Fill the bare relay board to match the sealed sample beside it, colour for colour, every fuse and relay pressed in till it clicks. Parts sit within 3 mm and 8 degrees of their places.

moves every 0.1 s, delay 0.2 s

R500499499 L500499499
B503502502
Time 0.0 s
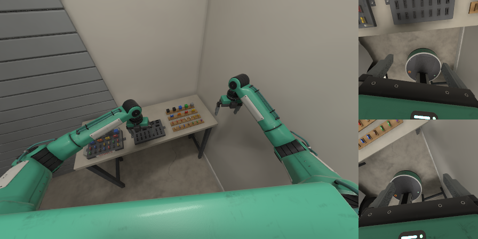C550 R571640377500600500600500508110e614618301 L443658354501600501600499508110e374609290

B509508507
B519516513
B528524520
B535531526
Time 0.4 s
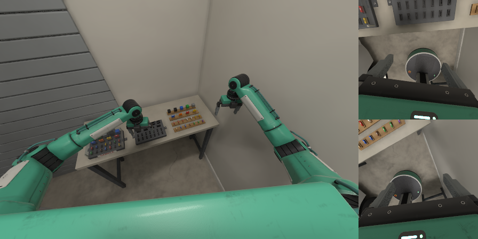C550 R570640378499600500600501508110e614618302 L442657355500600501600500508110e374609292

B541537531
B545540533
R500498496 B548542535
B548542536
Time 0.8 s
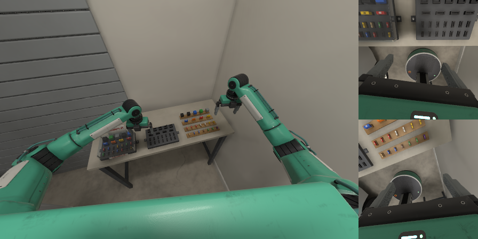C550 R570640377500600500600500508110e617617298 L442658355500600500600500509110e377609290

B547541535
B543539532
B539534529
B532528524
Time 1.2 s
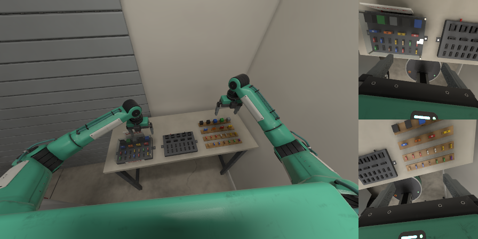C550 R571640376500600500600500508110e618618297 L443658354501600500600499508110e377609289

B524521518
B515514512
B507505505
hold
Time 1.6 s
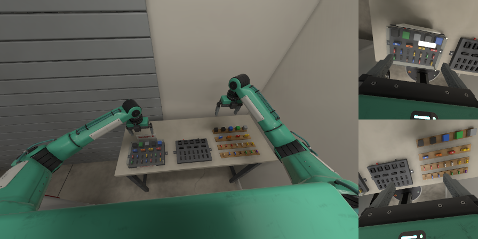C550 R571640376500600499600500508110e617617298 L443658353501600500600499508110e377609289

hold
hold
hold
hold
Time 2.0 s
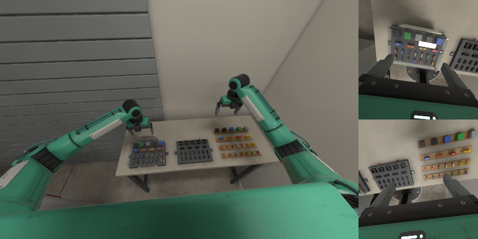C550 R571640377500600500600500508110e614618302 L443658354500600501600500508110e373609291

hold
hold
hold
hold
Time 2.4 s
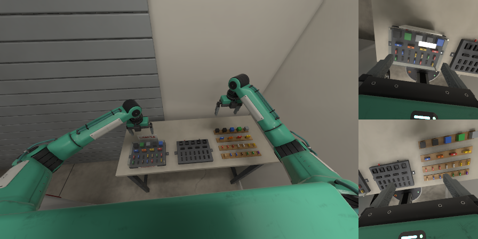C550 R571640377500600500600500508110e615618301 L443658354501600500600499508110e375609290

hold
hold
R499498499e498502503 Le501502502
Re498504504 L500498499e501504503
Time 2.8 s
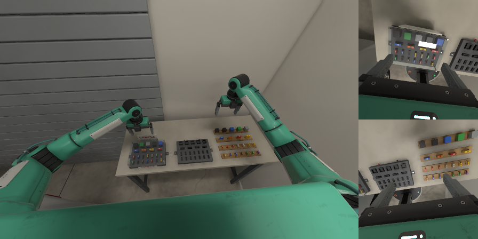C550 R571640377500600500600500508110e614618301 L443658354500600500600500508110e374609291

Re498506505 Le501506503
Re499506506 Le500507504
Re502505507 Le500509504
Re505502508 Le500510505
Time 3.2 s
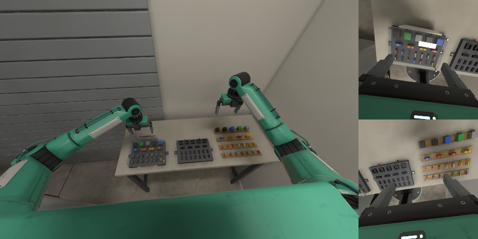C550 R571637377500600500600500508110e614616302 L443655354501600501600499508110e374608291

Re507501508 Le500511505
Re507500508 Le501512505
Re507499508 L500498499e501512505
Re508499508 Le501512506
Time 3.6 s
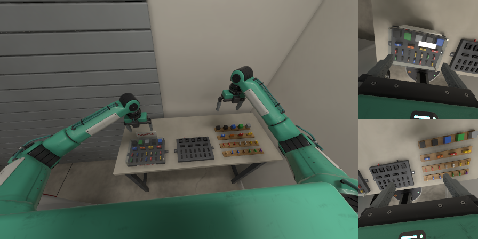C550 R571630377500600500600500508110e617611305 L443648354500600501600500508110e373605292

Re507500508 Le501513506
R500498498e506500508 Le501513506
Re506499507 Le501513506
Re505500507 L500499499e501513506
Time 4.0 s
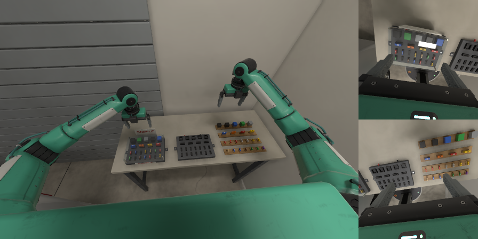C550 R571621377500600500600500508110e621602307 L443639354500600501600499508110e373602294

Re504501507 Le501513506
R500499499e503501507 Le502513506
Re503501506 Le502512506
Re502502506 Le501511506
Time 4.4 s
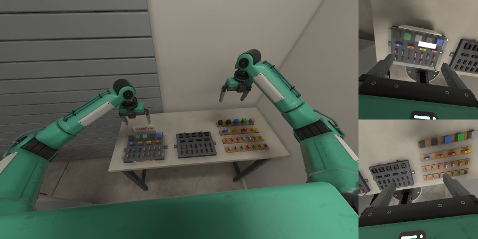C550 R571612377500600500600500509110e624593309 L443630354501600501600499508110e373599296

Re501504506 L499500499e502512506
Re500504505 Le502511506
Re500502504 Le502509505
Re500501503 Le502506504
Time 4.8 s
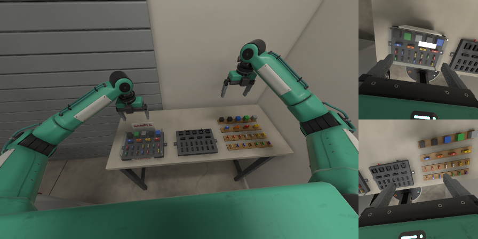C550 R571604377500600500600500509110e625586311 L443622354500600501600499508110e373595298

R500500498 L500500499
Re499501502 Le502503502
hold
hold
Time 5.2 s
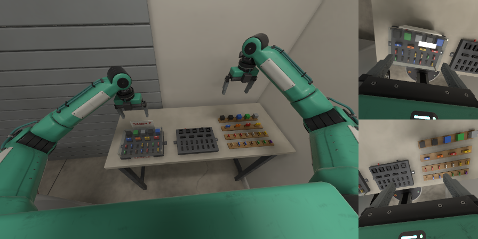C550 R571600377500600500600500509110e626583312 L443618354500600500600500508110e373594300

hold
hold
R508505493e510496492 L499498495e497496500
R518511486e522491482 L497496492e494492498
R526514480500501500500e530485473 L497495489e492491497
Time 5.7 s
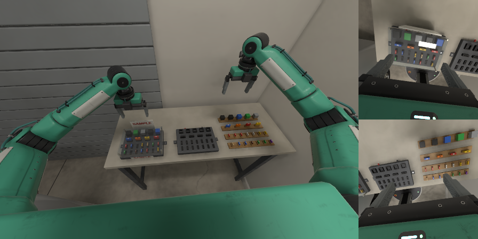C550 R571600377500600500600500509110e626582312 L443618354500600500600500508110e373594300

R530517477e532481468 L497494487e491491496
R532519477e529487466 L496494486e491490496
R531519477e524495467 L495495487e491490495
R531519478 L495495488e491490495
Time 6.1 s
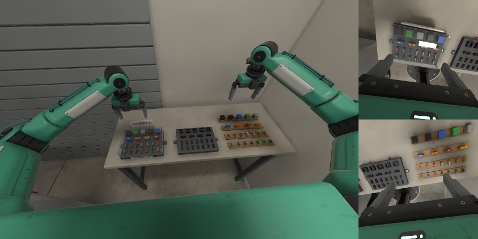C550 R581606370500600500600500508110e638576301 L442616350500600501600500508110e370590298

R531518478 L495495488e491490495
R530517478 L496495487e493490496
R527516479501501500500 L496495488e493490496
R521513483 L497496491500501500500e494490497
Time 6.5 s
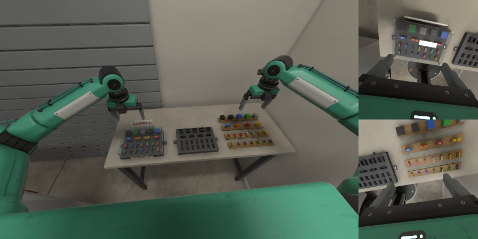C550 R594614360500600500600500508110e649573286 L440614345500600501600500508110e365586296

R515509489 L497497493e496491498
R507504494 Le498495499
hold
hold
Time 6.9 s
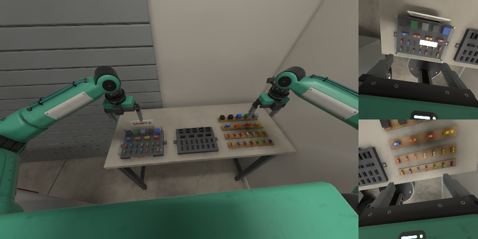C550 R604620354500600501600500507110e654571275 L439612342500600501600500508110e362581294

hold
hold
hold
R499498499 L498499498
R499498498 L498499498
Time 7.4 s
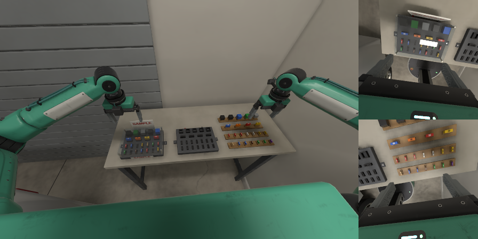C550 R605621353500600501600500507110e654570274 L439612342500600500600500508110e362581294

R499498498
L499499498
hold
hold
R493507507500500500460
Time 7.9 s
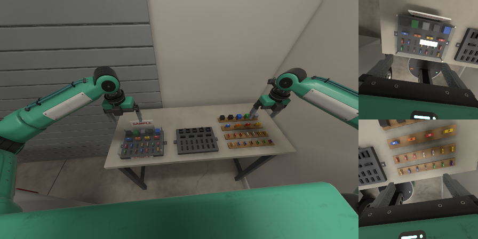C550 R605621353500600501600500507110e654570274 L438612341500600500600500508110e362581294

R487516517500500500460
R481523525500500500460
R478527530500500500460
R477529531
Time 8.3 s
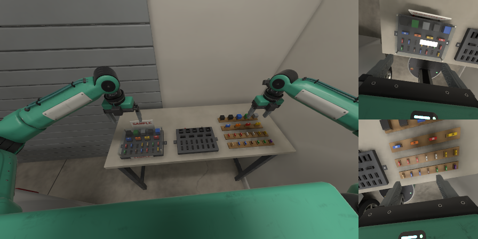C550 R601626358500600500600500507070e652573278 L438612341500600500600500508110e361581294

R477530531
R477530531501499499500
R477529531
R477529531
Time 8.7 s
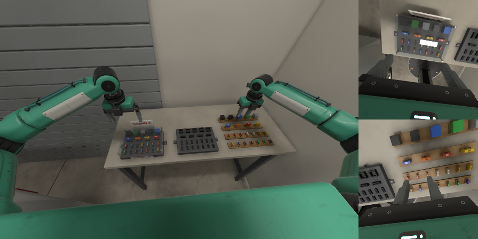C550 R592639372499600500600501507040e643582292 L438612341500600500600500508110e362581293

R478529531e470515529
R480526528e471512526
R483521524
R487515518
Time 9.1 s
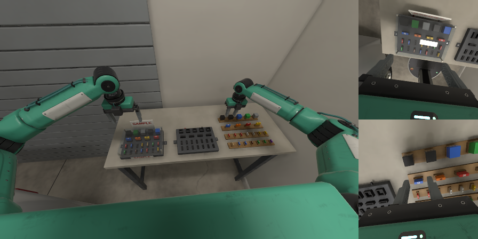C550 R582652386500600500600500508040e631590304 L438612341500600500600500508110e362581293

R491510511
R496504505
R499501501
hold
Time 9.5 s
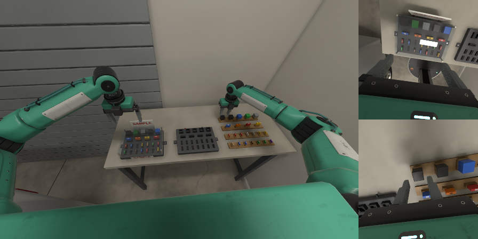C550 R577659393500600500600500508040e623593311 L438612341500600500600500508110e362581293

hold
R500508499
R500518499
R500520499
R500516499
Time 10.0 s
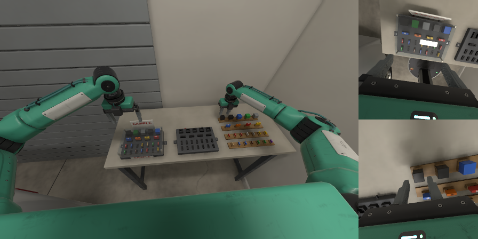C550 R577660393500600500600500508040e622594311 L438612341500600500600500508110e362581293

R500511498
R500506498
R500502499
hold
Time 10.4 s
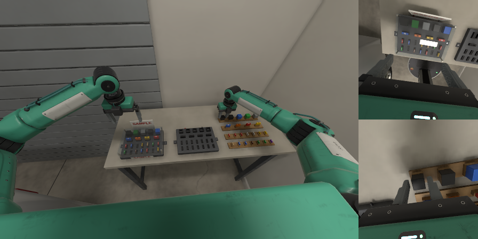C550 R577668393500600500600500508040e620598311 L438612341500600500600500508110e362581293

hold
R500499499500500500460
hold
hold
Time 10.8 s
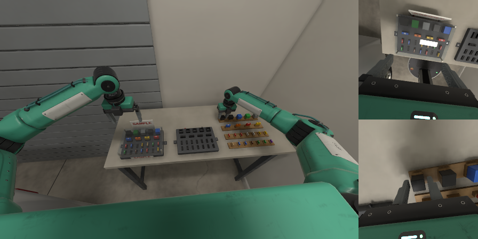C550 R577669393500600500600500508040e620598311 L438612341500600500600500508110e362581293

hold
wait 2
R499491499
R498482498
R491475495
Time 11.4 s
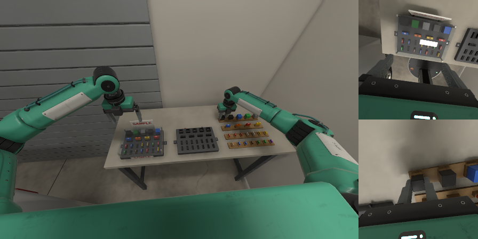C550 R577669393500600500600500508026e620598311 L438612341500600500600500508110e362581293

R482473491
R469480487e495495507
R458490483
R452496481
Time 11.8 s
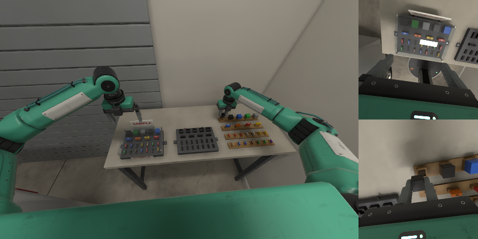C550 R573660391500600501600500508026e621595311 L438612341500600500600500508110e361581293

R452499480
R453500480
R453499481
R452499480e477506512
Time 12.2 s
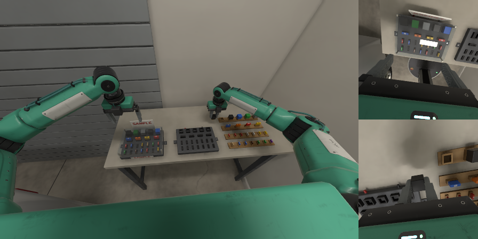C550 R554657384500600500600500508026e617597314 L438612341500600500600500508110e362581293

R452500480500499500500
R453499481
R453499481
R453499481
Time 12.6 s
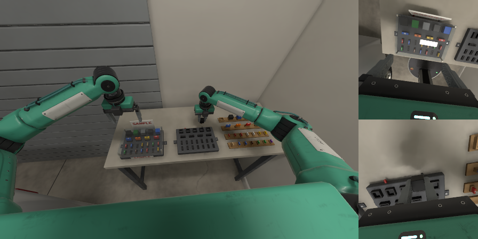C550 R533657376500600500600500508026e607600319 L438612341500600500600500508110e362581293

R455499481
R460499483
R468499486e476503507
R478500490e483501505
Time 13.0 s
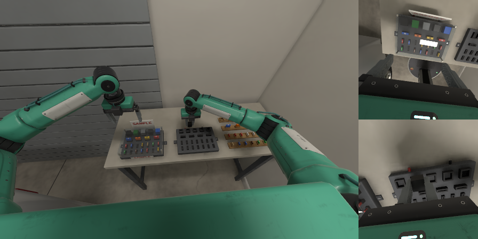C550 R513657368500600500600500509026e595604323 L438612341500600500600500508110e362581293

R487499494
R494499496
R499499498
hold
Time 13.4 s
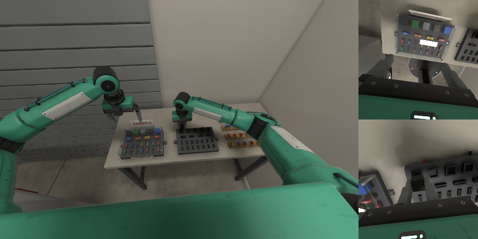C550 R502657364500600500600500509026e587605325 L438612341500600500600500508110e362581293

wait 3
R502499500
hold
hold
R501499499
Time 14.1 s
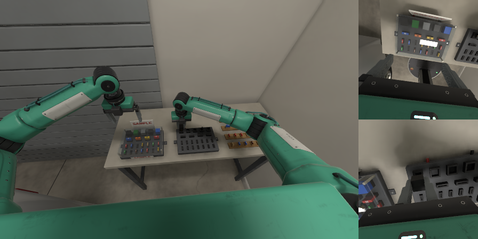C550 R502657363500600500600500509026e587606325 L438612341500600500600500508110e362581293

hold
R501500498
R500502498
R500505497
R500506497
R500506498
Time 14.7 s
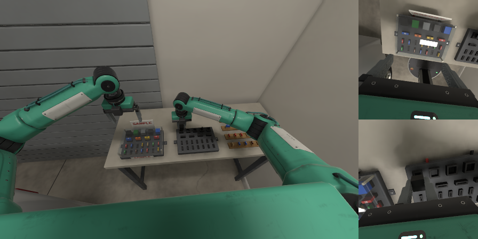C550 R502658363500600500600500509026e587606325 L438612341500600500600500508110e362581293

R500506499
R501506499
R501506499
R501508498
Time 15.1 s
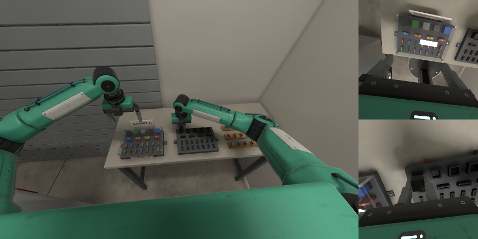C550 R502661363500600500600500509026e587607324 L438612341500600500600500508110e362581293

R501511498
R501514499
R501516499
R501519499
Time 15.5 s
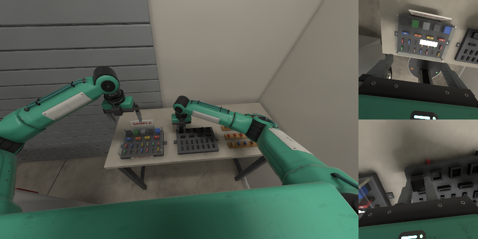C550 R502663364500600501600500509026e587608324 L438612341500600501600500508110e362581294

R501519499
R501514498
R501506498
R501498498
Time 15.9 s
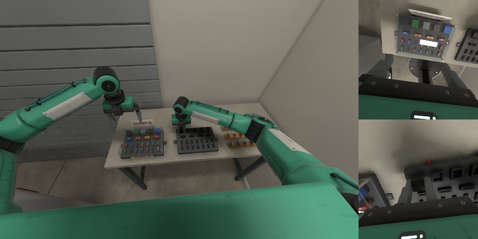C550 R502664364500600500600500509026e586609325 L438612342500600501600500508110e362581295

R501496498
L501498498500500500500
hold
L501498497
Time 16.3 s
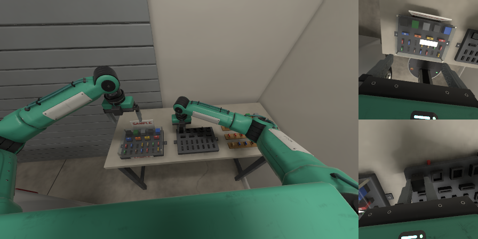C550 R502664363500600500600500509026e587609323 L438612341500600500600500508110e362581293

R501498498
hold
hold
hold
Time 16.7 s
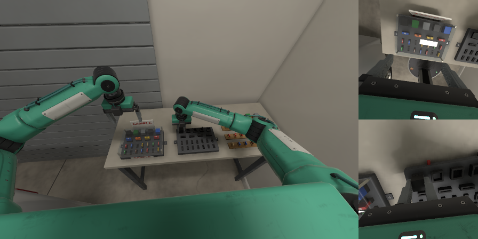C550 R502664363500600500600500509026e587609323 L438612341500600500600500508110e362581293

R501499499
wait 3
R501499499500500500510
R501499499500500500507
hold
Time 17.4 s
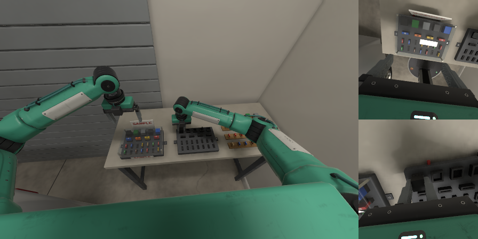C550 R502664363500600500600500509026e587609323 L438612341500600500600500508110e362581293

R502492499
R503481499
R514479502
R531485507500500500507
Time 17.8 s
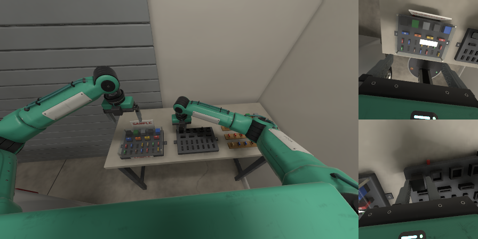C550 R502663363500600500600500509033e587608324 L438612341500600500600500508110e362581293

R546492512
R552497513
R554499514
R553499514e533489488
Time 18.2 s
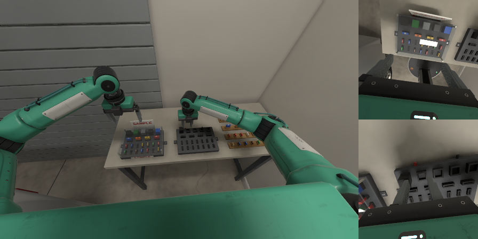C550 R514656366500600500600500509040e596605322 L438612341500600500600499508110e362581293

R553499513e531488488
R553499513e529489487
R553499514
R553499514
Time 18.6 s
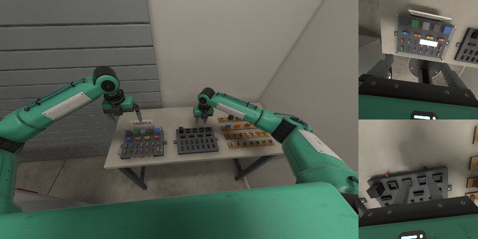C550 R537656373500600500600500509040e611601316 L438612341500600500600500508110e362581293

R553499513
R553499513
R553499514
R553499514
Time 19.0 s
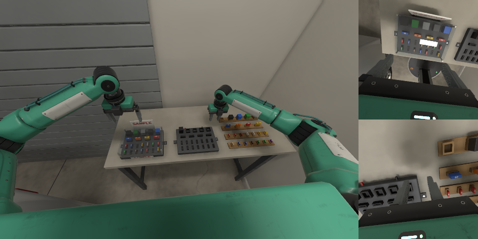C550 R559656379500600500600500509040e622597310 L438612341500600500600500508110e362581293

R552499513e512490493
R552499513e510490495
R552498514e507492496
R552498514
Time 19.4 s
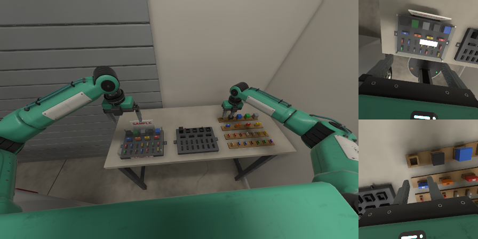C550 R583657385500600500600500509040e629593305 L438612341500600500600500508110e362581293

R552499513
R552499513
R548501512
R541506510
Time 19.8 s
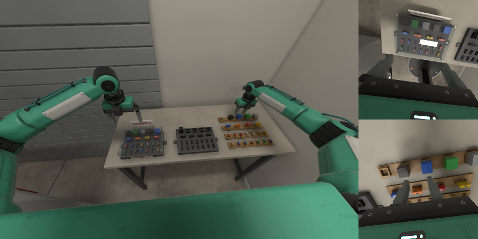C550 R605657392500600500600500509040e632590303 L438612341500600500600500508110e362581293

R528511507
R513513503
R503510500
R501504499
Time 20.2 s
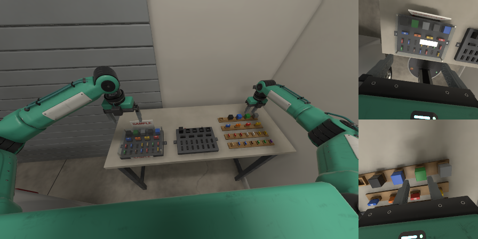C550 R623660397500600500600500509040e631590304 L438612341500600500600500508110e361581293

hold
hold
hold
hold
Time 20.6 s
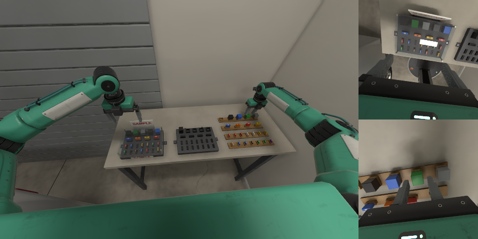C550 R625663397500600500600500509040e630591305 L438612341500600500600500508110e361581293

hold
R498498499
R497498499
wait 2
R500500498
R500508499
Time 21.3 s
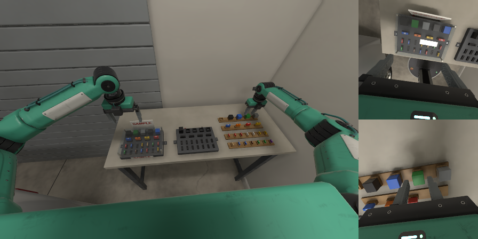C550 R624663397500600500600500509040e630591305 L438612341500600500600500508110e361581293

R500516499
R499514499
R499508499
hold
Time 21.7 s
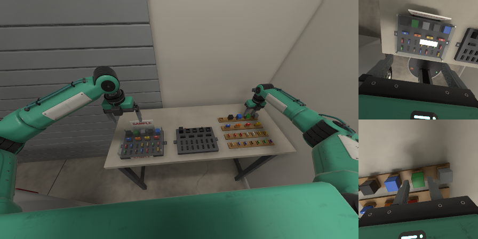C550 R624667397500600500600500509040e629593305 L438612341500600500600500508110e361581293

hold
R499498499500501500460
R499499499
hold
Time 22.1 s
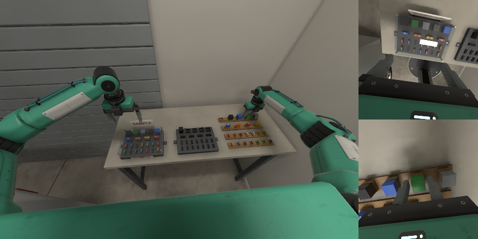C550 R624669397500600500600500509040e628594305 L438612341500600500600500508110e361581293

hold
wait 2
R500491498e501494502
R498482498
R491472496
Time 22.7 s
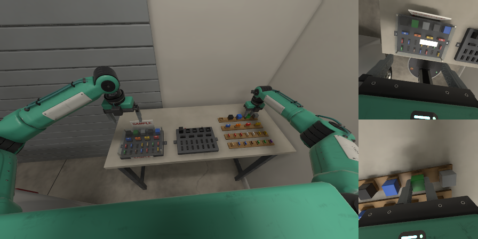C550 R624669397500600500600500508026e628594306 L438612341500600500600500508110e362581293

R481470493
R468477489
R455488486
R449495485
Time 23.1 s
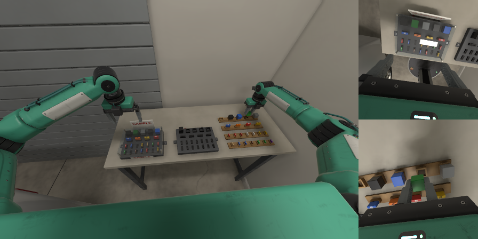C550 R620659396500600500600500508026e632589304 L438612341500600500600500508110e361581293

R449498484e496504503
R449499484e494504505
R449499484e491506507
R449500484e489508508
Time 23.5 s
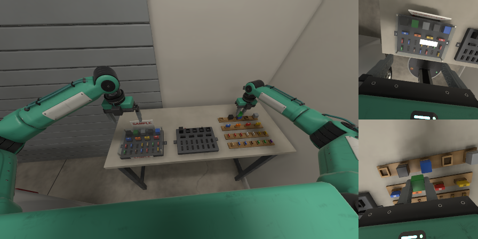C550 R600656390501600500600499508026e633590303 L438612341500600500600500508110e362581293

R449499484e487508510
R449499484
R449499484
R449499484
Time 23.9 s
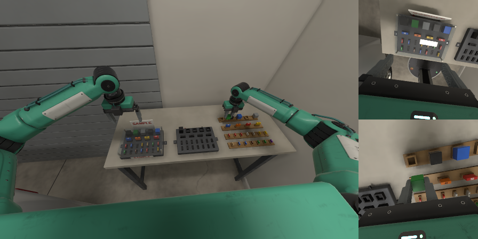C550 R578656383500600500600500508026e629593305 L438612341500600500600500508110e362581293

R450499484
R449499484
R449499484e474508516
R449499484e473507516
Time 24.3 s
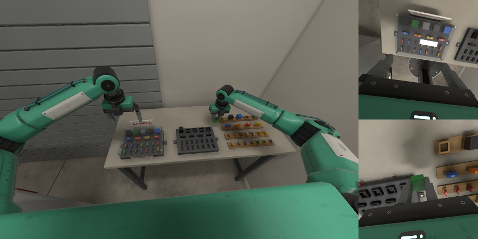C550 R556656377500600500600500508026e622597310 L438612341500600500600500508110e362581293

R450499484
R450499484
R451499485 L500499499
R458501486
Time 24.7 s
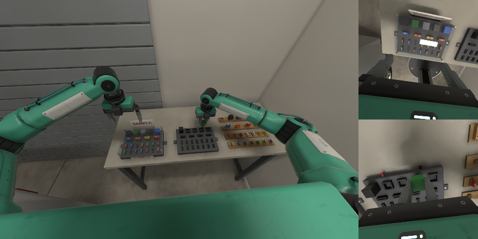C550 R534656370500600500600500508026e611601316 L438612341500600500600500508110e362581293

R466504489
R479506493
R490507496
R497505497
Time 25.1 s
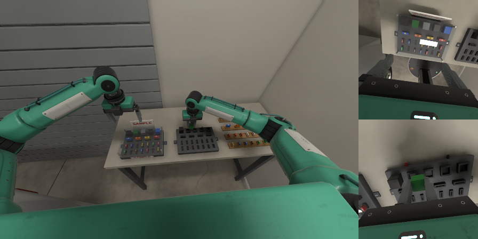C550 R516657365500600500600500508026e598605321 L438612341500600500600500508110e362581293

hold
R501499499
hold
hold
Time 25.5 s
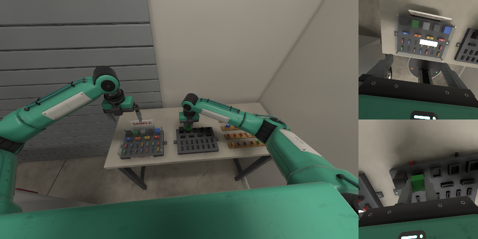C550 R513659364500600500600500508026e596607321 L438612341500600500600500508110e362581293

hold
R501499499
R502499499
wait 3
R500501500
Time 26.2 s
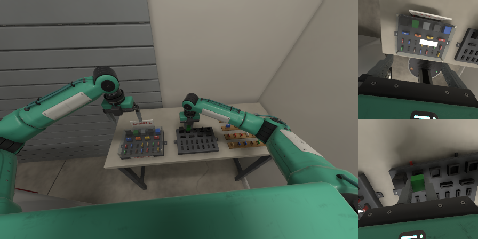C550 R513659364500600500600500508026e596607321 L438612341500600500600500508110e362581293

R501504500
R501505499
R501505499
R501506500
R500509499
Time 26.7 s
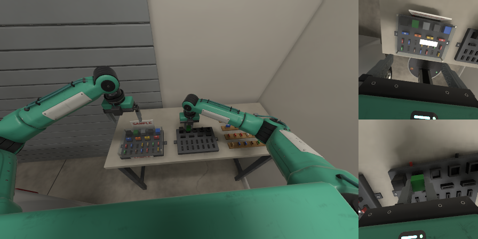C550 R513661364500600500600500508026e596607321 L438612341500600500600500508110e362581293

R501511499e498501500
R501513499
R501516499
R501518499
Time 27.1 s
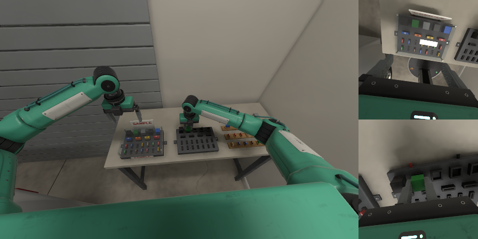C550 R513663365500600500600500508026e596608321 L438612341500600500600500508110e362581294

R501516499
R501514499
R501506499
R501498499
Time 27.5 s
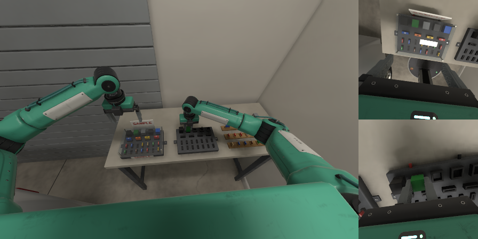C550 R513664366500600500600500508026e595608322 L438612342500600500600500508110e362581295

R501497499
R500496499
hold
hold
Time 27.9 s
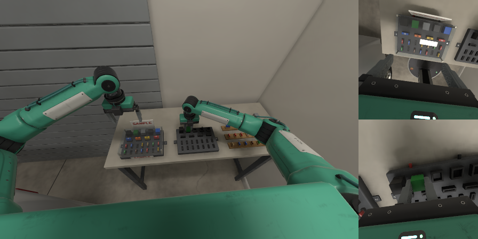C550 R513664364500600500600500508026e596608320 L438612341500600500600500508110e362581293

R500499498
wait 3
R500499499
hold
hold
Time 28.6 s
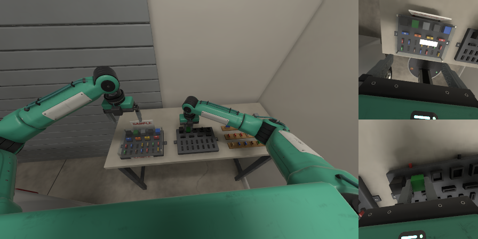C550 R513664364500600500600500508026e596608320 L438612341500600500600500508110e362581293

hold
R500499499500500500510
R500499499500500500507
hold
R501499499
hold
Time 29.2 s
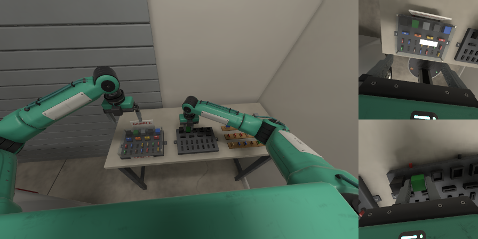C550 R513664364500600500600500508033e596608321 L438612341500600500600500508110e362581293

R502493499
R503482499
R513479503
R529485507500500500507
R543492510
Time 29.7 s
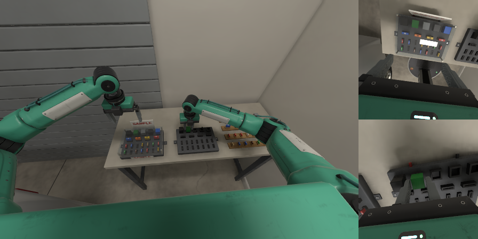C550 R514660364500600500600500508033e596607321 L438612341500600500600500508110e362581293

R549497512
R551499512
R551499512e528488488
R550499513
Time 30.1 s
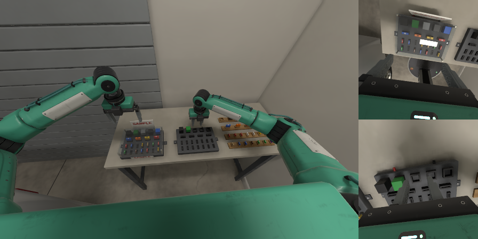C550 R530656369500600500600500508040e608603317 L438612341500600500600500508110e362581293

R550499513
R550500512
R550499513
R550499513
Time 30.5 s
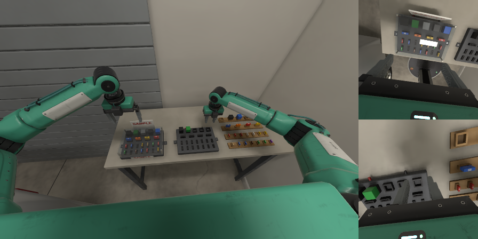C550 R551656375500600500600500508040e620598311 L438612341500600500600500508110e362581293

R551499513
R550499512e514490491
R550498512e512490493
R549498513e509492494
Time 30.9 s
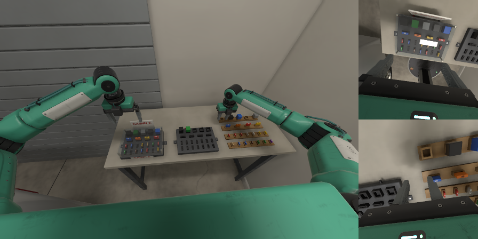C550 R573657381500600500600500508040e628595305 L438612341500600500600500508110e362581293

R549499512e506494496
R549499512e504494498
R550499512
R550498513
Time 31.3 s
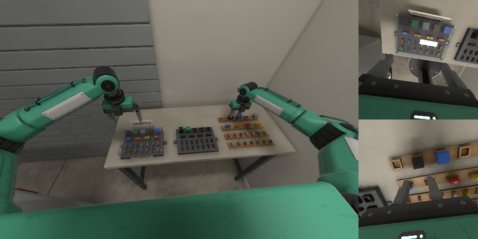C550 R595657386500600500600500508040e633591302 L438612341500600500600500508110e362581293

R549498513
R549498513
R549499512
R544502511
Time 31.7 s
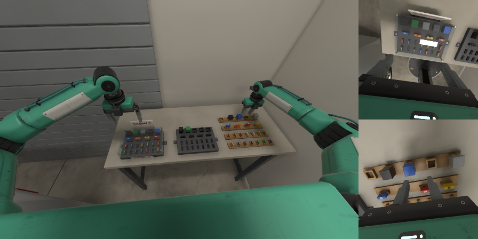C550 R617657393500600500600500508040e634589301 L438612341500600500600500508110e361581293

R537506509
R526510506
R513513503
R503510501
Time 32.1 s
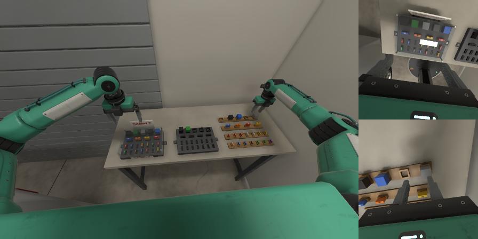C550 R636658398500600500600500508040e631588305 L438612341500600500600500508110e361581293

hold
hold
R500498498500500500500
R500499498
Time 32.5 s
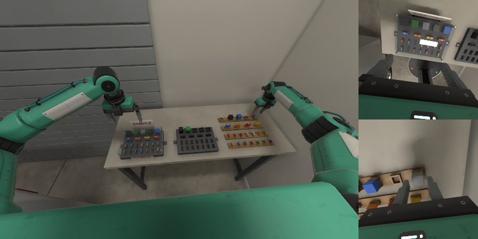C550 R640663399500600500600500508040e628590307 L438612341500600500600500508110e361581293

R499501498
R499509498
R499516498
R499514498
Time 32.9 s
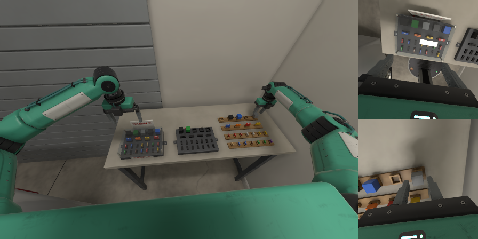C550 R640663399500600500600500508040e628590308 L438612341500600500600500508110e361581293

R499508499
hold
hold
R499498498500500500460
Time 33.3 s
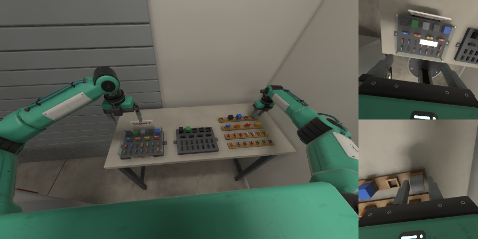C550 R640669398500600500600500508040e626592308 L438612341500600500600500508110e361581293

hold
hold
hold
hold
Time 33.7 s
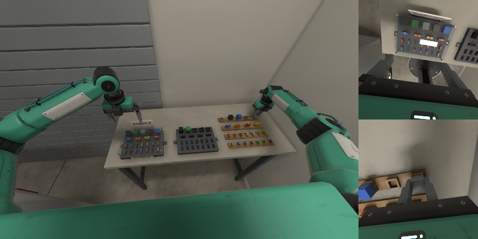C550 R640670398500600500600500508027e626593309 L438612341500600500600500508110e362581293

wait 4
R498498498
hold
hold
R499497499
R499490499e501493501
R497481498
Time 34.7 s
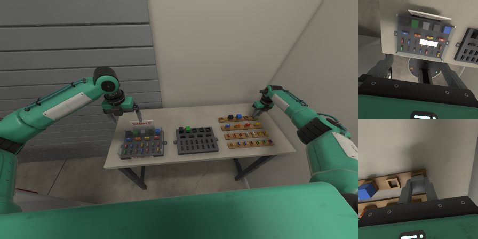C550 R640669398500600500600500508026e626593308 L438612341500600500600500508110e361581293

R490472495
R479470492
R465478489
R453489486
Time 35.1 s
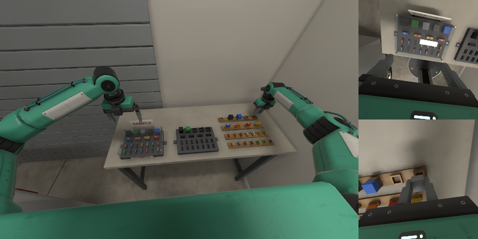C550 R638662398500600500600500508026e630589306 L438612341500600500600500508110e361581293

R448497484
R447499484
R447499484e499503499
R447499484
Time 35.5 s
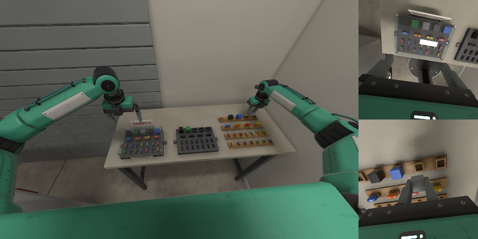C550 R620656393500600500600500508026e635589301 L438612341500600500600500508110e361581293

R447499484
R447499483
R447499484
R446500484
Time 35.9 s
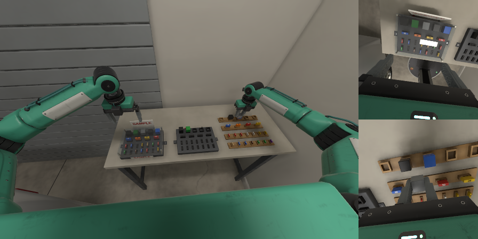C550 R598657386500600500600500508026e634590301 L438612341500600500600500508110e362581293

R447499484e485507513
R447499484
R448498484
R448500483
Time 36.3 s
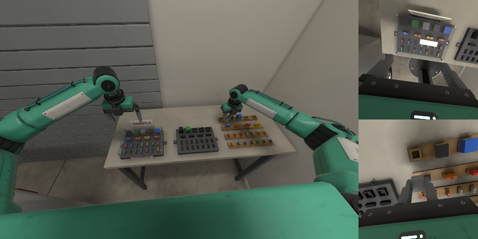C550 R575657379500600500600500508026e630594304 L438612341500600500600500508110e362581293

R447499484
R448499484
R447499484e471509518
R449500485
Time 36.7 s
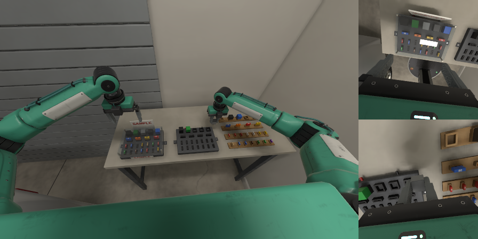C550 R552656373500600500600500508026e621598310 L438612341500600500600500508110e362581293

R456501487
R465503488
R478505492
R490507496
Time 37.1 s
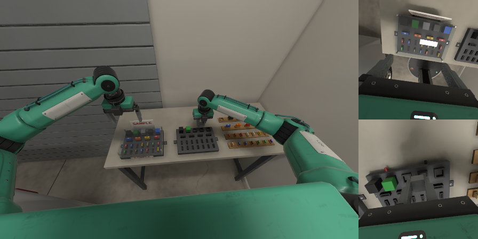C550 R531657367500600500600500508026e610603316 L438612341500600500600500508110e362581293

R497505498
hold
hold
hold
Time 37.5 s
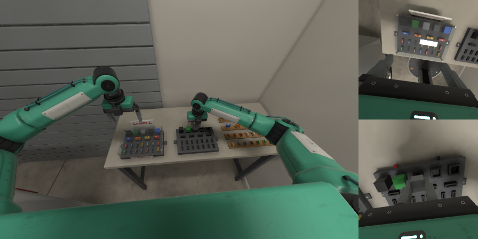C550 R524659365499600500600501508026e605605318 L438612341500600500600500508110e362581293

hold
hold
R501499499
hold
R501499499
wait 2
R501502500
R501504500
R501505500
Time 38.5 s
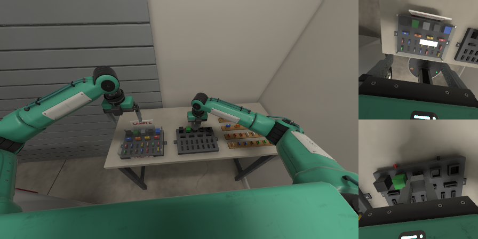C550 R525659365499600500600501508026e605605317 L438612341500600500600500508110e362581293

R500505499501500499500
R500506499
R500508499500500500500
R500510499
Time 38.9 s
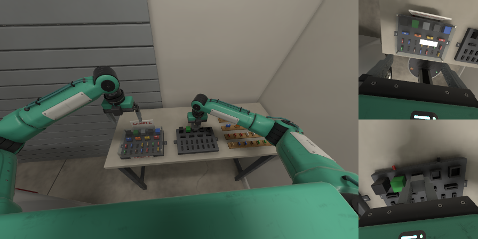C550 R525662365500600500600500508026e605606317 L438612341500600500600500508110e362581293

R500512499
R500515499
R501516499
R501515499
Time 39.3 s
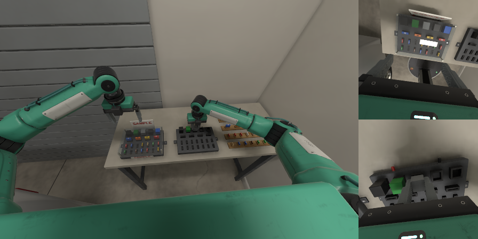C550 R525664366500600501600500508026e604607318 L438612341500600500600500508110e362581294

R501513499
R501506499
R501498499
R501496498
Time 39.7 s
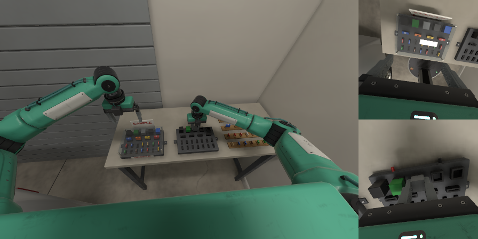C550 R525664367500600500600500508026e604607318 L438612342500600500600500508110e362581295

hold
hold
hold
R500498498
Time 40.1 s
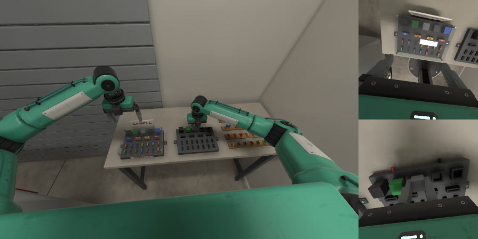C550 R525664365500600500600500508026e605607316 L438612341500600500600500508110e362581293

hold
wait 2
R500499499
hold
hold
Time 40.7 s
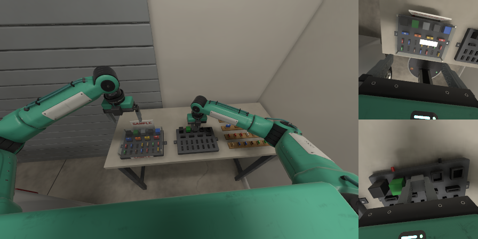C550 R525664365500600500600500508026e605607316 L438612341500600500600500508110e362581293

hold
R501499499500500500510
R501499499500500500507
hold
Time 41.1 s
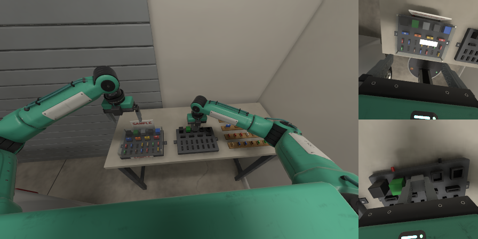C550 R525664365500600500600500508030e604607317 L438612341500600500600500508110e362581293

R501492499
R502482499
R512479504
R527484510500500500506
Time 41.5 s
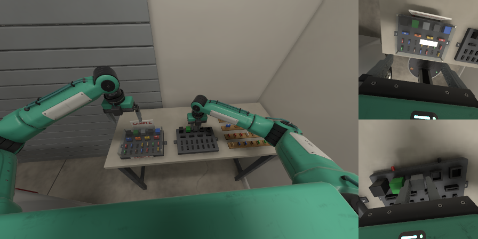C550 R525662365500600500600500508033e605607317 L438612341500600500600500508110e362581293

R540490516
R546496518
R548499519
R548499520
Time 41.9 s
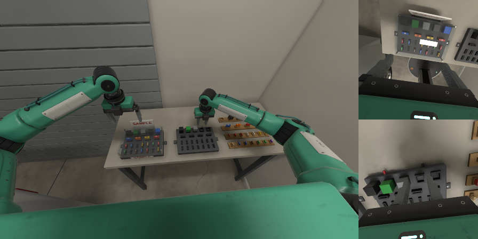C550 R538656371500600500600500508039e611602315 L438612341500600500600500508110e362581293

R547499519e517488493
R547499519
R547499519
R548499519500500500500
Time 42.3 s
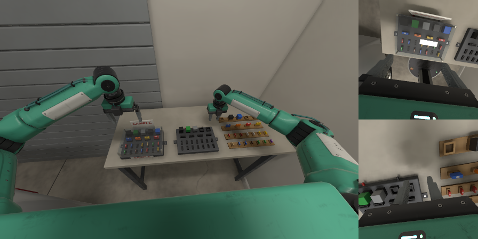C550 R558656379500600500600500508039e620598311 L438612341500600500600500508110e362581293

R547498520
R547499519
R543502517
R537506515
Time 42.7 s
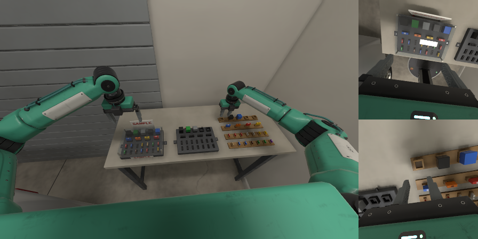C550 R579656388500600500600500509039e625595308 L438612341500600500600500508110e362581293

R525511510
R512514504
R504510501
hold
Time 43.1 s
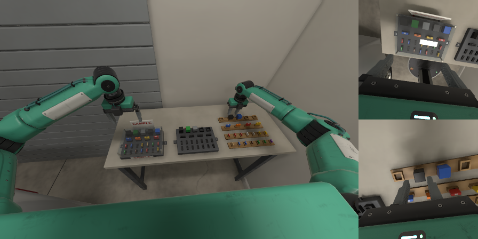C550 R593660394500600500600500509039e626594307 L438612341500600500600500508110e361581293

R500500499
hold
hold
hold
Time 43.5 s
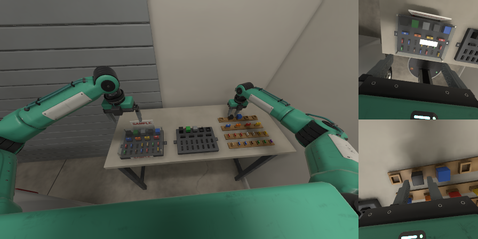C550 R593663395500600500600500508039e626595308 L438612341500600500600500508110e362581293

hold
R498498498
Re499496503
hold
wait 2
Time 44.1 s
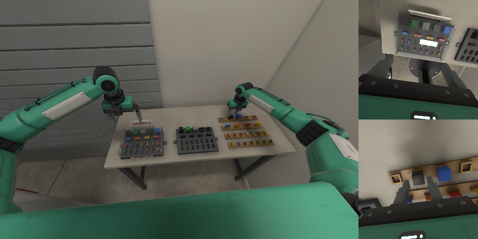C550 R593662394500600500600500509039e626594308 L438612341500600500600500508110e362581293

R500508499
R500517500
R499516500
R499508499
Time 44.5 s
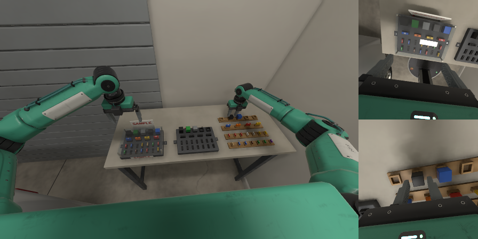C550 R593665394500600500600500508039e626594308 L438612341500600500600500508110e362581293

hold
R500500498
R500499499500500500460
hold
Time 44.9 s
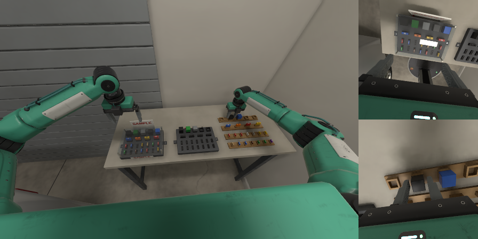C550 R593669394500600500600500508039e624596308 L438612341500600500600500508110e362581293

hold
hold
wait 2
R499490499
R499481498
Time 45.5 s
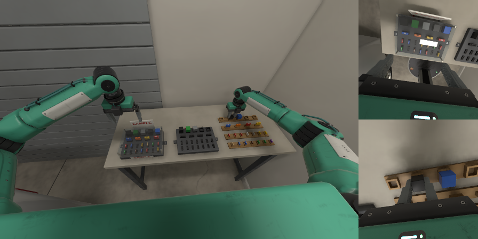C550 R593669395500600500600500508026e624596308 L438612341500600500600500508110e362581293

R496470497
R490465494
R478467488
R465476481
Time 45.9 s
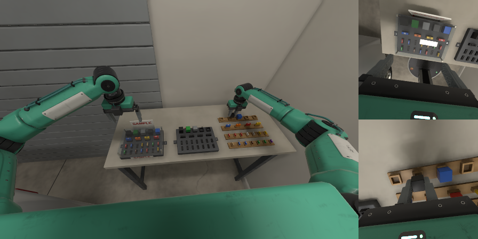C550 R592662394500600500600500509026e626594308 L438612341500600500600500508110e362581293

R456487478
R453496476e493504505
R452500475
R452499476
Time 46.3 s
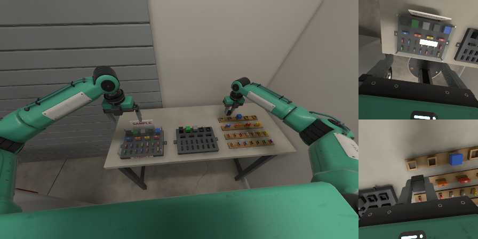C550 R579651388500600500600500508026e627593308 L438612341500600500600500508110e362581293

R452499475
R453500475
R453501476
R454503477
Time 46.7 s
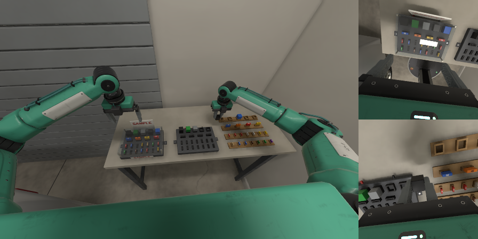C550 R558651377500600500600500508026e623596310 L438612341500600500600500508110e362581293

R463510481e481510509
R475517486
R487517492
R496513496
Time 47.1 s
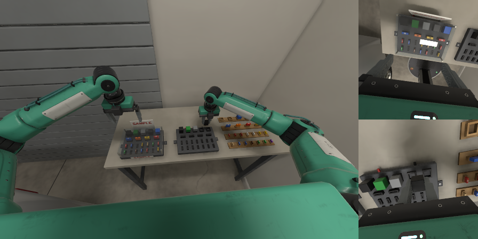C550 R540654368500600500600500508026e615600314 L438612341500600500600500508110e362581293

R500506499
hold
hold
hold
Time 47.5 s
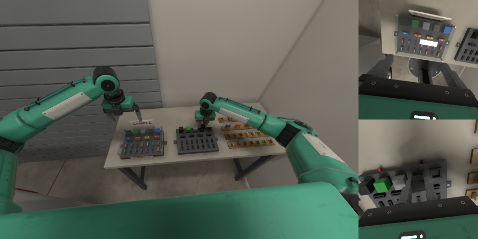C550 R536659366500600500600500508026e613603314 L438612341500600500600500508110e362581293

hold
hold
R501499500
hold
R501499499
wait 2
R500502499
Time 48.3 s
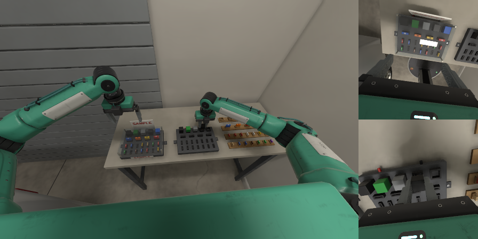C550 R536659366500600500600500508026e613603313 L438612341500600500600500508110e362581293

R500504499
R500504498
R500504499
R500506499
R501509499
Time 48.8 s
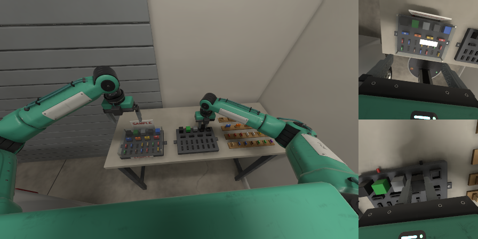C550 R536661366500600500600500508026e613604313 L438612341500600500600500508110e362581293

R501511499
R501513499
R501517499
R501519499
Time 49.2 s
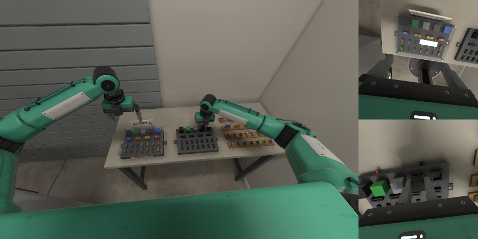C550 R536663367500600500600500508026e613605314 L438612341500600500600500508110e362581294

R501517499
R501514499
R501507499
R501499499
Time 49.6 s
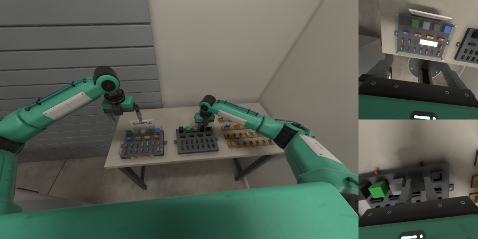C550 R536664368500600500600500508026e612606314 L438612342500600500600500508110e362581295

R501497499
hold
hold
hold
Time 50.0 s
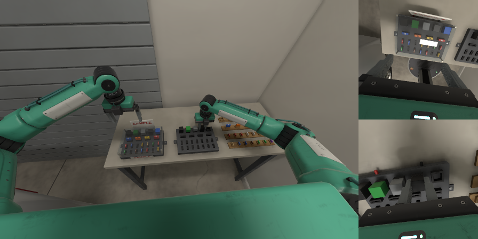C550 R536664366500600500600500508026e613605313 L438612341500600500600500508110e362581293

R500499498
hold
hold
hold
R500499499
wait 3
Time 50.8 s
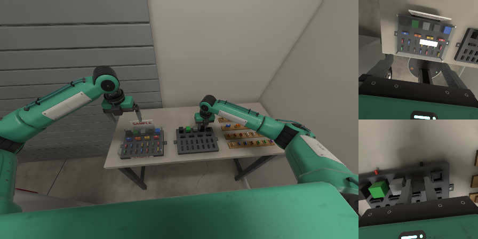C550 R536664366500600500600500508026e612605313 L438612341500600500600500508110e362581293

R500499499500500500510
R500499499500500500507
hold
R502492499
R503482500
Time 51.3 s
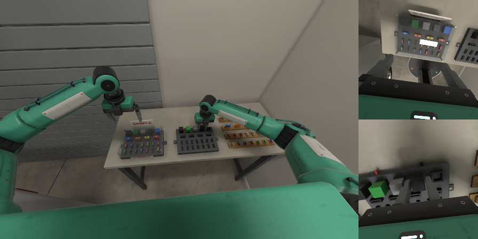C550 R536664366500600500600500508033e612605313 L438612341500600500600500508110e362581293

R514479504
R529485510500500500507
R542492516
R548496519
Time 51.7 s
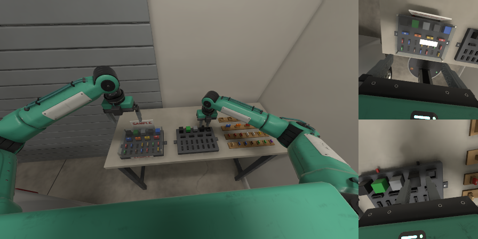C550 R540657368500600500600500508033e615603313 L438612341500600500600500508110e362581293

R551498519
R550499519
R550499519e514488493
R550499519
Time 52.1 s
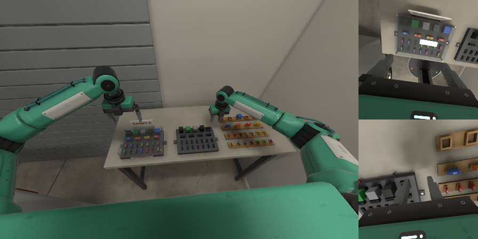C550 R561656376500600500600501508040e623598308 L438612341500600500600500508110e362581293

R550499520
R549499519
R550498519
R549499519
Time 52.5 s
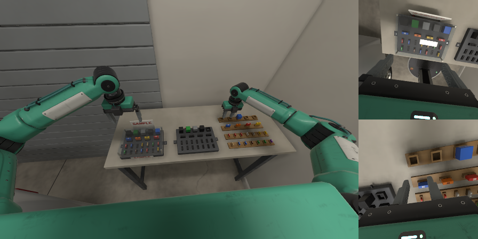C550 R583657385500600500600501509040e629594305 L438612341500600500600500508110e362581293

R545502518
R539505515
R527509510
R513513505
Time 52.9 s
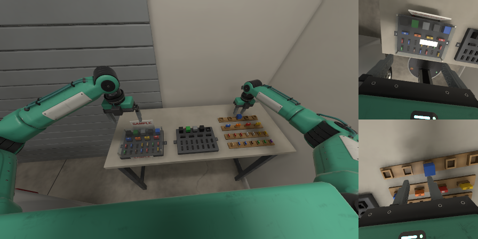C550 R603658394499600499600501509040e630592304 L438612341500600500600500508110e362581293

R504511501
hold
hold
hold
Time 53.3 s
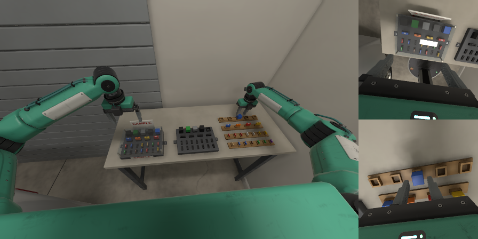C550 R609662396500600500600500509040e628593305 L438612341500600500600500508110e362581293

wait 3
R498499499
Re498497503
hold
hold
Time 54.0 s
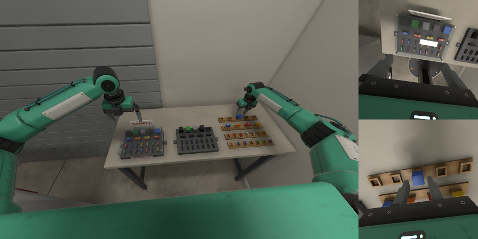C550 R608663396500600500600500509040e628593305 L438612341500600500600500508110e362581293

hold
R500508499
R500516499
R499515498
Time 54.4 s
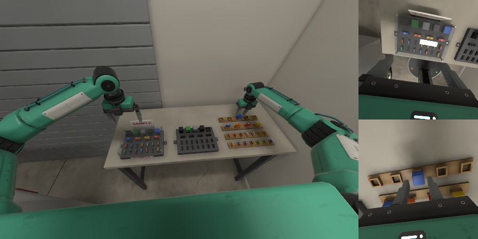C550 R609663396500600500600500509040e629592306 L438612341500600500600500508110e362581293

R499509499
hold
hold
R500498499501500500460
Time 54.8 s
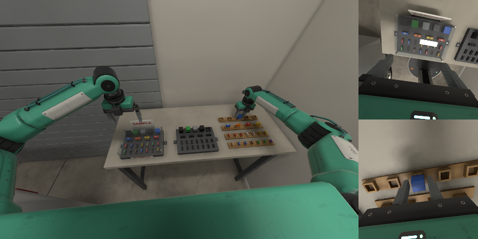C550 R608669396500600500600500508040e627595306 L438612341500600500600500508110e362581293

hold
hold
hold
hold
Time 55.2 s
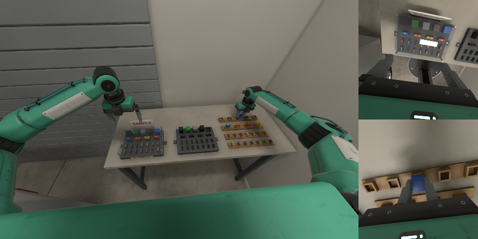C550 R609669396500600500600500508026e627595306 L438612341500600500600500508110e362581293

hold
R499491498
R498483498
R492475495
R483473490
R471480485
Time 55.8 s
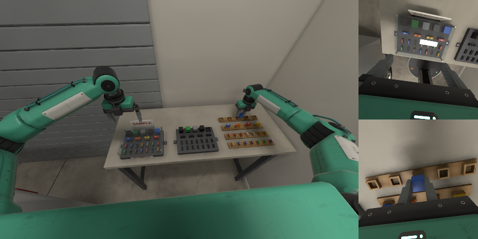C550 R608664395500600501600500508026e628594305 L438612341500600500600500508110e361581293

R460489481
R455496478499500500500
R454499478e496504503
R454499478
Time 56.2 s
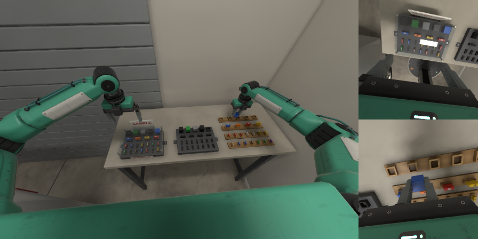C550 R594657389500600501600500508026e631593303 L438612341500600500600500508110e362581293

R454499478
R454499477
R454499478
R454500478
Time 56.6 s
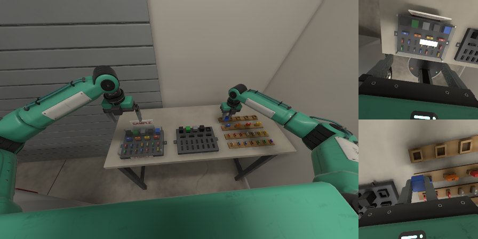C550 R574657380500600500600500508026e629594304 L438612341500600500600500508110e362581293

R455500478
R462501481e485507510
R469502485e487504509
R480503490e489505506
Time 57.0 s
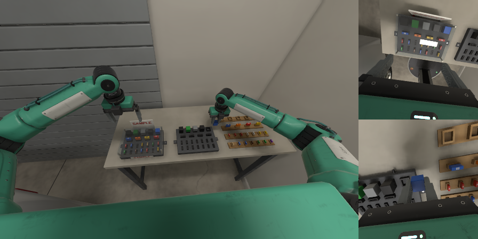C550 R555657371500600500600500508026e624599307 L438612341500600500600500508110e362581293

R489505494
R496504497
hold
hold
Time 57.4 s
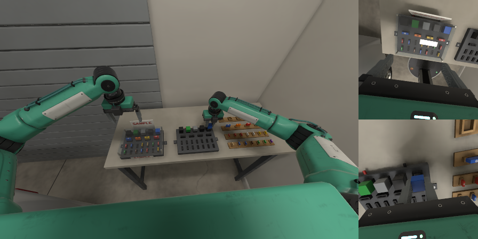C550 R547659367500600500600500508026e620601309 L438612341500600500600500508110e362581293

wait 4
R501499499
hold
hold
hold
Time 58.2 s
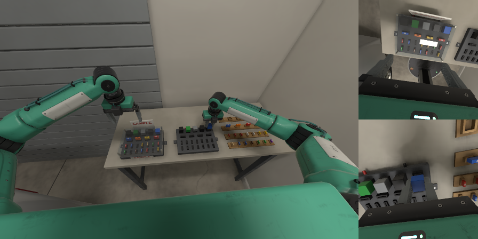C550 R548660367500600500600500508026e620601309 L438612341500600500600500508110e362581293

R500500499
R500502499
R500504499
R500505499
R500507499
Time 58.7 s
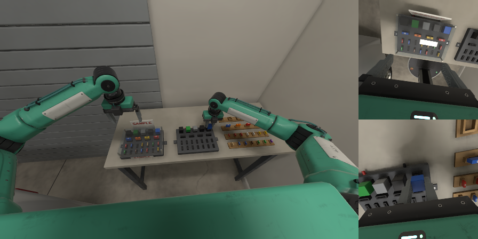C550 R548660367500600500600500508026e620602309 L438612341500600500600500508110e362581293

R500508499
R500511499
R500514499
R500516499
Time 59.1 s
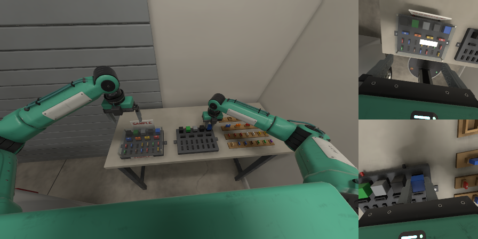C550 R547663368500600500600500508026e620603309 L438612341500600500600500508110e362581294

R501519499
hold
R501514499
R501506499
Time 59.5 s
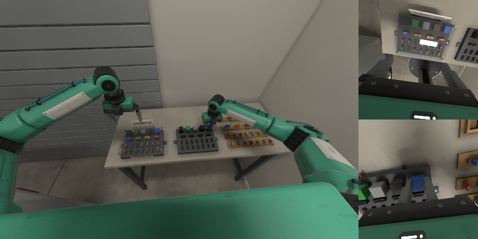C550 R548664369500600500600500508026e619604310 L438612342500600500600500508110e362581295

R500498499
R500496499
hold
hold
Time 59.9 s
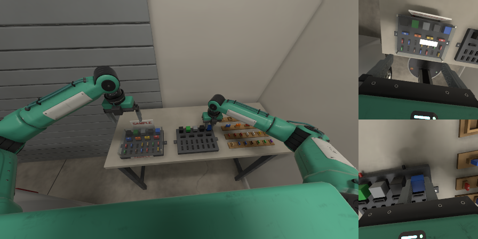C550 R547664367500600500600500508026e620603308 L438612341500600500600500508110e362581293

hold
R500498498
hold
hold
hold
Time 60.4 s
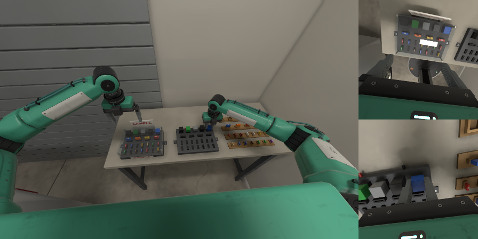C550 R547664367500600500600500508026e620603308 L438612341500600500600500508110e362581293

R500499499
hold
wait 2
R500499499500500500510
R500499498500500500507
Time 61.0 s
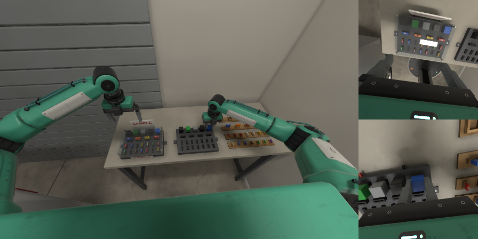C550 R547664367500600500600500508026e620603308 L438612341500600500600500508110e362581293

hold
R501493499
R502483500
R511480502
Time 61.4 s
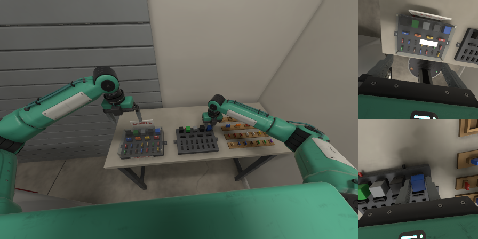C550 R547664367500600500600500508033e620603308 L438612341500600500600500508110e362581293

R525484504500500500507
R537491506
R544496508
R546499509
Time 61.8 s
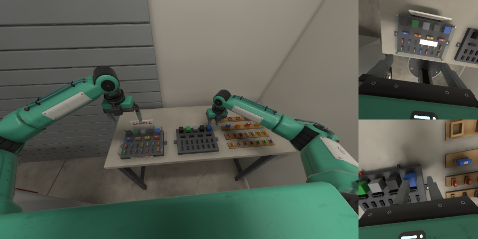C550 R555656369500600500600500508040e624600307 L438612341500600500600500508110e362581293

R547500509
R541504508
R534510506e509495492
R523514503
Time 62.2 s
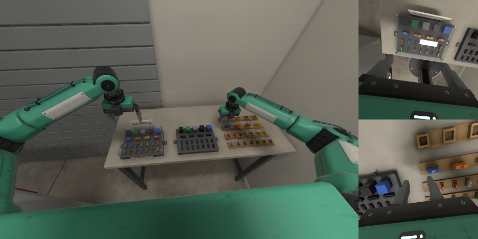C550 R575657373499600500600500508040e632596301 L438612341500600500600500508110e362581293

R511514501
R502510500
hold
hold
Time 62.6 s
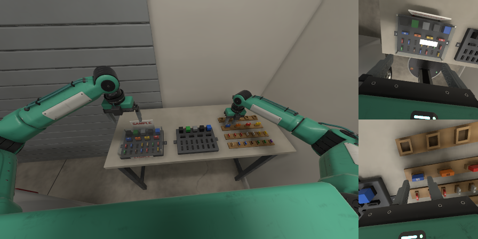C550 R583663375499600500600501509040e634595298 L438612341500600500600500508110e361581293

hold
hold
R500509499
R500517499
R499515499
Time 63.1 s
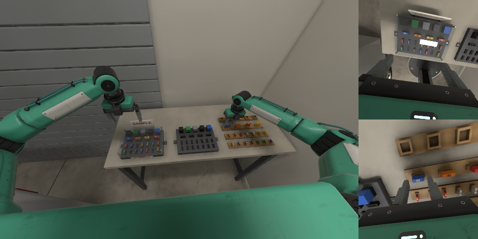C550 R583663375500600500600500508040e634596298 L438612341500600500600500508110e362581293

R500508500
R500503499
hold
R500499499500500499460
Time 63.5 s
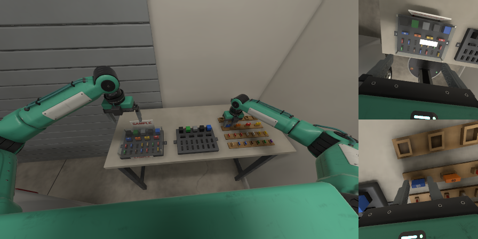C550 R583669375500600500600500508040e633598298 L438612341500600500600500508110e362581293

R500499499
hold
hold
hold
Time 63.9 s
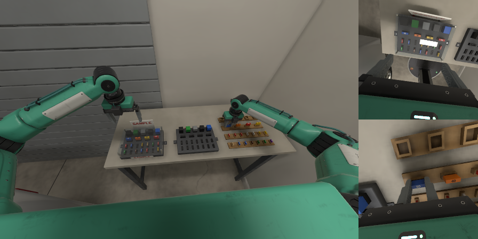C550 R583670375500600500600500508028e633598298 L438612341500600500600500508110e362581293

hold
R500490499
R499480499
R495469497
R488463495
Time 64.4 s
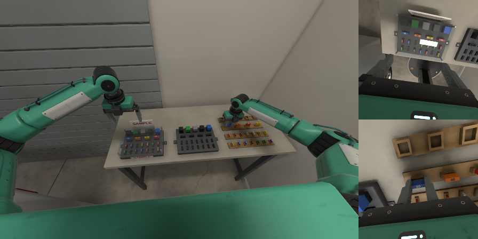C550 R583667375500600500600500508028e633598298 L438612341500600500600500508110e362581293

R473468491
R457478487e488499515
R448489485
R446496484
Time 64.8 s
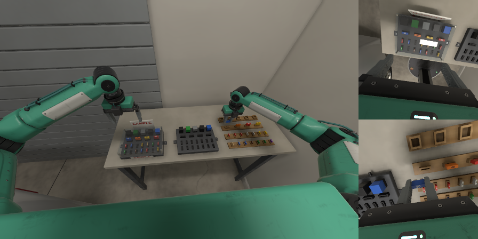C550 R574654372500600500600500508028e633594299 L438612341500600500600500508110e361581294

R445500483
R446500483
R446500483
R446499484e468511520
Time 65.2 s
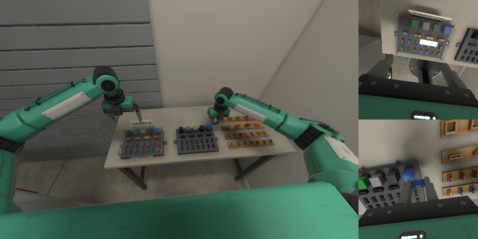C550 R551652366501600500600499508028e625598306 L438612341500600500600500508110e362581293

R446499484e465510520
R446500484e462511518
R446500484e460511517
R448502484
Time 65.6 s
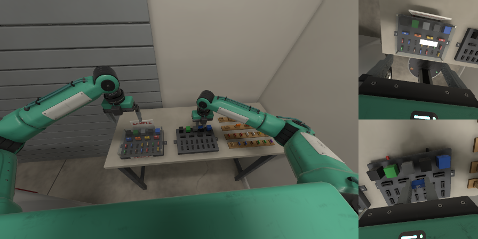C550 R528652359500600500600500508028e612603315 L438612341500600500600500508110e362581293

R458509487
R470516490
R485518494
R496514498
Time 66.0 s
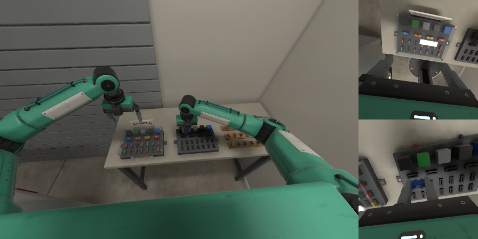C550 R508655353501600500600499508028e596608321 L438612341500600500600500508110e362581293

R500507499
hold
hold
R501501499
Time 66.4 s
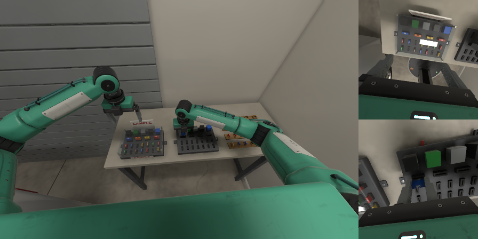C550 R505660353500600500600500508028e591611320 L438612341500600500600500508110e362581293

R501503499
R501504499
R501505499
R501507499
R501508499
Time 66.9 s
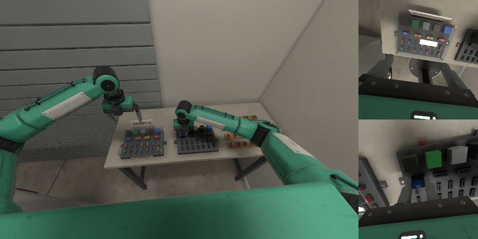C550 R505662353500600500600500508028e592612320 L438612341500600500600500508110e362581293

R501510499
R501512499
R501514499
R501515499
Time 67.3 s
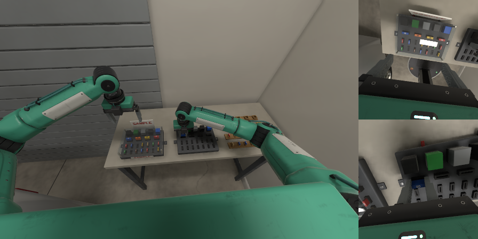C550 R505664353500600500600500508028e591613320 L438612341500600500600500508110e362581294

R501516499
R501515499
R501507499
R501499499
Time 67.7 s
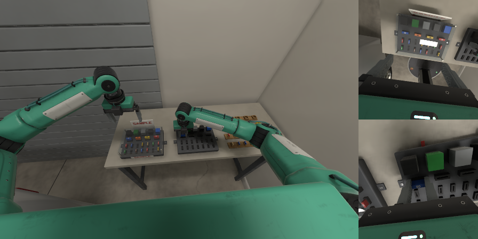C550 R505665354500600500600500508028e591614320 L438612342500600500600500508110e362581295

R501497499
hold
hold
hold
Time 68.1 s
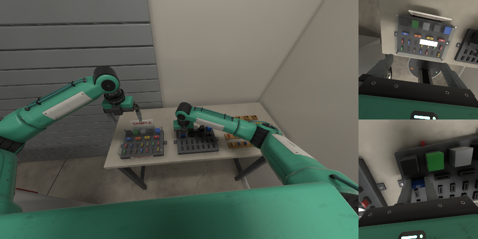C550 R505664352500600499600500508028e591613319 L438612341500600500600500508110e362581293

R501499499
hold
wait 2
R501499499500500500510
R501499499500500500508
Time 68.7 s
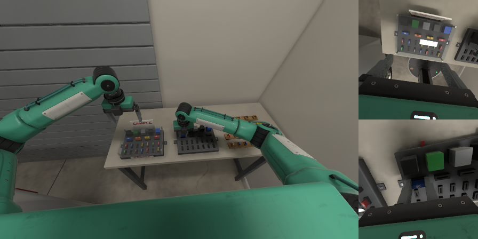C550 R505665353500600500600500508028e592613319 L438612341500600500600500508110e362581293

hold
hold
R500499499
R501490499
R503480499
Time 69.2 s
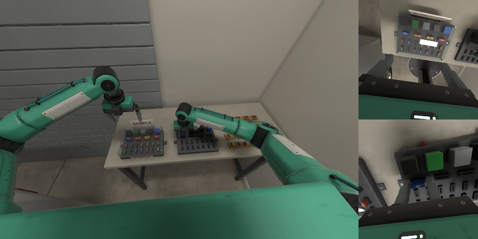C550 R505665353500600500600500508036e591613319 L438612341500600500600500508110e362581293

R516479503
R532484507500500500505
R544490510
R550495511
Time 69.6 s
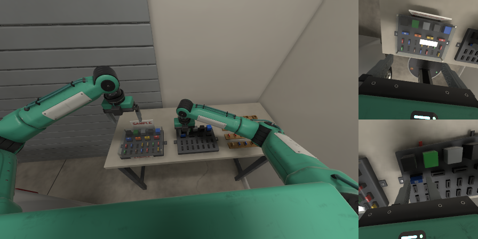C550 R508659353500600500600500508036e594611319 L438612341500600500600500508110e362581293

R552498512
R552500512e536487485
R552500512
R552499512
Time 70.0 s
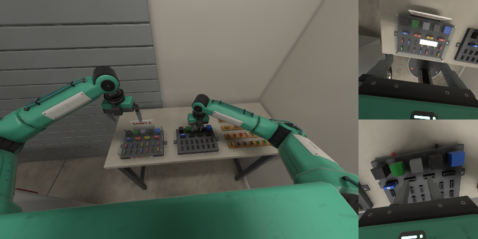C550 R528656358500600500600500508041e609607314 L438612341500600500600500508110e362581293

R551499511
R552499511
R552499512
R552499512
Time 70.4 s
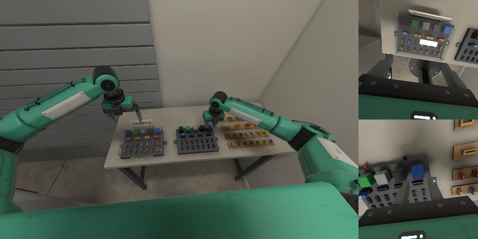C550 R550656364500600500600500508041e623601306 L438612341500600500600500508110e362581293

R551498512e520485486
R551499512
R551499512501500500500
R551500511
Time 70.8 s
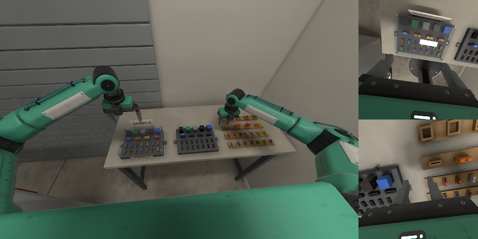C550 R573656369500600500600500509041e633595299 L438612341500600500600500508110e362581293

R544503510
R537509508
R524514505
R510515502
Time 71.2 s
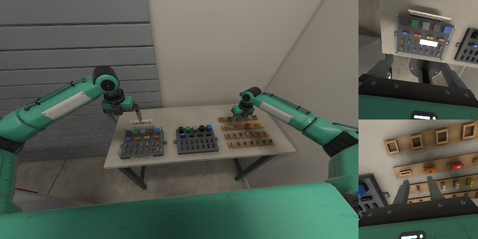C550 R594657375500600500600500509041e639591294 L438612341500600500600500508110e361581294

R502510500
hold
hold
hold
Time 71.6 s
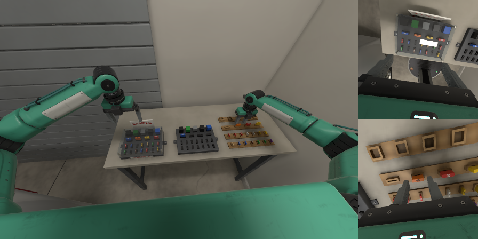C550 R601663376500600500600500509041e639593292 L438612341500600500600500508110e362581293

hold
hold
R498498499
hold
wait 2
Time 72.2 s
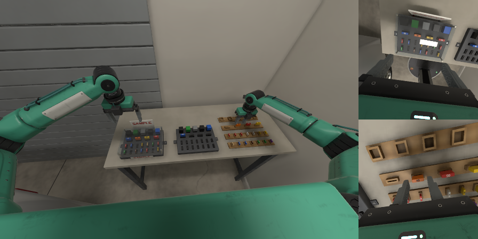C550 R600663376500600500600500509041e639593292 L438612341500600500600500508110e362581293

R500509499
R500518499
R499516498
R499508499
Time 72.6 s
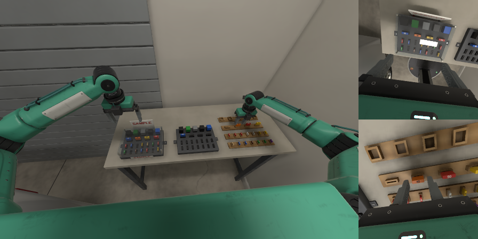C550 R601665377500600500600500509041e639593293 L438612341500600500600500508110e362581294

R499503499
hold
hold
R500498499500500500460
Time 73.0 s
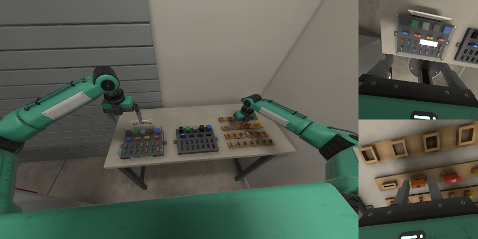C550 R600669376500600500600500509041e638595293 L438612341500600500600500508110e362581293

hold
hold
hold
hold
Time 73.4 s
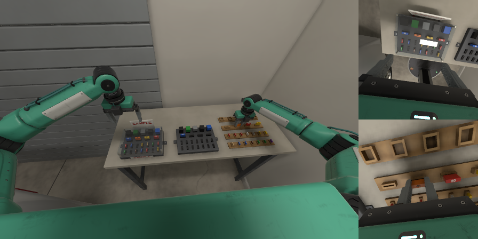C550 R601669376500600500600500509028e638595293 L438612341500600500600500508110e362581293

hold
R499491499
R499481499
R496471498
R490465496e503487504
R477468492
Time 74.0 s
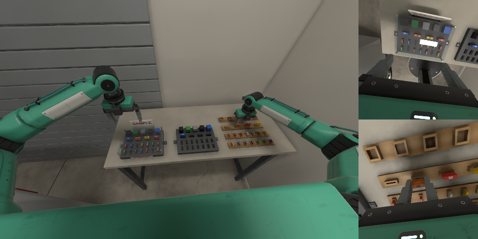C550 R600664376500600500600500509028e639594292 L438612341500600500600500508110e362581293

R463475489
R453487487
R450495486
R449499485
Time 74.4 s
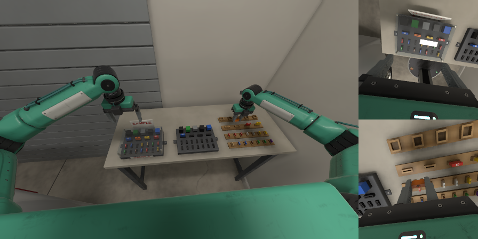C550 R588652373500600501600500509028e639590294 L438612341500600500600500508110e361581294

R450500485
R450500484
R449499485e478510519
R449499485
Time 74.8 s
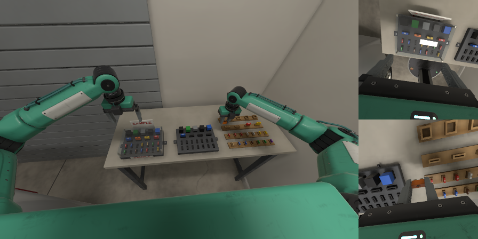C550 R567652367500600500600500508028e633595300 L438612341500600500600500508110e362581293

R450499486
R450500485
R450500485
R450500485
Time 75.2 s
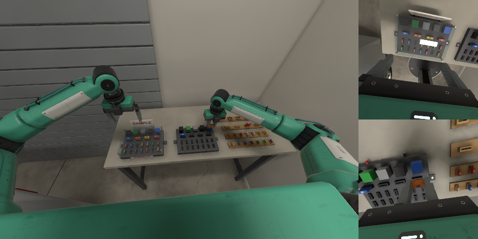C550 R545652361500600500600500508028e623600307 L438612341500600500600500508110e362581293

R452502486
R461510488
R473517491e478509507
R486516495
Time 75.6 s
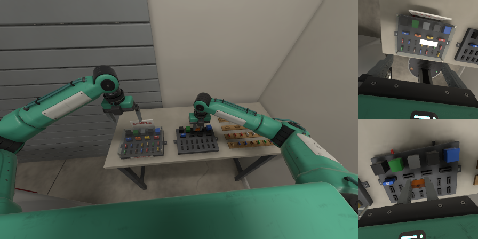C550 R524653355500600500600500508028e609606315 L438612341500600500600500508110e362581293

R496512498
R500507499
hold
hold
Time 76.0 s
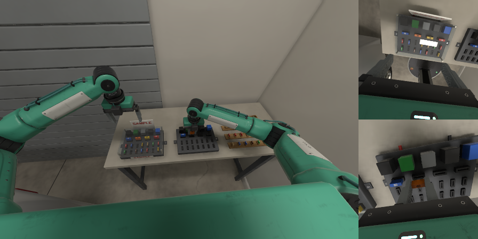C550 R518660354500600500600500508028e604609316 L438612341500600500600500508110e362581293

hold
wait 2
R502500499
hold
hold
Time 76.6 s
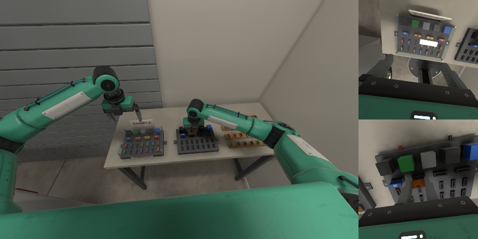C550 R519660354500600500600500508028e604609316 L438612341500600500600500508110e362581293

hold
R500500499
R500502499
R500504499
R500505499
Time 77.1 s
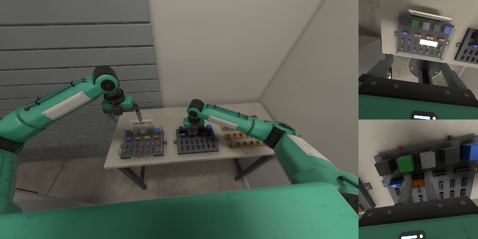C550 R519660354500600500600500508028e604609316 L438612341500600500600500508110e362581293

R500507499
R501509499
R501510499
R501512499
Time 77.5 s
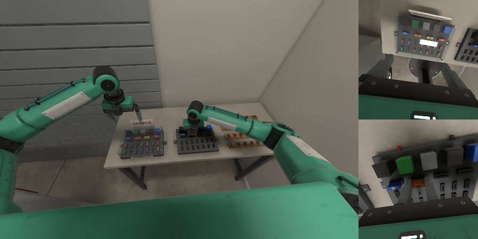C550 R519663354500600500600500508028e603610315 L438612341500600500600500508110e362581294

R501515499
R501515499
hold
R501514499
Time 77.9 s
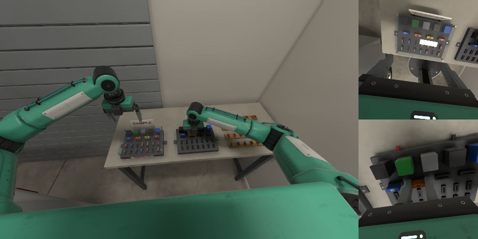C550 R518665355500600500600500508028e603611316 L438612342500600500600500508110e362581294

R501506499
R501498499
R501497499
R501496499
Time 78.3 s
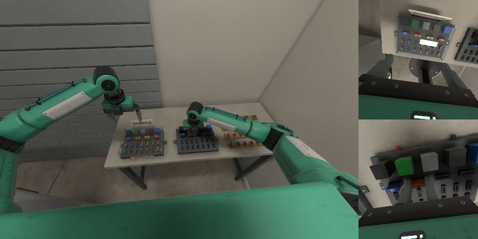C550 R519664354500600500600500508028e603611315 L438612342500600500600500508110e362581294

hold
hold
R501499499
hold
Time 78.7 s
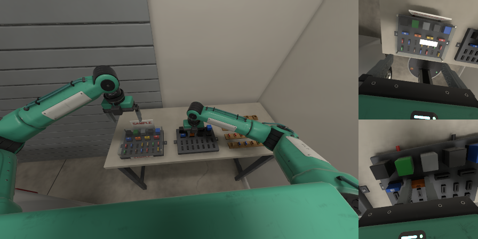C550 R519664353500600500600500508028e603611314 L438612341500600500600500508110e362581293

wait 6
R501499499500500500510
R501499499500500500508
hold
R501493499
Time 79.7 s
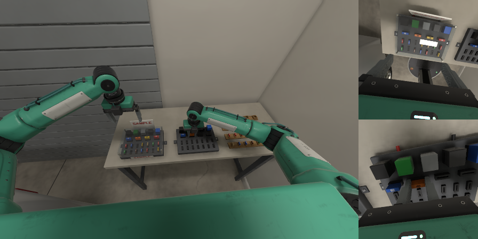C550 R519664354500600500600500508038e604611315 L438612341500600500600500508110e362581293

R501482499
R512478502
R528481505500500500505
R542488508
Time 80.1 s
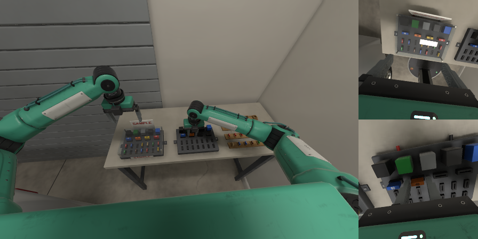C550 R519661354500600500600500508036e604610315 L438612341500600500600500508110e362581293

R549495509
R552499510
R552499510
R551499510e529484483
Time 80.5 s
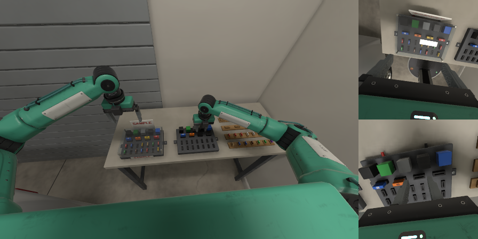C550 R535656357500600500600500508041e616605310 L438612341500600500600500508110e362581293

R551499510
R552499511
R552499510
R551499510
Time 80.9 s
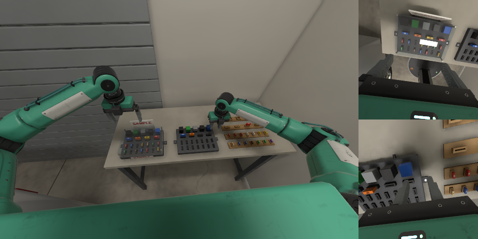C550 R557656362500600500600500509041e629599302 L438612341500600500600500508110e362581293

R551499510
R551499510
R551499510
R551499510
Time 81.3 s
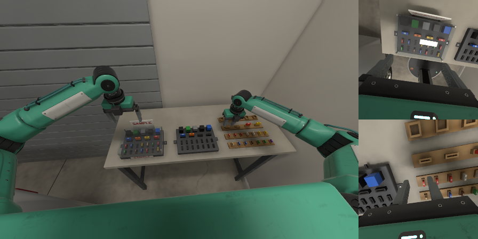C550 R580656367500600500600500509041e638594294 L438612341500600500600500508110e362581293

R551498510e509488493
R551498511
R550498510
R549499510
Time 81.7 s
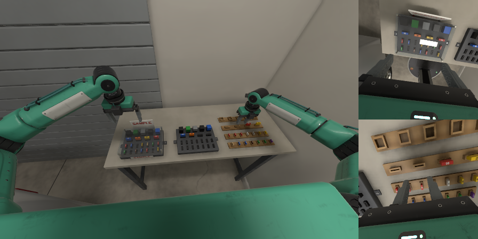C550 R602656372500600500600500509041e643589289 L438612341500600500600500508110e362581294

R551499510
R547503509
R538509507
R525513504
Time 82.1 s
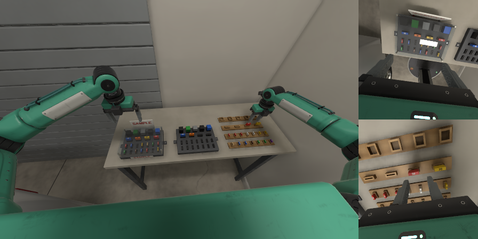C550 R624656377500600500600500509041e645586287 L438612341500600500600500508110e361581294

R512514502
R503510500
hold
R499499499
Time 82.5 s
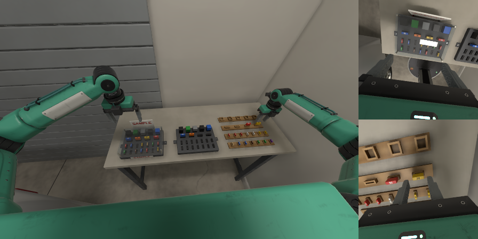C550 R636661379500600500600500509041e644588288 L438612341500600500600500508110e361581293

hold
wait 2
R498499499
R497498499
hold
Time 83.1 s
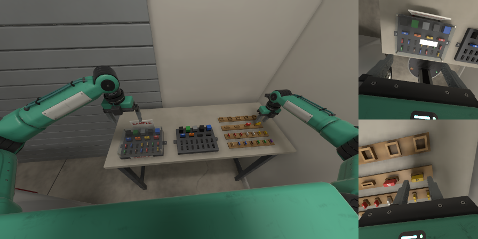C550 R637663379500600500600500509041e644588288 L438612341500600500600500508110e361581293

hold
R499500499
R499508499
R499516499
R499515499
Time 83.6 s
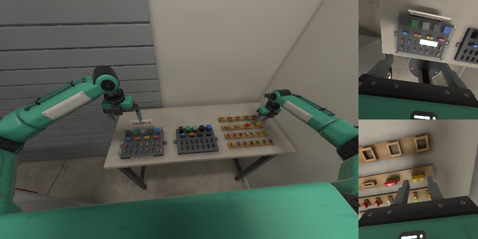C550 R636663379500600500600500509041e643588288 L438612341500600500600500508110e361581294

R500509499
R499503499
hold
hold
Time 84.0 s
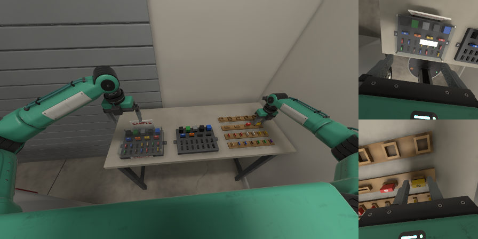C550 R636669379500600500600500509041e642591289 L438612341500600500600500508110e361581293

R500498499500500500460
hold
hold
hold
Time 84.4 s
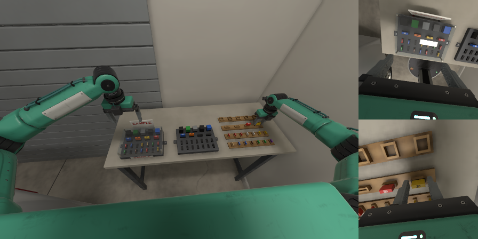C550 R636669380500600500600500509030e642591289 L438612341500600500600500508110e361581294

hold
R499499498
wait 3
R499491499
R498481499
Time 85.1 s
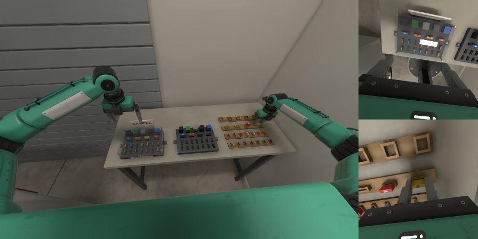C550 R636669379500600500600500509028e642591289 L438612341500600500600500508110e361581294

R496470498e505487500
R491464496
R477466493
R463474490
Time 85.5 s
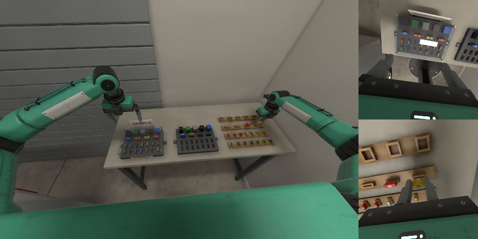C550 R635662379500600500600500509028e644588288 L438612341500600500600500508110e361581293

R454486489
R450495488
R448499487
R449499487
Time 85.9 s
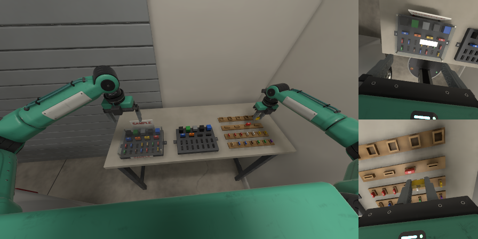C550 R622652376500600501600500509028e646585286 L438612341500600500600500508110e361581294

R449500487e491507511
R449500487e490507513
R449499487
R449499487
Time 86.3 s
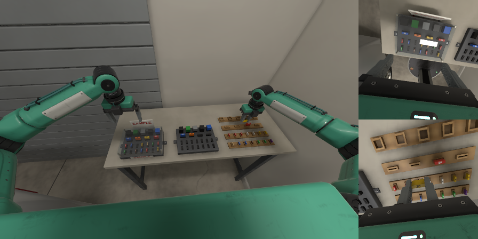C550 R600652371500600500600500509028e643588289 L438612341500600500600500508110e362581294

R449499488
R449499487
R449499487
R449499487
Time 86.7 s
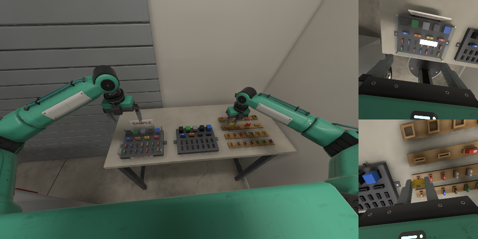C550 R578652366500600500600500508028e638592295 L438611341500600500600500508110e362581294

R449499487e475511521
R450499487
R450500488
R452504487
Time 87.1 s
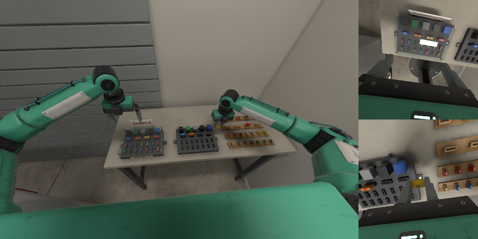C550 R556652360500600500600500508028e629598303 L438612341500600500600500508110e362581294

R461510490
R473516492
R486517495
R495513498
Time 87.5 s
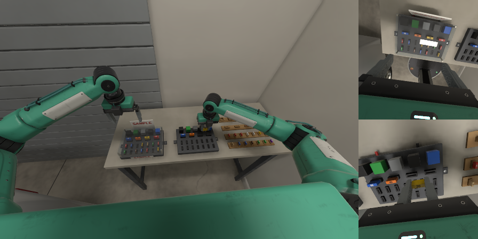C550 R536654356500600500600500508028e617604310 L438612341500600500600500508110e362581293

R500506499
hold
hold
hold
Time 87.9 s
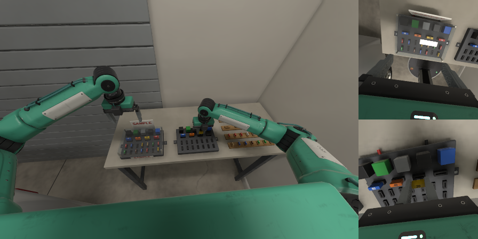C550 R532660355500600500600500508028e614607310 L438612341500600500600500508110e362581293

hold
hold
R501500499
R502500499
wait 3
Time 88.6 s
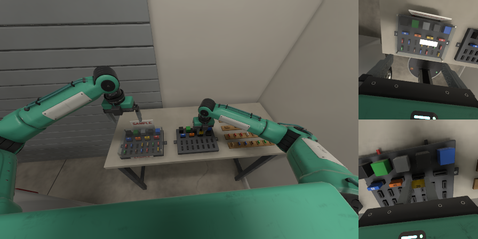C550 R533660355500600500600500508028e614607310 L438612341500600500600500508110e362581293

R500501500
R499503500
R500504500
R500505499
R501507499
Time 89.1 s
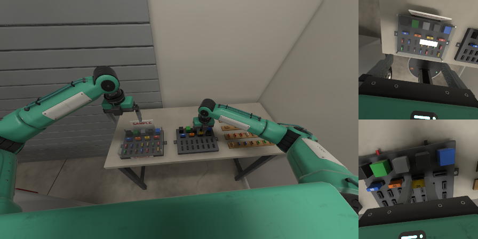C550 R532661355500600500600500508028e614608310 L438612341500600500600500508110e362581293

R500509499
R500511499
R501512499
R501516499
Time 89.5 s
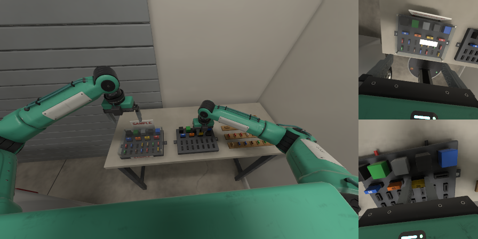C550 R532663355500600500600500508028e614609310 L438612341500600500600500508110e362581294

R501517499
hold
R501514499
R501506499
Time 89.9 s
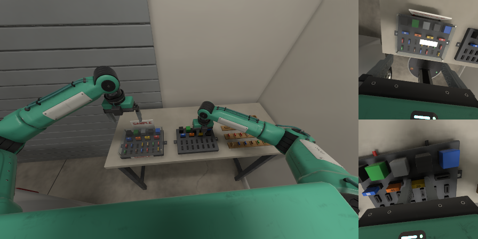C550 R533665356499600500600500508028e614609310 L438612342500600500600500508110e362581295

R501499499e501496503
R501497499e500496503
hold
hold
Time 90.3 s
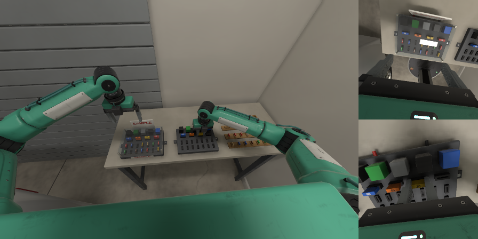C550 R532664355500600500600500508028e614608310 L438612342500600500600500508110e362581294

hold
R500499499
hold
hold
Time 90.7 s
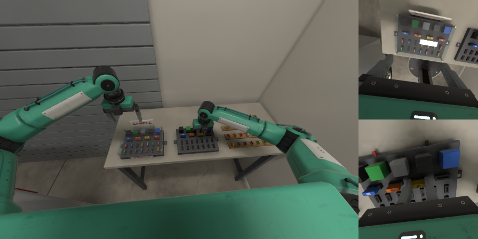C550 R532664355500600500600500508028e614608309 L438612341500600500600500508110e362581293

hold
R500499499500500500510
R500499498500500500508
hold
R501499499
hold
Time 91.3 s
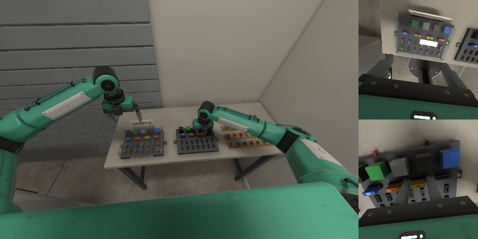C550 R532664355499600500600501508036e614608310 L438612341500600500600500508110e362581293

R501490500
R503480500
R516478503
R532484507500500499505
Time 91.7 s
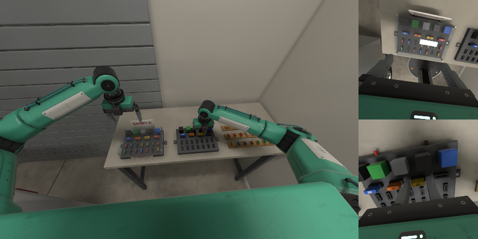C550 R533662355500600500600500508036e614608310 L438612341500600500600500508110e362581293

R545491511
R551496512
R552499513
R552499513
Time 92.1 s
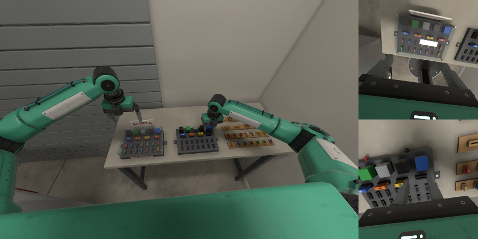C550 R548656359500600500600500508041e622603307 L438612341500600500600500508110e362581293

R552499513500500500500
R552499513e520485485
R552499512e517485487
R552499513
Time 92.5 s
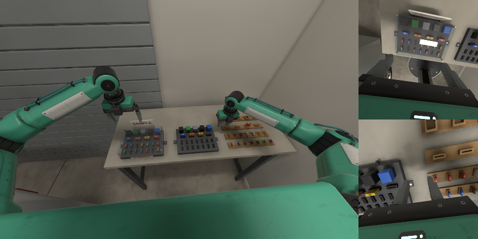C550 R570656365500600500600500509041e633597298 L438612341500600500600500508110e362581293

R552499513
R551499513
R552498513
R551499512
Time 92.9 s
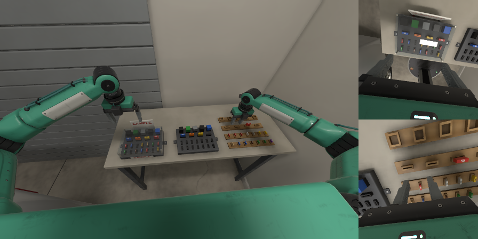C550 R593656371500600500600500509041e640591292 L438612341500600500600500508110e362581293

R545504511
R538510509
R524513505
R510514502
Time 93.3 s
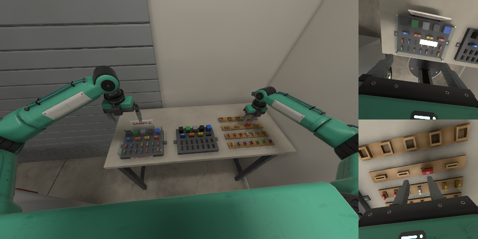C550 R614658377500600500600500509041e643589289 L438612341500600500600500508110e361581294

R502510500
hold
hold
hold
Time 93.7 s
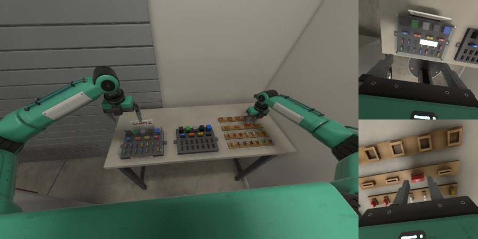C550 R619663378500600500600500509041e642590289 L438612341500600500600500508110e361581293

hold
hold
R498499499
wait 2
R499498499
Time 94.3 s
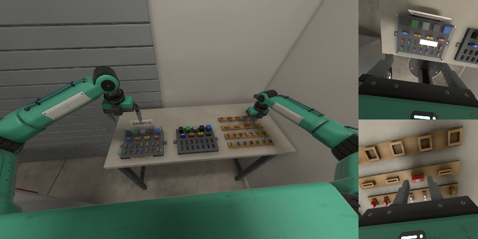C550 R618663378500600500600500509041e642590289 L438612341500600500600500508110e361581293

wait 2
R499508499e498500503
R499517498e496505504
R500515499
R500508499
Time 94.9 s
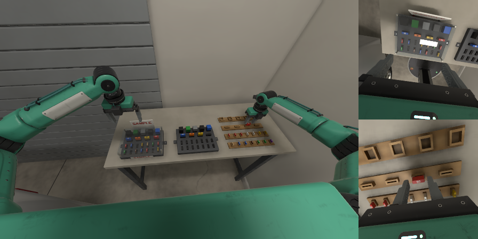C550 R618665378501600500600499509041e642590290 L438612341500600500600500508110e362581294

R500503499
hold
hold
R499498499500500500460
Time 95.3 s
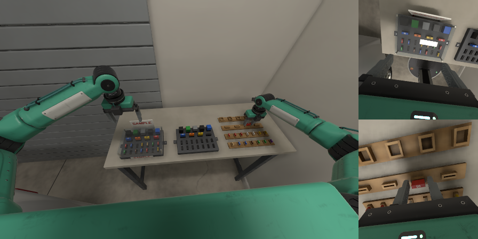C550 R618669378500600500600500509041e641592290 L438612341500600500600500508110e361581293

hold
hold
hold
hold
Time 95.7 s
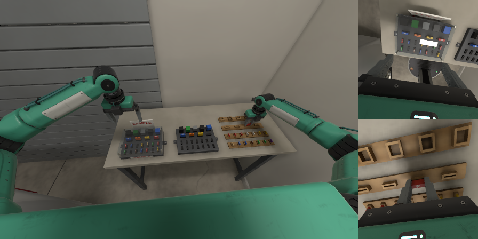C550 R618669378500600500600500509028e641592290 L438612341500600500600500508110e362581294

hold
R500490499
R499481499
R496470497
R490465495
R476467492
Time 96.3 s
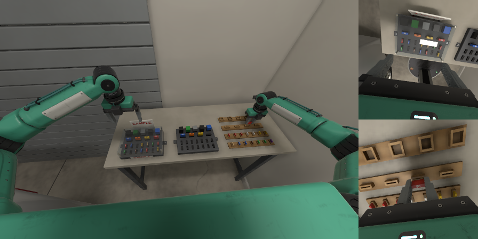C550 R618664378500600500600500509028e642591289 L438612341500600500600500508110e361581293

R462475488
R453487485
R449495484e493504509
R448499483
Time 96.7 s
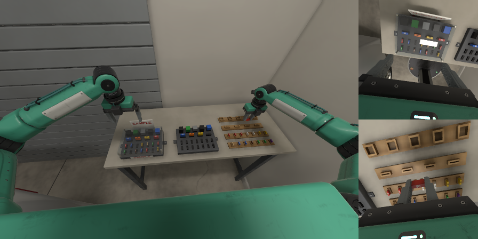C550 R606652374501600500600499509028e643587289 L438612341500600500600500508110e361581294

R449499484
R448500484
R449500484
R449500483
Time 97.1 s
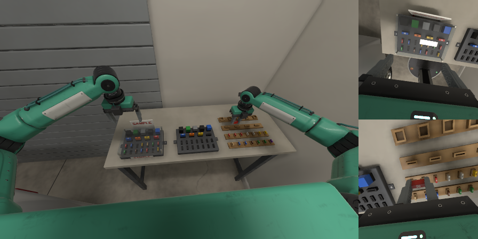C550 R584652368501600500600499508028e640590292 L438612341500600500600500508110e362581294

R449499483
R449500484e478512520
R451503485e477512519
R460510488
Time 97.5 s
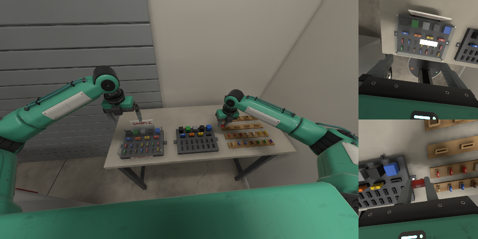C550 R562652361500600500600500508028e633596299 L438612341500600500600500508110e362581294

R472516490
R486517494
R495513497
R500507498
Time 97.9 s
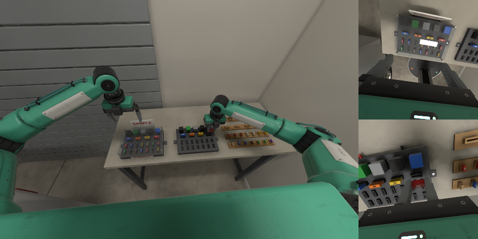C550 R547657356500600500600500508028e625601305 L438612341500600500600500508110e362581293

hold
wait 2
R500499500
hold
R500501499
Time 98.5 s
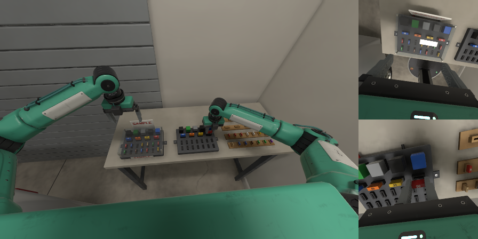C550 R546660356500600500600500508028e624603304 L438612341500600500600500508110e362581293

R501503499
R501505499
R500505500
R500507499
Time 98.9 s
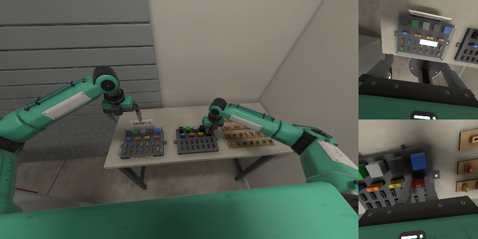C550 R546661356500600500600500508028e624604304 L438612341500600500600500508110e362581293

R500508499
R500510499
R500511499
R500514499
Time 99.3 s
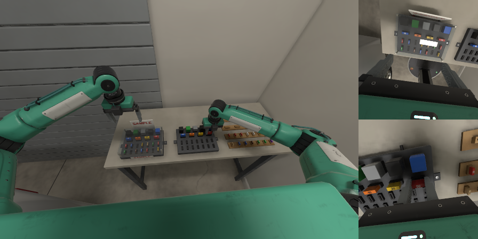C550 R546663356500600500600500508028e623605304 L438612341500600500600500508110e362581294

R500515499
hold
R500514499
R500506499
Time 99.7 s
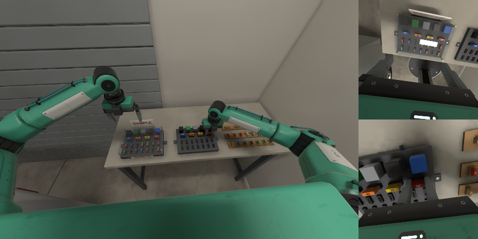C550 R546665357500600500600500509028e623606305 L438612342500600500600500508110e362581295

R500498499
R500496499
hold
hold
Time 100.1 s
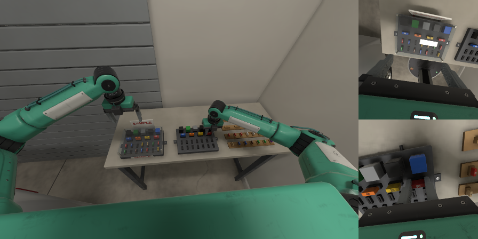C550 R546664356500600500600500509028e623605304 L438612342500600500600500508110e362581294

hold
R500499498
hold
hold
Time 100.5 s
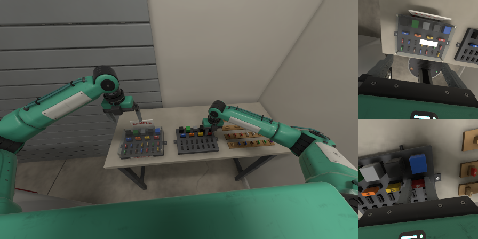C550 R546664356500600500600500508028e623605304 L438612341500600500600500508110e362581293

hold
R500499499500500500500
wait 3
R500499499500500500510
R500499499500500500508
hold
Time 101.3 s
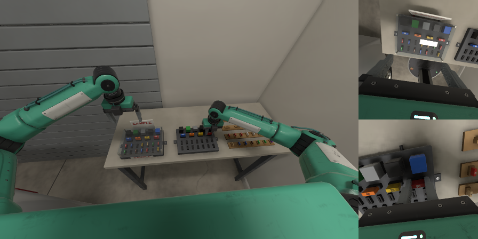C550 R546665356500600500600500508028e623605304 L438612341500600500600500508110e362581293

hold
hold
R501493499
R501483499
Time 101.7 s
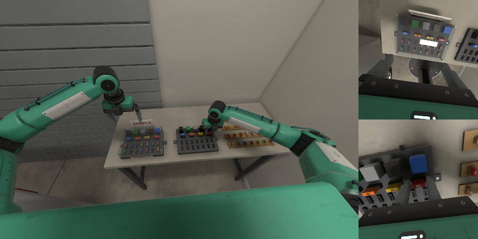C550 R546664356500600500600500508036e623605304 L438612341500600500600500508110e362581293

R511480500
R526484500500500500481
R539490500
R545496500
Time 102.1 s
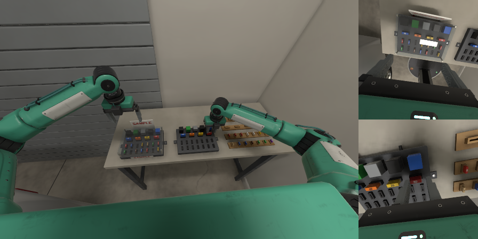C550 R550658356500600500600500509036e625603303 L438612341500600500600500508110e362581293

R547500500
R546502500
R540508500
R530516500
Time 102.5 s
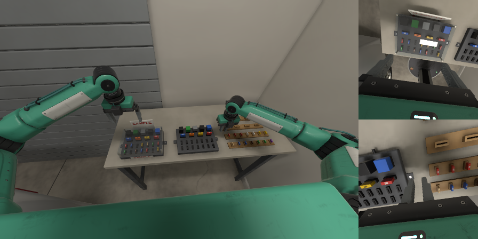C550 R569657357500600500600500509017e636597295 L438612341500600500600500508110e362581294

R518519500
R507517500
R502511499
hold
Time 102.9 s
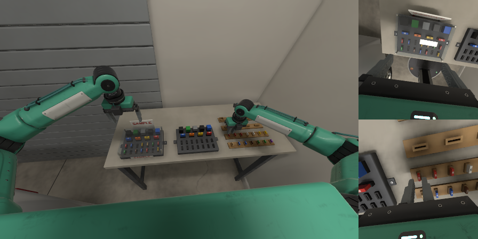C550 R580664357500600500600500509017e641595288 L438612341500600500600500508110e362581294

hold
R500500499
R500506499e498500503
R499512499
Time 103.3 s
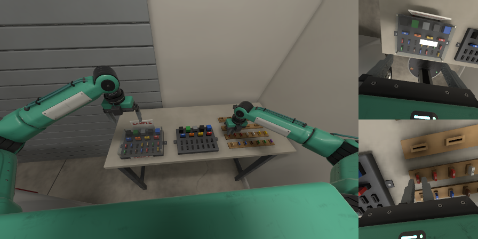C550 R580666357500600500600500509017e641596288 L438612341500600500600500508110e362581294

R499511499
R499507499
R500503499
hold
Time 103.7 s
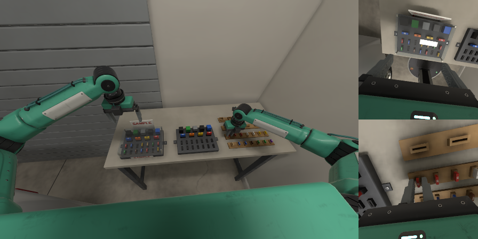C550 R580671357500600500600500508017e640597288 L438612341500600500600500508110e362581293

hold
R499499499500500500483
hold
hold
R500499499
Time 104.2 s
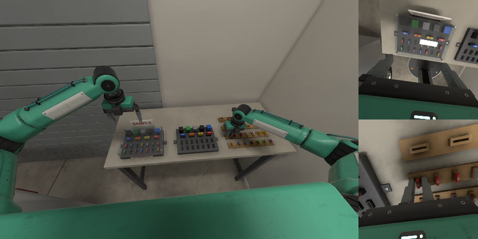C550 R580671357500600500600500509008e640597288 L438612341500600500600500508110e362581294

hold
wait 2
R500490499
R499481499
R494470498
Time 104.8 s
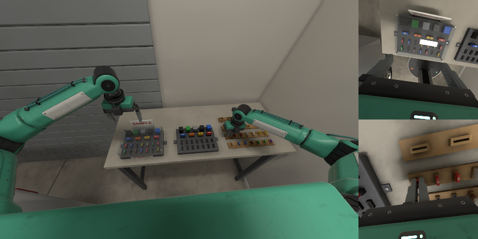C550 R580671357500600500600500509004e640597288 L438612341500600500600500508110e362581294

R486465496
R470470493
R456481491
R448490490
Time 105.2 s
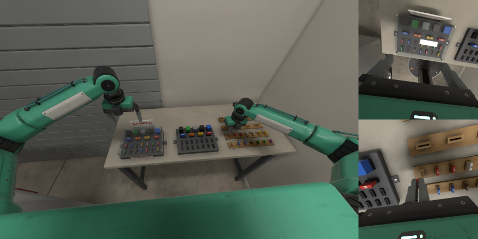C550 R576659356500600500600500508004e641594289 L438612341500600500600500508110e362581294

R446497489e473515526
R445499489
R446499489
R446500488
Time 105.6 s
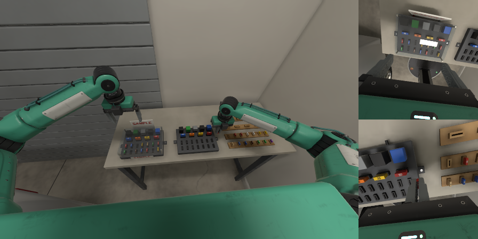C550 R554655352500600500600500508004e632599298 L438612341500600500600500508110e362581294

R447499489
R446499489
R446500489
R447501489e456511520
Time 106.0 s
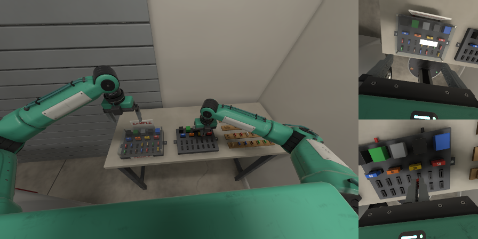C550 R531655348500600500600500508004e617606308 L438612341500600500600500508110e362581294

R449503490e456509518
R459510491
R471517493
R486517496
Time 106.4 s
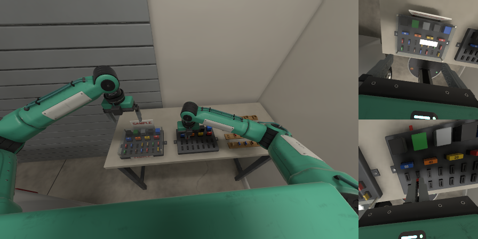C550 R508656344500600500600500508004e599612317 L438612341500600500600500508110e362581293

R496514498
R501507499
R501502499
hold
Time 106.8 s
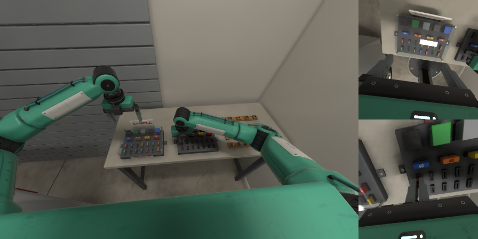C550 R502663342500600500600500508004e592616317 L438612341500600500600500508110e362581293

hold
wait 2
R502499500
hold
R502499499
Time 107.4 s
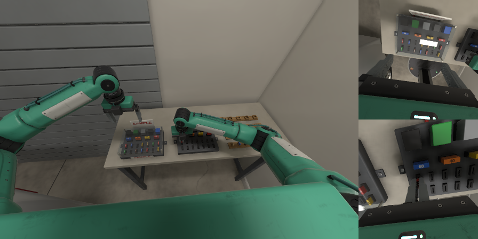C550 R502663342500600500600500508004e592616317 L438612341500600500600500508110e362581293

hold
hold
hold
R500501499
R499503499
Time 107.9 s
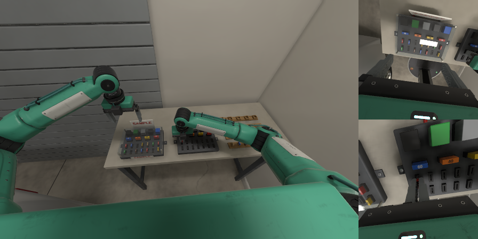C550 R503663342500600500600500508004e592616317 L438612341500600500600500508110e362581293

R500504499
R501505499
R501508499
R501512499
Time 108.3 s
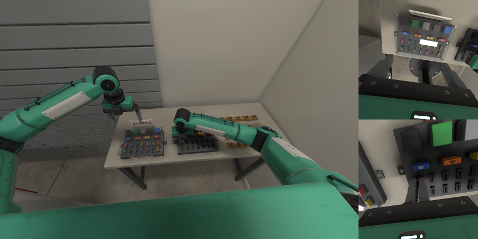C550 R503665342500600500600500508004e592616317 L438612341500600500600500508110e362581293

R501516499
R501519499
R501519499
R501517498
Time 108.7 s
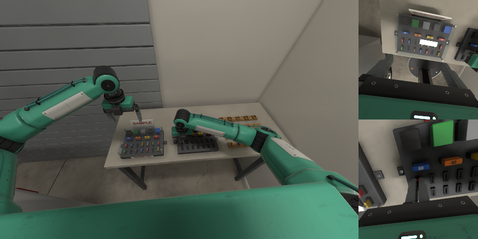C550 R502666344500600500600500508004e591617317 L438612342500600500600500508110e362581295

R501507498
R501499498
R501497498
hold
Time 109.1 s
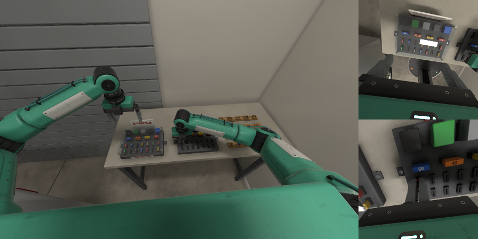C550 R503666343500600500600500508004e591617316 L438612342500600500600500508110e362581294

hold
hold
R501499498
hold
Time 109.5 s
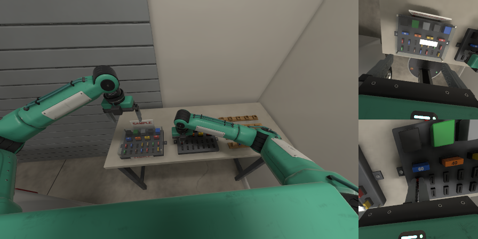C550 R503666342500600500600500508004e592617316 L438612341500600500600500508110e362581293

hold
hold
R501499499
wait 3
R501499499500500500510
hold
hold
R503493499
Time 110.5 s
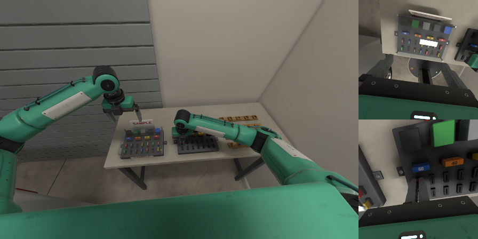C550 R503666342500600500600500508013e592617316 L438612341500600500600500508110e362581293

R506484499
R517482499
R533488498
R546494498500500500503
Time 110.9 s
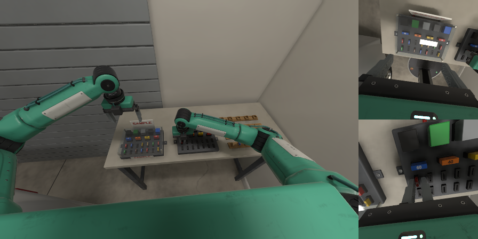C550 R504663342500600500600500508014e593616316 L438612341500600500600500508110e362581293

R552497499
R554499499
R554499499e544482479
R553500499
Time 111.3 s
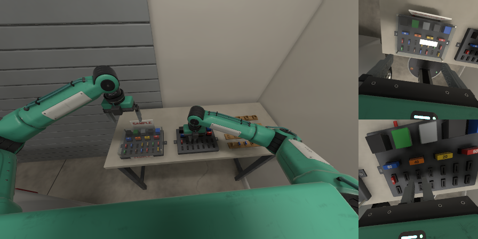C550 R521660342500600500600500508017e609613310 L438612341500600500600500508110e362581293

R553499499
R553499498
R553499499
R553500499
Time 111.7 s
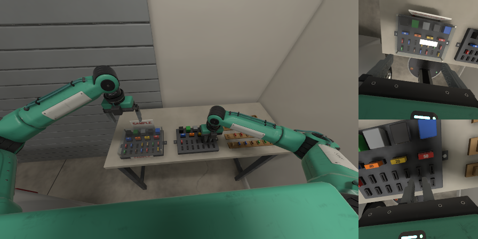C550 R544660342500600500600500509017e627605300 L438612341500600500600500508110e362581293

R553499499
R553499499
R553499499
R549502499
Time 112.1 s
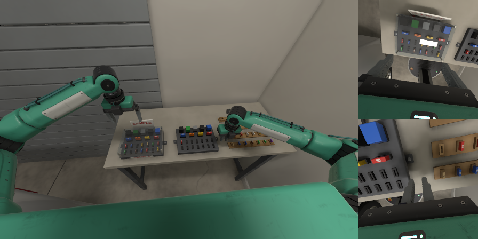C550 R567660342500600500600500509017e642595286 L438612341500600500600500508110e362581294

R542506498
R529510499
R514514499
R504511500
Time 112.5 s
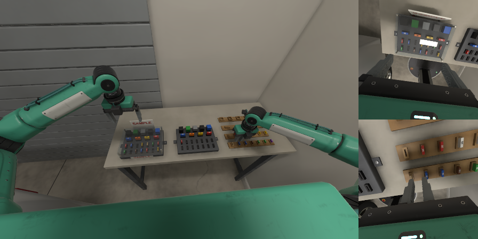C550 R588661342500600500600500509017e650586275 L438612341500600500600500508110e361581294

R501504499
hold
hold
R499499499
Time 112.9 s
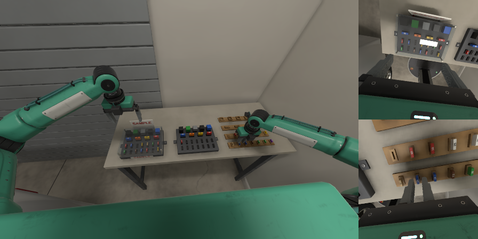C550 R592666342500600500600500509017e651586273 L438612341500600500600500508110e362581294

hold
hold
R498499500
hold
R498499499
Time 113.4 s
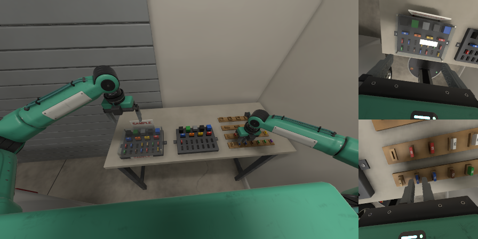C550 R592666342500600500600500509017e651586274 L438612341500600500600500508110e362581294

hold
hold
R500506499
R500512498
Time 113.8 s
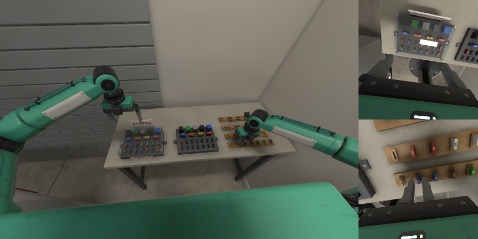C550 R592666342500600500600500509017e651587274 L438612341500600500600500508110e362581294

R499512498
R499507499e498502504
R499503499
hold
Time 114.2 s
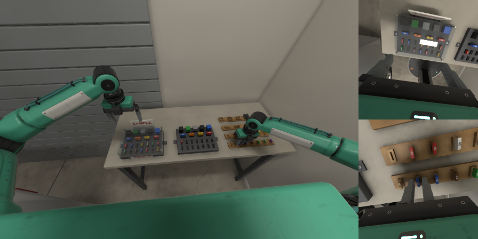C550 R592670342500600500600500509017e650588274 L438612341500600500600500508110e362581294

hold
R500499499500500500483
hold
hold
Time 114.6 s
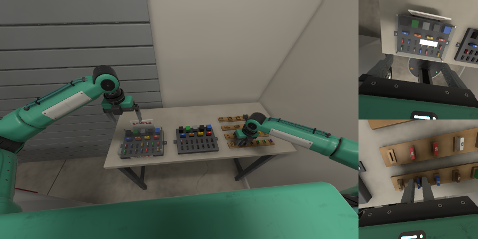C550 R592671342500600500600500509017e650588275 L438611341500600500600500508110e362581294

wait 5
R500499498
hold
hold
hold
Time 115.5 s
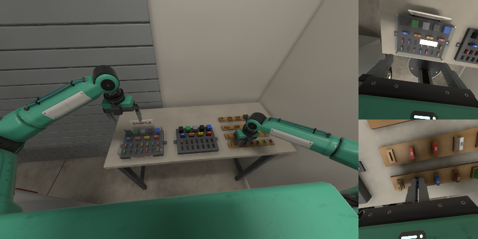C550 R592671342500600500600500509004e650588275 L438611341500600500600500508110e362581294

R499491499
R497483499
R487478499
R475477499
R462485500
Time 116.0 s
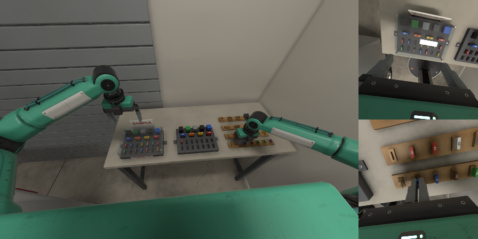C550 R592668342500600500600500509004e651586274 L438611341500600500600500508110e362581294

R453494500
R448498500
R448499500
R449499499e471520531
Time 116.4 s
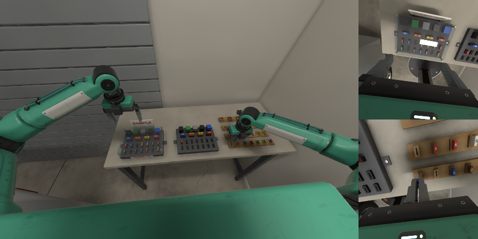C550 R577661342500600500600500509004e646592281 L438611341500600500600500508110e362581294

R449499500
R449499500
R449499500
R449499499
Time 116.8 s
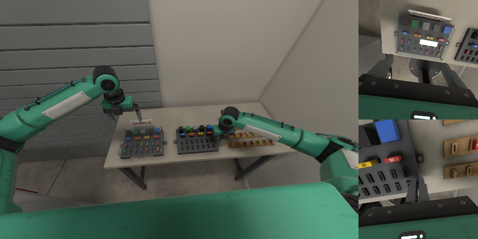C550 R555661342500600500600500508004e634601294 L438612341500600500600500508110e362581294

R449499499
R449499500
R451500500
R457501499
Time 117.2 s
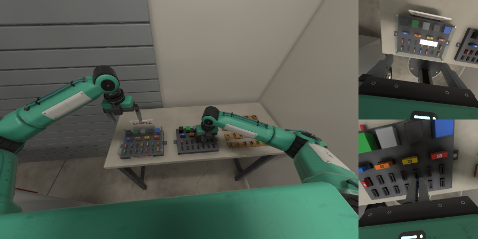C550 R532661342500600500600500508004e618610305 L438612341500600500600500508110e362581294

R466501499e469505515
R478502500
R488504499
R496503499
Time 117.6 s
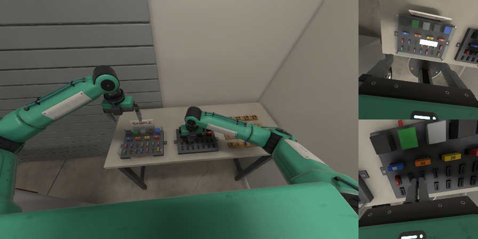C550 R514662343500600500600500508004e602615313 L438612341500600500600500508110e362581293

hold
hold
hold
hold
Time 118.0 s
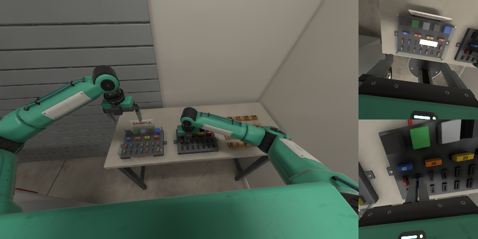C550 R511663343500600500600500508004e599615314 L438612341500600500600500508110e362581294

hold
R501500499
hold
hold
R501499499
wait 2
R501501499
R501503499
R500504499
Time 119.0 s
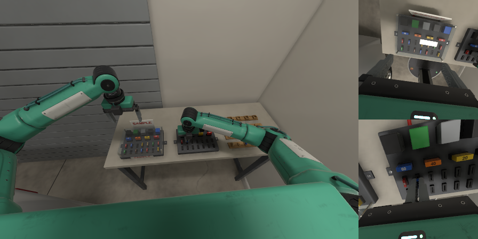C550 R511663343500600500600500508004e599615314 L438612341500600500600500508110e362581294

R500505499
R500507499
R501511499
R501516499
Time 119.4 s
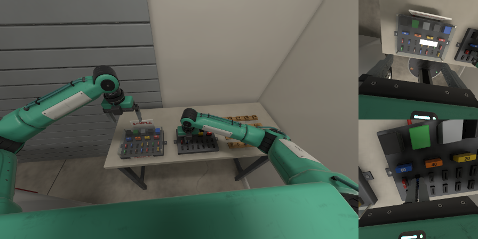C550 R511665343500600500600500508004e599616314 L438612341500600500600500508110e362581294

R501518499
R501516499
R501514498
R501506498
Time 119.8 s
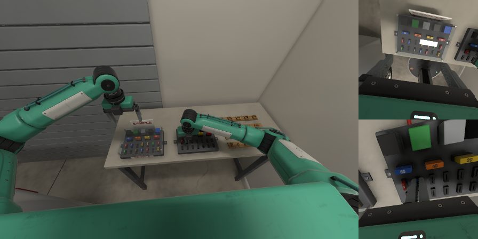C550 R510667344500600500600500508004e599617314 L438612342500600500600500508110e362581294

R501498498
R501497498
R501496498
hold
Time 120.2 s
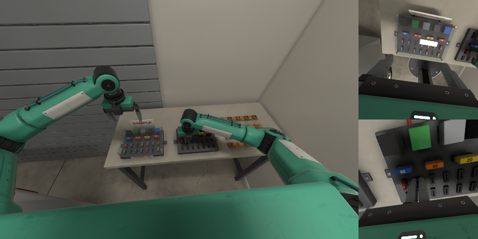C550 R511666343500600500600500508004e599617313 L438612341500600500600500508110e362581294

hold
R501499498
hold
hold
hold
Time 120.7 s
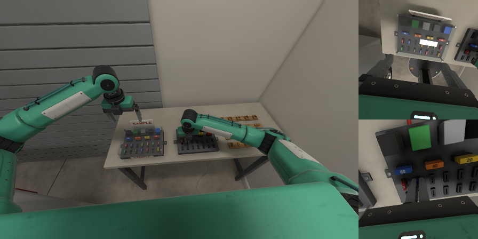C550 R511666343500600500600500508004e599617313 L438611341500600500600500508110e362581293

R501499499500500500500
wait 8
R501499499500500500510
hold
hold
hold
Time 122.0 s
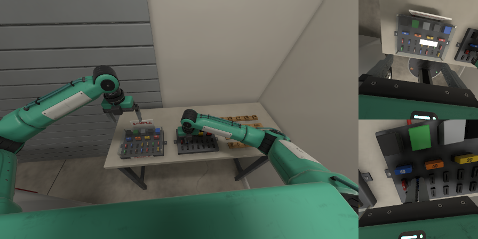C550 R511666343499600500600501508013e599617313 L438612341500600500600500508110e362581293

R501494499
R502483499500500499500
R510477500
R525477502
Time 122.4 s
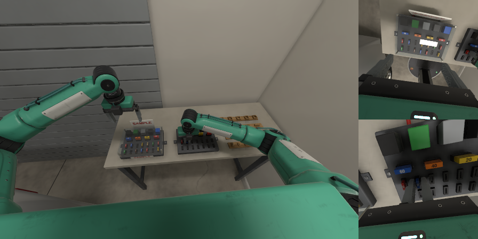C550 R511665343499600500600501508014e599616313 L438612341500600500600500508110e362581293

R541484505500500500503
R550492507
R554498507
R554499507
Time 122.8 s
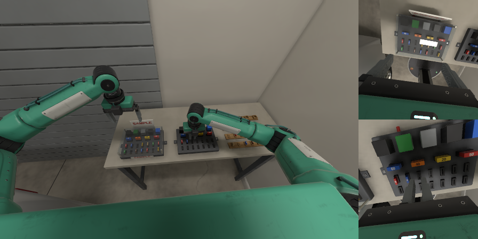C550 R521657344500600500600500508017e608612312 L438612341500600500600499508110e362581293

R554499507e538481478
R554499507e536480478
R554499507500500500500e533481477
R554499507e529482476
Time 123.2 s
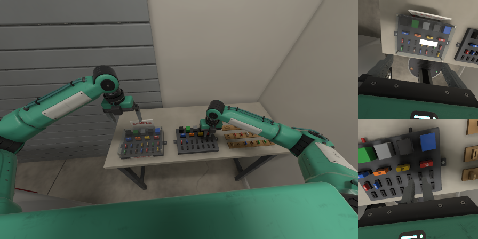C550 R544656348500600500600500509017e625605302 L438612341500600500600500508110e362581293

R554499508e526481477
R554500507
R554499507
R553498507
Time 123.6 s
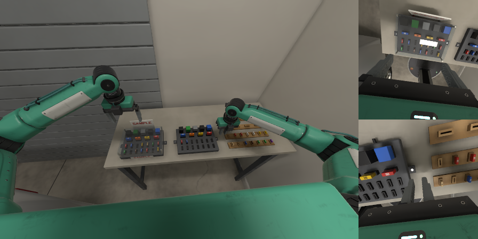C550 R567657352500600500600500509017e638596292 L438612341500600500600500508110e362581294

R554499507
R554499508
R554499508
R553499507500500500500
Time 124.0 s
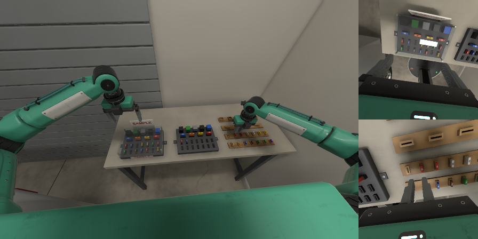C550 R591656355500600500600500509017e647588282 L438611341500600500600500508110e362581294

R553499507
R553499507
R548504506
R539512505
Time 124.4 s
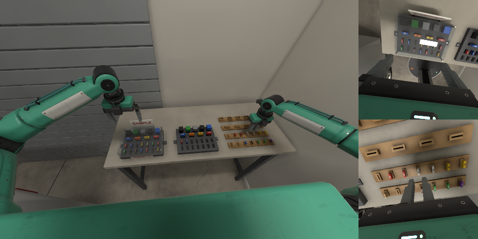C550 R614657359500600500600500509017e651583275 L438611341500600500600500508110e362581294

R527518503
R512518501
R503513500e497503506
R499505499e498501504
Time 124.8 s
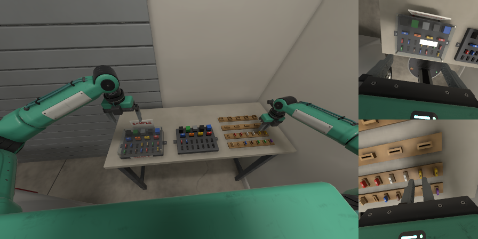C550 R632662362500600500600500509017e652582273 L438611341500600500600500508110e361581294

R499500499
hold
hold
hold
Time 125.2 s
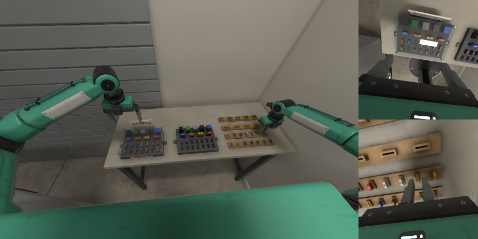C550 R633666362500600500600500509017e652583274 L438612341500600500600500508110e361581294

hold
R497498499
hold
hold
hold
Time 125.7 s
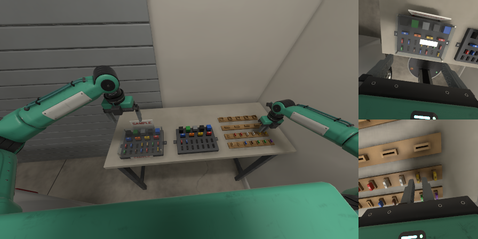C550 R632666362500600500600500509017e652583274 L438612341500600500600500508110e361581294

R500506499
R500513499
R499513499
R500507499
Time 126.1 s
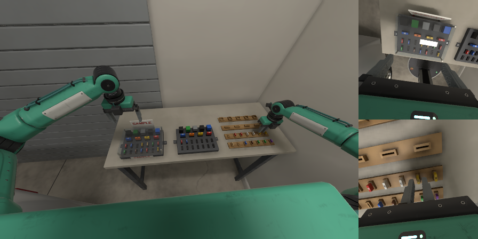C550 R632668362500600500600500509017e651584274 L438612341500600500600500508110e362581294

R500503499
hold
hold
R499498499500500500483
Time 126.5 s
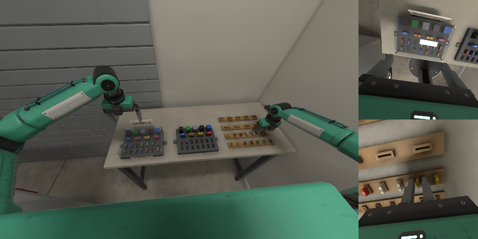C550 R633671362500600500600500509017e651586275 L438612341500600500600500508110e361581294

hold
hold
hold
hold
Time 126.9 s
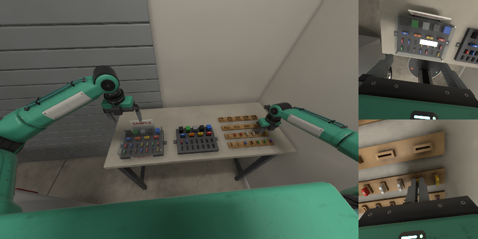C550 R632671362500600500600500509004e650586275 L438612341500600500600500508110e361581294

hold
R499491498
R496482498
R486476497
R475476495
R461484493
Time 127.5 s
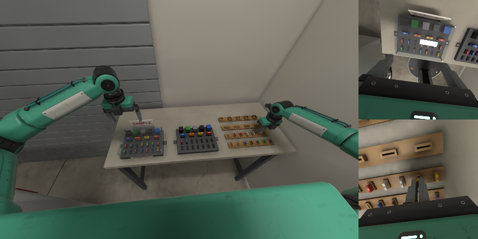C550 R631666361500600500600500509004e651584274 L438612341500600500600500508110e361581294

R452493492
R447498491
R447499490
R447499490e490512515
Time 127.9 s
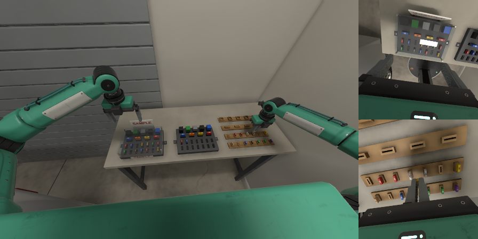C550 R614661359500600500600500509004e651584275 L438612341500600500600500508110e362581294

R447499491e488512518
R447499491
R448499491
R448500490
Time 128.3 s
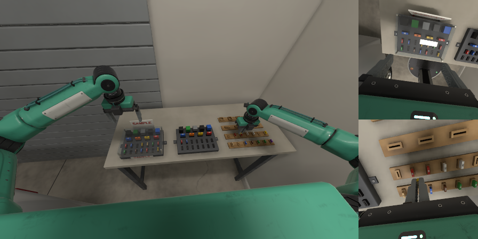C550 R591661355500600500600500509004e647589281 L438612341500600500600500508110e362581294

R448499490
R448499491
R448499491
R447499491e471518526
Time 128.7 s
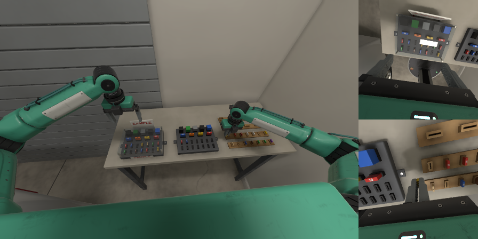C550 R569661351500600500600500509004e640597289 L438612341500600500600500508110e362581294

R448499491e468517526
R448499491e466517524
R449500491e464517523
R455500492
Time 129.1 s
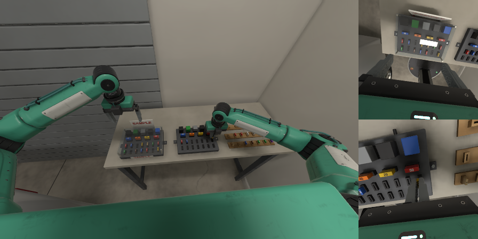C550 R546661348500600500600500509004e628604299 L438611341500600500600500508110e362581294

R465501493
R477503495
R487504496
R495503498
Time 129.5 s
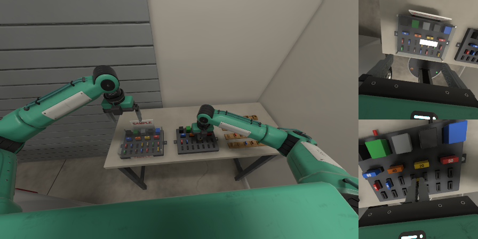C550 R529661345500600500600500509004e615611307 L438612341500600500600500508110e362581293

hold
hold
hold
hold
hold
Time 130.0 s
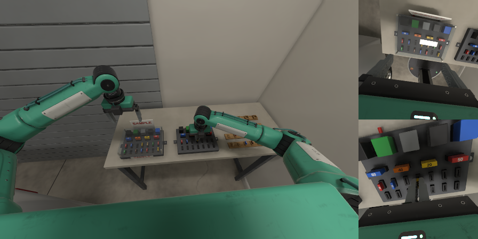C550 R526663345500600500600501509004e612612308 L438612341500600500600500508110e362581294

R502500499
hold
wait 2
R500501498
R499503498
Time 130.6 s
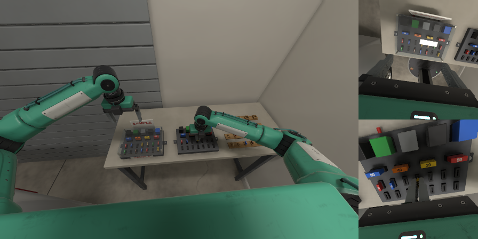C550 R527663345500600500600501509004e612612308 L438612341500600500600500508110e362581294

R499504499
R500505499
R501508499
R501511499
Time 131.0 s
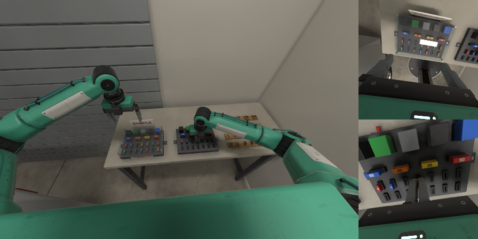C550 R526664344500600500600500509004e612613308 L438612341500600500600500508110e362581294

R501515499500500499500
R501518499
R501517499
R501514499
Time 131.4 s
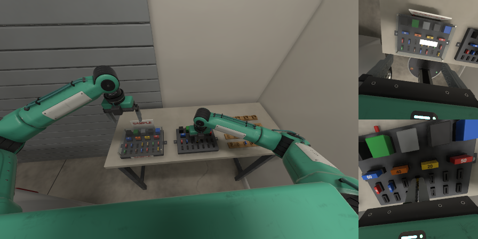C550 R526666345500600500600500509004e612614308 L438612342500600500600500508110e362581295

R501506499
R501498499
R501496499
hold
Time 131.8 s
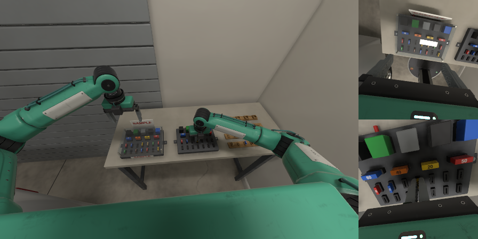C550 R526666345500600500600500509004e611614308 L438612342500600500600500508110e362581294

hold
hold
R500499498
hold
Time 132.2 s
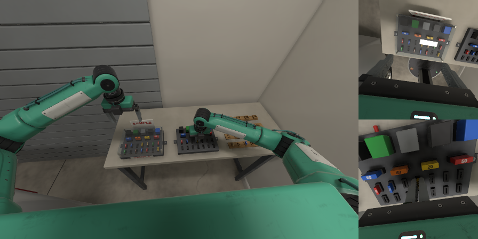C550 R527666344500600500600500509004e612614307 L438611341500600500600500508110e362581293

hold
hold
R500499499
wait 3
R500499499500500500510
hold
hold
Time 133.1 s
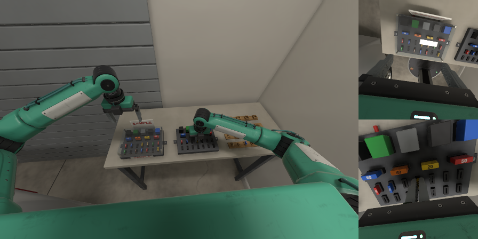C550 R526666344500600500600500509006e611614307 L438611341500600500600500508110e362581294

R503493499
R507484498
R519482498
R533488497500500501503
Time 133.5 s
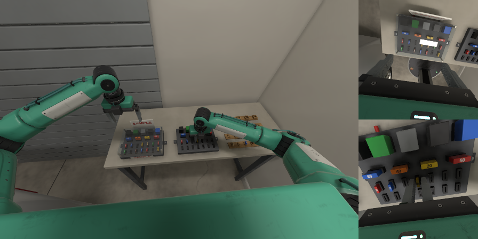C550 R527664344500600500600500509014e612613307 L438612341500600500600500508110e362581293

R545495496
R552498495500500500500
R554499495
R554499496
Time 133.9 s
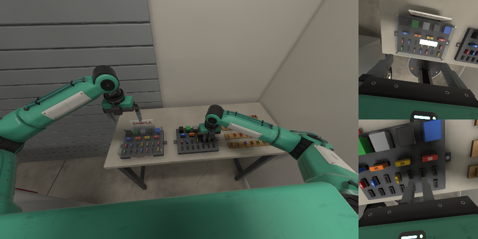C550 R542660343500600500600500509017e623608302 L438611341500600500600500508110e362581294

R553499496
R553500495e531473471
R549502496
R542506497
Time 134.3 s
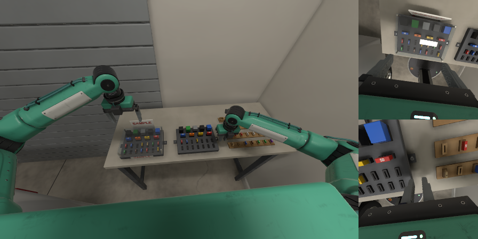C550 R566660342500600500600500509017e639599288 L438611341500600500600500508110e362581294

R529511497
R515514498
R505511499
hold
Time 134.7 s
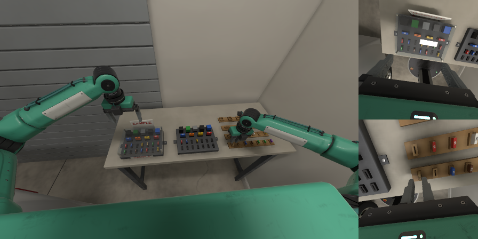C550 R581664341500600500600500509017e647591279 L438612341500600500600500508110e361581294

hold
hold
R499499499
hold
R498499499
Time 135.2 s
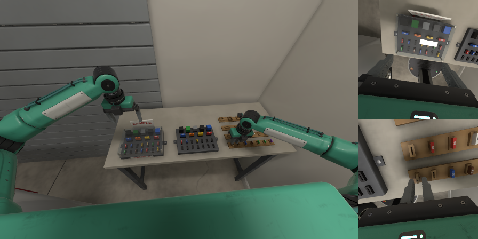C550 R582666341500600500600500509017e648591278 L438612341500600500600500508110e362581294

hold
R499499499
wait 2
R500506499
R500512499
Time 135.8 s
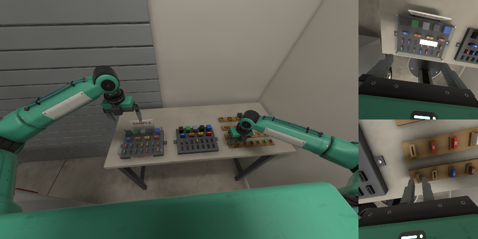C550 R582666341500600500600500509017e648592278 L438612341500600500600500508110e362581294

R500512499
R500507500
R500503499
hold
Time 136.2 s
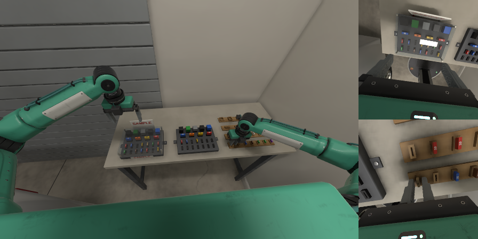C550 R582670341500600500600500509017e647593278 L438612341500600500600500508110e362581294

hold
R499499499500500500483
hold
hold
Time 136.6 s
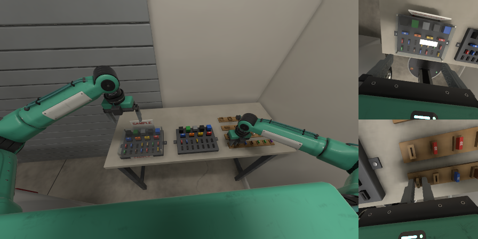C550 R582671341500600500600500509017e647594278 L438612341500600500600500508110e362581294

hold
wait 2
R500491499
R497483499
R488478500
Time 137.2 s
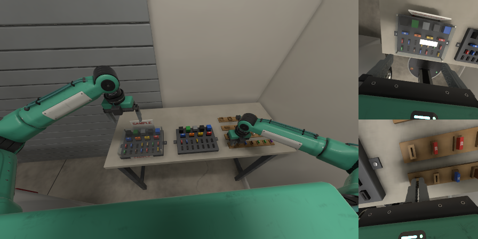C550 R582671341500600500600500509004e647594278 L438612341500600500600500508110e362581294

R476478502
R463485503
R453493503
R449498503e471523531
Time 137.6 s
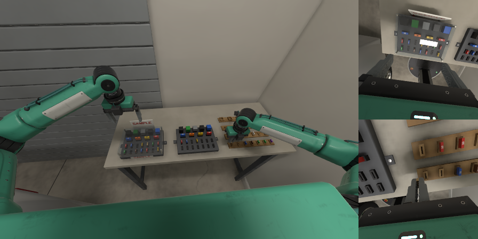C550 R574662342500600500600500509004e645594281 L438612341500600500600500508110e362581294

R450499504e469520531
R450499504
R451499503
R457500502
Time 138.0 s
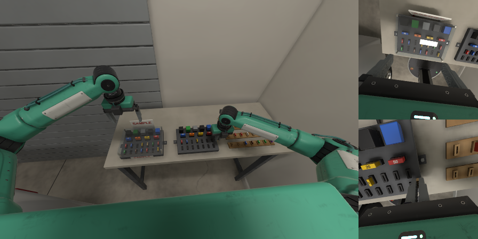C550 R553661343500600500600500509004e634602293 L438612341500600500600500508110e362581294

R466501502
R478503501
R488504500
R496503499
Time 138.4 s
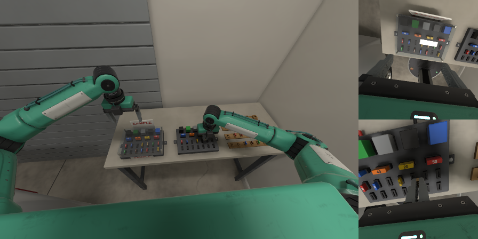C550 R536662345500600500600500508004e621610303 L438612341500600500600500508110e362581293

hold
hold
hold
hold
hold
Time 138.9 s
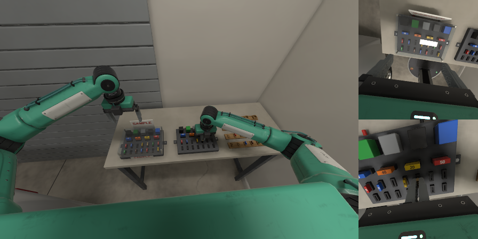C550 R534663345500600500600500508004e618611304 L438612341500600500600500508110e362581294

hold
R501499499
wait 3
R500502499
R500504499
R500505499
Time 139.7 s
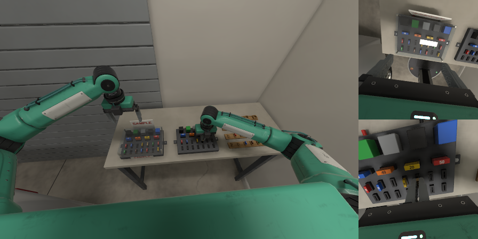C550 R535663345500600500600500508004e618611304 L438612341500600500600500508110e362581294

R500505499
R500508499
R501511499
R501515499
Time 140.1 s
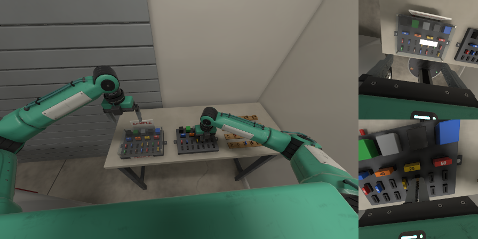C550 R534665345500600500600500508004e618612304 L438612341500600500600500508110e362581294

R501518499
R501516499
R501514499
R501507499
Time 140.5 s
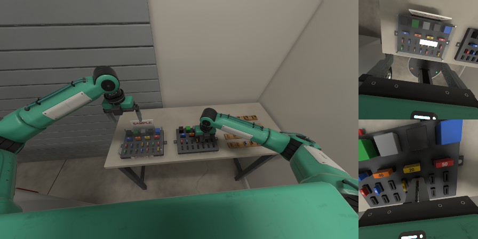C550 R534667346500600500600500509004e617613304 L438612342500600500600500508110e362581295

R501499498
R501497498
hold
hold
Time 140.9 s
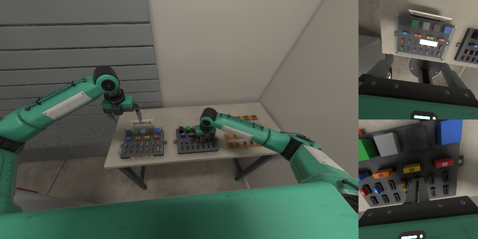C550 R534666345500600500600500509004e618613304 L438612342500600500600500508110e362581294

hold
R500499498
hold
hold
hold
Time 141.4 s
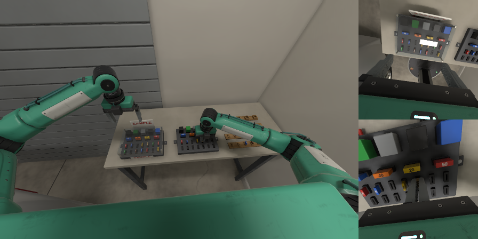C550 R534666345500600500600500508004e618613303 L438612341500600500600500508110e362581293

R500499499
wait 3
R500499499500500500510
hold
hold
R503493499
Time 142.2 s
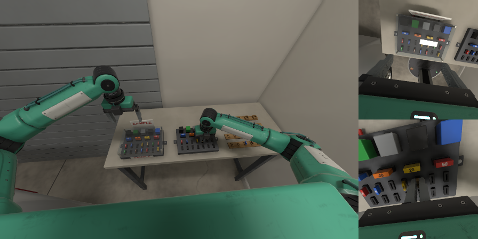C550 R534666345500600500600500508014e617613303 L438612341500600500600500508110e362581293

R506484499
R517482499
R533487498500500500503
R546494498
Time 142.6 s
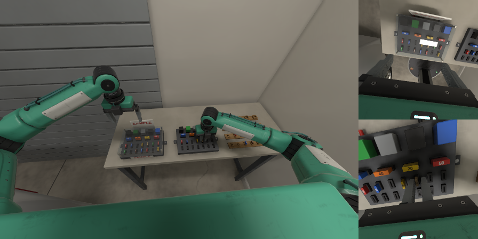C550 R536663345500600500600500508014e619611303 L438612341500600500600500508110e362581293

R551498499
R553499499
R552499498
R553499499
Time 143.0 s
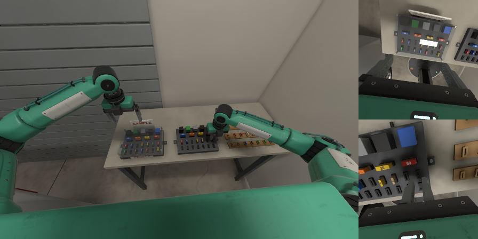C550 R553660345500600500600500509017e631605295 L438612341500600500600500508110e362581294

R553500499
R553499499
R552499498
R552499499e518473478
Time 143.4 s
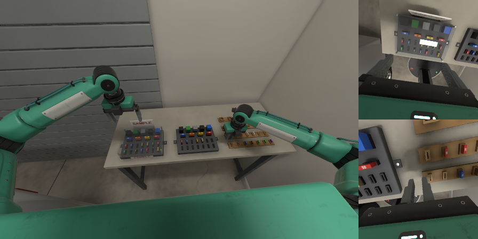C550 R576660345500600500600500509017e644595282 L438612341500600500600500508110e362581294

R553499498
R553499499
R552499498
R548501499
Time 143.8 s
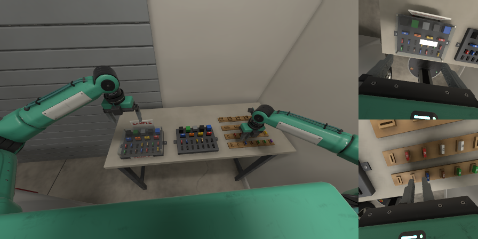C550 R599660345500600500600500509017e653583272 L438612341500600500600500508110e362581294

R541505499
R528510499
R514513499
R505510499
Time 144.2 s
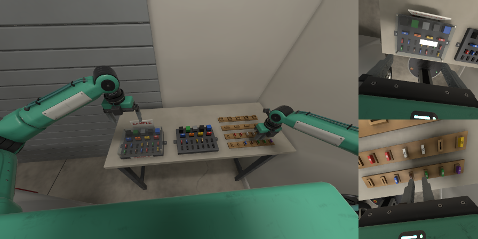C550 R620662345500600500600500509017e656576264 L438612341500600500600500508110e361581294

R501504499
hold
hold
hold
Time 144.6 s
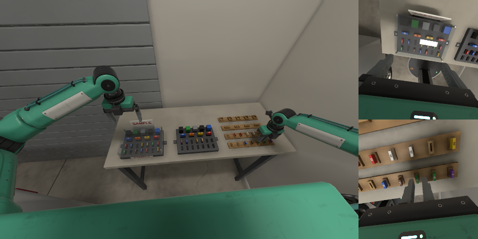C550 R624666344500600500600500509017e656576264 L438612341500600500600500508110e361581294

hold
hold
R498498499
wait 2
R499500499
R499506499
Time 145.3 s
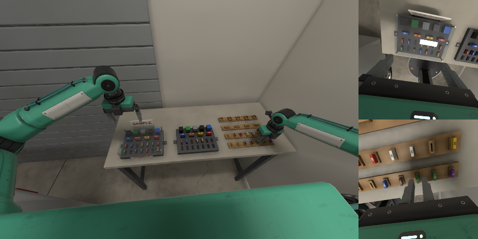C550 R623666345500600500600500509017e656576264 L438612341500600500600500508110e362581294

R499512499
R498512499
R499508499
hold
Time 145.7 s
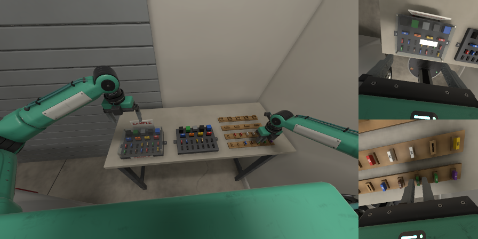C550 R623670345500600500600500509017e656578265 L438612341500600500600500508110e361581294

hold
R499499499500500500483
R499499499
hold
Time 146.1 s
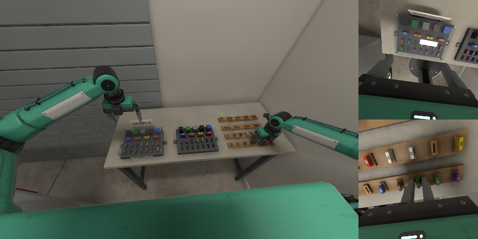C550 R623671345500600500600500509017e655579265 L438612341500600500600500508110e361581294

hold
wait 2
R499491499
R497483499
R487477499
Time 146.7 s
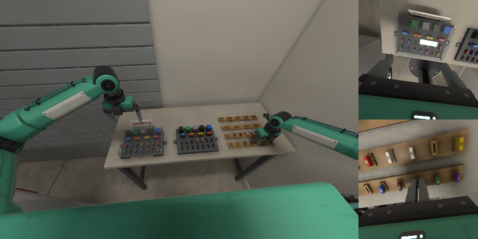C550 R623671345500600500600500509004e655579265 L438612341500600500600500508110e361581294

R475477499
R462484500
R453493500
R449498500
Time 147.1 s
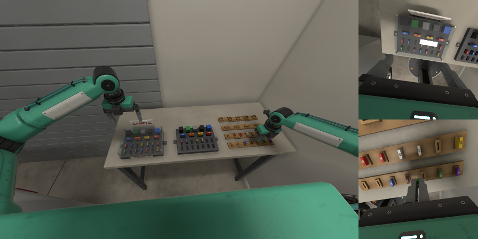C550 R618663345500600500600500509004e656577265 L438612341500600500600500508110e361581294

R448499500
R448499500e485522525
R449499500
R449499500
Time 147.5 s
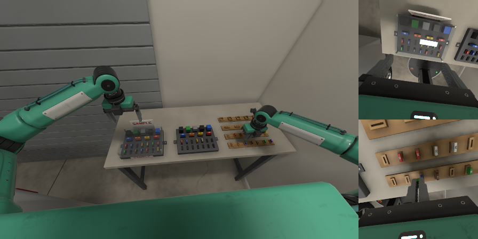C550 R597661345500600500600500509004e652586272 L438612341500600500600500508110e362581294

R449499500
R449499500
R449499500
R449499500
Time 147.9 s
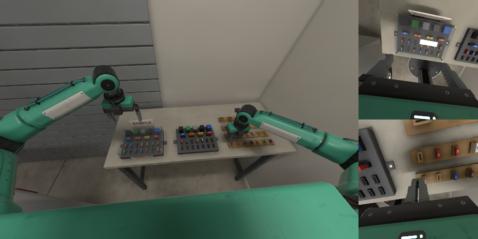C550 R575661345500600500600500509004e644595283 L438611341500600500600500508110e362581294

R451500499
R457501499e471515524
R465501500
R477502500
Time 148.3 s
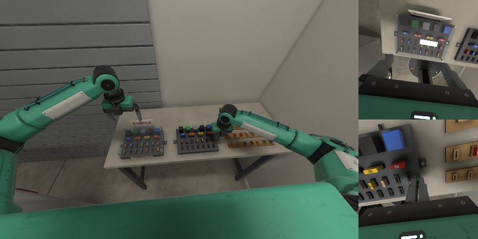C550 R553661346500600500600500508004e631605295 L438612341500600500600500508110e362581294

R488504499
R495503499
hold
R500499499
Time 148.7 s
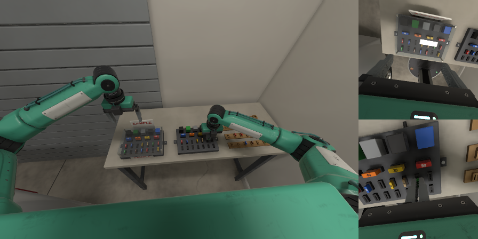C550 R543663346500600500600500508004e624609300 L438612341500600500600500508110e362581293

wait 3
R501499499
R502500499
hold
hold
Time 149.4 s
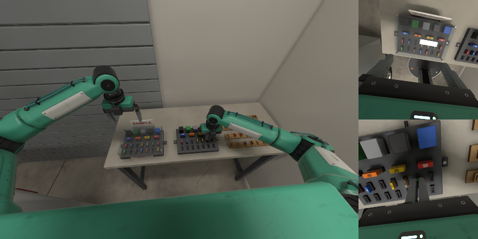C550 R542663346500600500600500508004e623609300 L438612341500600500600500508110e362581294

hold
R499501499
R499503498
R500504498
R500505499
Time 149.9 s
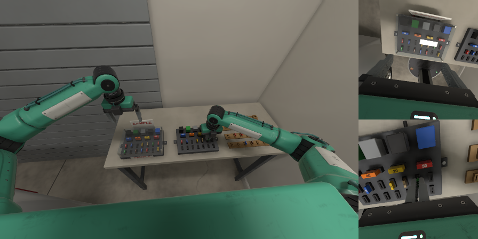C550 R542663346500600500600500508004e623609300 L438612341500600500600500508110e362581294

R500508499
R500511499
R500515499
R500518499
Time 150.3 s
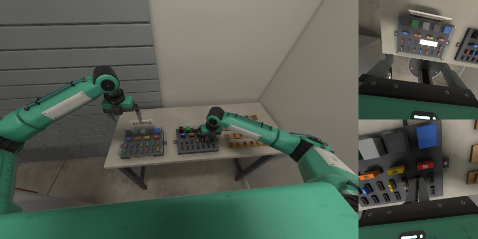C550 R542665346500600500600500508004e623610300 L438612341500600500600500508110e362581294

R500517498
R501514498
R501506498
R500498498
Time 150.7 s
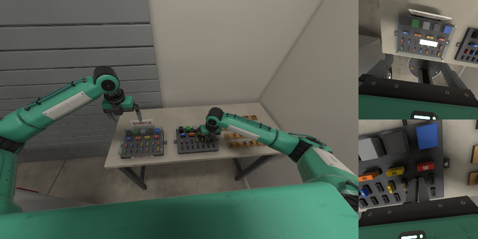C550 R542667347500600500600500508004e623611301 L438612342500600500600500508110e362581295

R500497498
R500496498
hold
hold
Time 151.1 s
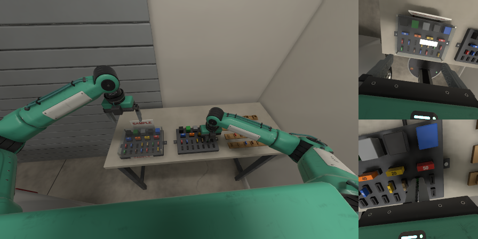C550 R542666346500600500600500508004e623610299 L438612341500600500600500508110e362581293

R500499498
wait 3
R500499499
hold
hold
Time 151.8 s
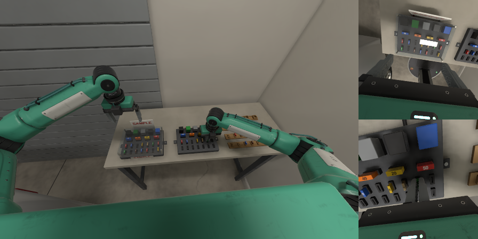C550 R542666346500600500600500508004e623611299 L438612341500600500600500508110e362581293

hold
R500499499500500500510
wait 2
R501492499
R502482499
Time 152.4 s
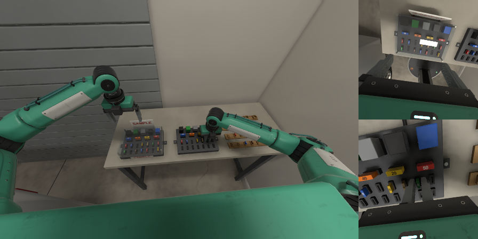C550 R542666346500600500600500508014e623611300 L438612341500600500600500508110e362581294

R512477502
R527478505500501500503
R540485508
R547493511500500500500
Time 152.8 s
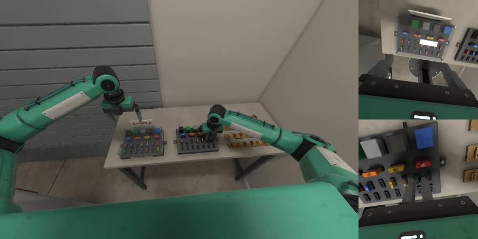C550 R544660346500600500600500508014e625608300 L438612341500600500600500508110e362581294

R551498512
R551499512
R551500511
R551500511
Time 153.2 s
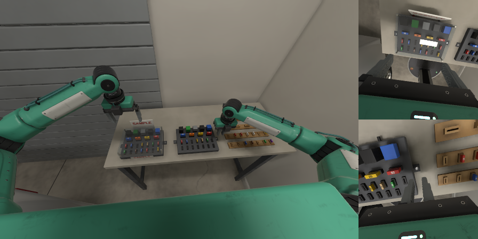C550 R563657351500600500600500508017e636600292 L438612341500600500600500508110e362581294

R545506510
R535515508
R522519505e502499497
R509518502
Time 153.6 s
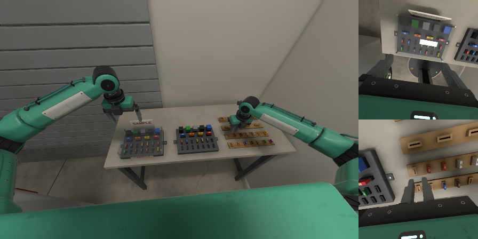C550 R585658356500600500600500508017e643594285 L438612341500600500600500508110e362581294

R502511500
R499505498
hold
hold
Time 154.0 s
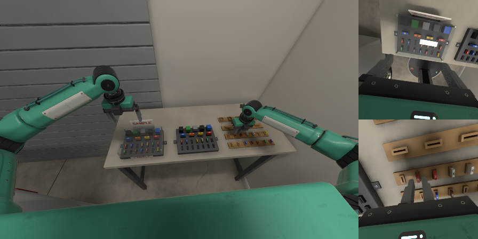C550 R591666358500600500600500508017e644594283 L438612341500600500600500508110e362581294

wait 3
R499498500
hold
hold
R499500499
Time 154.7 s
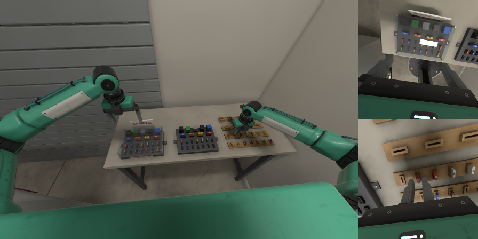C550 R591666358500600500600500508017e644594283 L438612341500600500600500508110e362581294

R500506499
R500513499
R500512499
R500508499
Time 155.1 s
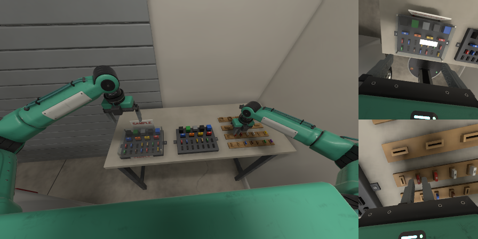C550 R591668358500600500600500508017e644595283 L438612341500600500600500508110e362581294

hold
hold
R499499499500500500483
hold
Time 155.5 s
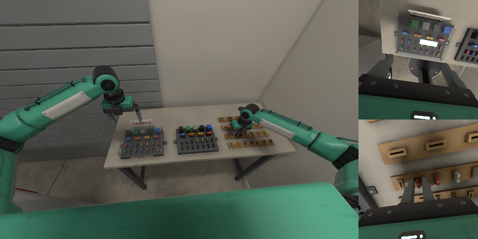C550 R591671358500600500600500508017e643596283 L438612341500600500600500508110e362581294

R500499499
hold
hold
hold
R499490498
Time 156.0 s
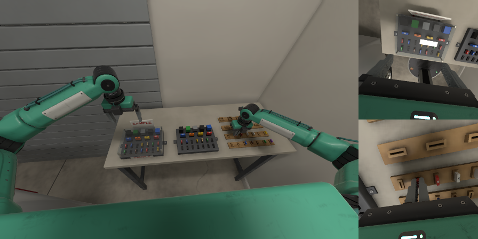C550 R591671358500600500600500508004e643596283 L438612341500600500600500508110e362581294

R496481498
R485477495
R472478491
R458485487
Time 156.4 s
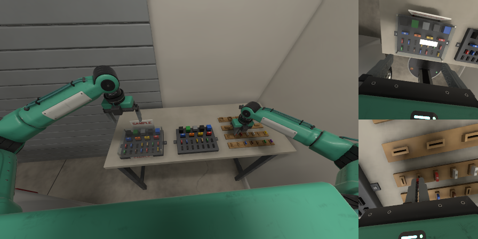C550 R589666358500600500600500508004e644595283 L438612341500600500600500508110e362581294

R449494485
R446499484
R447499484e477517521
R454500486e478514519
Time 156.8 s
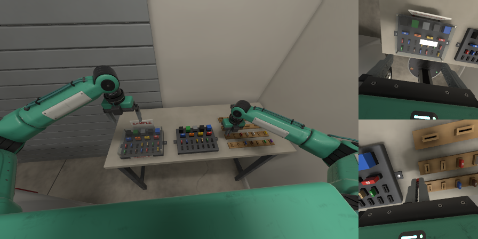C550 R571661352500600500600500508004e640598288 L438612341500600500600500508110e362581294

R463501489
R475503492
R486504494
R494503497
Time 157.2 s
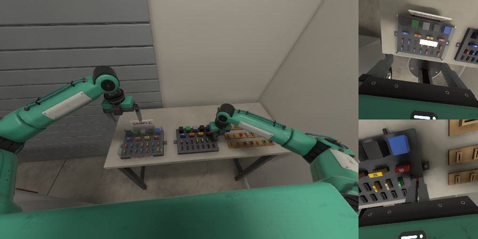C550 R553662347500600500600500508004e631605295 L438612341500600500600500508110e362581294

hold
hold
hold
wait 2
R501499499
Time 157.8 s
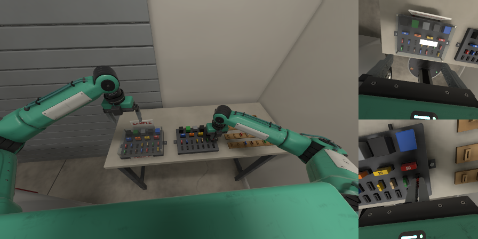C550 R550663346500600500600500508004e629607296 L438612341500600500600500508110e362581294

hold
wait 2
R500502499
R500504499
R500505499
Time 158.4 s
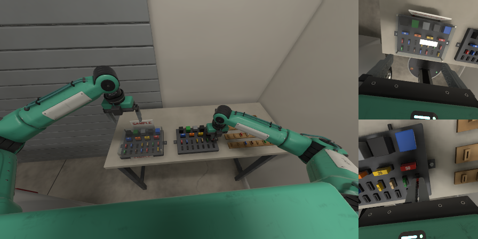C550 R550663346500600500600500508004e629607296 L438612341500600500600500508110e362581294

R500505499
R500508499
R500511499
R500515499
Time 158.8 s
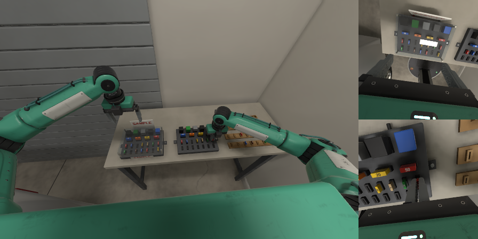C550 R550665347500600500600500508004e629608296 L438612341500600500600500508110e362581294

R500518499
R500516499
R500514499
R500506498
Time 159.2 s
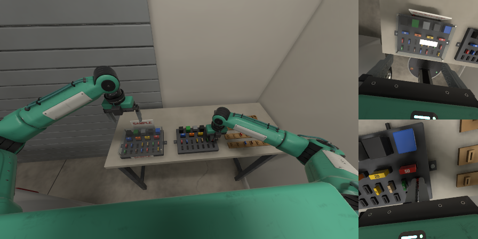C550 R550667348500600500600500508004e628609297 L438612342500600500600500508110e362581295

R500498498
R500497498
hold
R500496499
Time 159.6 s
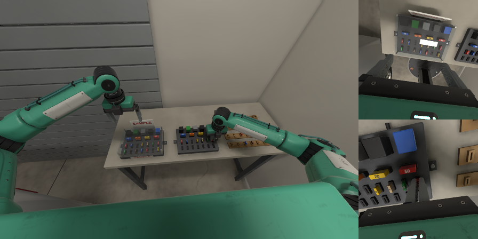C550 R550666346500600500600500508004e628608296 L438612341500600500600500508110e362581293

hold
R500499499
hold
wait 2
R500499498500500500510
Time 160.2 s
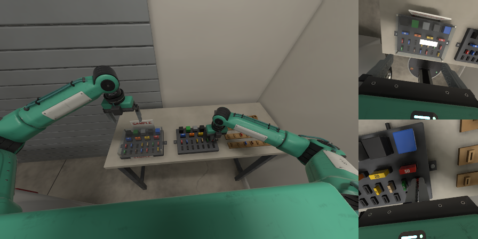C550 R550667347500600500600500508004e628609296 L438612341500600500600500508110e362581294

hold
hold
R500499499
hold
R502492500
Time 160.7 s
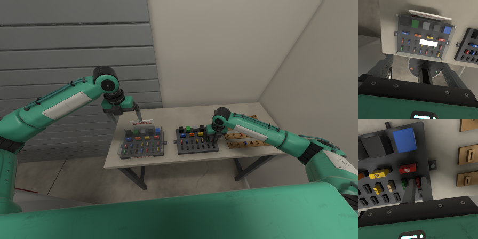C550 R550666346500600500600500508014e628608296 L438612341500600500600500508110e362581294

R506483499
R519482498
R534488498500500500503
R544495498
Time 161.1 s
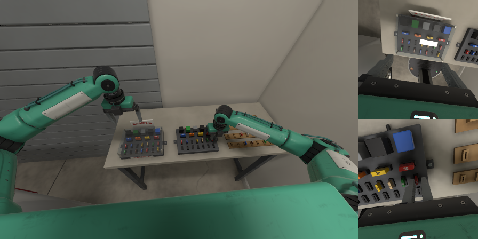C550 R552662346500600500600500508014e629607295 L438612341500600500600500508110e362581293

R548498499
R550499499
R550499499
R549500498
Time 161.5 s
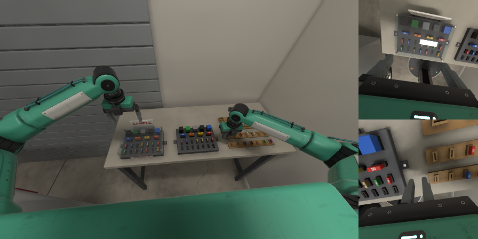C550 R571660346500600500600500508017e640599287 L438612341500600500600500508110e362581294

R549499498
R549499498
R550499498
R549499498
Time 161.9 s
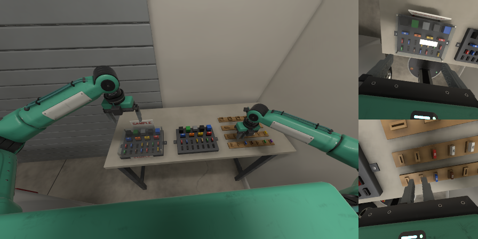C550 R593660346500600500600500508017e649589276 L438612341500600500600500508110e362581294

R549498499
R549499498
R548500498
R544503498
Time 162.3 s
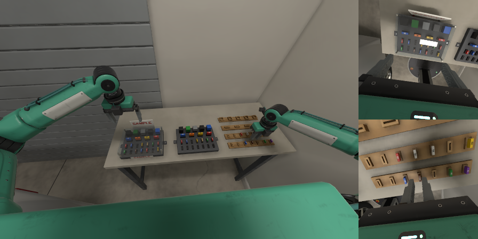C550 R615660346500600500600500508017e655580267 L438612341500600500600500508110e361581294

R537507499
R524510499
R510512499
R502509499
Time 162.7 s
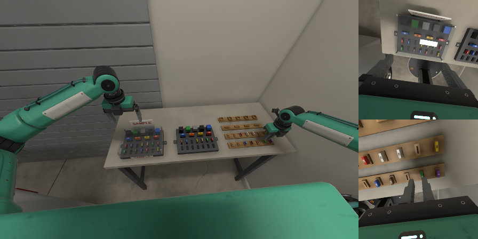C550 R632663346500600500600500508017e657574262 L438612341500600500600500508110e361581294

hold
R499499499501500500500
hold
hold
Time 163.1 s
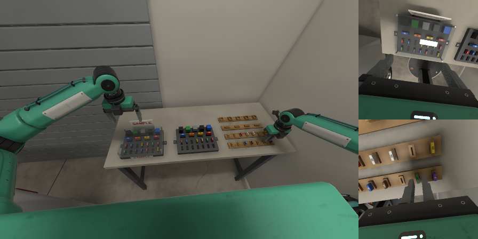C550 R634666345500600500600500509017e657576262 L438612341500600500600500508110e361581294

hold
hold
hold
R498498499
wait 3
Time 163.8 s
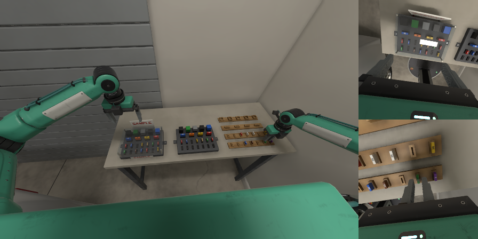C550 R634666345500600500600500509017e657575262 L438612341500600500600500508110e361581294

R499506499
R499512499
R499512498
R500507499
R499503499
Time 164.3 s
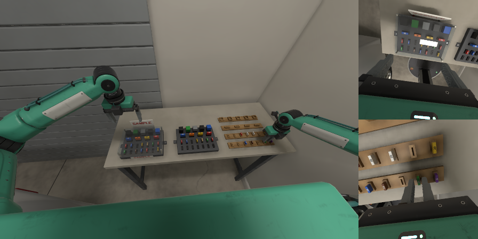C550 R634669346500600500600500509017e656577263 L438612341500600500600500508110e361581294

hold
hold
R499498499500500500483
hold
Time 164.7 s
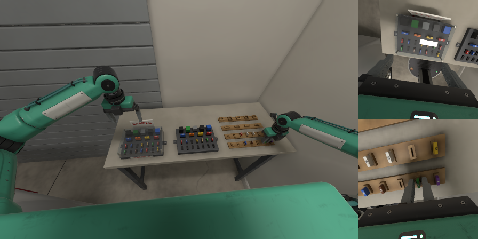C550 R634671345500600500600500509017e656578263 L438612341500600500600500508110e361581294

hold
hold
hold
hold
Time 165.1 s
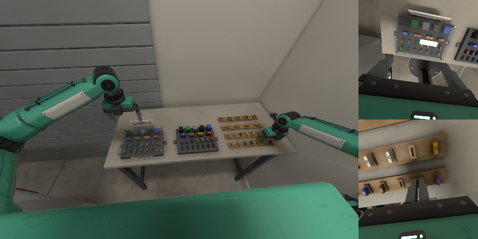C550 R633671345500600500600500509004e656578263 L438612341500600500600500508110e361581294

R499491499
R497482499
R486477498
R473478496
R460485495e498502507
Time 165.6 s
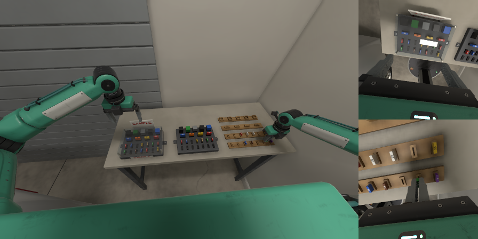C550 R632667345500600500600500508004e656576262 L438612341500600500600500508110e361581294

R451493494
R447498494
R446499494
R447499494
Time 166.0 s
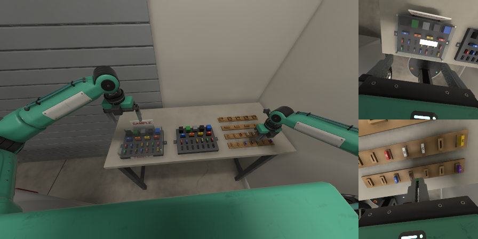C550 R615662344500600500600500508004e656576264 L438612341500600500600500508110e362581294

R447499494
R447499494
R446499494
R446499494e479526527
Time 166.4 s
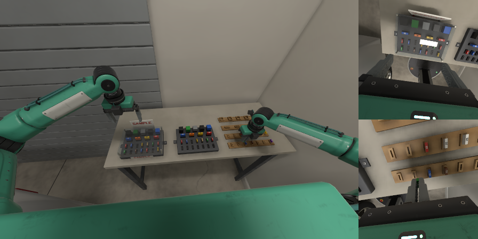C550 R592661342500600500600500508004e652585271 L438612341500600500600500508110e362581294

R447499495e476525529
R447500494e474526528
R447500494500500500500e471527528
R447499494
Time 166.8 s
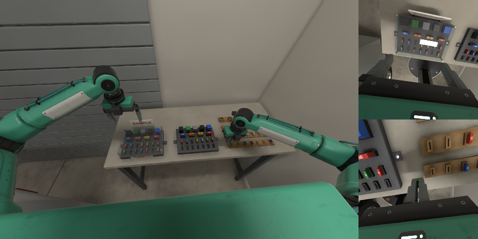C550 R569661340500600500600500508004e644596282 L438612341500600500600500508110e362581294

R447498494
R447500494
R447500494
R448499494
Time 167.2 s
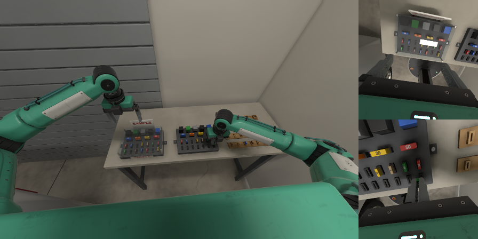C550 R546661337500600500600500508004e631607293 L438611341500600500600500508110e362581294

R447499494
R447499494e454514523
R449500494
R456500495
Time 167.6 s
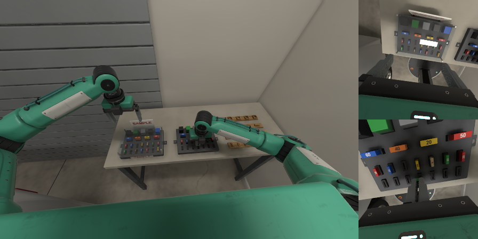C550 R523661335500600500600500508004e613617304 L438611341500600500600500508110e362581294

R464501495500500500500
R477502497
R488504498
R496503498
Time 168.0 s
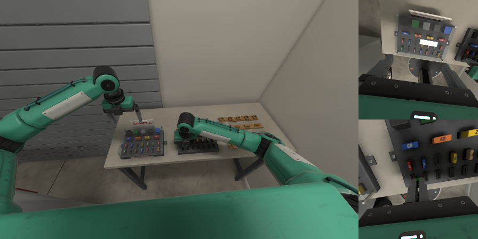C550 R505662333500600500600500508004e596622311 L438612341500600500600500508110e362581294

hold
hold
hold
hold
hold
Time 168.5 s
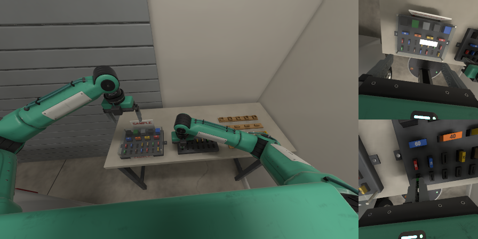C550 R503663333500600500600500508004e592623311 L438612341500600500600500508110e362581294

R502500499
hold
hold
R501499499
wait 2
R501501499
R501503499
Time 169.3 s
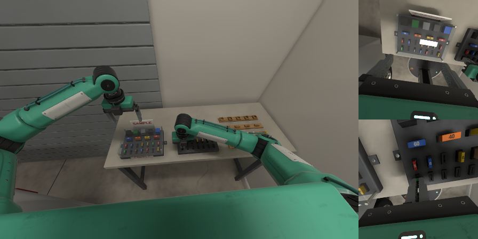C550 R504663333500600500600500508004e593623311 L438612341500600500600500508110e362581294

R500504499
R500505499
R501508499
R501512499
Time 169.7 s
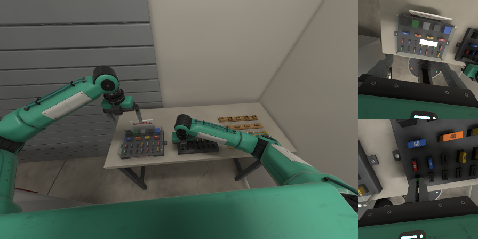C550 R504665333500600500600500508004e593623311 L438612341500600500600500508110e362581294

R501516499500500500500
R501519499
R501519499
R501517499
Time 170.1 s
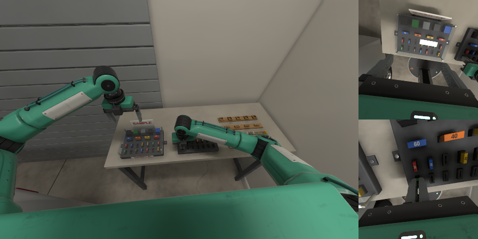C550 R503666334500600501600500508004e592624311 L438612342500600500600500508110e362581295

R501507499
R501499499
R501497499
hold
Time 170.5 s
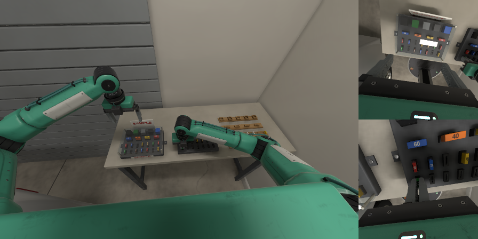C550 R503666334500600500600500508004e592624311 L438612342500600500600500508110e362581294

hold
hold
R501499499
hold
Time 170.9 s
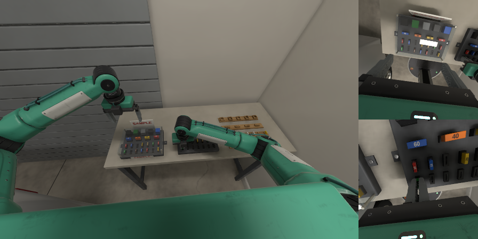C550 R504666333500600500600500508004e593624310 L438612341500600500600500508110e362581293

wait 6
R501499499500500500510
hold
hold
hold
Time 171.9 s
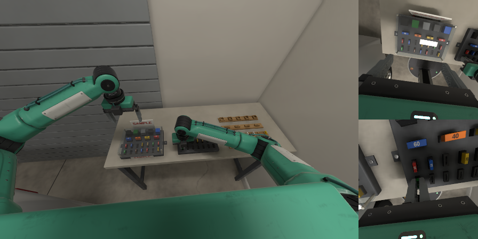C550 R504666333500600500600500508014e593624310 L438612341500600500600500508110e362581293

hold
R502494499
R505484500
R517482501
R533488502500500500503
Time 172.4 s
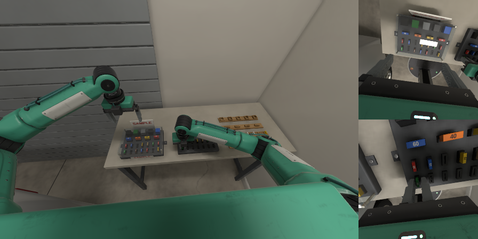C550 R504664333500600500600500508014e593624310 L438612341500600500600500508110e362581293

R545494503
R551498504
R553499504
R552499504
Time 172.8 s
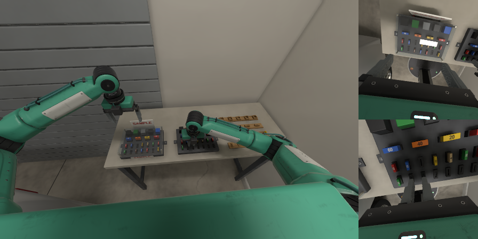C550 R519660334500600500600500508017e604620307 L438612341500600500600500508110e362581293

R552499504e541479479
R551500504e539477479
R552499505
R552499504
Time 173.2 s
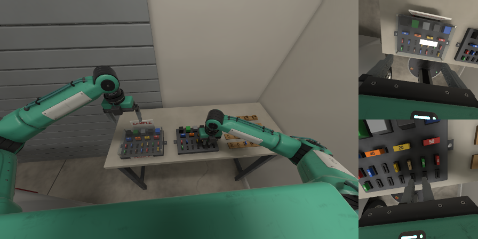C550 R541660337500600500600500508017e623613298 L438612341500600500600500508110e362581294

R552499503
R552500504
R551500504
R551499504
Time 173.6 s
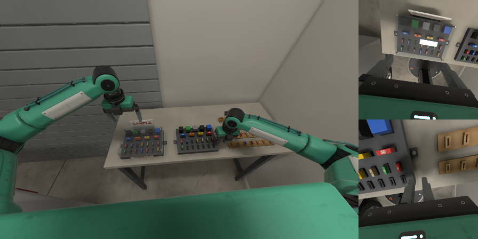C550 R564660339500600500600500508017e638602287 L438612341500600500600500508110e362581294

R551498504
R551499504
R551499504
R551499504500500500500
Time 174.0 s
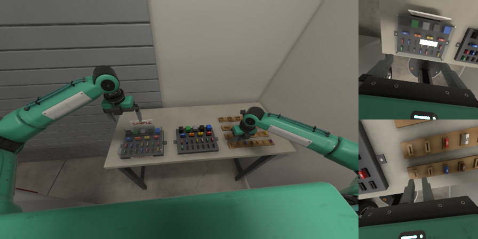C550 R586660341500600500600500508017e649591276 L438612341500600500600500508110e362581294

R547502504
R540506503
R528511502
R515513500
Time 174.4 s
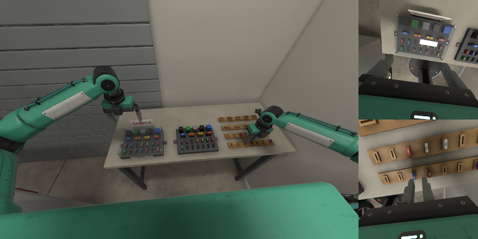C550 R607661343500600500600500509017e654581267 L438612341500600500600500508110e361581294

R504510499
R500504499
hold
hold
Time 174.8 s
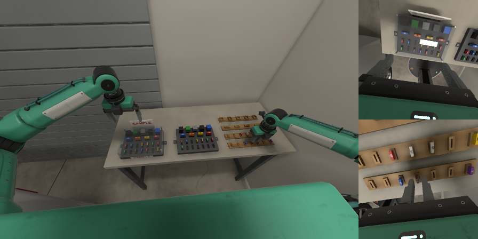C550 R613666344500600500600500509017e655581266 L438612341500600500600500508110e361581294

hold
hold
R498498499
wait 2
R499500499
R499506499
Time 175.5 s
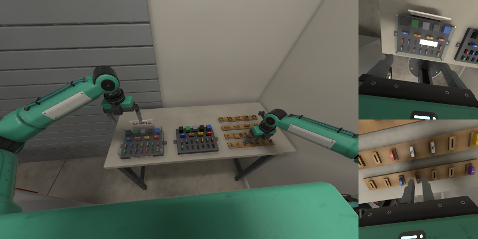C550 R613666344500600500600500509017e655581266 L438612341500600500600500508110e362581294

R499512499
R499511499
R499507499
R499503499
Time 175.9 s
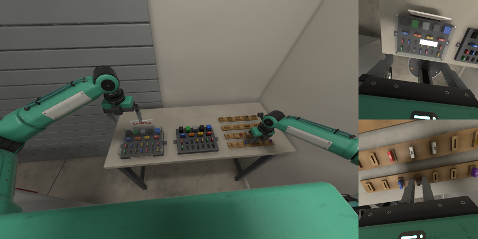C550 R613669344500600500600500509017e654582266 L438612341500600500600500508110e362581294

hold
hold
R499499499500500500483
hold
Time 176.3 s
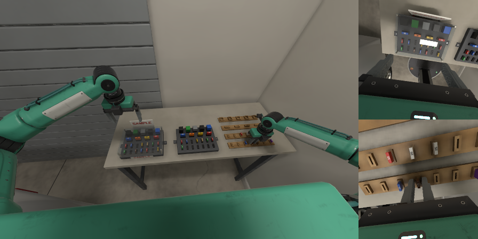C550 R613671344500600500600500509017e654583267 L438612341500600500600500508110e362581294

hold
R500498499
hold
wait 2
R499491499
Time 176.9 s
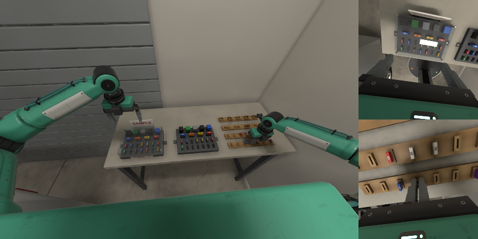C550 R613671344500600500600500509004e654583266 L438612341500600500600500508110e362581294

R497483498
R487477497
R474477496
R461485495e494508513
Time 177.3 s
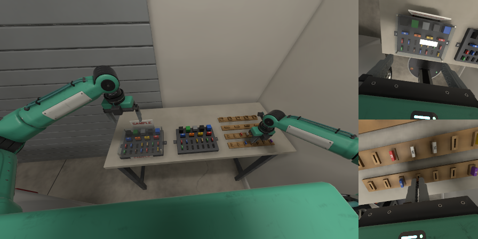C550 R612666343500600500600500508004e654582266 L438612341500600500600500508110e361581294

R452494495e490517518
R448498495e487522521
R447499494
R448499494
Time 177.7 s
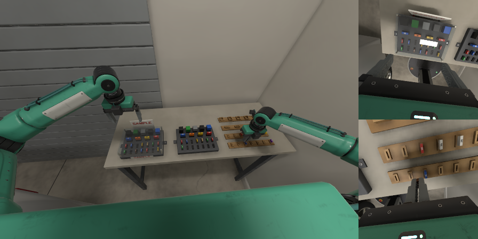C550 R594661342500600500600500509004e653585270 L438612341500600500600500508110e362581294

R448499494
R448499494
R448500494
R448499494
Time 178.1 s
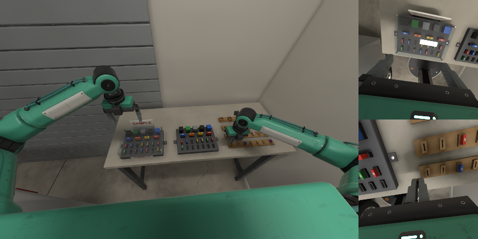C550 R572661340500600500600500508004e645595280 L438612341500600500600500508110e362581294

R448499494
R448500494
R449500494
R449499494e461518526
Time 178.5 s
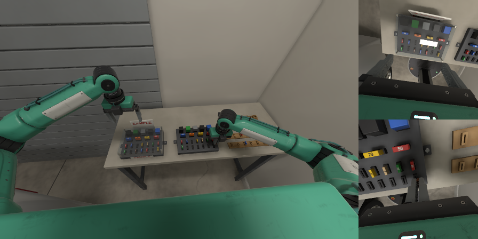C550 R550661337500600500600500508004e633607291 L438612341500600500600500508110e362581294

R450499494
R456499495501500500500
R465501495
R477503496
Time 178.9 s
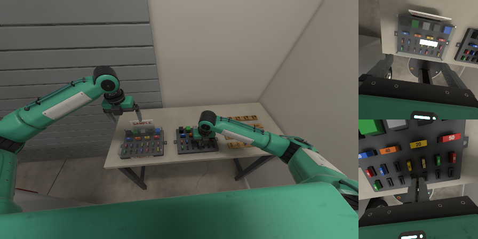C550 R528661335500600500600500508004e616616301 L438612341500600500600500508110e362581294

R488504497
R496503499
R499501499500500500500
hold
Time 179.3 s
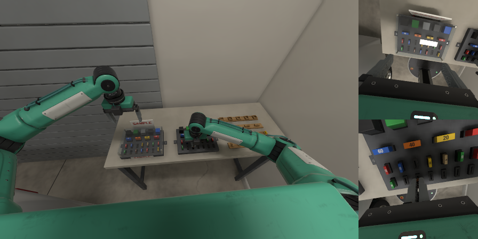C550 R519663334500600500600500508004e607620305 L438612341500600500600500508110e362581294

hold
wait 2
R502499499
R502500500
hold
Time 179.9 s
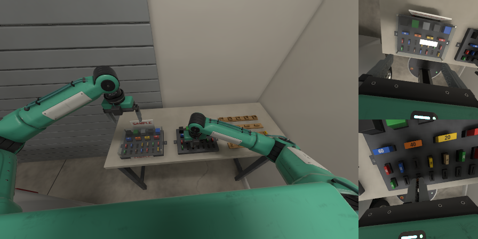C550 R519663334500600500600500508004e606620305 L438612341500600500600500508110e362581294

R501499499
hold
hold
R500502499
R500504499
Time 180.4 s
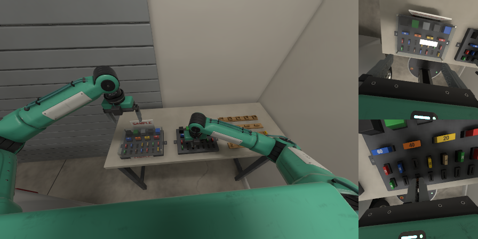C550 R519663334500600500600500508004e607620305 L438612341500600500600500508110e362581294

R500504499
R501505499
R501508498
R501511498
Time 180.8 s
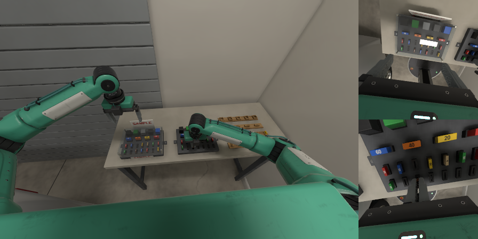C550 R519664334500600500600500508004e607621305 L438612341500600500600500508110e362581294

R501515498
R501518499
R501517499
R501514499
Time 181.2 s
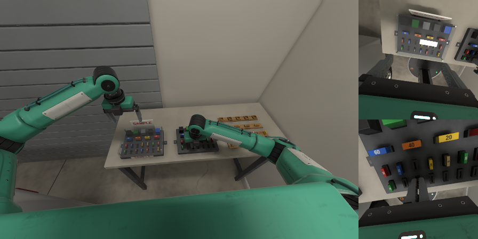C550 R519666335500600501600500508004e607621305 L438612342500600500600500508110e362581294

R501506499
R501498499
R501496498
hold
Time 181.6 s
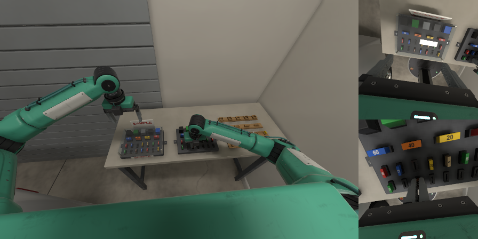C550 R519667335500600500600500508004e607621305 L438612342500600500600500508110e362581294

hold
hold
R501499498
hold
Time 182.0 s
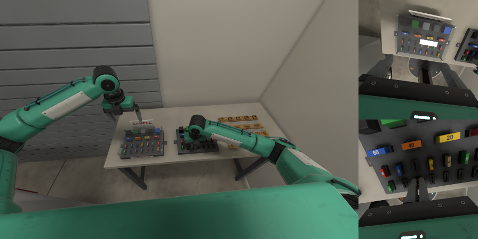C550 R519666334500600500600500508004e607621304 L438612341500600500600500507110e362581293

hold
hold
R501499499500500500500
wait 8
R501499499500500500510
hold
hold
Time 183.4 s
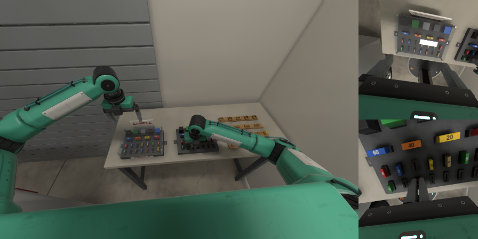C550 R519666334500600500600500508004e607621304 L438612341500600500600500508110e362581293

hold
R501495499
R504486499
R513481500
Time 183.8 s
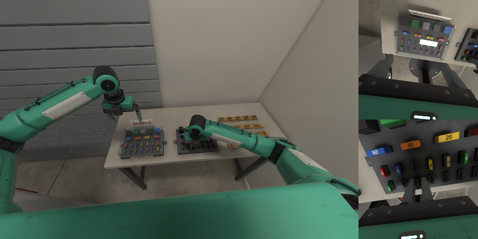C550 R520666334500600500600500508014e607621304 L438612341500600500600500508110e362581294

R527486502
R540493503500500500503
R547497503
R550499504
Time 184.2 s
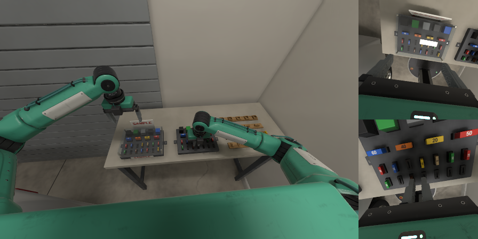C550 R526661335500600501600500508014e613618303 L438612341500600500600500508110e362581293

R550499504
R549499504
R549499504
R550500504
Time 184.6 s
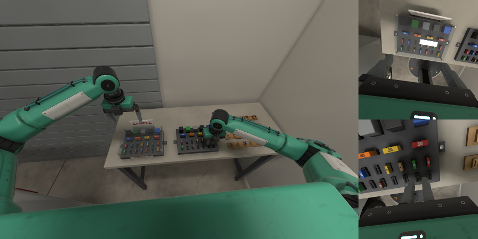C550 R546660337500600500600500508017e629610293 L438612341500600500600500508110e362581294

R550499504e527472479
R550499504e524473479
R549499505e521475479
R549499504
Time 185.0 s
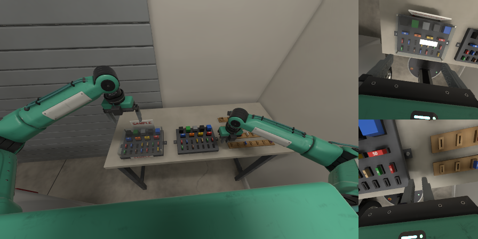C550 R568660339500600500600500508017e642599283 L438612341500600500600500508110e362581294

R549499504
R546501503
R540506503
R529510503
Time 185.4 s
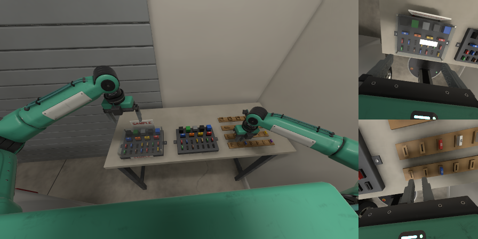C550 R589660341500600500600500509017e651588273 L438612341500600500600500508110e362581294

R515513501
R505511499
R501505499
hold
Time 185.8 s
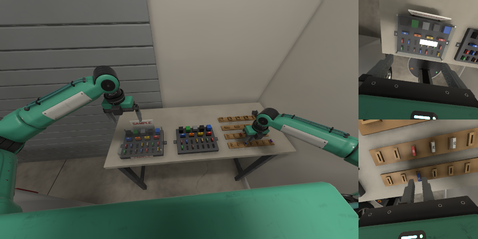C550 R602665343500600500600500508017e653584269 L438612341500600500600500508110e361581294

hold
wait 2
R498498499
hold
hold
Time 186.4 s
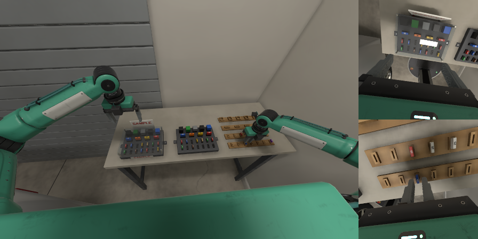C550 R603666343500600500600500508017e653585268 L438612341500600500600500508110e362581294

R499499499
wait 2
R499506499
R499512499
R500512499
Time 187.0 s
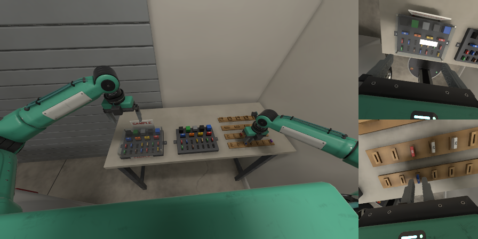C550 R602666343500600500600500508017e653585269 L438612341500600500600500508110e362581294

R500508499
hold
R499500499
R500499499500500500483
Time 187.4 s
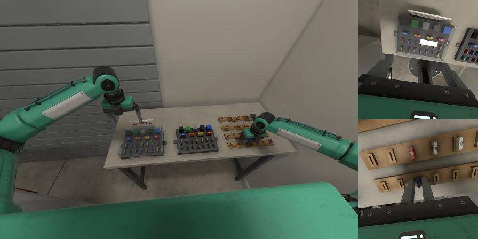C550 R602671343500600500600500508017e652587269 L438612341500600500600500508110e362581294

hold
hold
R499499499
hold
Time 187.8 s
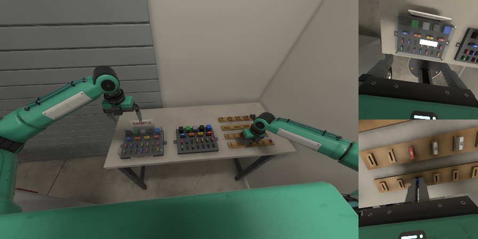C550 R602671343500600500600500508004e652587269 L438612341500600500600500508110e362581294

hold
R499490499
R496482499
R486477498
R473478496
R459485495
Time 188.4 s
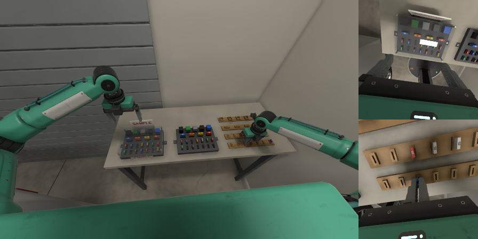C550 R602668343500600500600500509004e653586269 L438612341500600500600500508110e361581294

R449494494
R445499494
R445499494
R446499493e474526528
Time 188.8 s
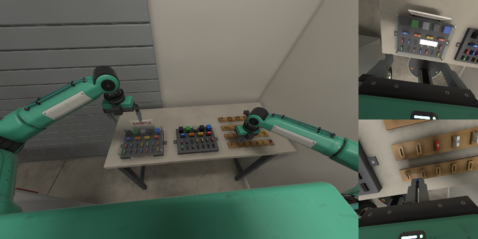C550 R586662341500600500600500508004e649591274 L438612341500600500600500508110e362581294

R446499493e471525529
R446499493e467526529
R446500493e464526528
R446499494
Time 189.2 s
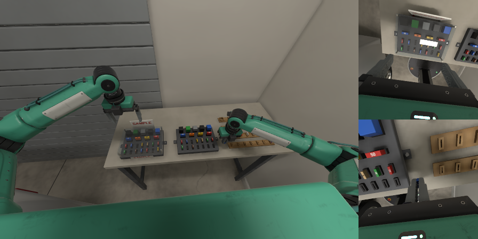C550 R562661339500600500600500508004e639603286 L438612341500600500600500508110e362581294

R447499494
R454500494
R464502495
R476503496
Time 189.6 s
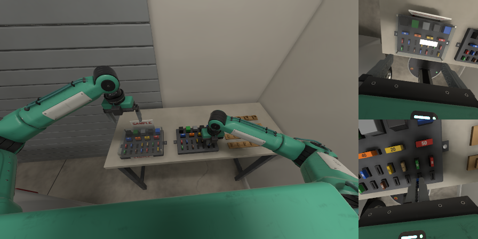C550 R539661336500600500600500508004e623614297 L438612341500600500600500508110e362581294

R487504497500500500500
R495503498
hold
R500499499
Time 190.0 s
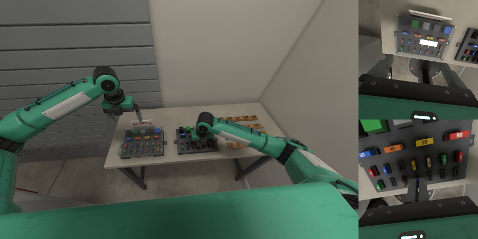C550 R528663335500600500600500508004e614619301 L438612341500600500600500508110e362581294

R500499499
hold
R500501500
R500504500
R501505499
R501505499
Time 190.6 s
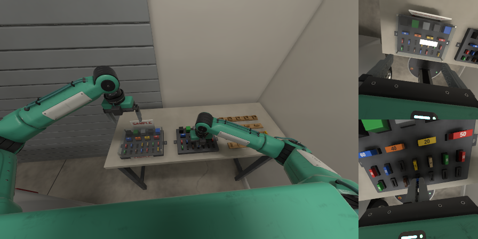C550 R527663335500600500600500508004e613619301 L438612341500600500600500508110e362581294

R500507499
R500511499
R500515499
R500518499
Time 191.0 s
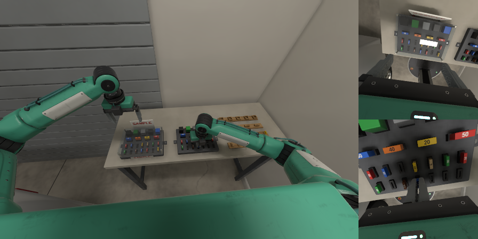C550 R527665335500600500600500508004e613620301 L438612341500600500600500508110e362581294

R500516499
R500514499
R500506499
R500499499
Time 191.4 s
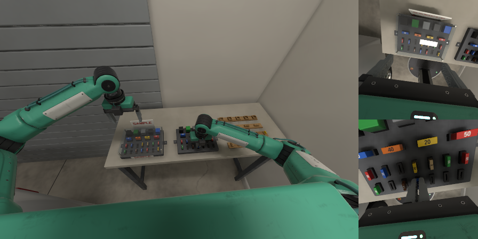C550 R527667336500600500600500508004e613620302 L438612342500600500600500508110e362581295

R500497499500500500500
hold
hold
hold
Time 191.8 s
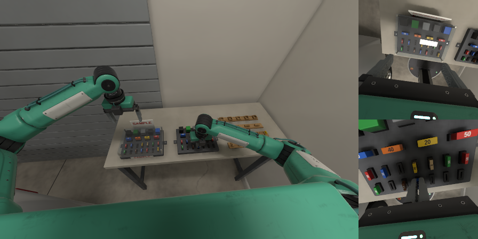C550 R527666335500600500600500508004e613620300 L438612341500600500600500508110e362581293

R500499499
hold
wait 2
R500499499500500500510
hold
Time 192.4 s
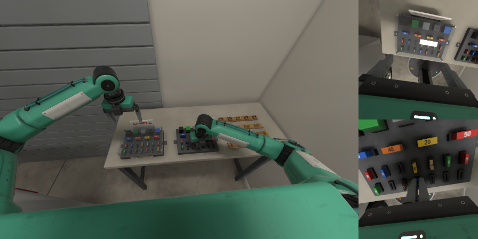C550 R527667335500600500600500508004e613620300 L438612341500600500600500508110e362581294

hold
hold
R501499499
R503492500
R506483501
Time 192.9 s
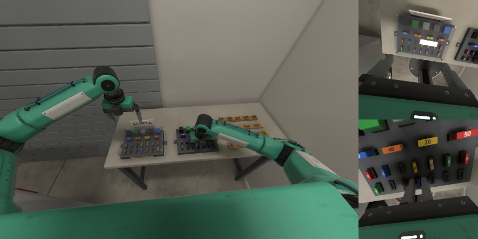C550 R527666335500600500600500508014e613620301 L438612341500600500600500508110e362581294

R519482505
R534489509500500500503
R545495513
R549498515
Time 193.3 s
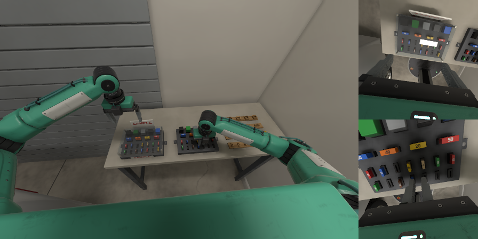C550 R533661337500600500600500508014e616617301 L438612341500600500600500508110e362581293

R551499516
R551499515
R550499515
R550499515500500500500
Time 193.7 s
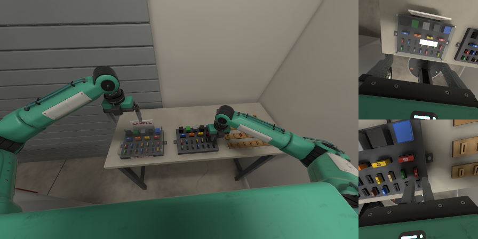C550 R554660344500600500600500508017e630609293 L438612341500600500600500508110e362581294

R550499515
R550499515
R550499515
R549499515e513483490
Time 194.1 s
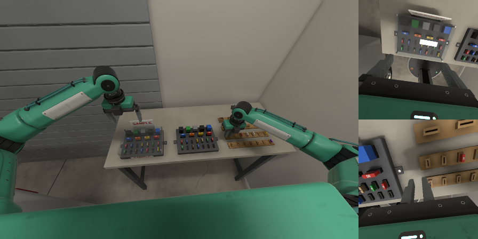C550 R576660351500600500600500509017e640601285 L438612341500600500600500508110e362581294

R544502513
R537506511
R525511507
R512513503
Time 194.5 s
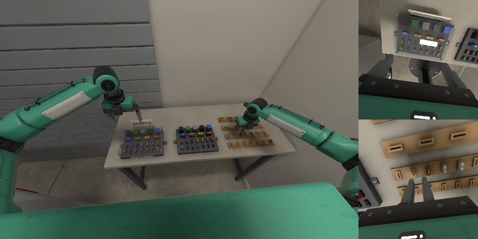C550 R596661357500600500600500509017e646593280 L438612341500600500600500508110e362581294

R503509500
hold
hold
R499499499
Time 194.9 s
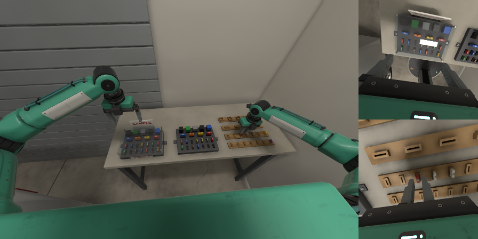C550 R601666359500600500600500509017e646594279 L438612341500600500600500508110e362581294

hold
R499502499
R499509499
R500513499
R500511499
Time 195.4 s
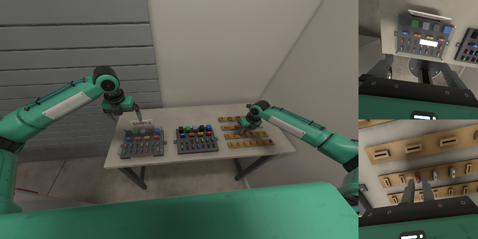C550 R601666359500600500600500509017e646594279 L438612341500600500600500508110e362581294

R500506499
hold
hold
R499499499500500500483
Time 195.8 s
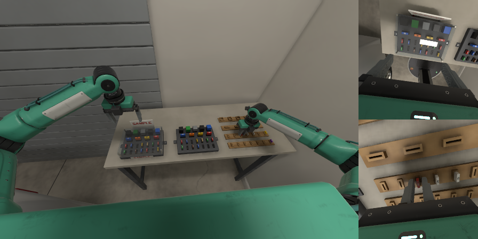C550 R601671359500600500600500509017e645596279 L438612341500600500600500508110e362581294

hold
hold
hold
hold
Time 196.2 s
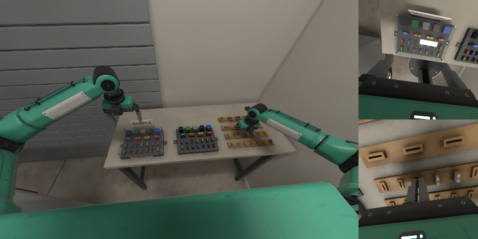C550 R601671359500600500600500509004e645596279 L438612341500600500600500508110e362581294

hold
R500491499
R498481499
R491472496
R482470492
R468477487
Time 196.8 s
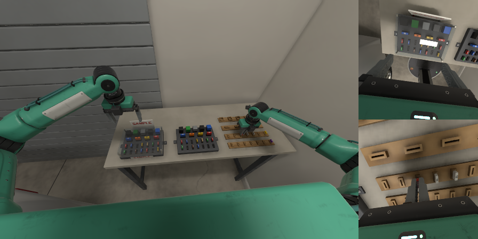C550 R601668359500600500600500509004e646595279 L438612341500600500600500508110e361581294

R456488484
R449496482
R449499482e486514515
R449499481
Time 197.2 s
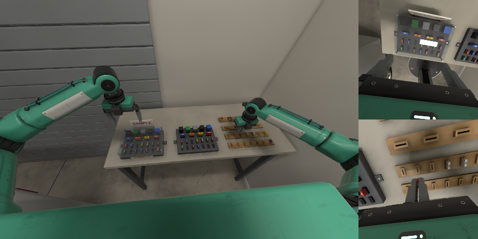C550 R588658354500600500600500509004e645595281 L438612341500600500600500508110e362581294

R450499481
R449500481
R449500481
R450499482
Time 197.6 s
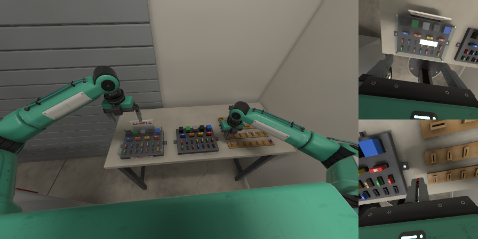C550 R566658347500600500600500508004e638602287 L438612341500600500600500508110e362581294

R451500482
R458504484
R468508487
R481511492
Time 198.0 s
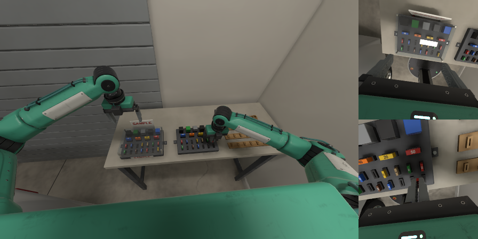C550 R545659339500600500600500508004e626611295 L438612341500600500600500508110e362581294

R492511496
R498506498
R500501499501500500500
hold
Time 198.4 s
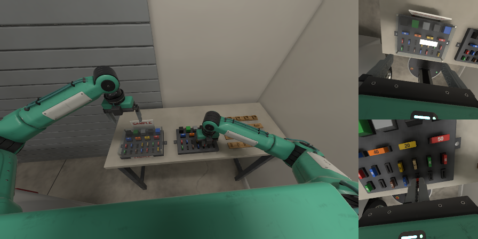C550 R535663336500600500600500508004e620617298 L438612341500600500600500508110e362581294

hold
hold
hold
R501500499
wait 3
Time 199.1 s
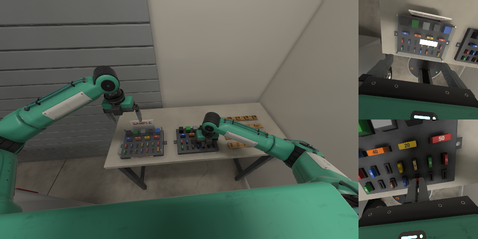C550 R535663336500600500600500508004e620617297 L438612341500600500600500508110e362581294

R500501499
R500503499
R500504499
R500505499
R501508499
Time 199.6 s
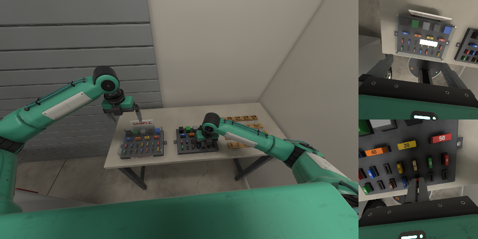C550 R535665336500600500600500508004e620617297 L438612341500600500600500508110e362581294

R501512499
R501516499
R501518499
R501518499
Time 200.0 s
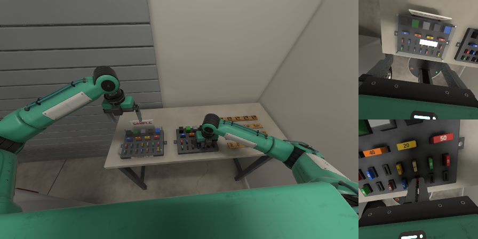C550 R535666336500600501600500508004e620618297 L438612342500600500600500508110e362581294

R501515499e500502500
R501507499
R501499499
R501497499
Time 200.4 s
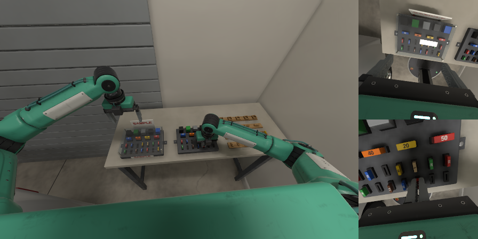C550 R535667337500600500600500508004e620617298 L438612342500600500600500508110e362581295

hold
hold
hold
R500499499500500500500
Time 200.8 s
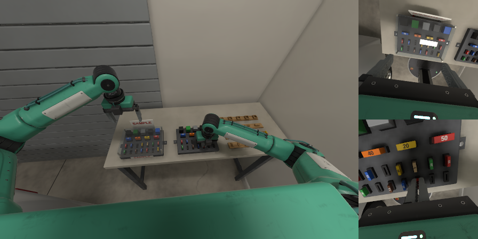C550 R535666335500600500600500508004e620617297 L438611341500600500600500508110e362581294

hold
hold
hold
R500499499500500500510
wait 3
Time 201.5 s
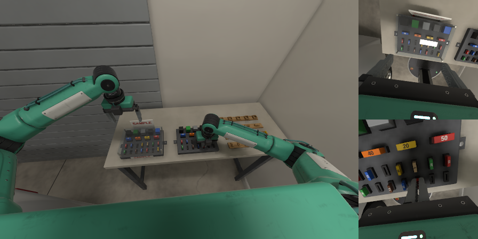C550 R535666336500600500600500508008e620617297 L438612341500600500600500508110e362581294

R501499499
R503492499
R507483501
R520483504
R534488508500500500503
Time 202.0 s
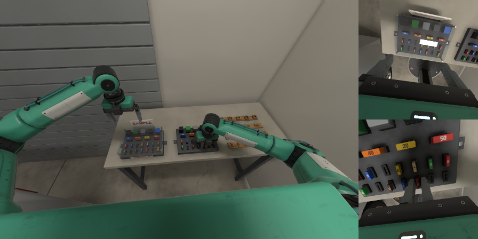C550 R536665336500600500600500508014e620617297 L438612341500600500600500508110e362581294

R545494510
R550498511
R551500512
R551499512
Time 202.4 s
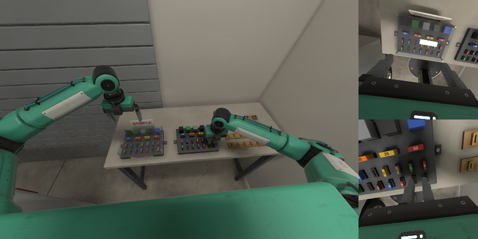C550 R549660339500600500600500508017e630610293 L438612341500600500600500508110e362581294

R550499512
R550499512
R551499512
R551499511
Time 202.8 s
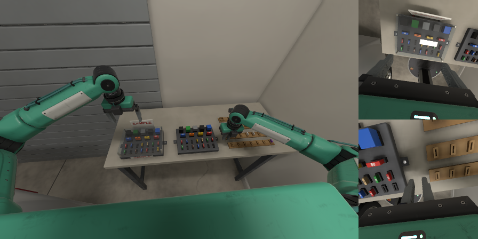C550 R571660345500600500600500508017e641600284 L438612341500600500600500508110e362581294

R550499511
R550499512
R550499512
R551498512e508485493
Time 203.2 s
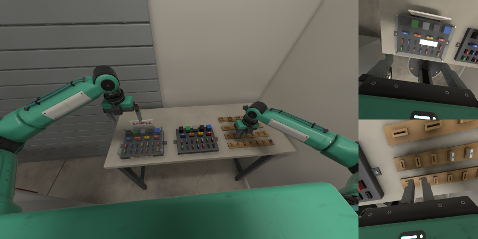C550 R593660350500600500600500509017e648592276 L438612341500600500600500508110e362581294

R550499511
R550498512
R550499511
R549499511
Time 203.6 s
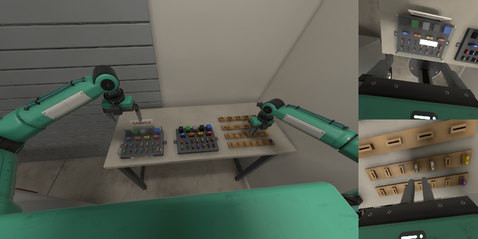C550 R615660356500600500600500509017e652585272 L438611341500600500600500508110e362581294

R544502510
R538507509
R524511505
R511513502
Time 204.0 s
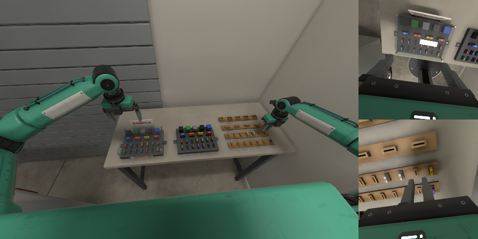C550 R636660361500600500600500509017e652584272 L438611341500600500600500508110e361581294

R502509500
hold
hold
hold
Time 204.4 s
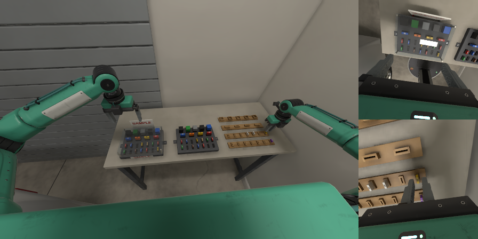C550 R643666363500600500600500509017e651586273 L438611341500600500600500508110e361581294

hold
hold
R498498498
hold
hold
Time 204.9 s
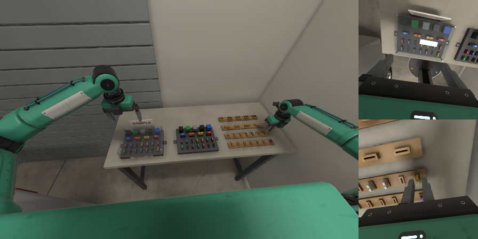C550 R643666363500600500600500509017e651586273 L438611341500600500600500508110e361581294

hold
R499506499
R499513499
R499512499
R499507499
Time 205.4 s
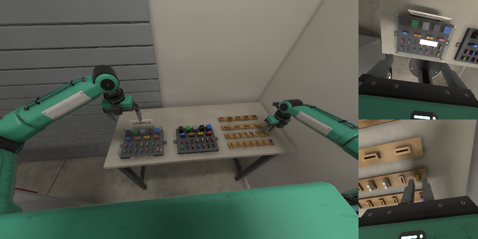C550 R643667363500600500600500509017e651586273 L438611341500600500600500508110e361581294

R499503499
hold
hold
R500498499501500500483
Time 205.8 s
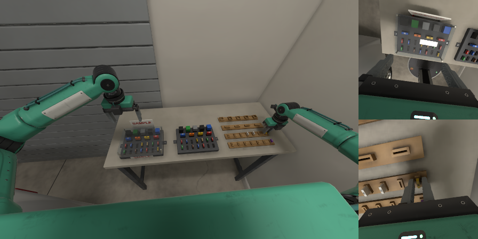C550 R643671362500600500600500509017e650588273 L438611341500600500600500508110e361581294

hold
hold
R499499499
hold
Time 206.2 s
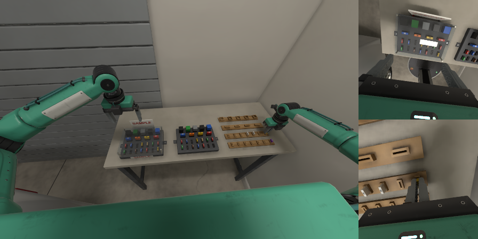C550 R643671363500600500600500509004e650588273 L438611341500600500600500508110e361581294

hold
R499491499
R497482498
R487476495
R474476492
R462484489
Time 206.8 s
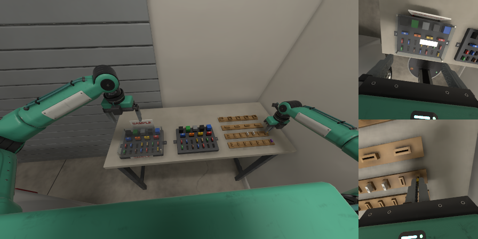C550 R642666362500600501600500509004e651587272 L438611341500600500600500508110e361581294

R453493486
R450498485e498502503
R449499485e497504505
R449499485
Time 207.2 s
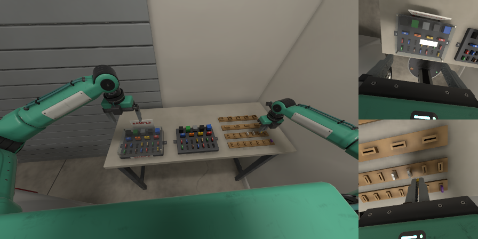C550 R625661358500600501600499509004e653584271 L438611341500600500600500508110e362581294

R448499485
R449499485
R449499485
R449499485
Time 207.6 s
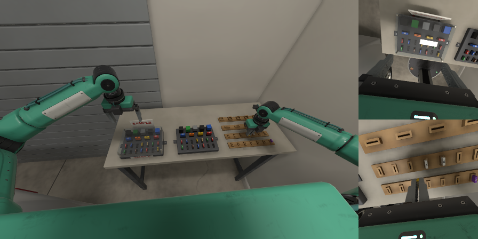C550 R603661352500600501600500509004e651587273 L438611341500600500600500508110e362581294

R449499486
R449500486
R450500485
R450499485e479520521
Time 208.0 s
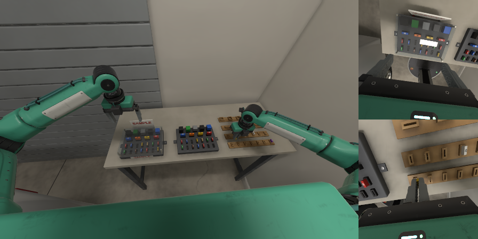C550 R581661346500600501600500508004e646594278 L438611341500600500600500508110e362581294

R451499486
R456500487
R465501489
R477503493
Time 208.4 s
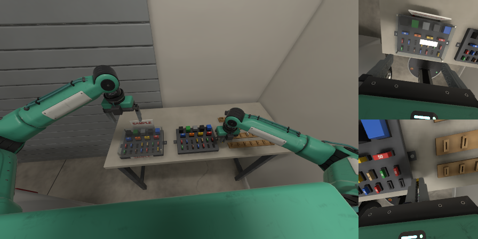C550 R560661340500600501600500508004e638603286 L438611341500600500600500508110e362581294

R488504496
R495503497
hold
R500499499
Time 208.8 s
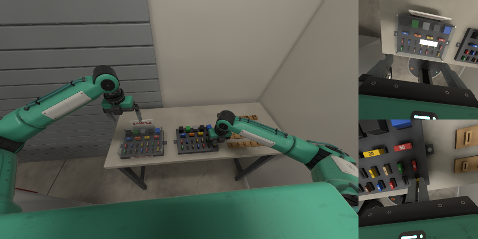C550 R551663337500600501600500508004e632609290 L438611341500600500600500508110e362581294

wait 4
R501500500
hold
hold
hold
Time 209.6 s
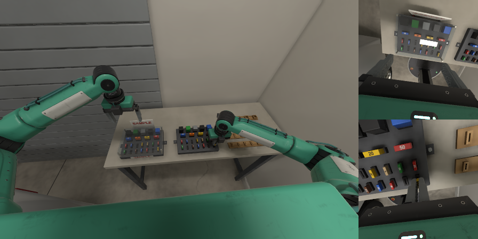C550 R551663337500600501600500508004e632609290 L438611341500600500600500508110e362581294

R500501498
R499503498
R499505498
R500506499
R500508499
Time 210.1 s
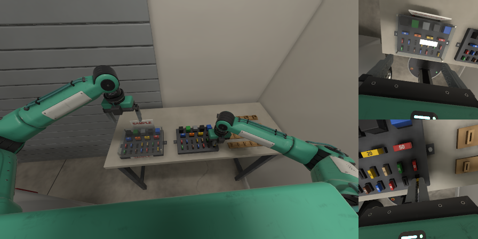C550 R551664337500600500600500508004e632610290 L438611341500600500600500508110e362581294

R500511499
R500515499
R500519499499500500500
hold
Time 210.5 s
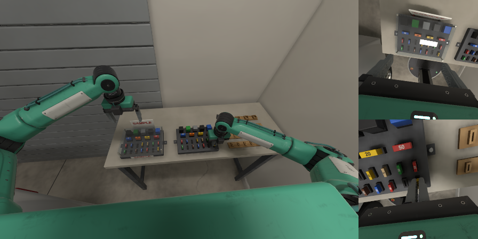C550 R551666338500600501600500508004e631611290 L438611342500600500600500508110e362581294

R501514498
R501507498
R501499498
R500497498
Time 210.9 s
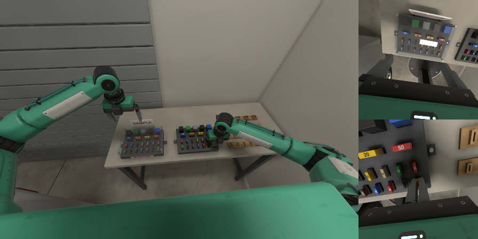C550 R551666338500600501600500508004e631611291 L438612342500600500600500508110e362581295

hold
hold
hold
R500499498
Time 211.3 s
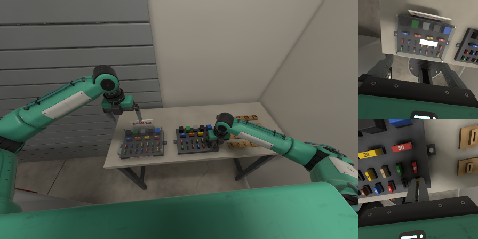C550 R551666337500600500600500508004e631611289 L438611341500600500600500507110e362581294

hold
hold
R500499498500500500500
R500499499
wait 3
R500499499500500500510
hold
hold
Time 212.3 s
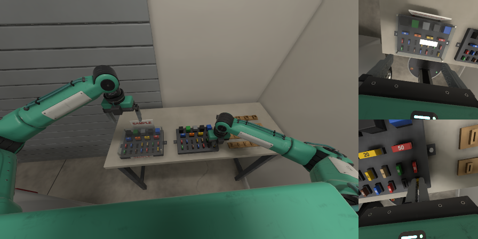C550 R551666337500600500600500508004e631611289 L438611341500600500600500508110e362581294

hold
hold
R500493499
R500482498
R495474500
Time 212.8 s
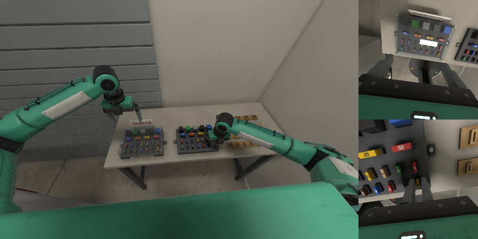C550 R551666337500600500600500508014e631611289 L438611341500600500600500508110e362581294

R486471503500500499540
R478468505500500499540
R475466505500500500540
R474465506500500500540e481489530
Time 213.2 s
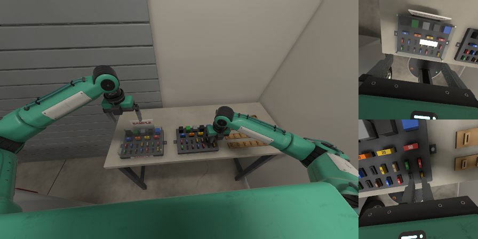C550 R547655338500600500600500508027e629609293 L438611341500600500600500508110e362581294

R474464506500500500540e484473536
R475463506500500500533e486463537
R475464506e484464534
R478468505e484469528
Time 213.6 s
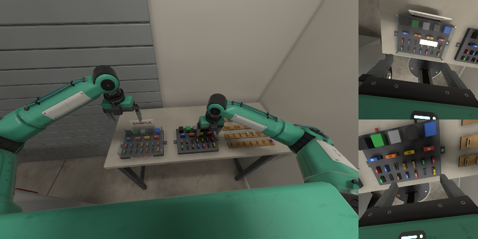C550 R536640341500600501600500508107e622604306 L438612341500600500600500508110e362581294

R482473503e487473522
R488482502e491481514
R495492500
hold
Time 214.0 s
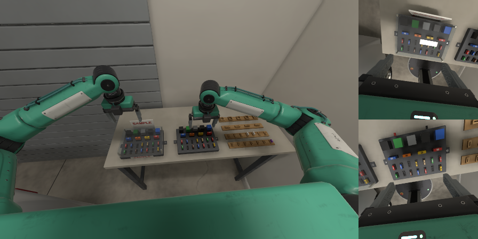C550 R527627343500600500600500509110e616590318 L438611341500600500600500508110e362581293

hold
hold
hold
hold
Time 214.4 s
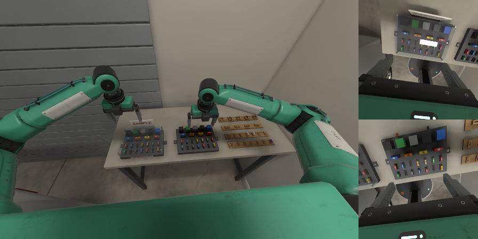C550 R526627344500600500600500508110e615588320 L438612341500600500600500508110e362581293

hold
hold
hold
hold
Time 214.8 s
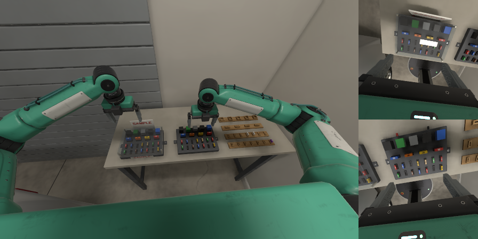C550 R527627344500600500600500508110e615588320 L438612341500600500600500508110e362581293

hold
hold
hold
hold
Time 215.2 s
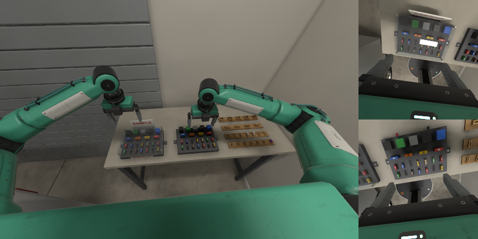C550 R527627344500600500600500508110e615588320 L438612341500600500600500508110e362581293

done
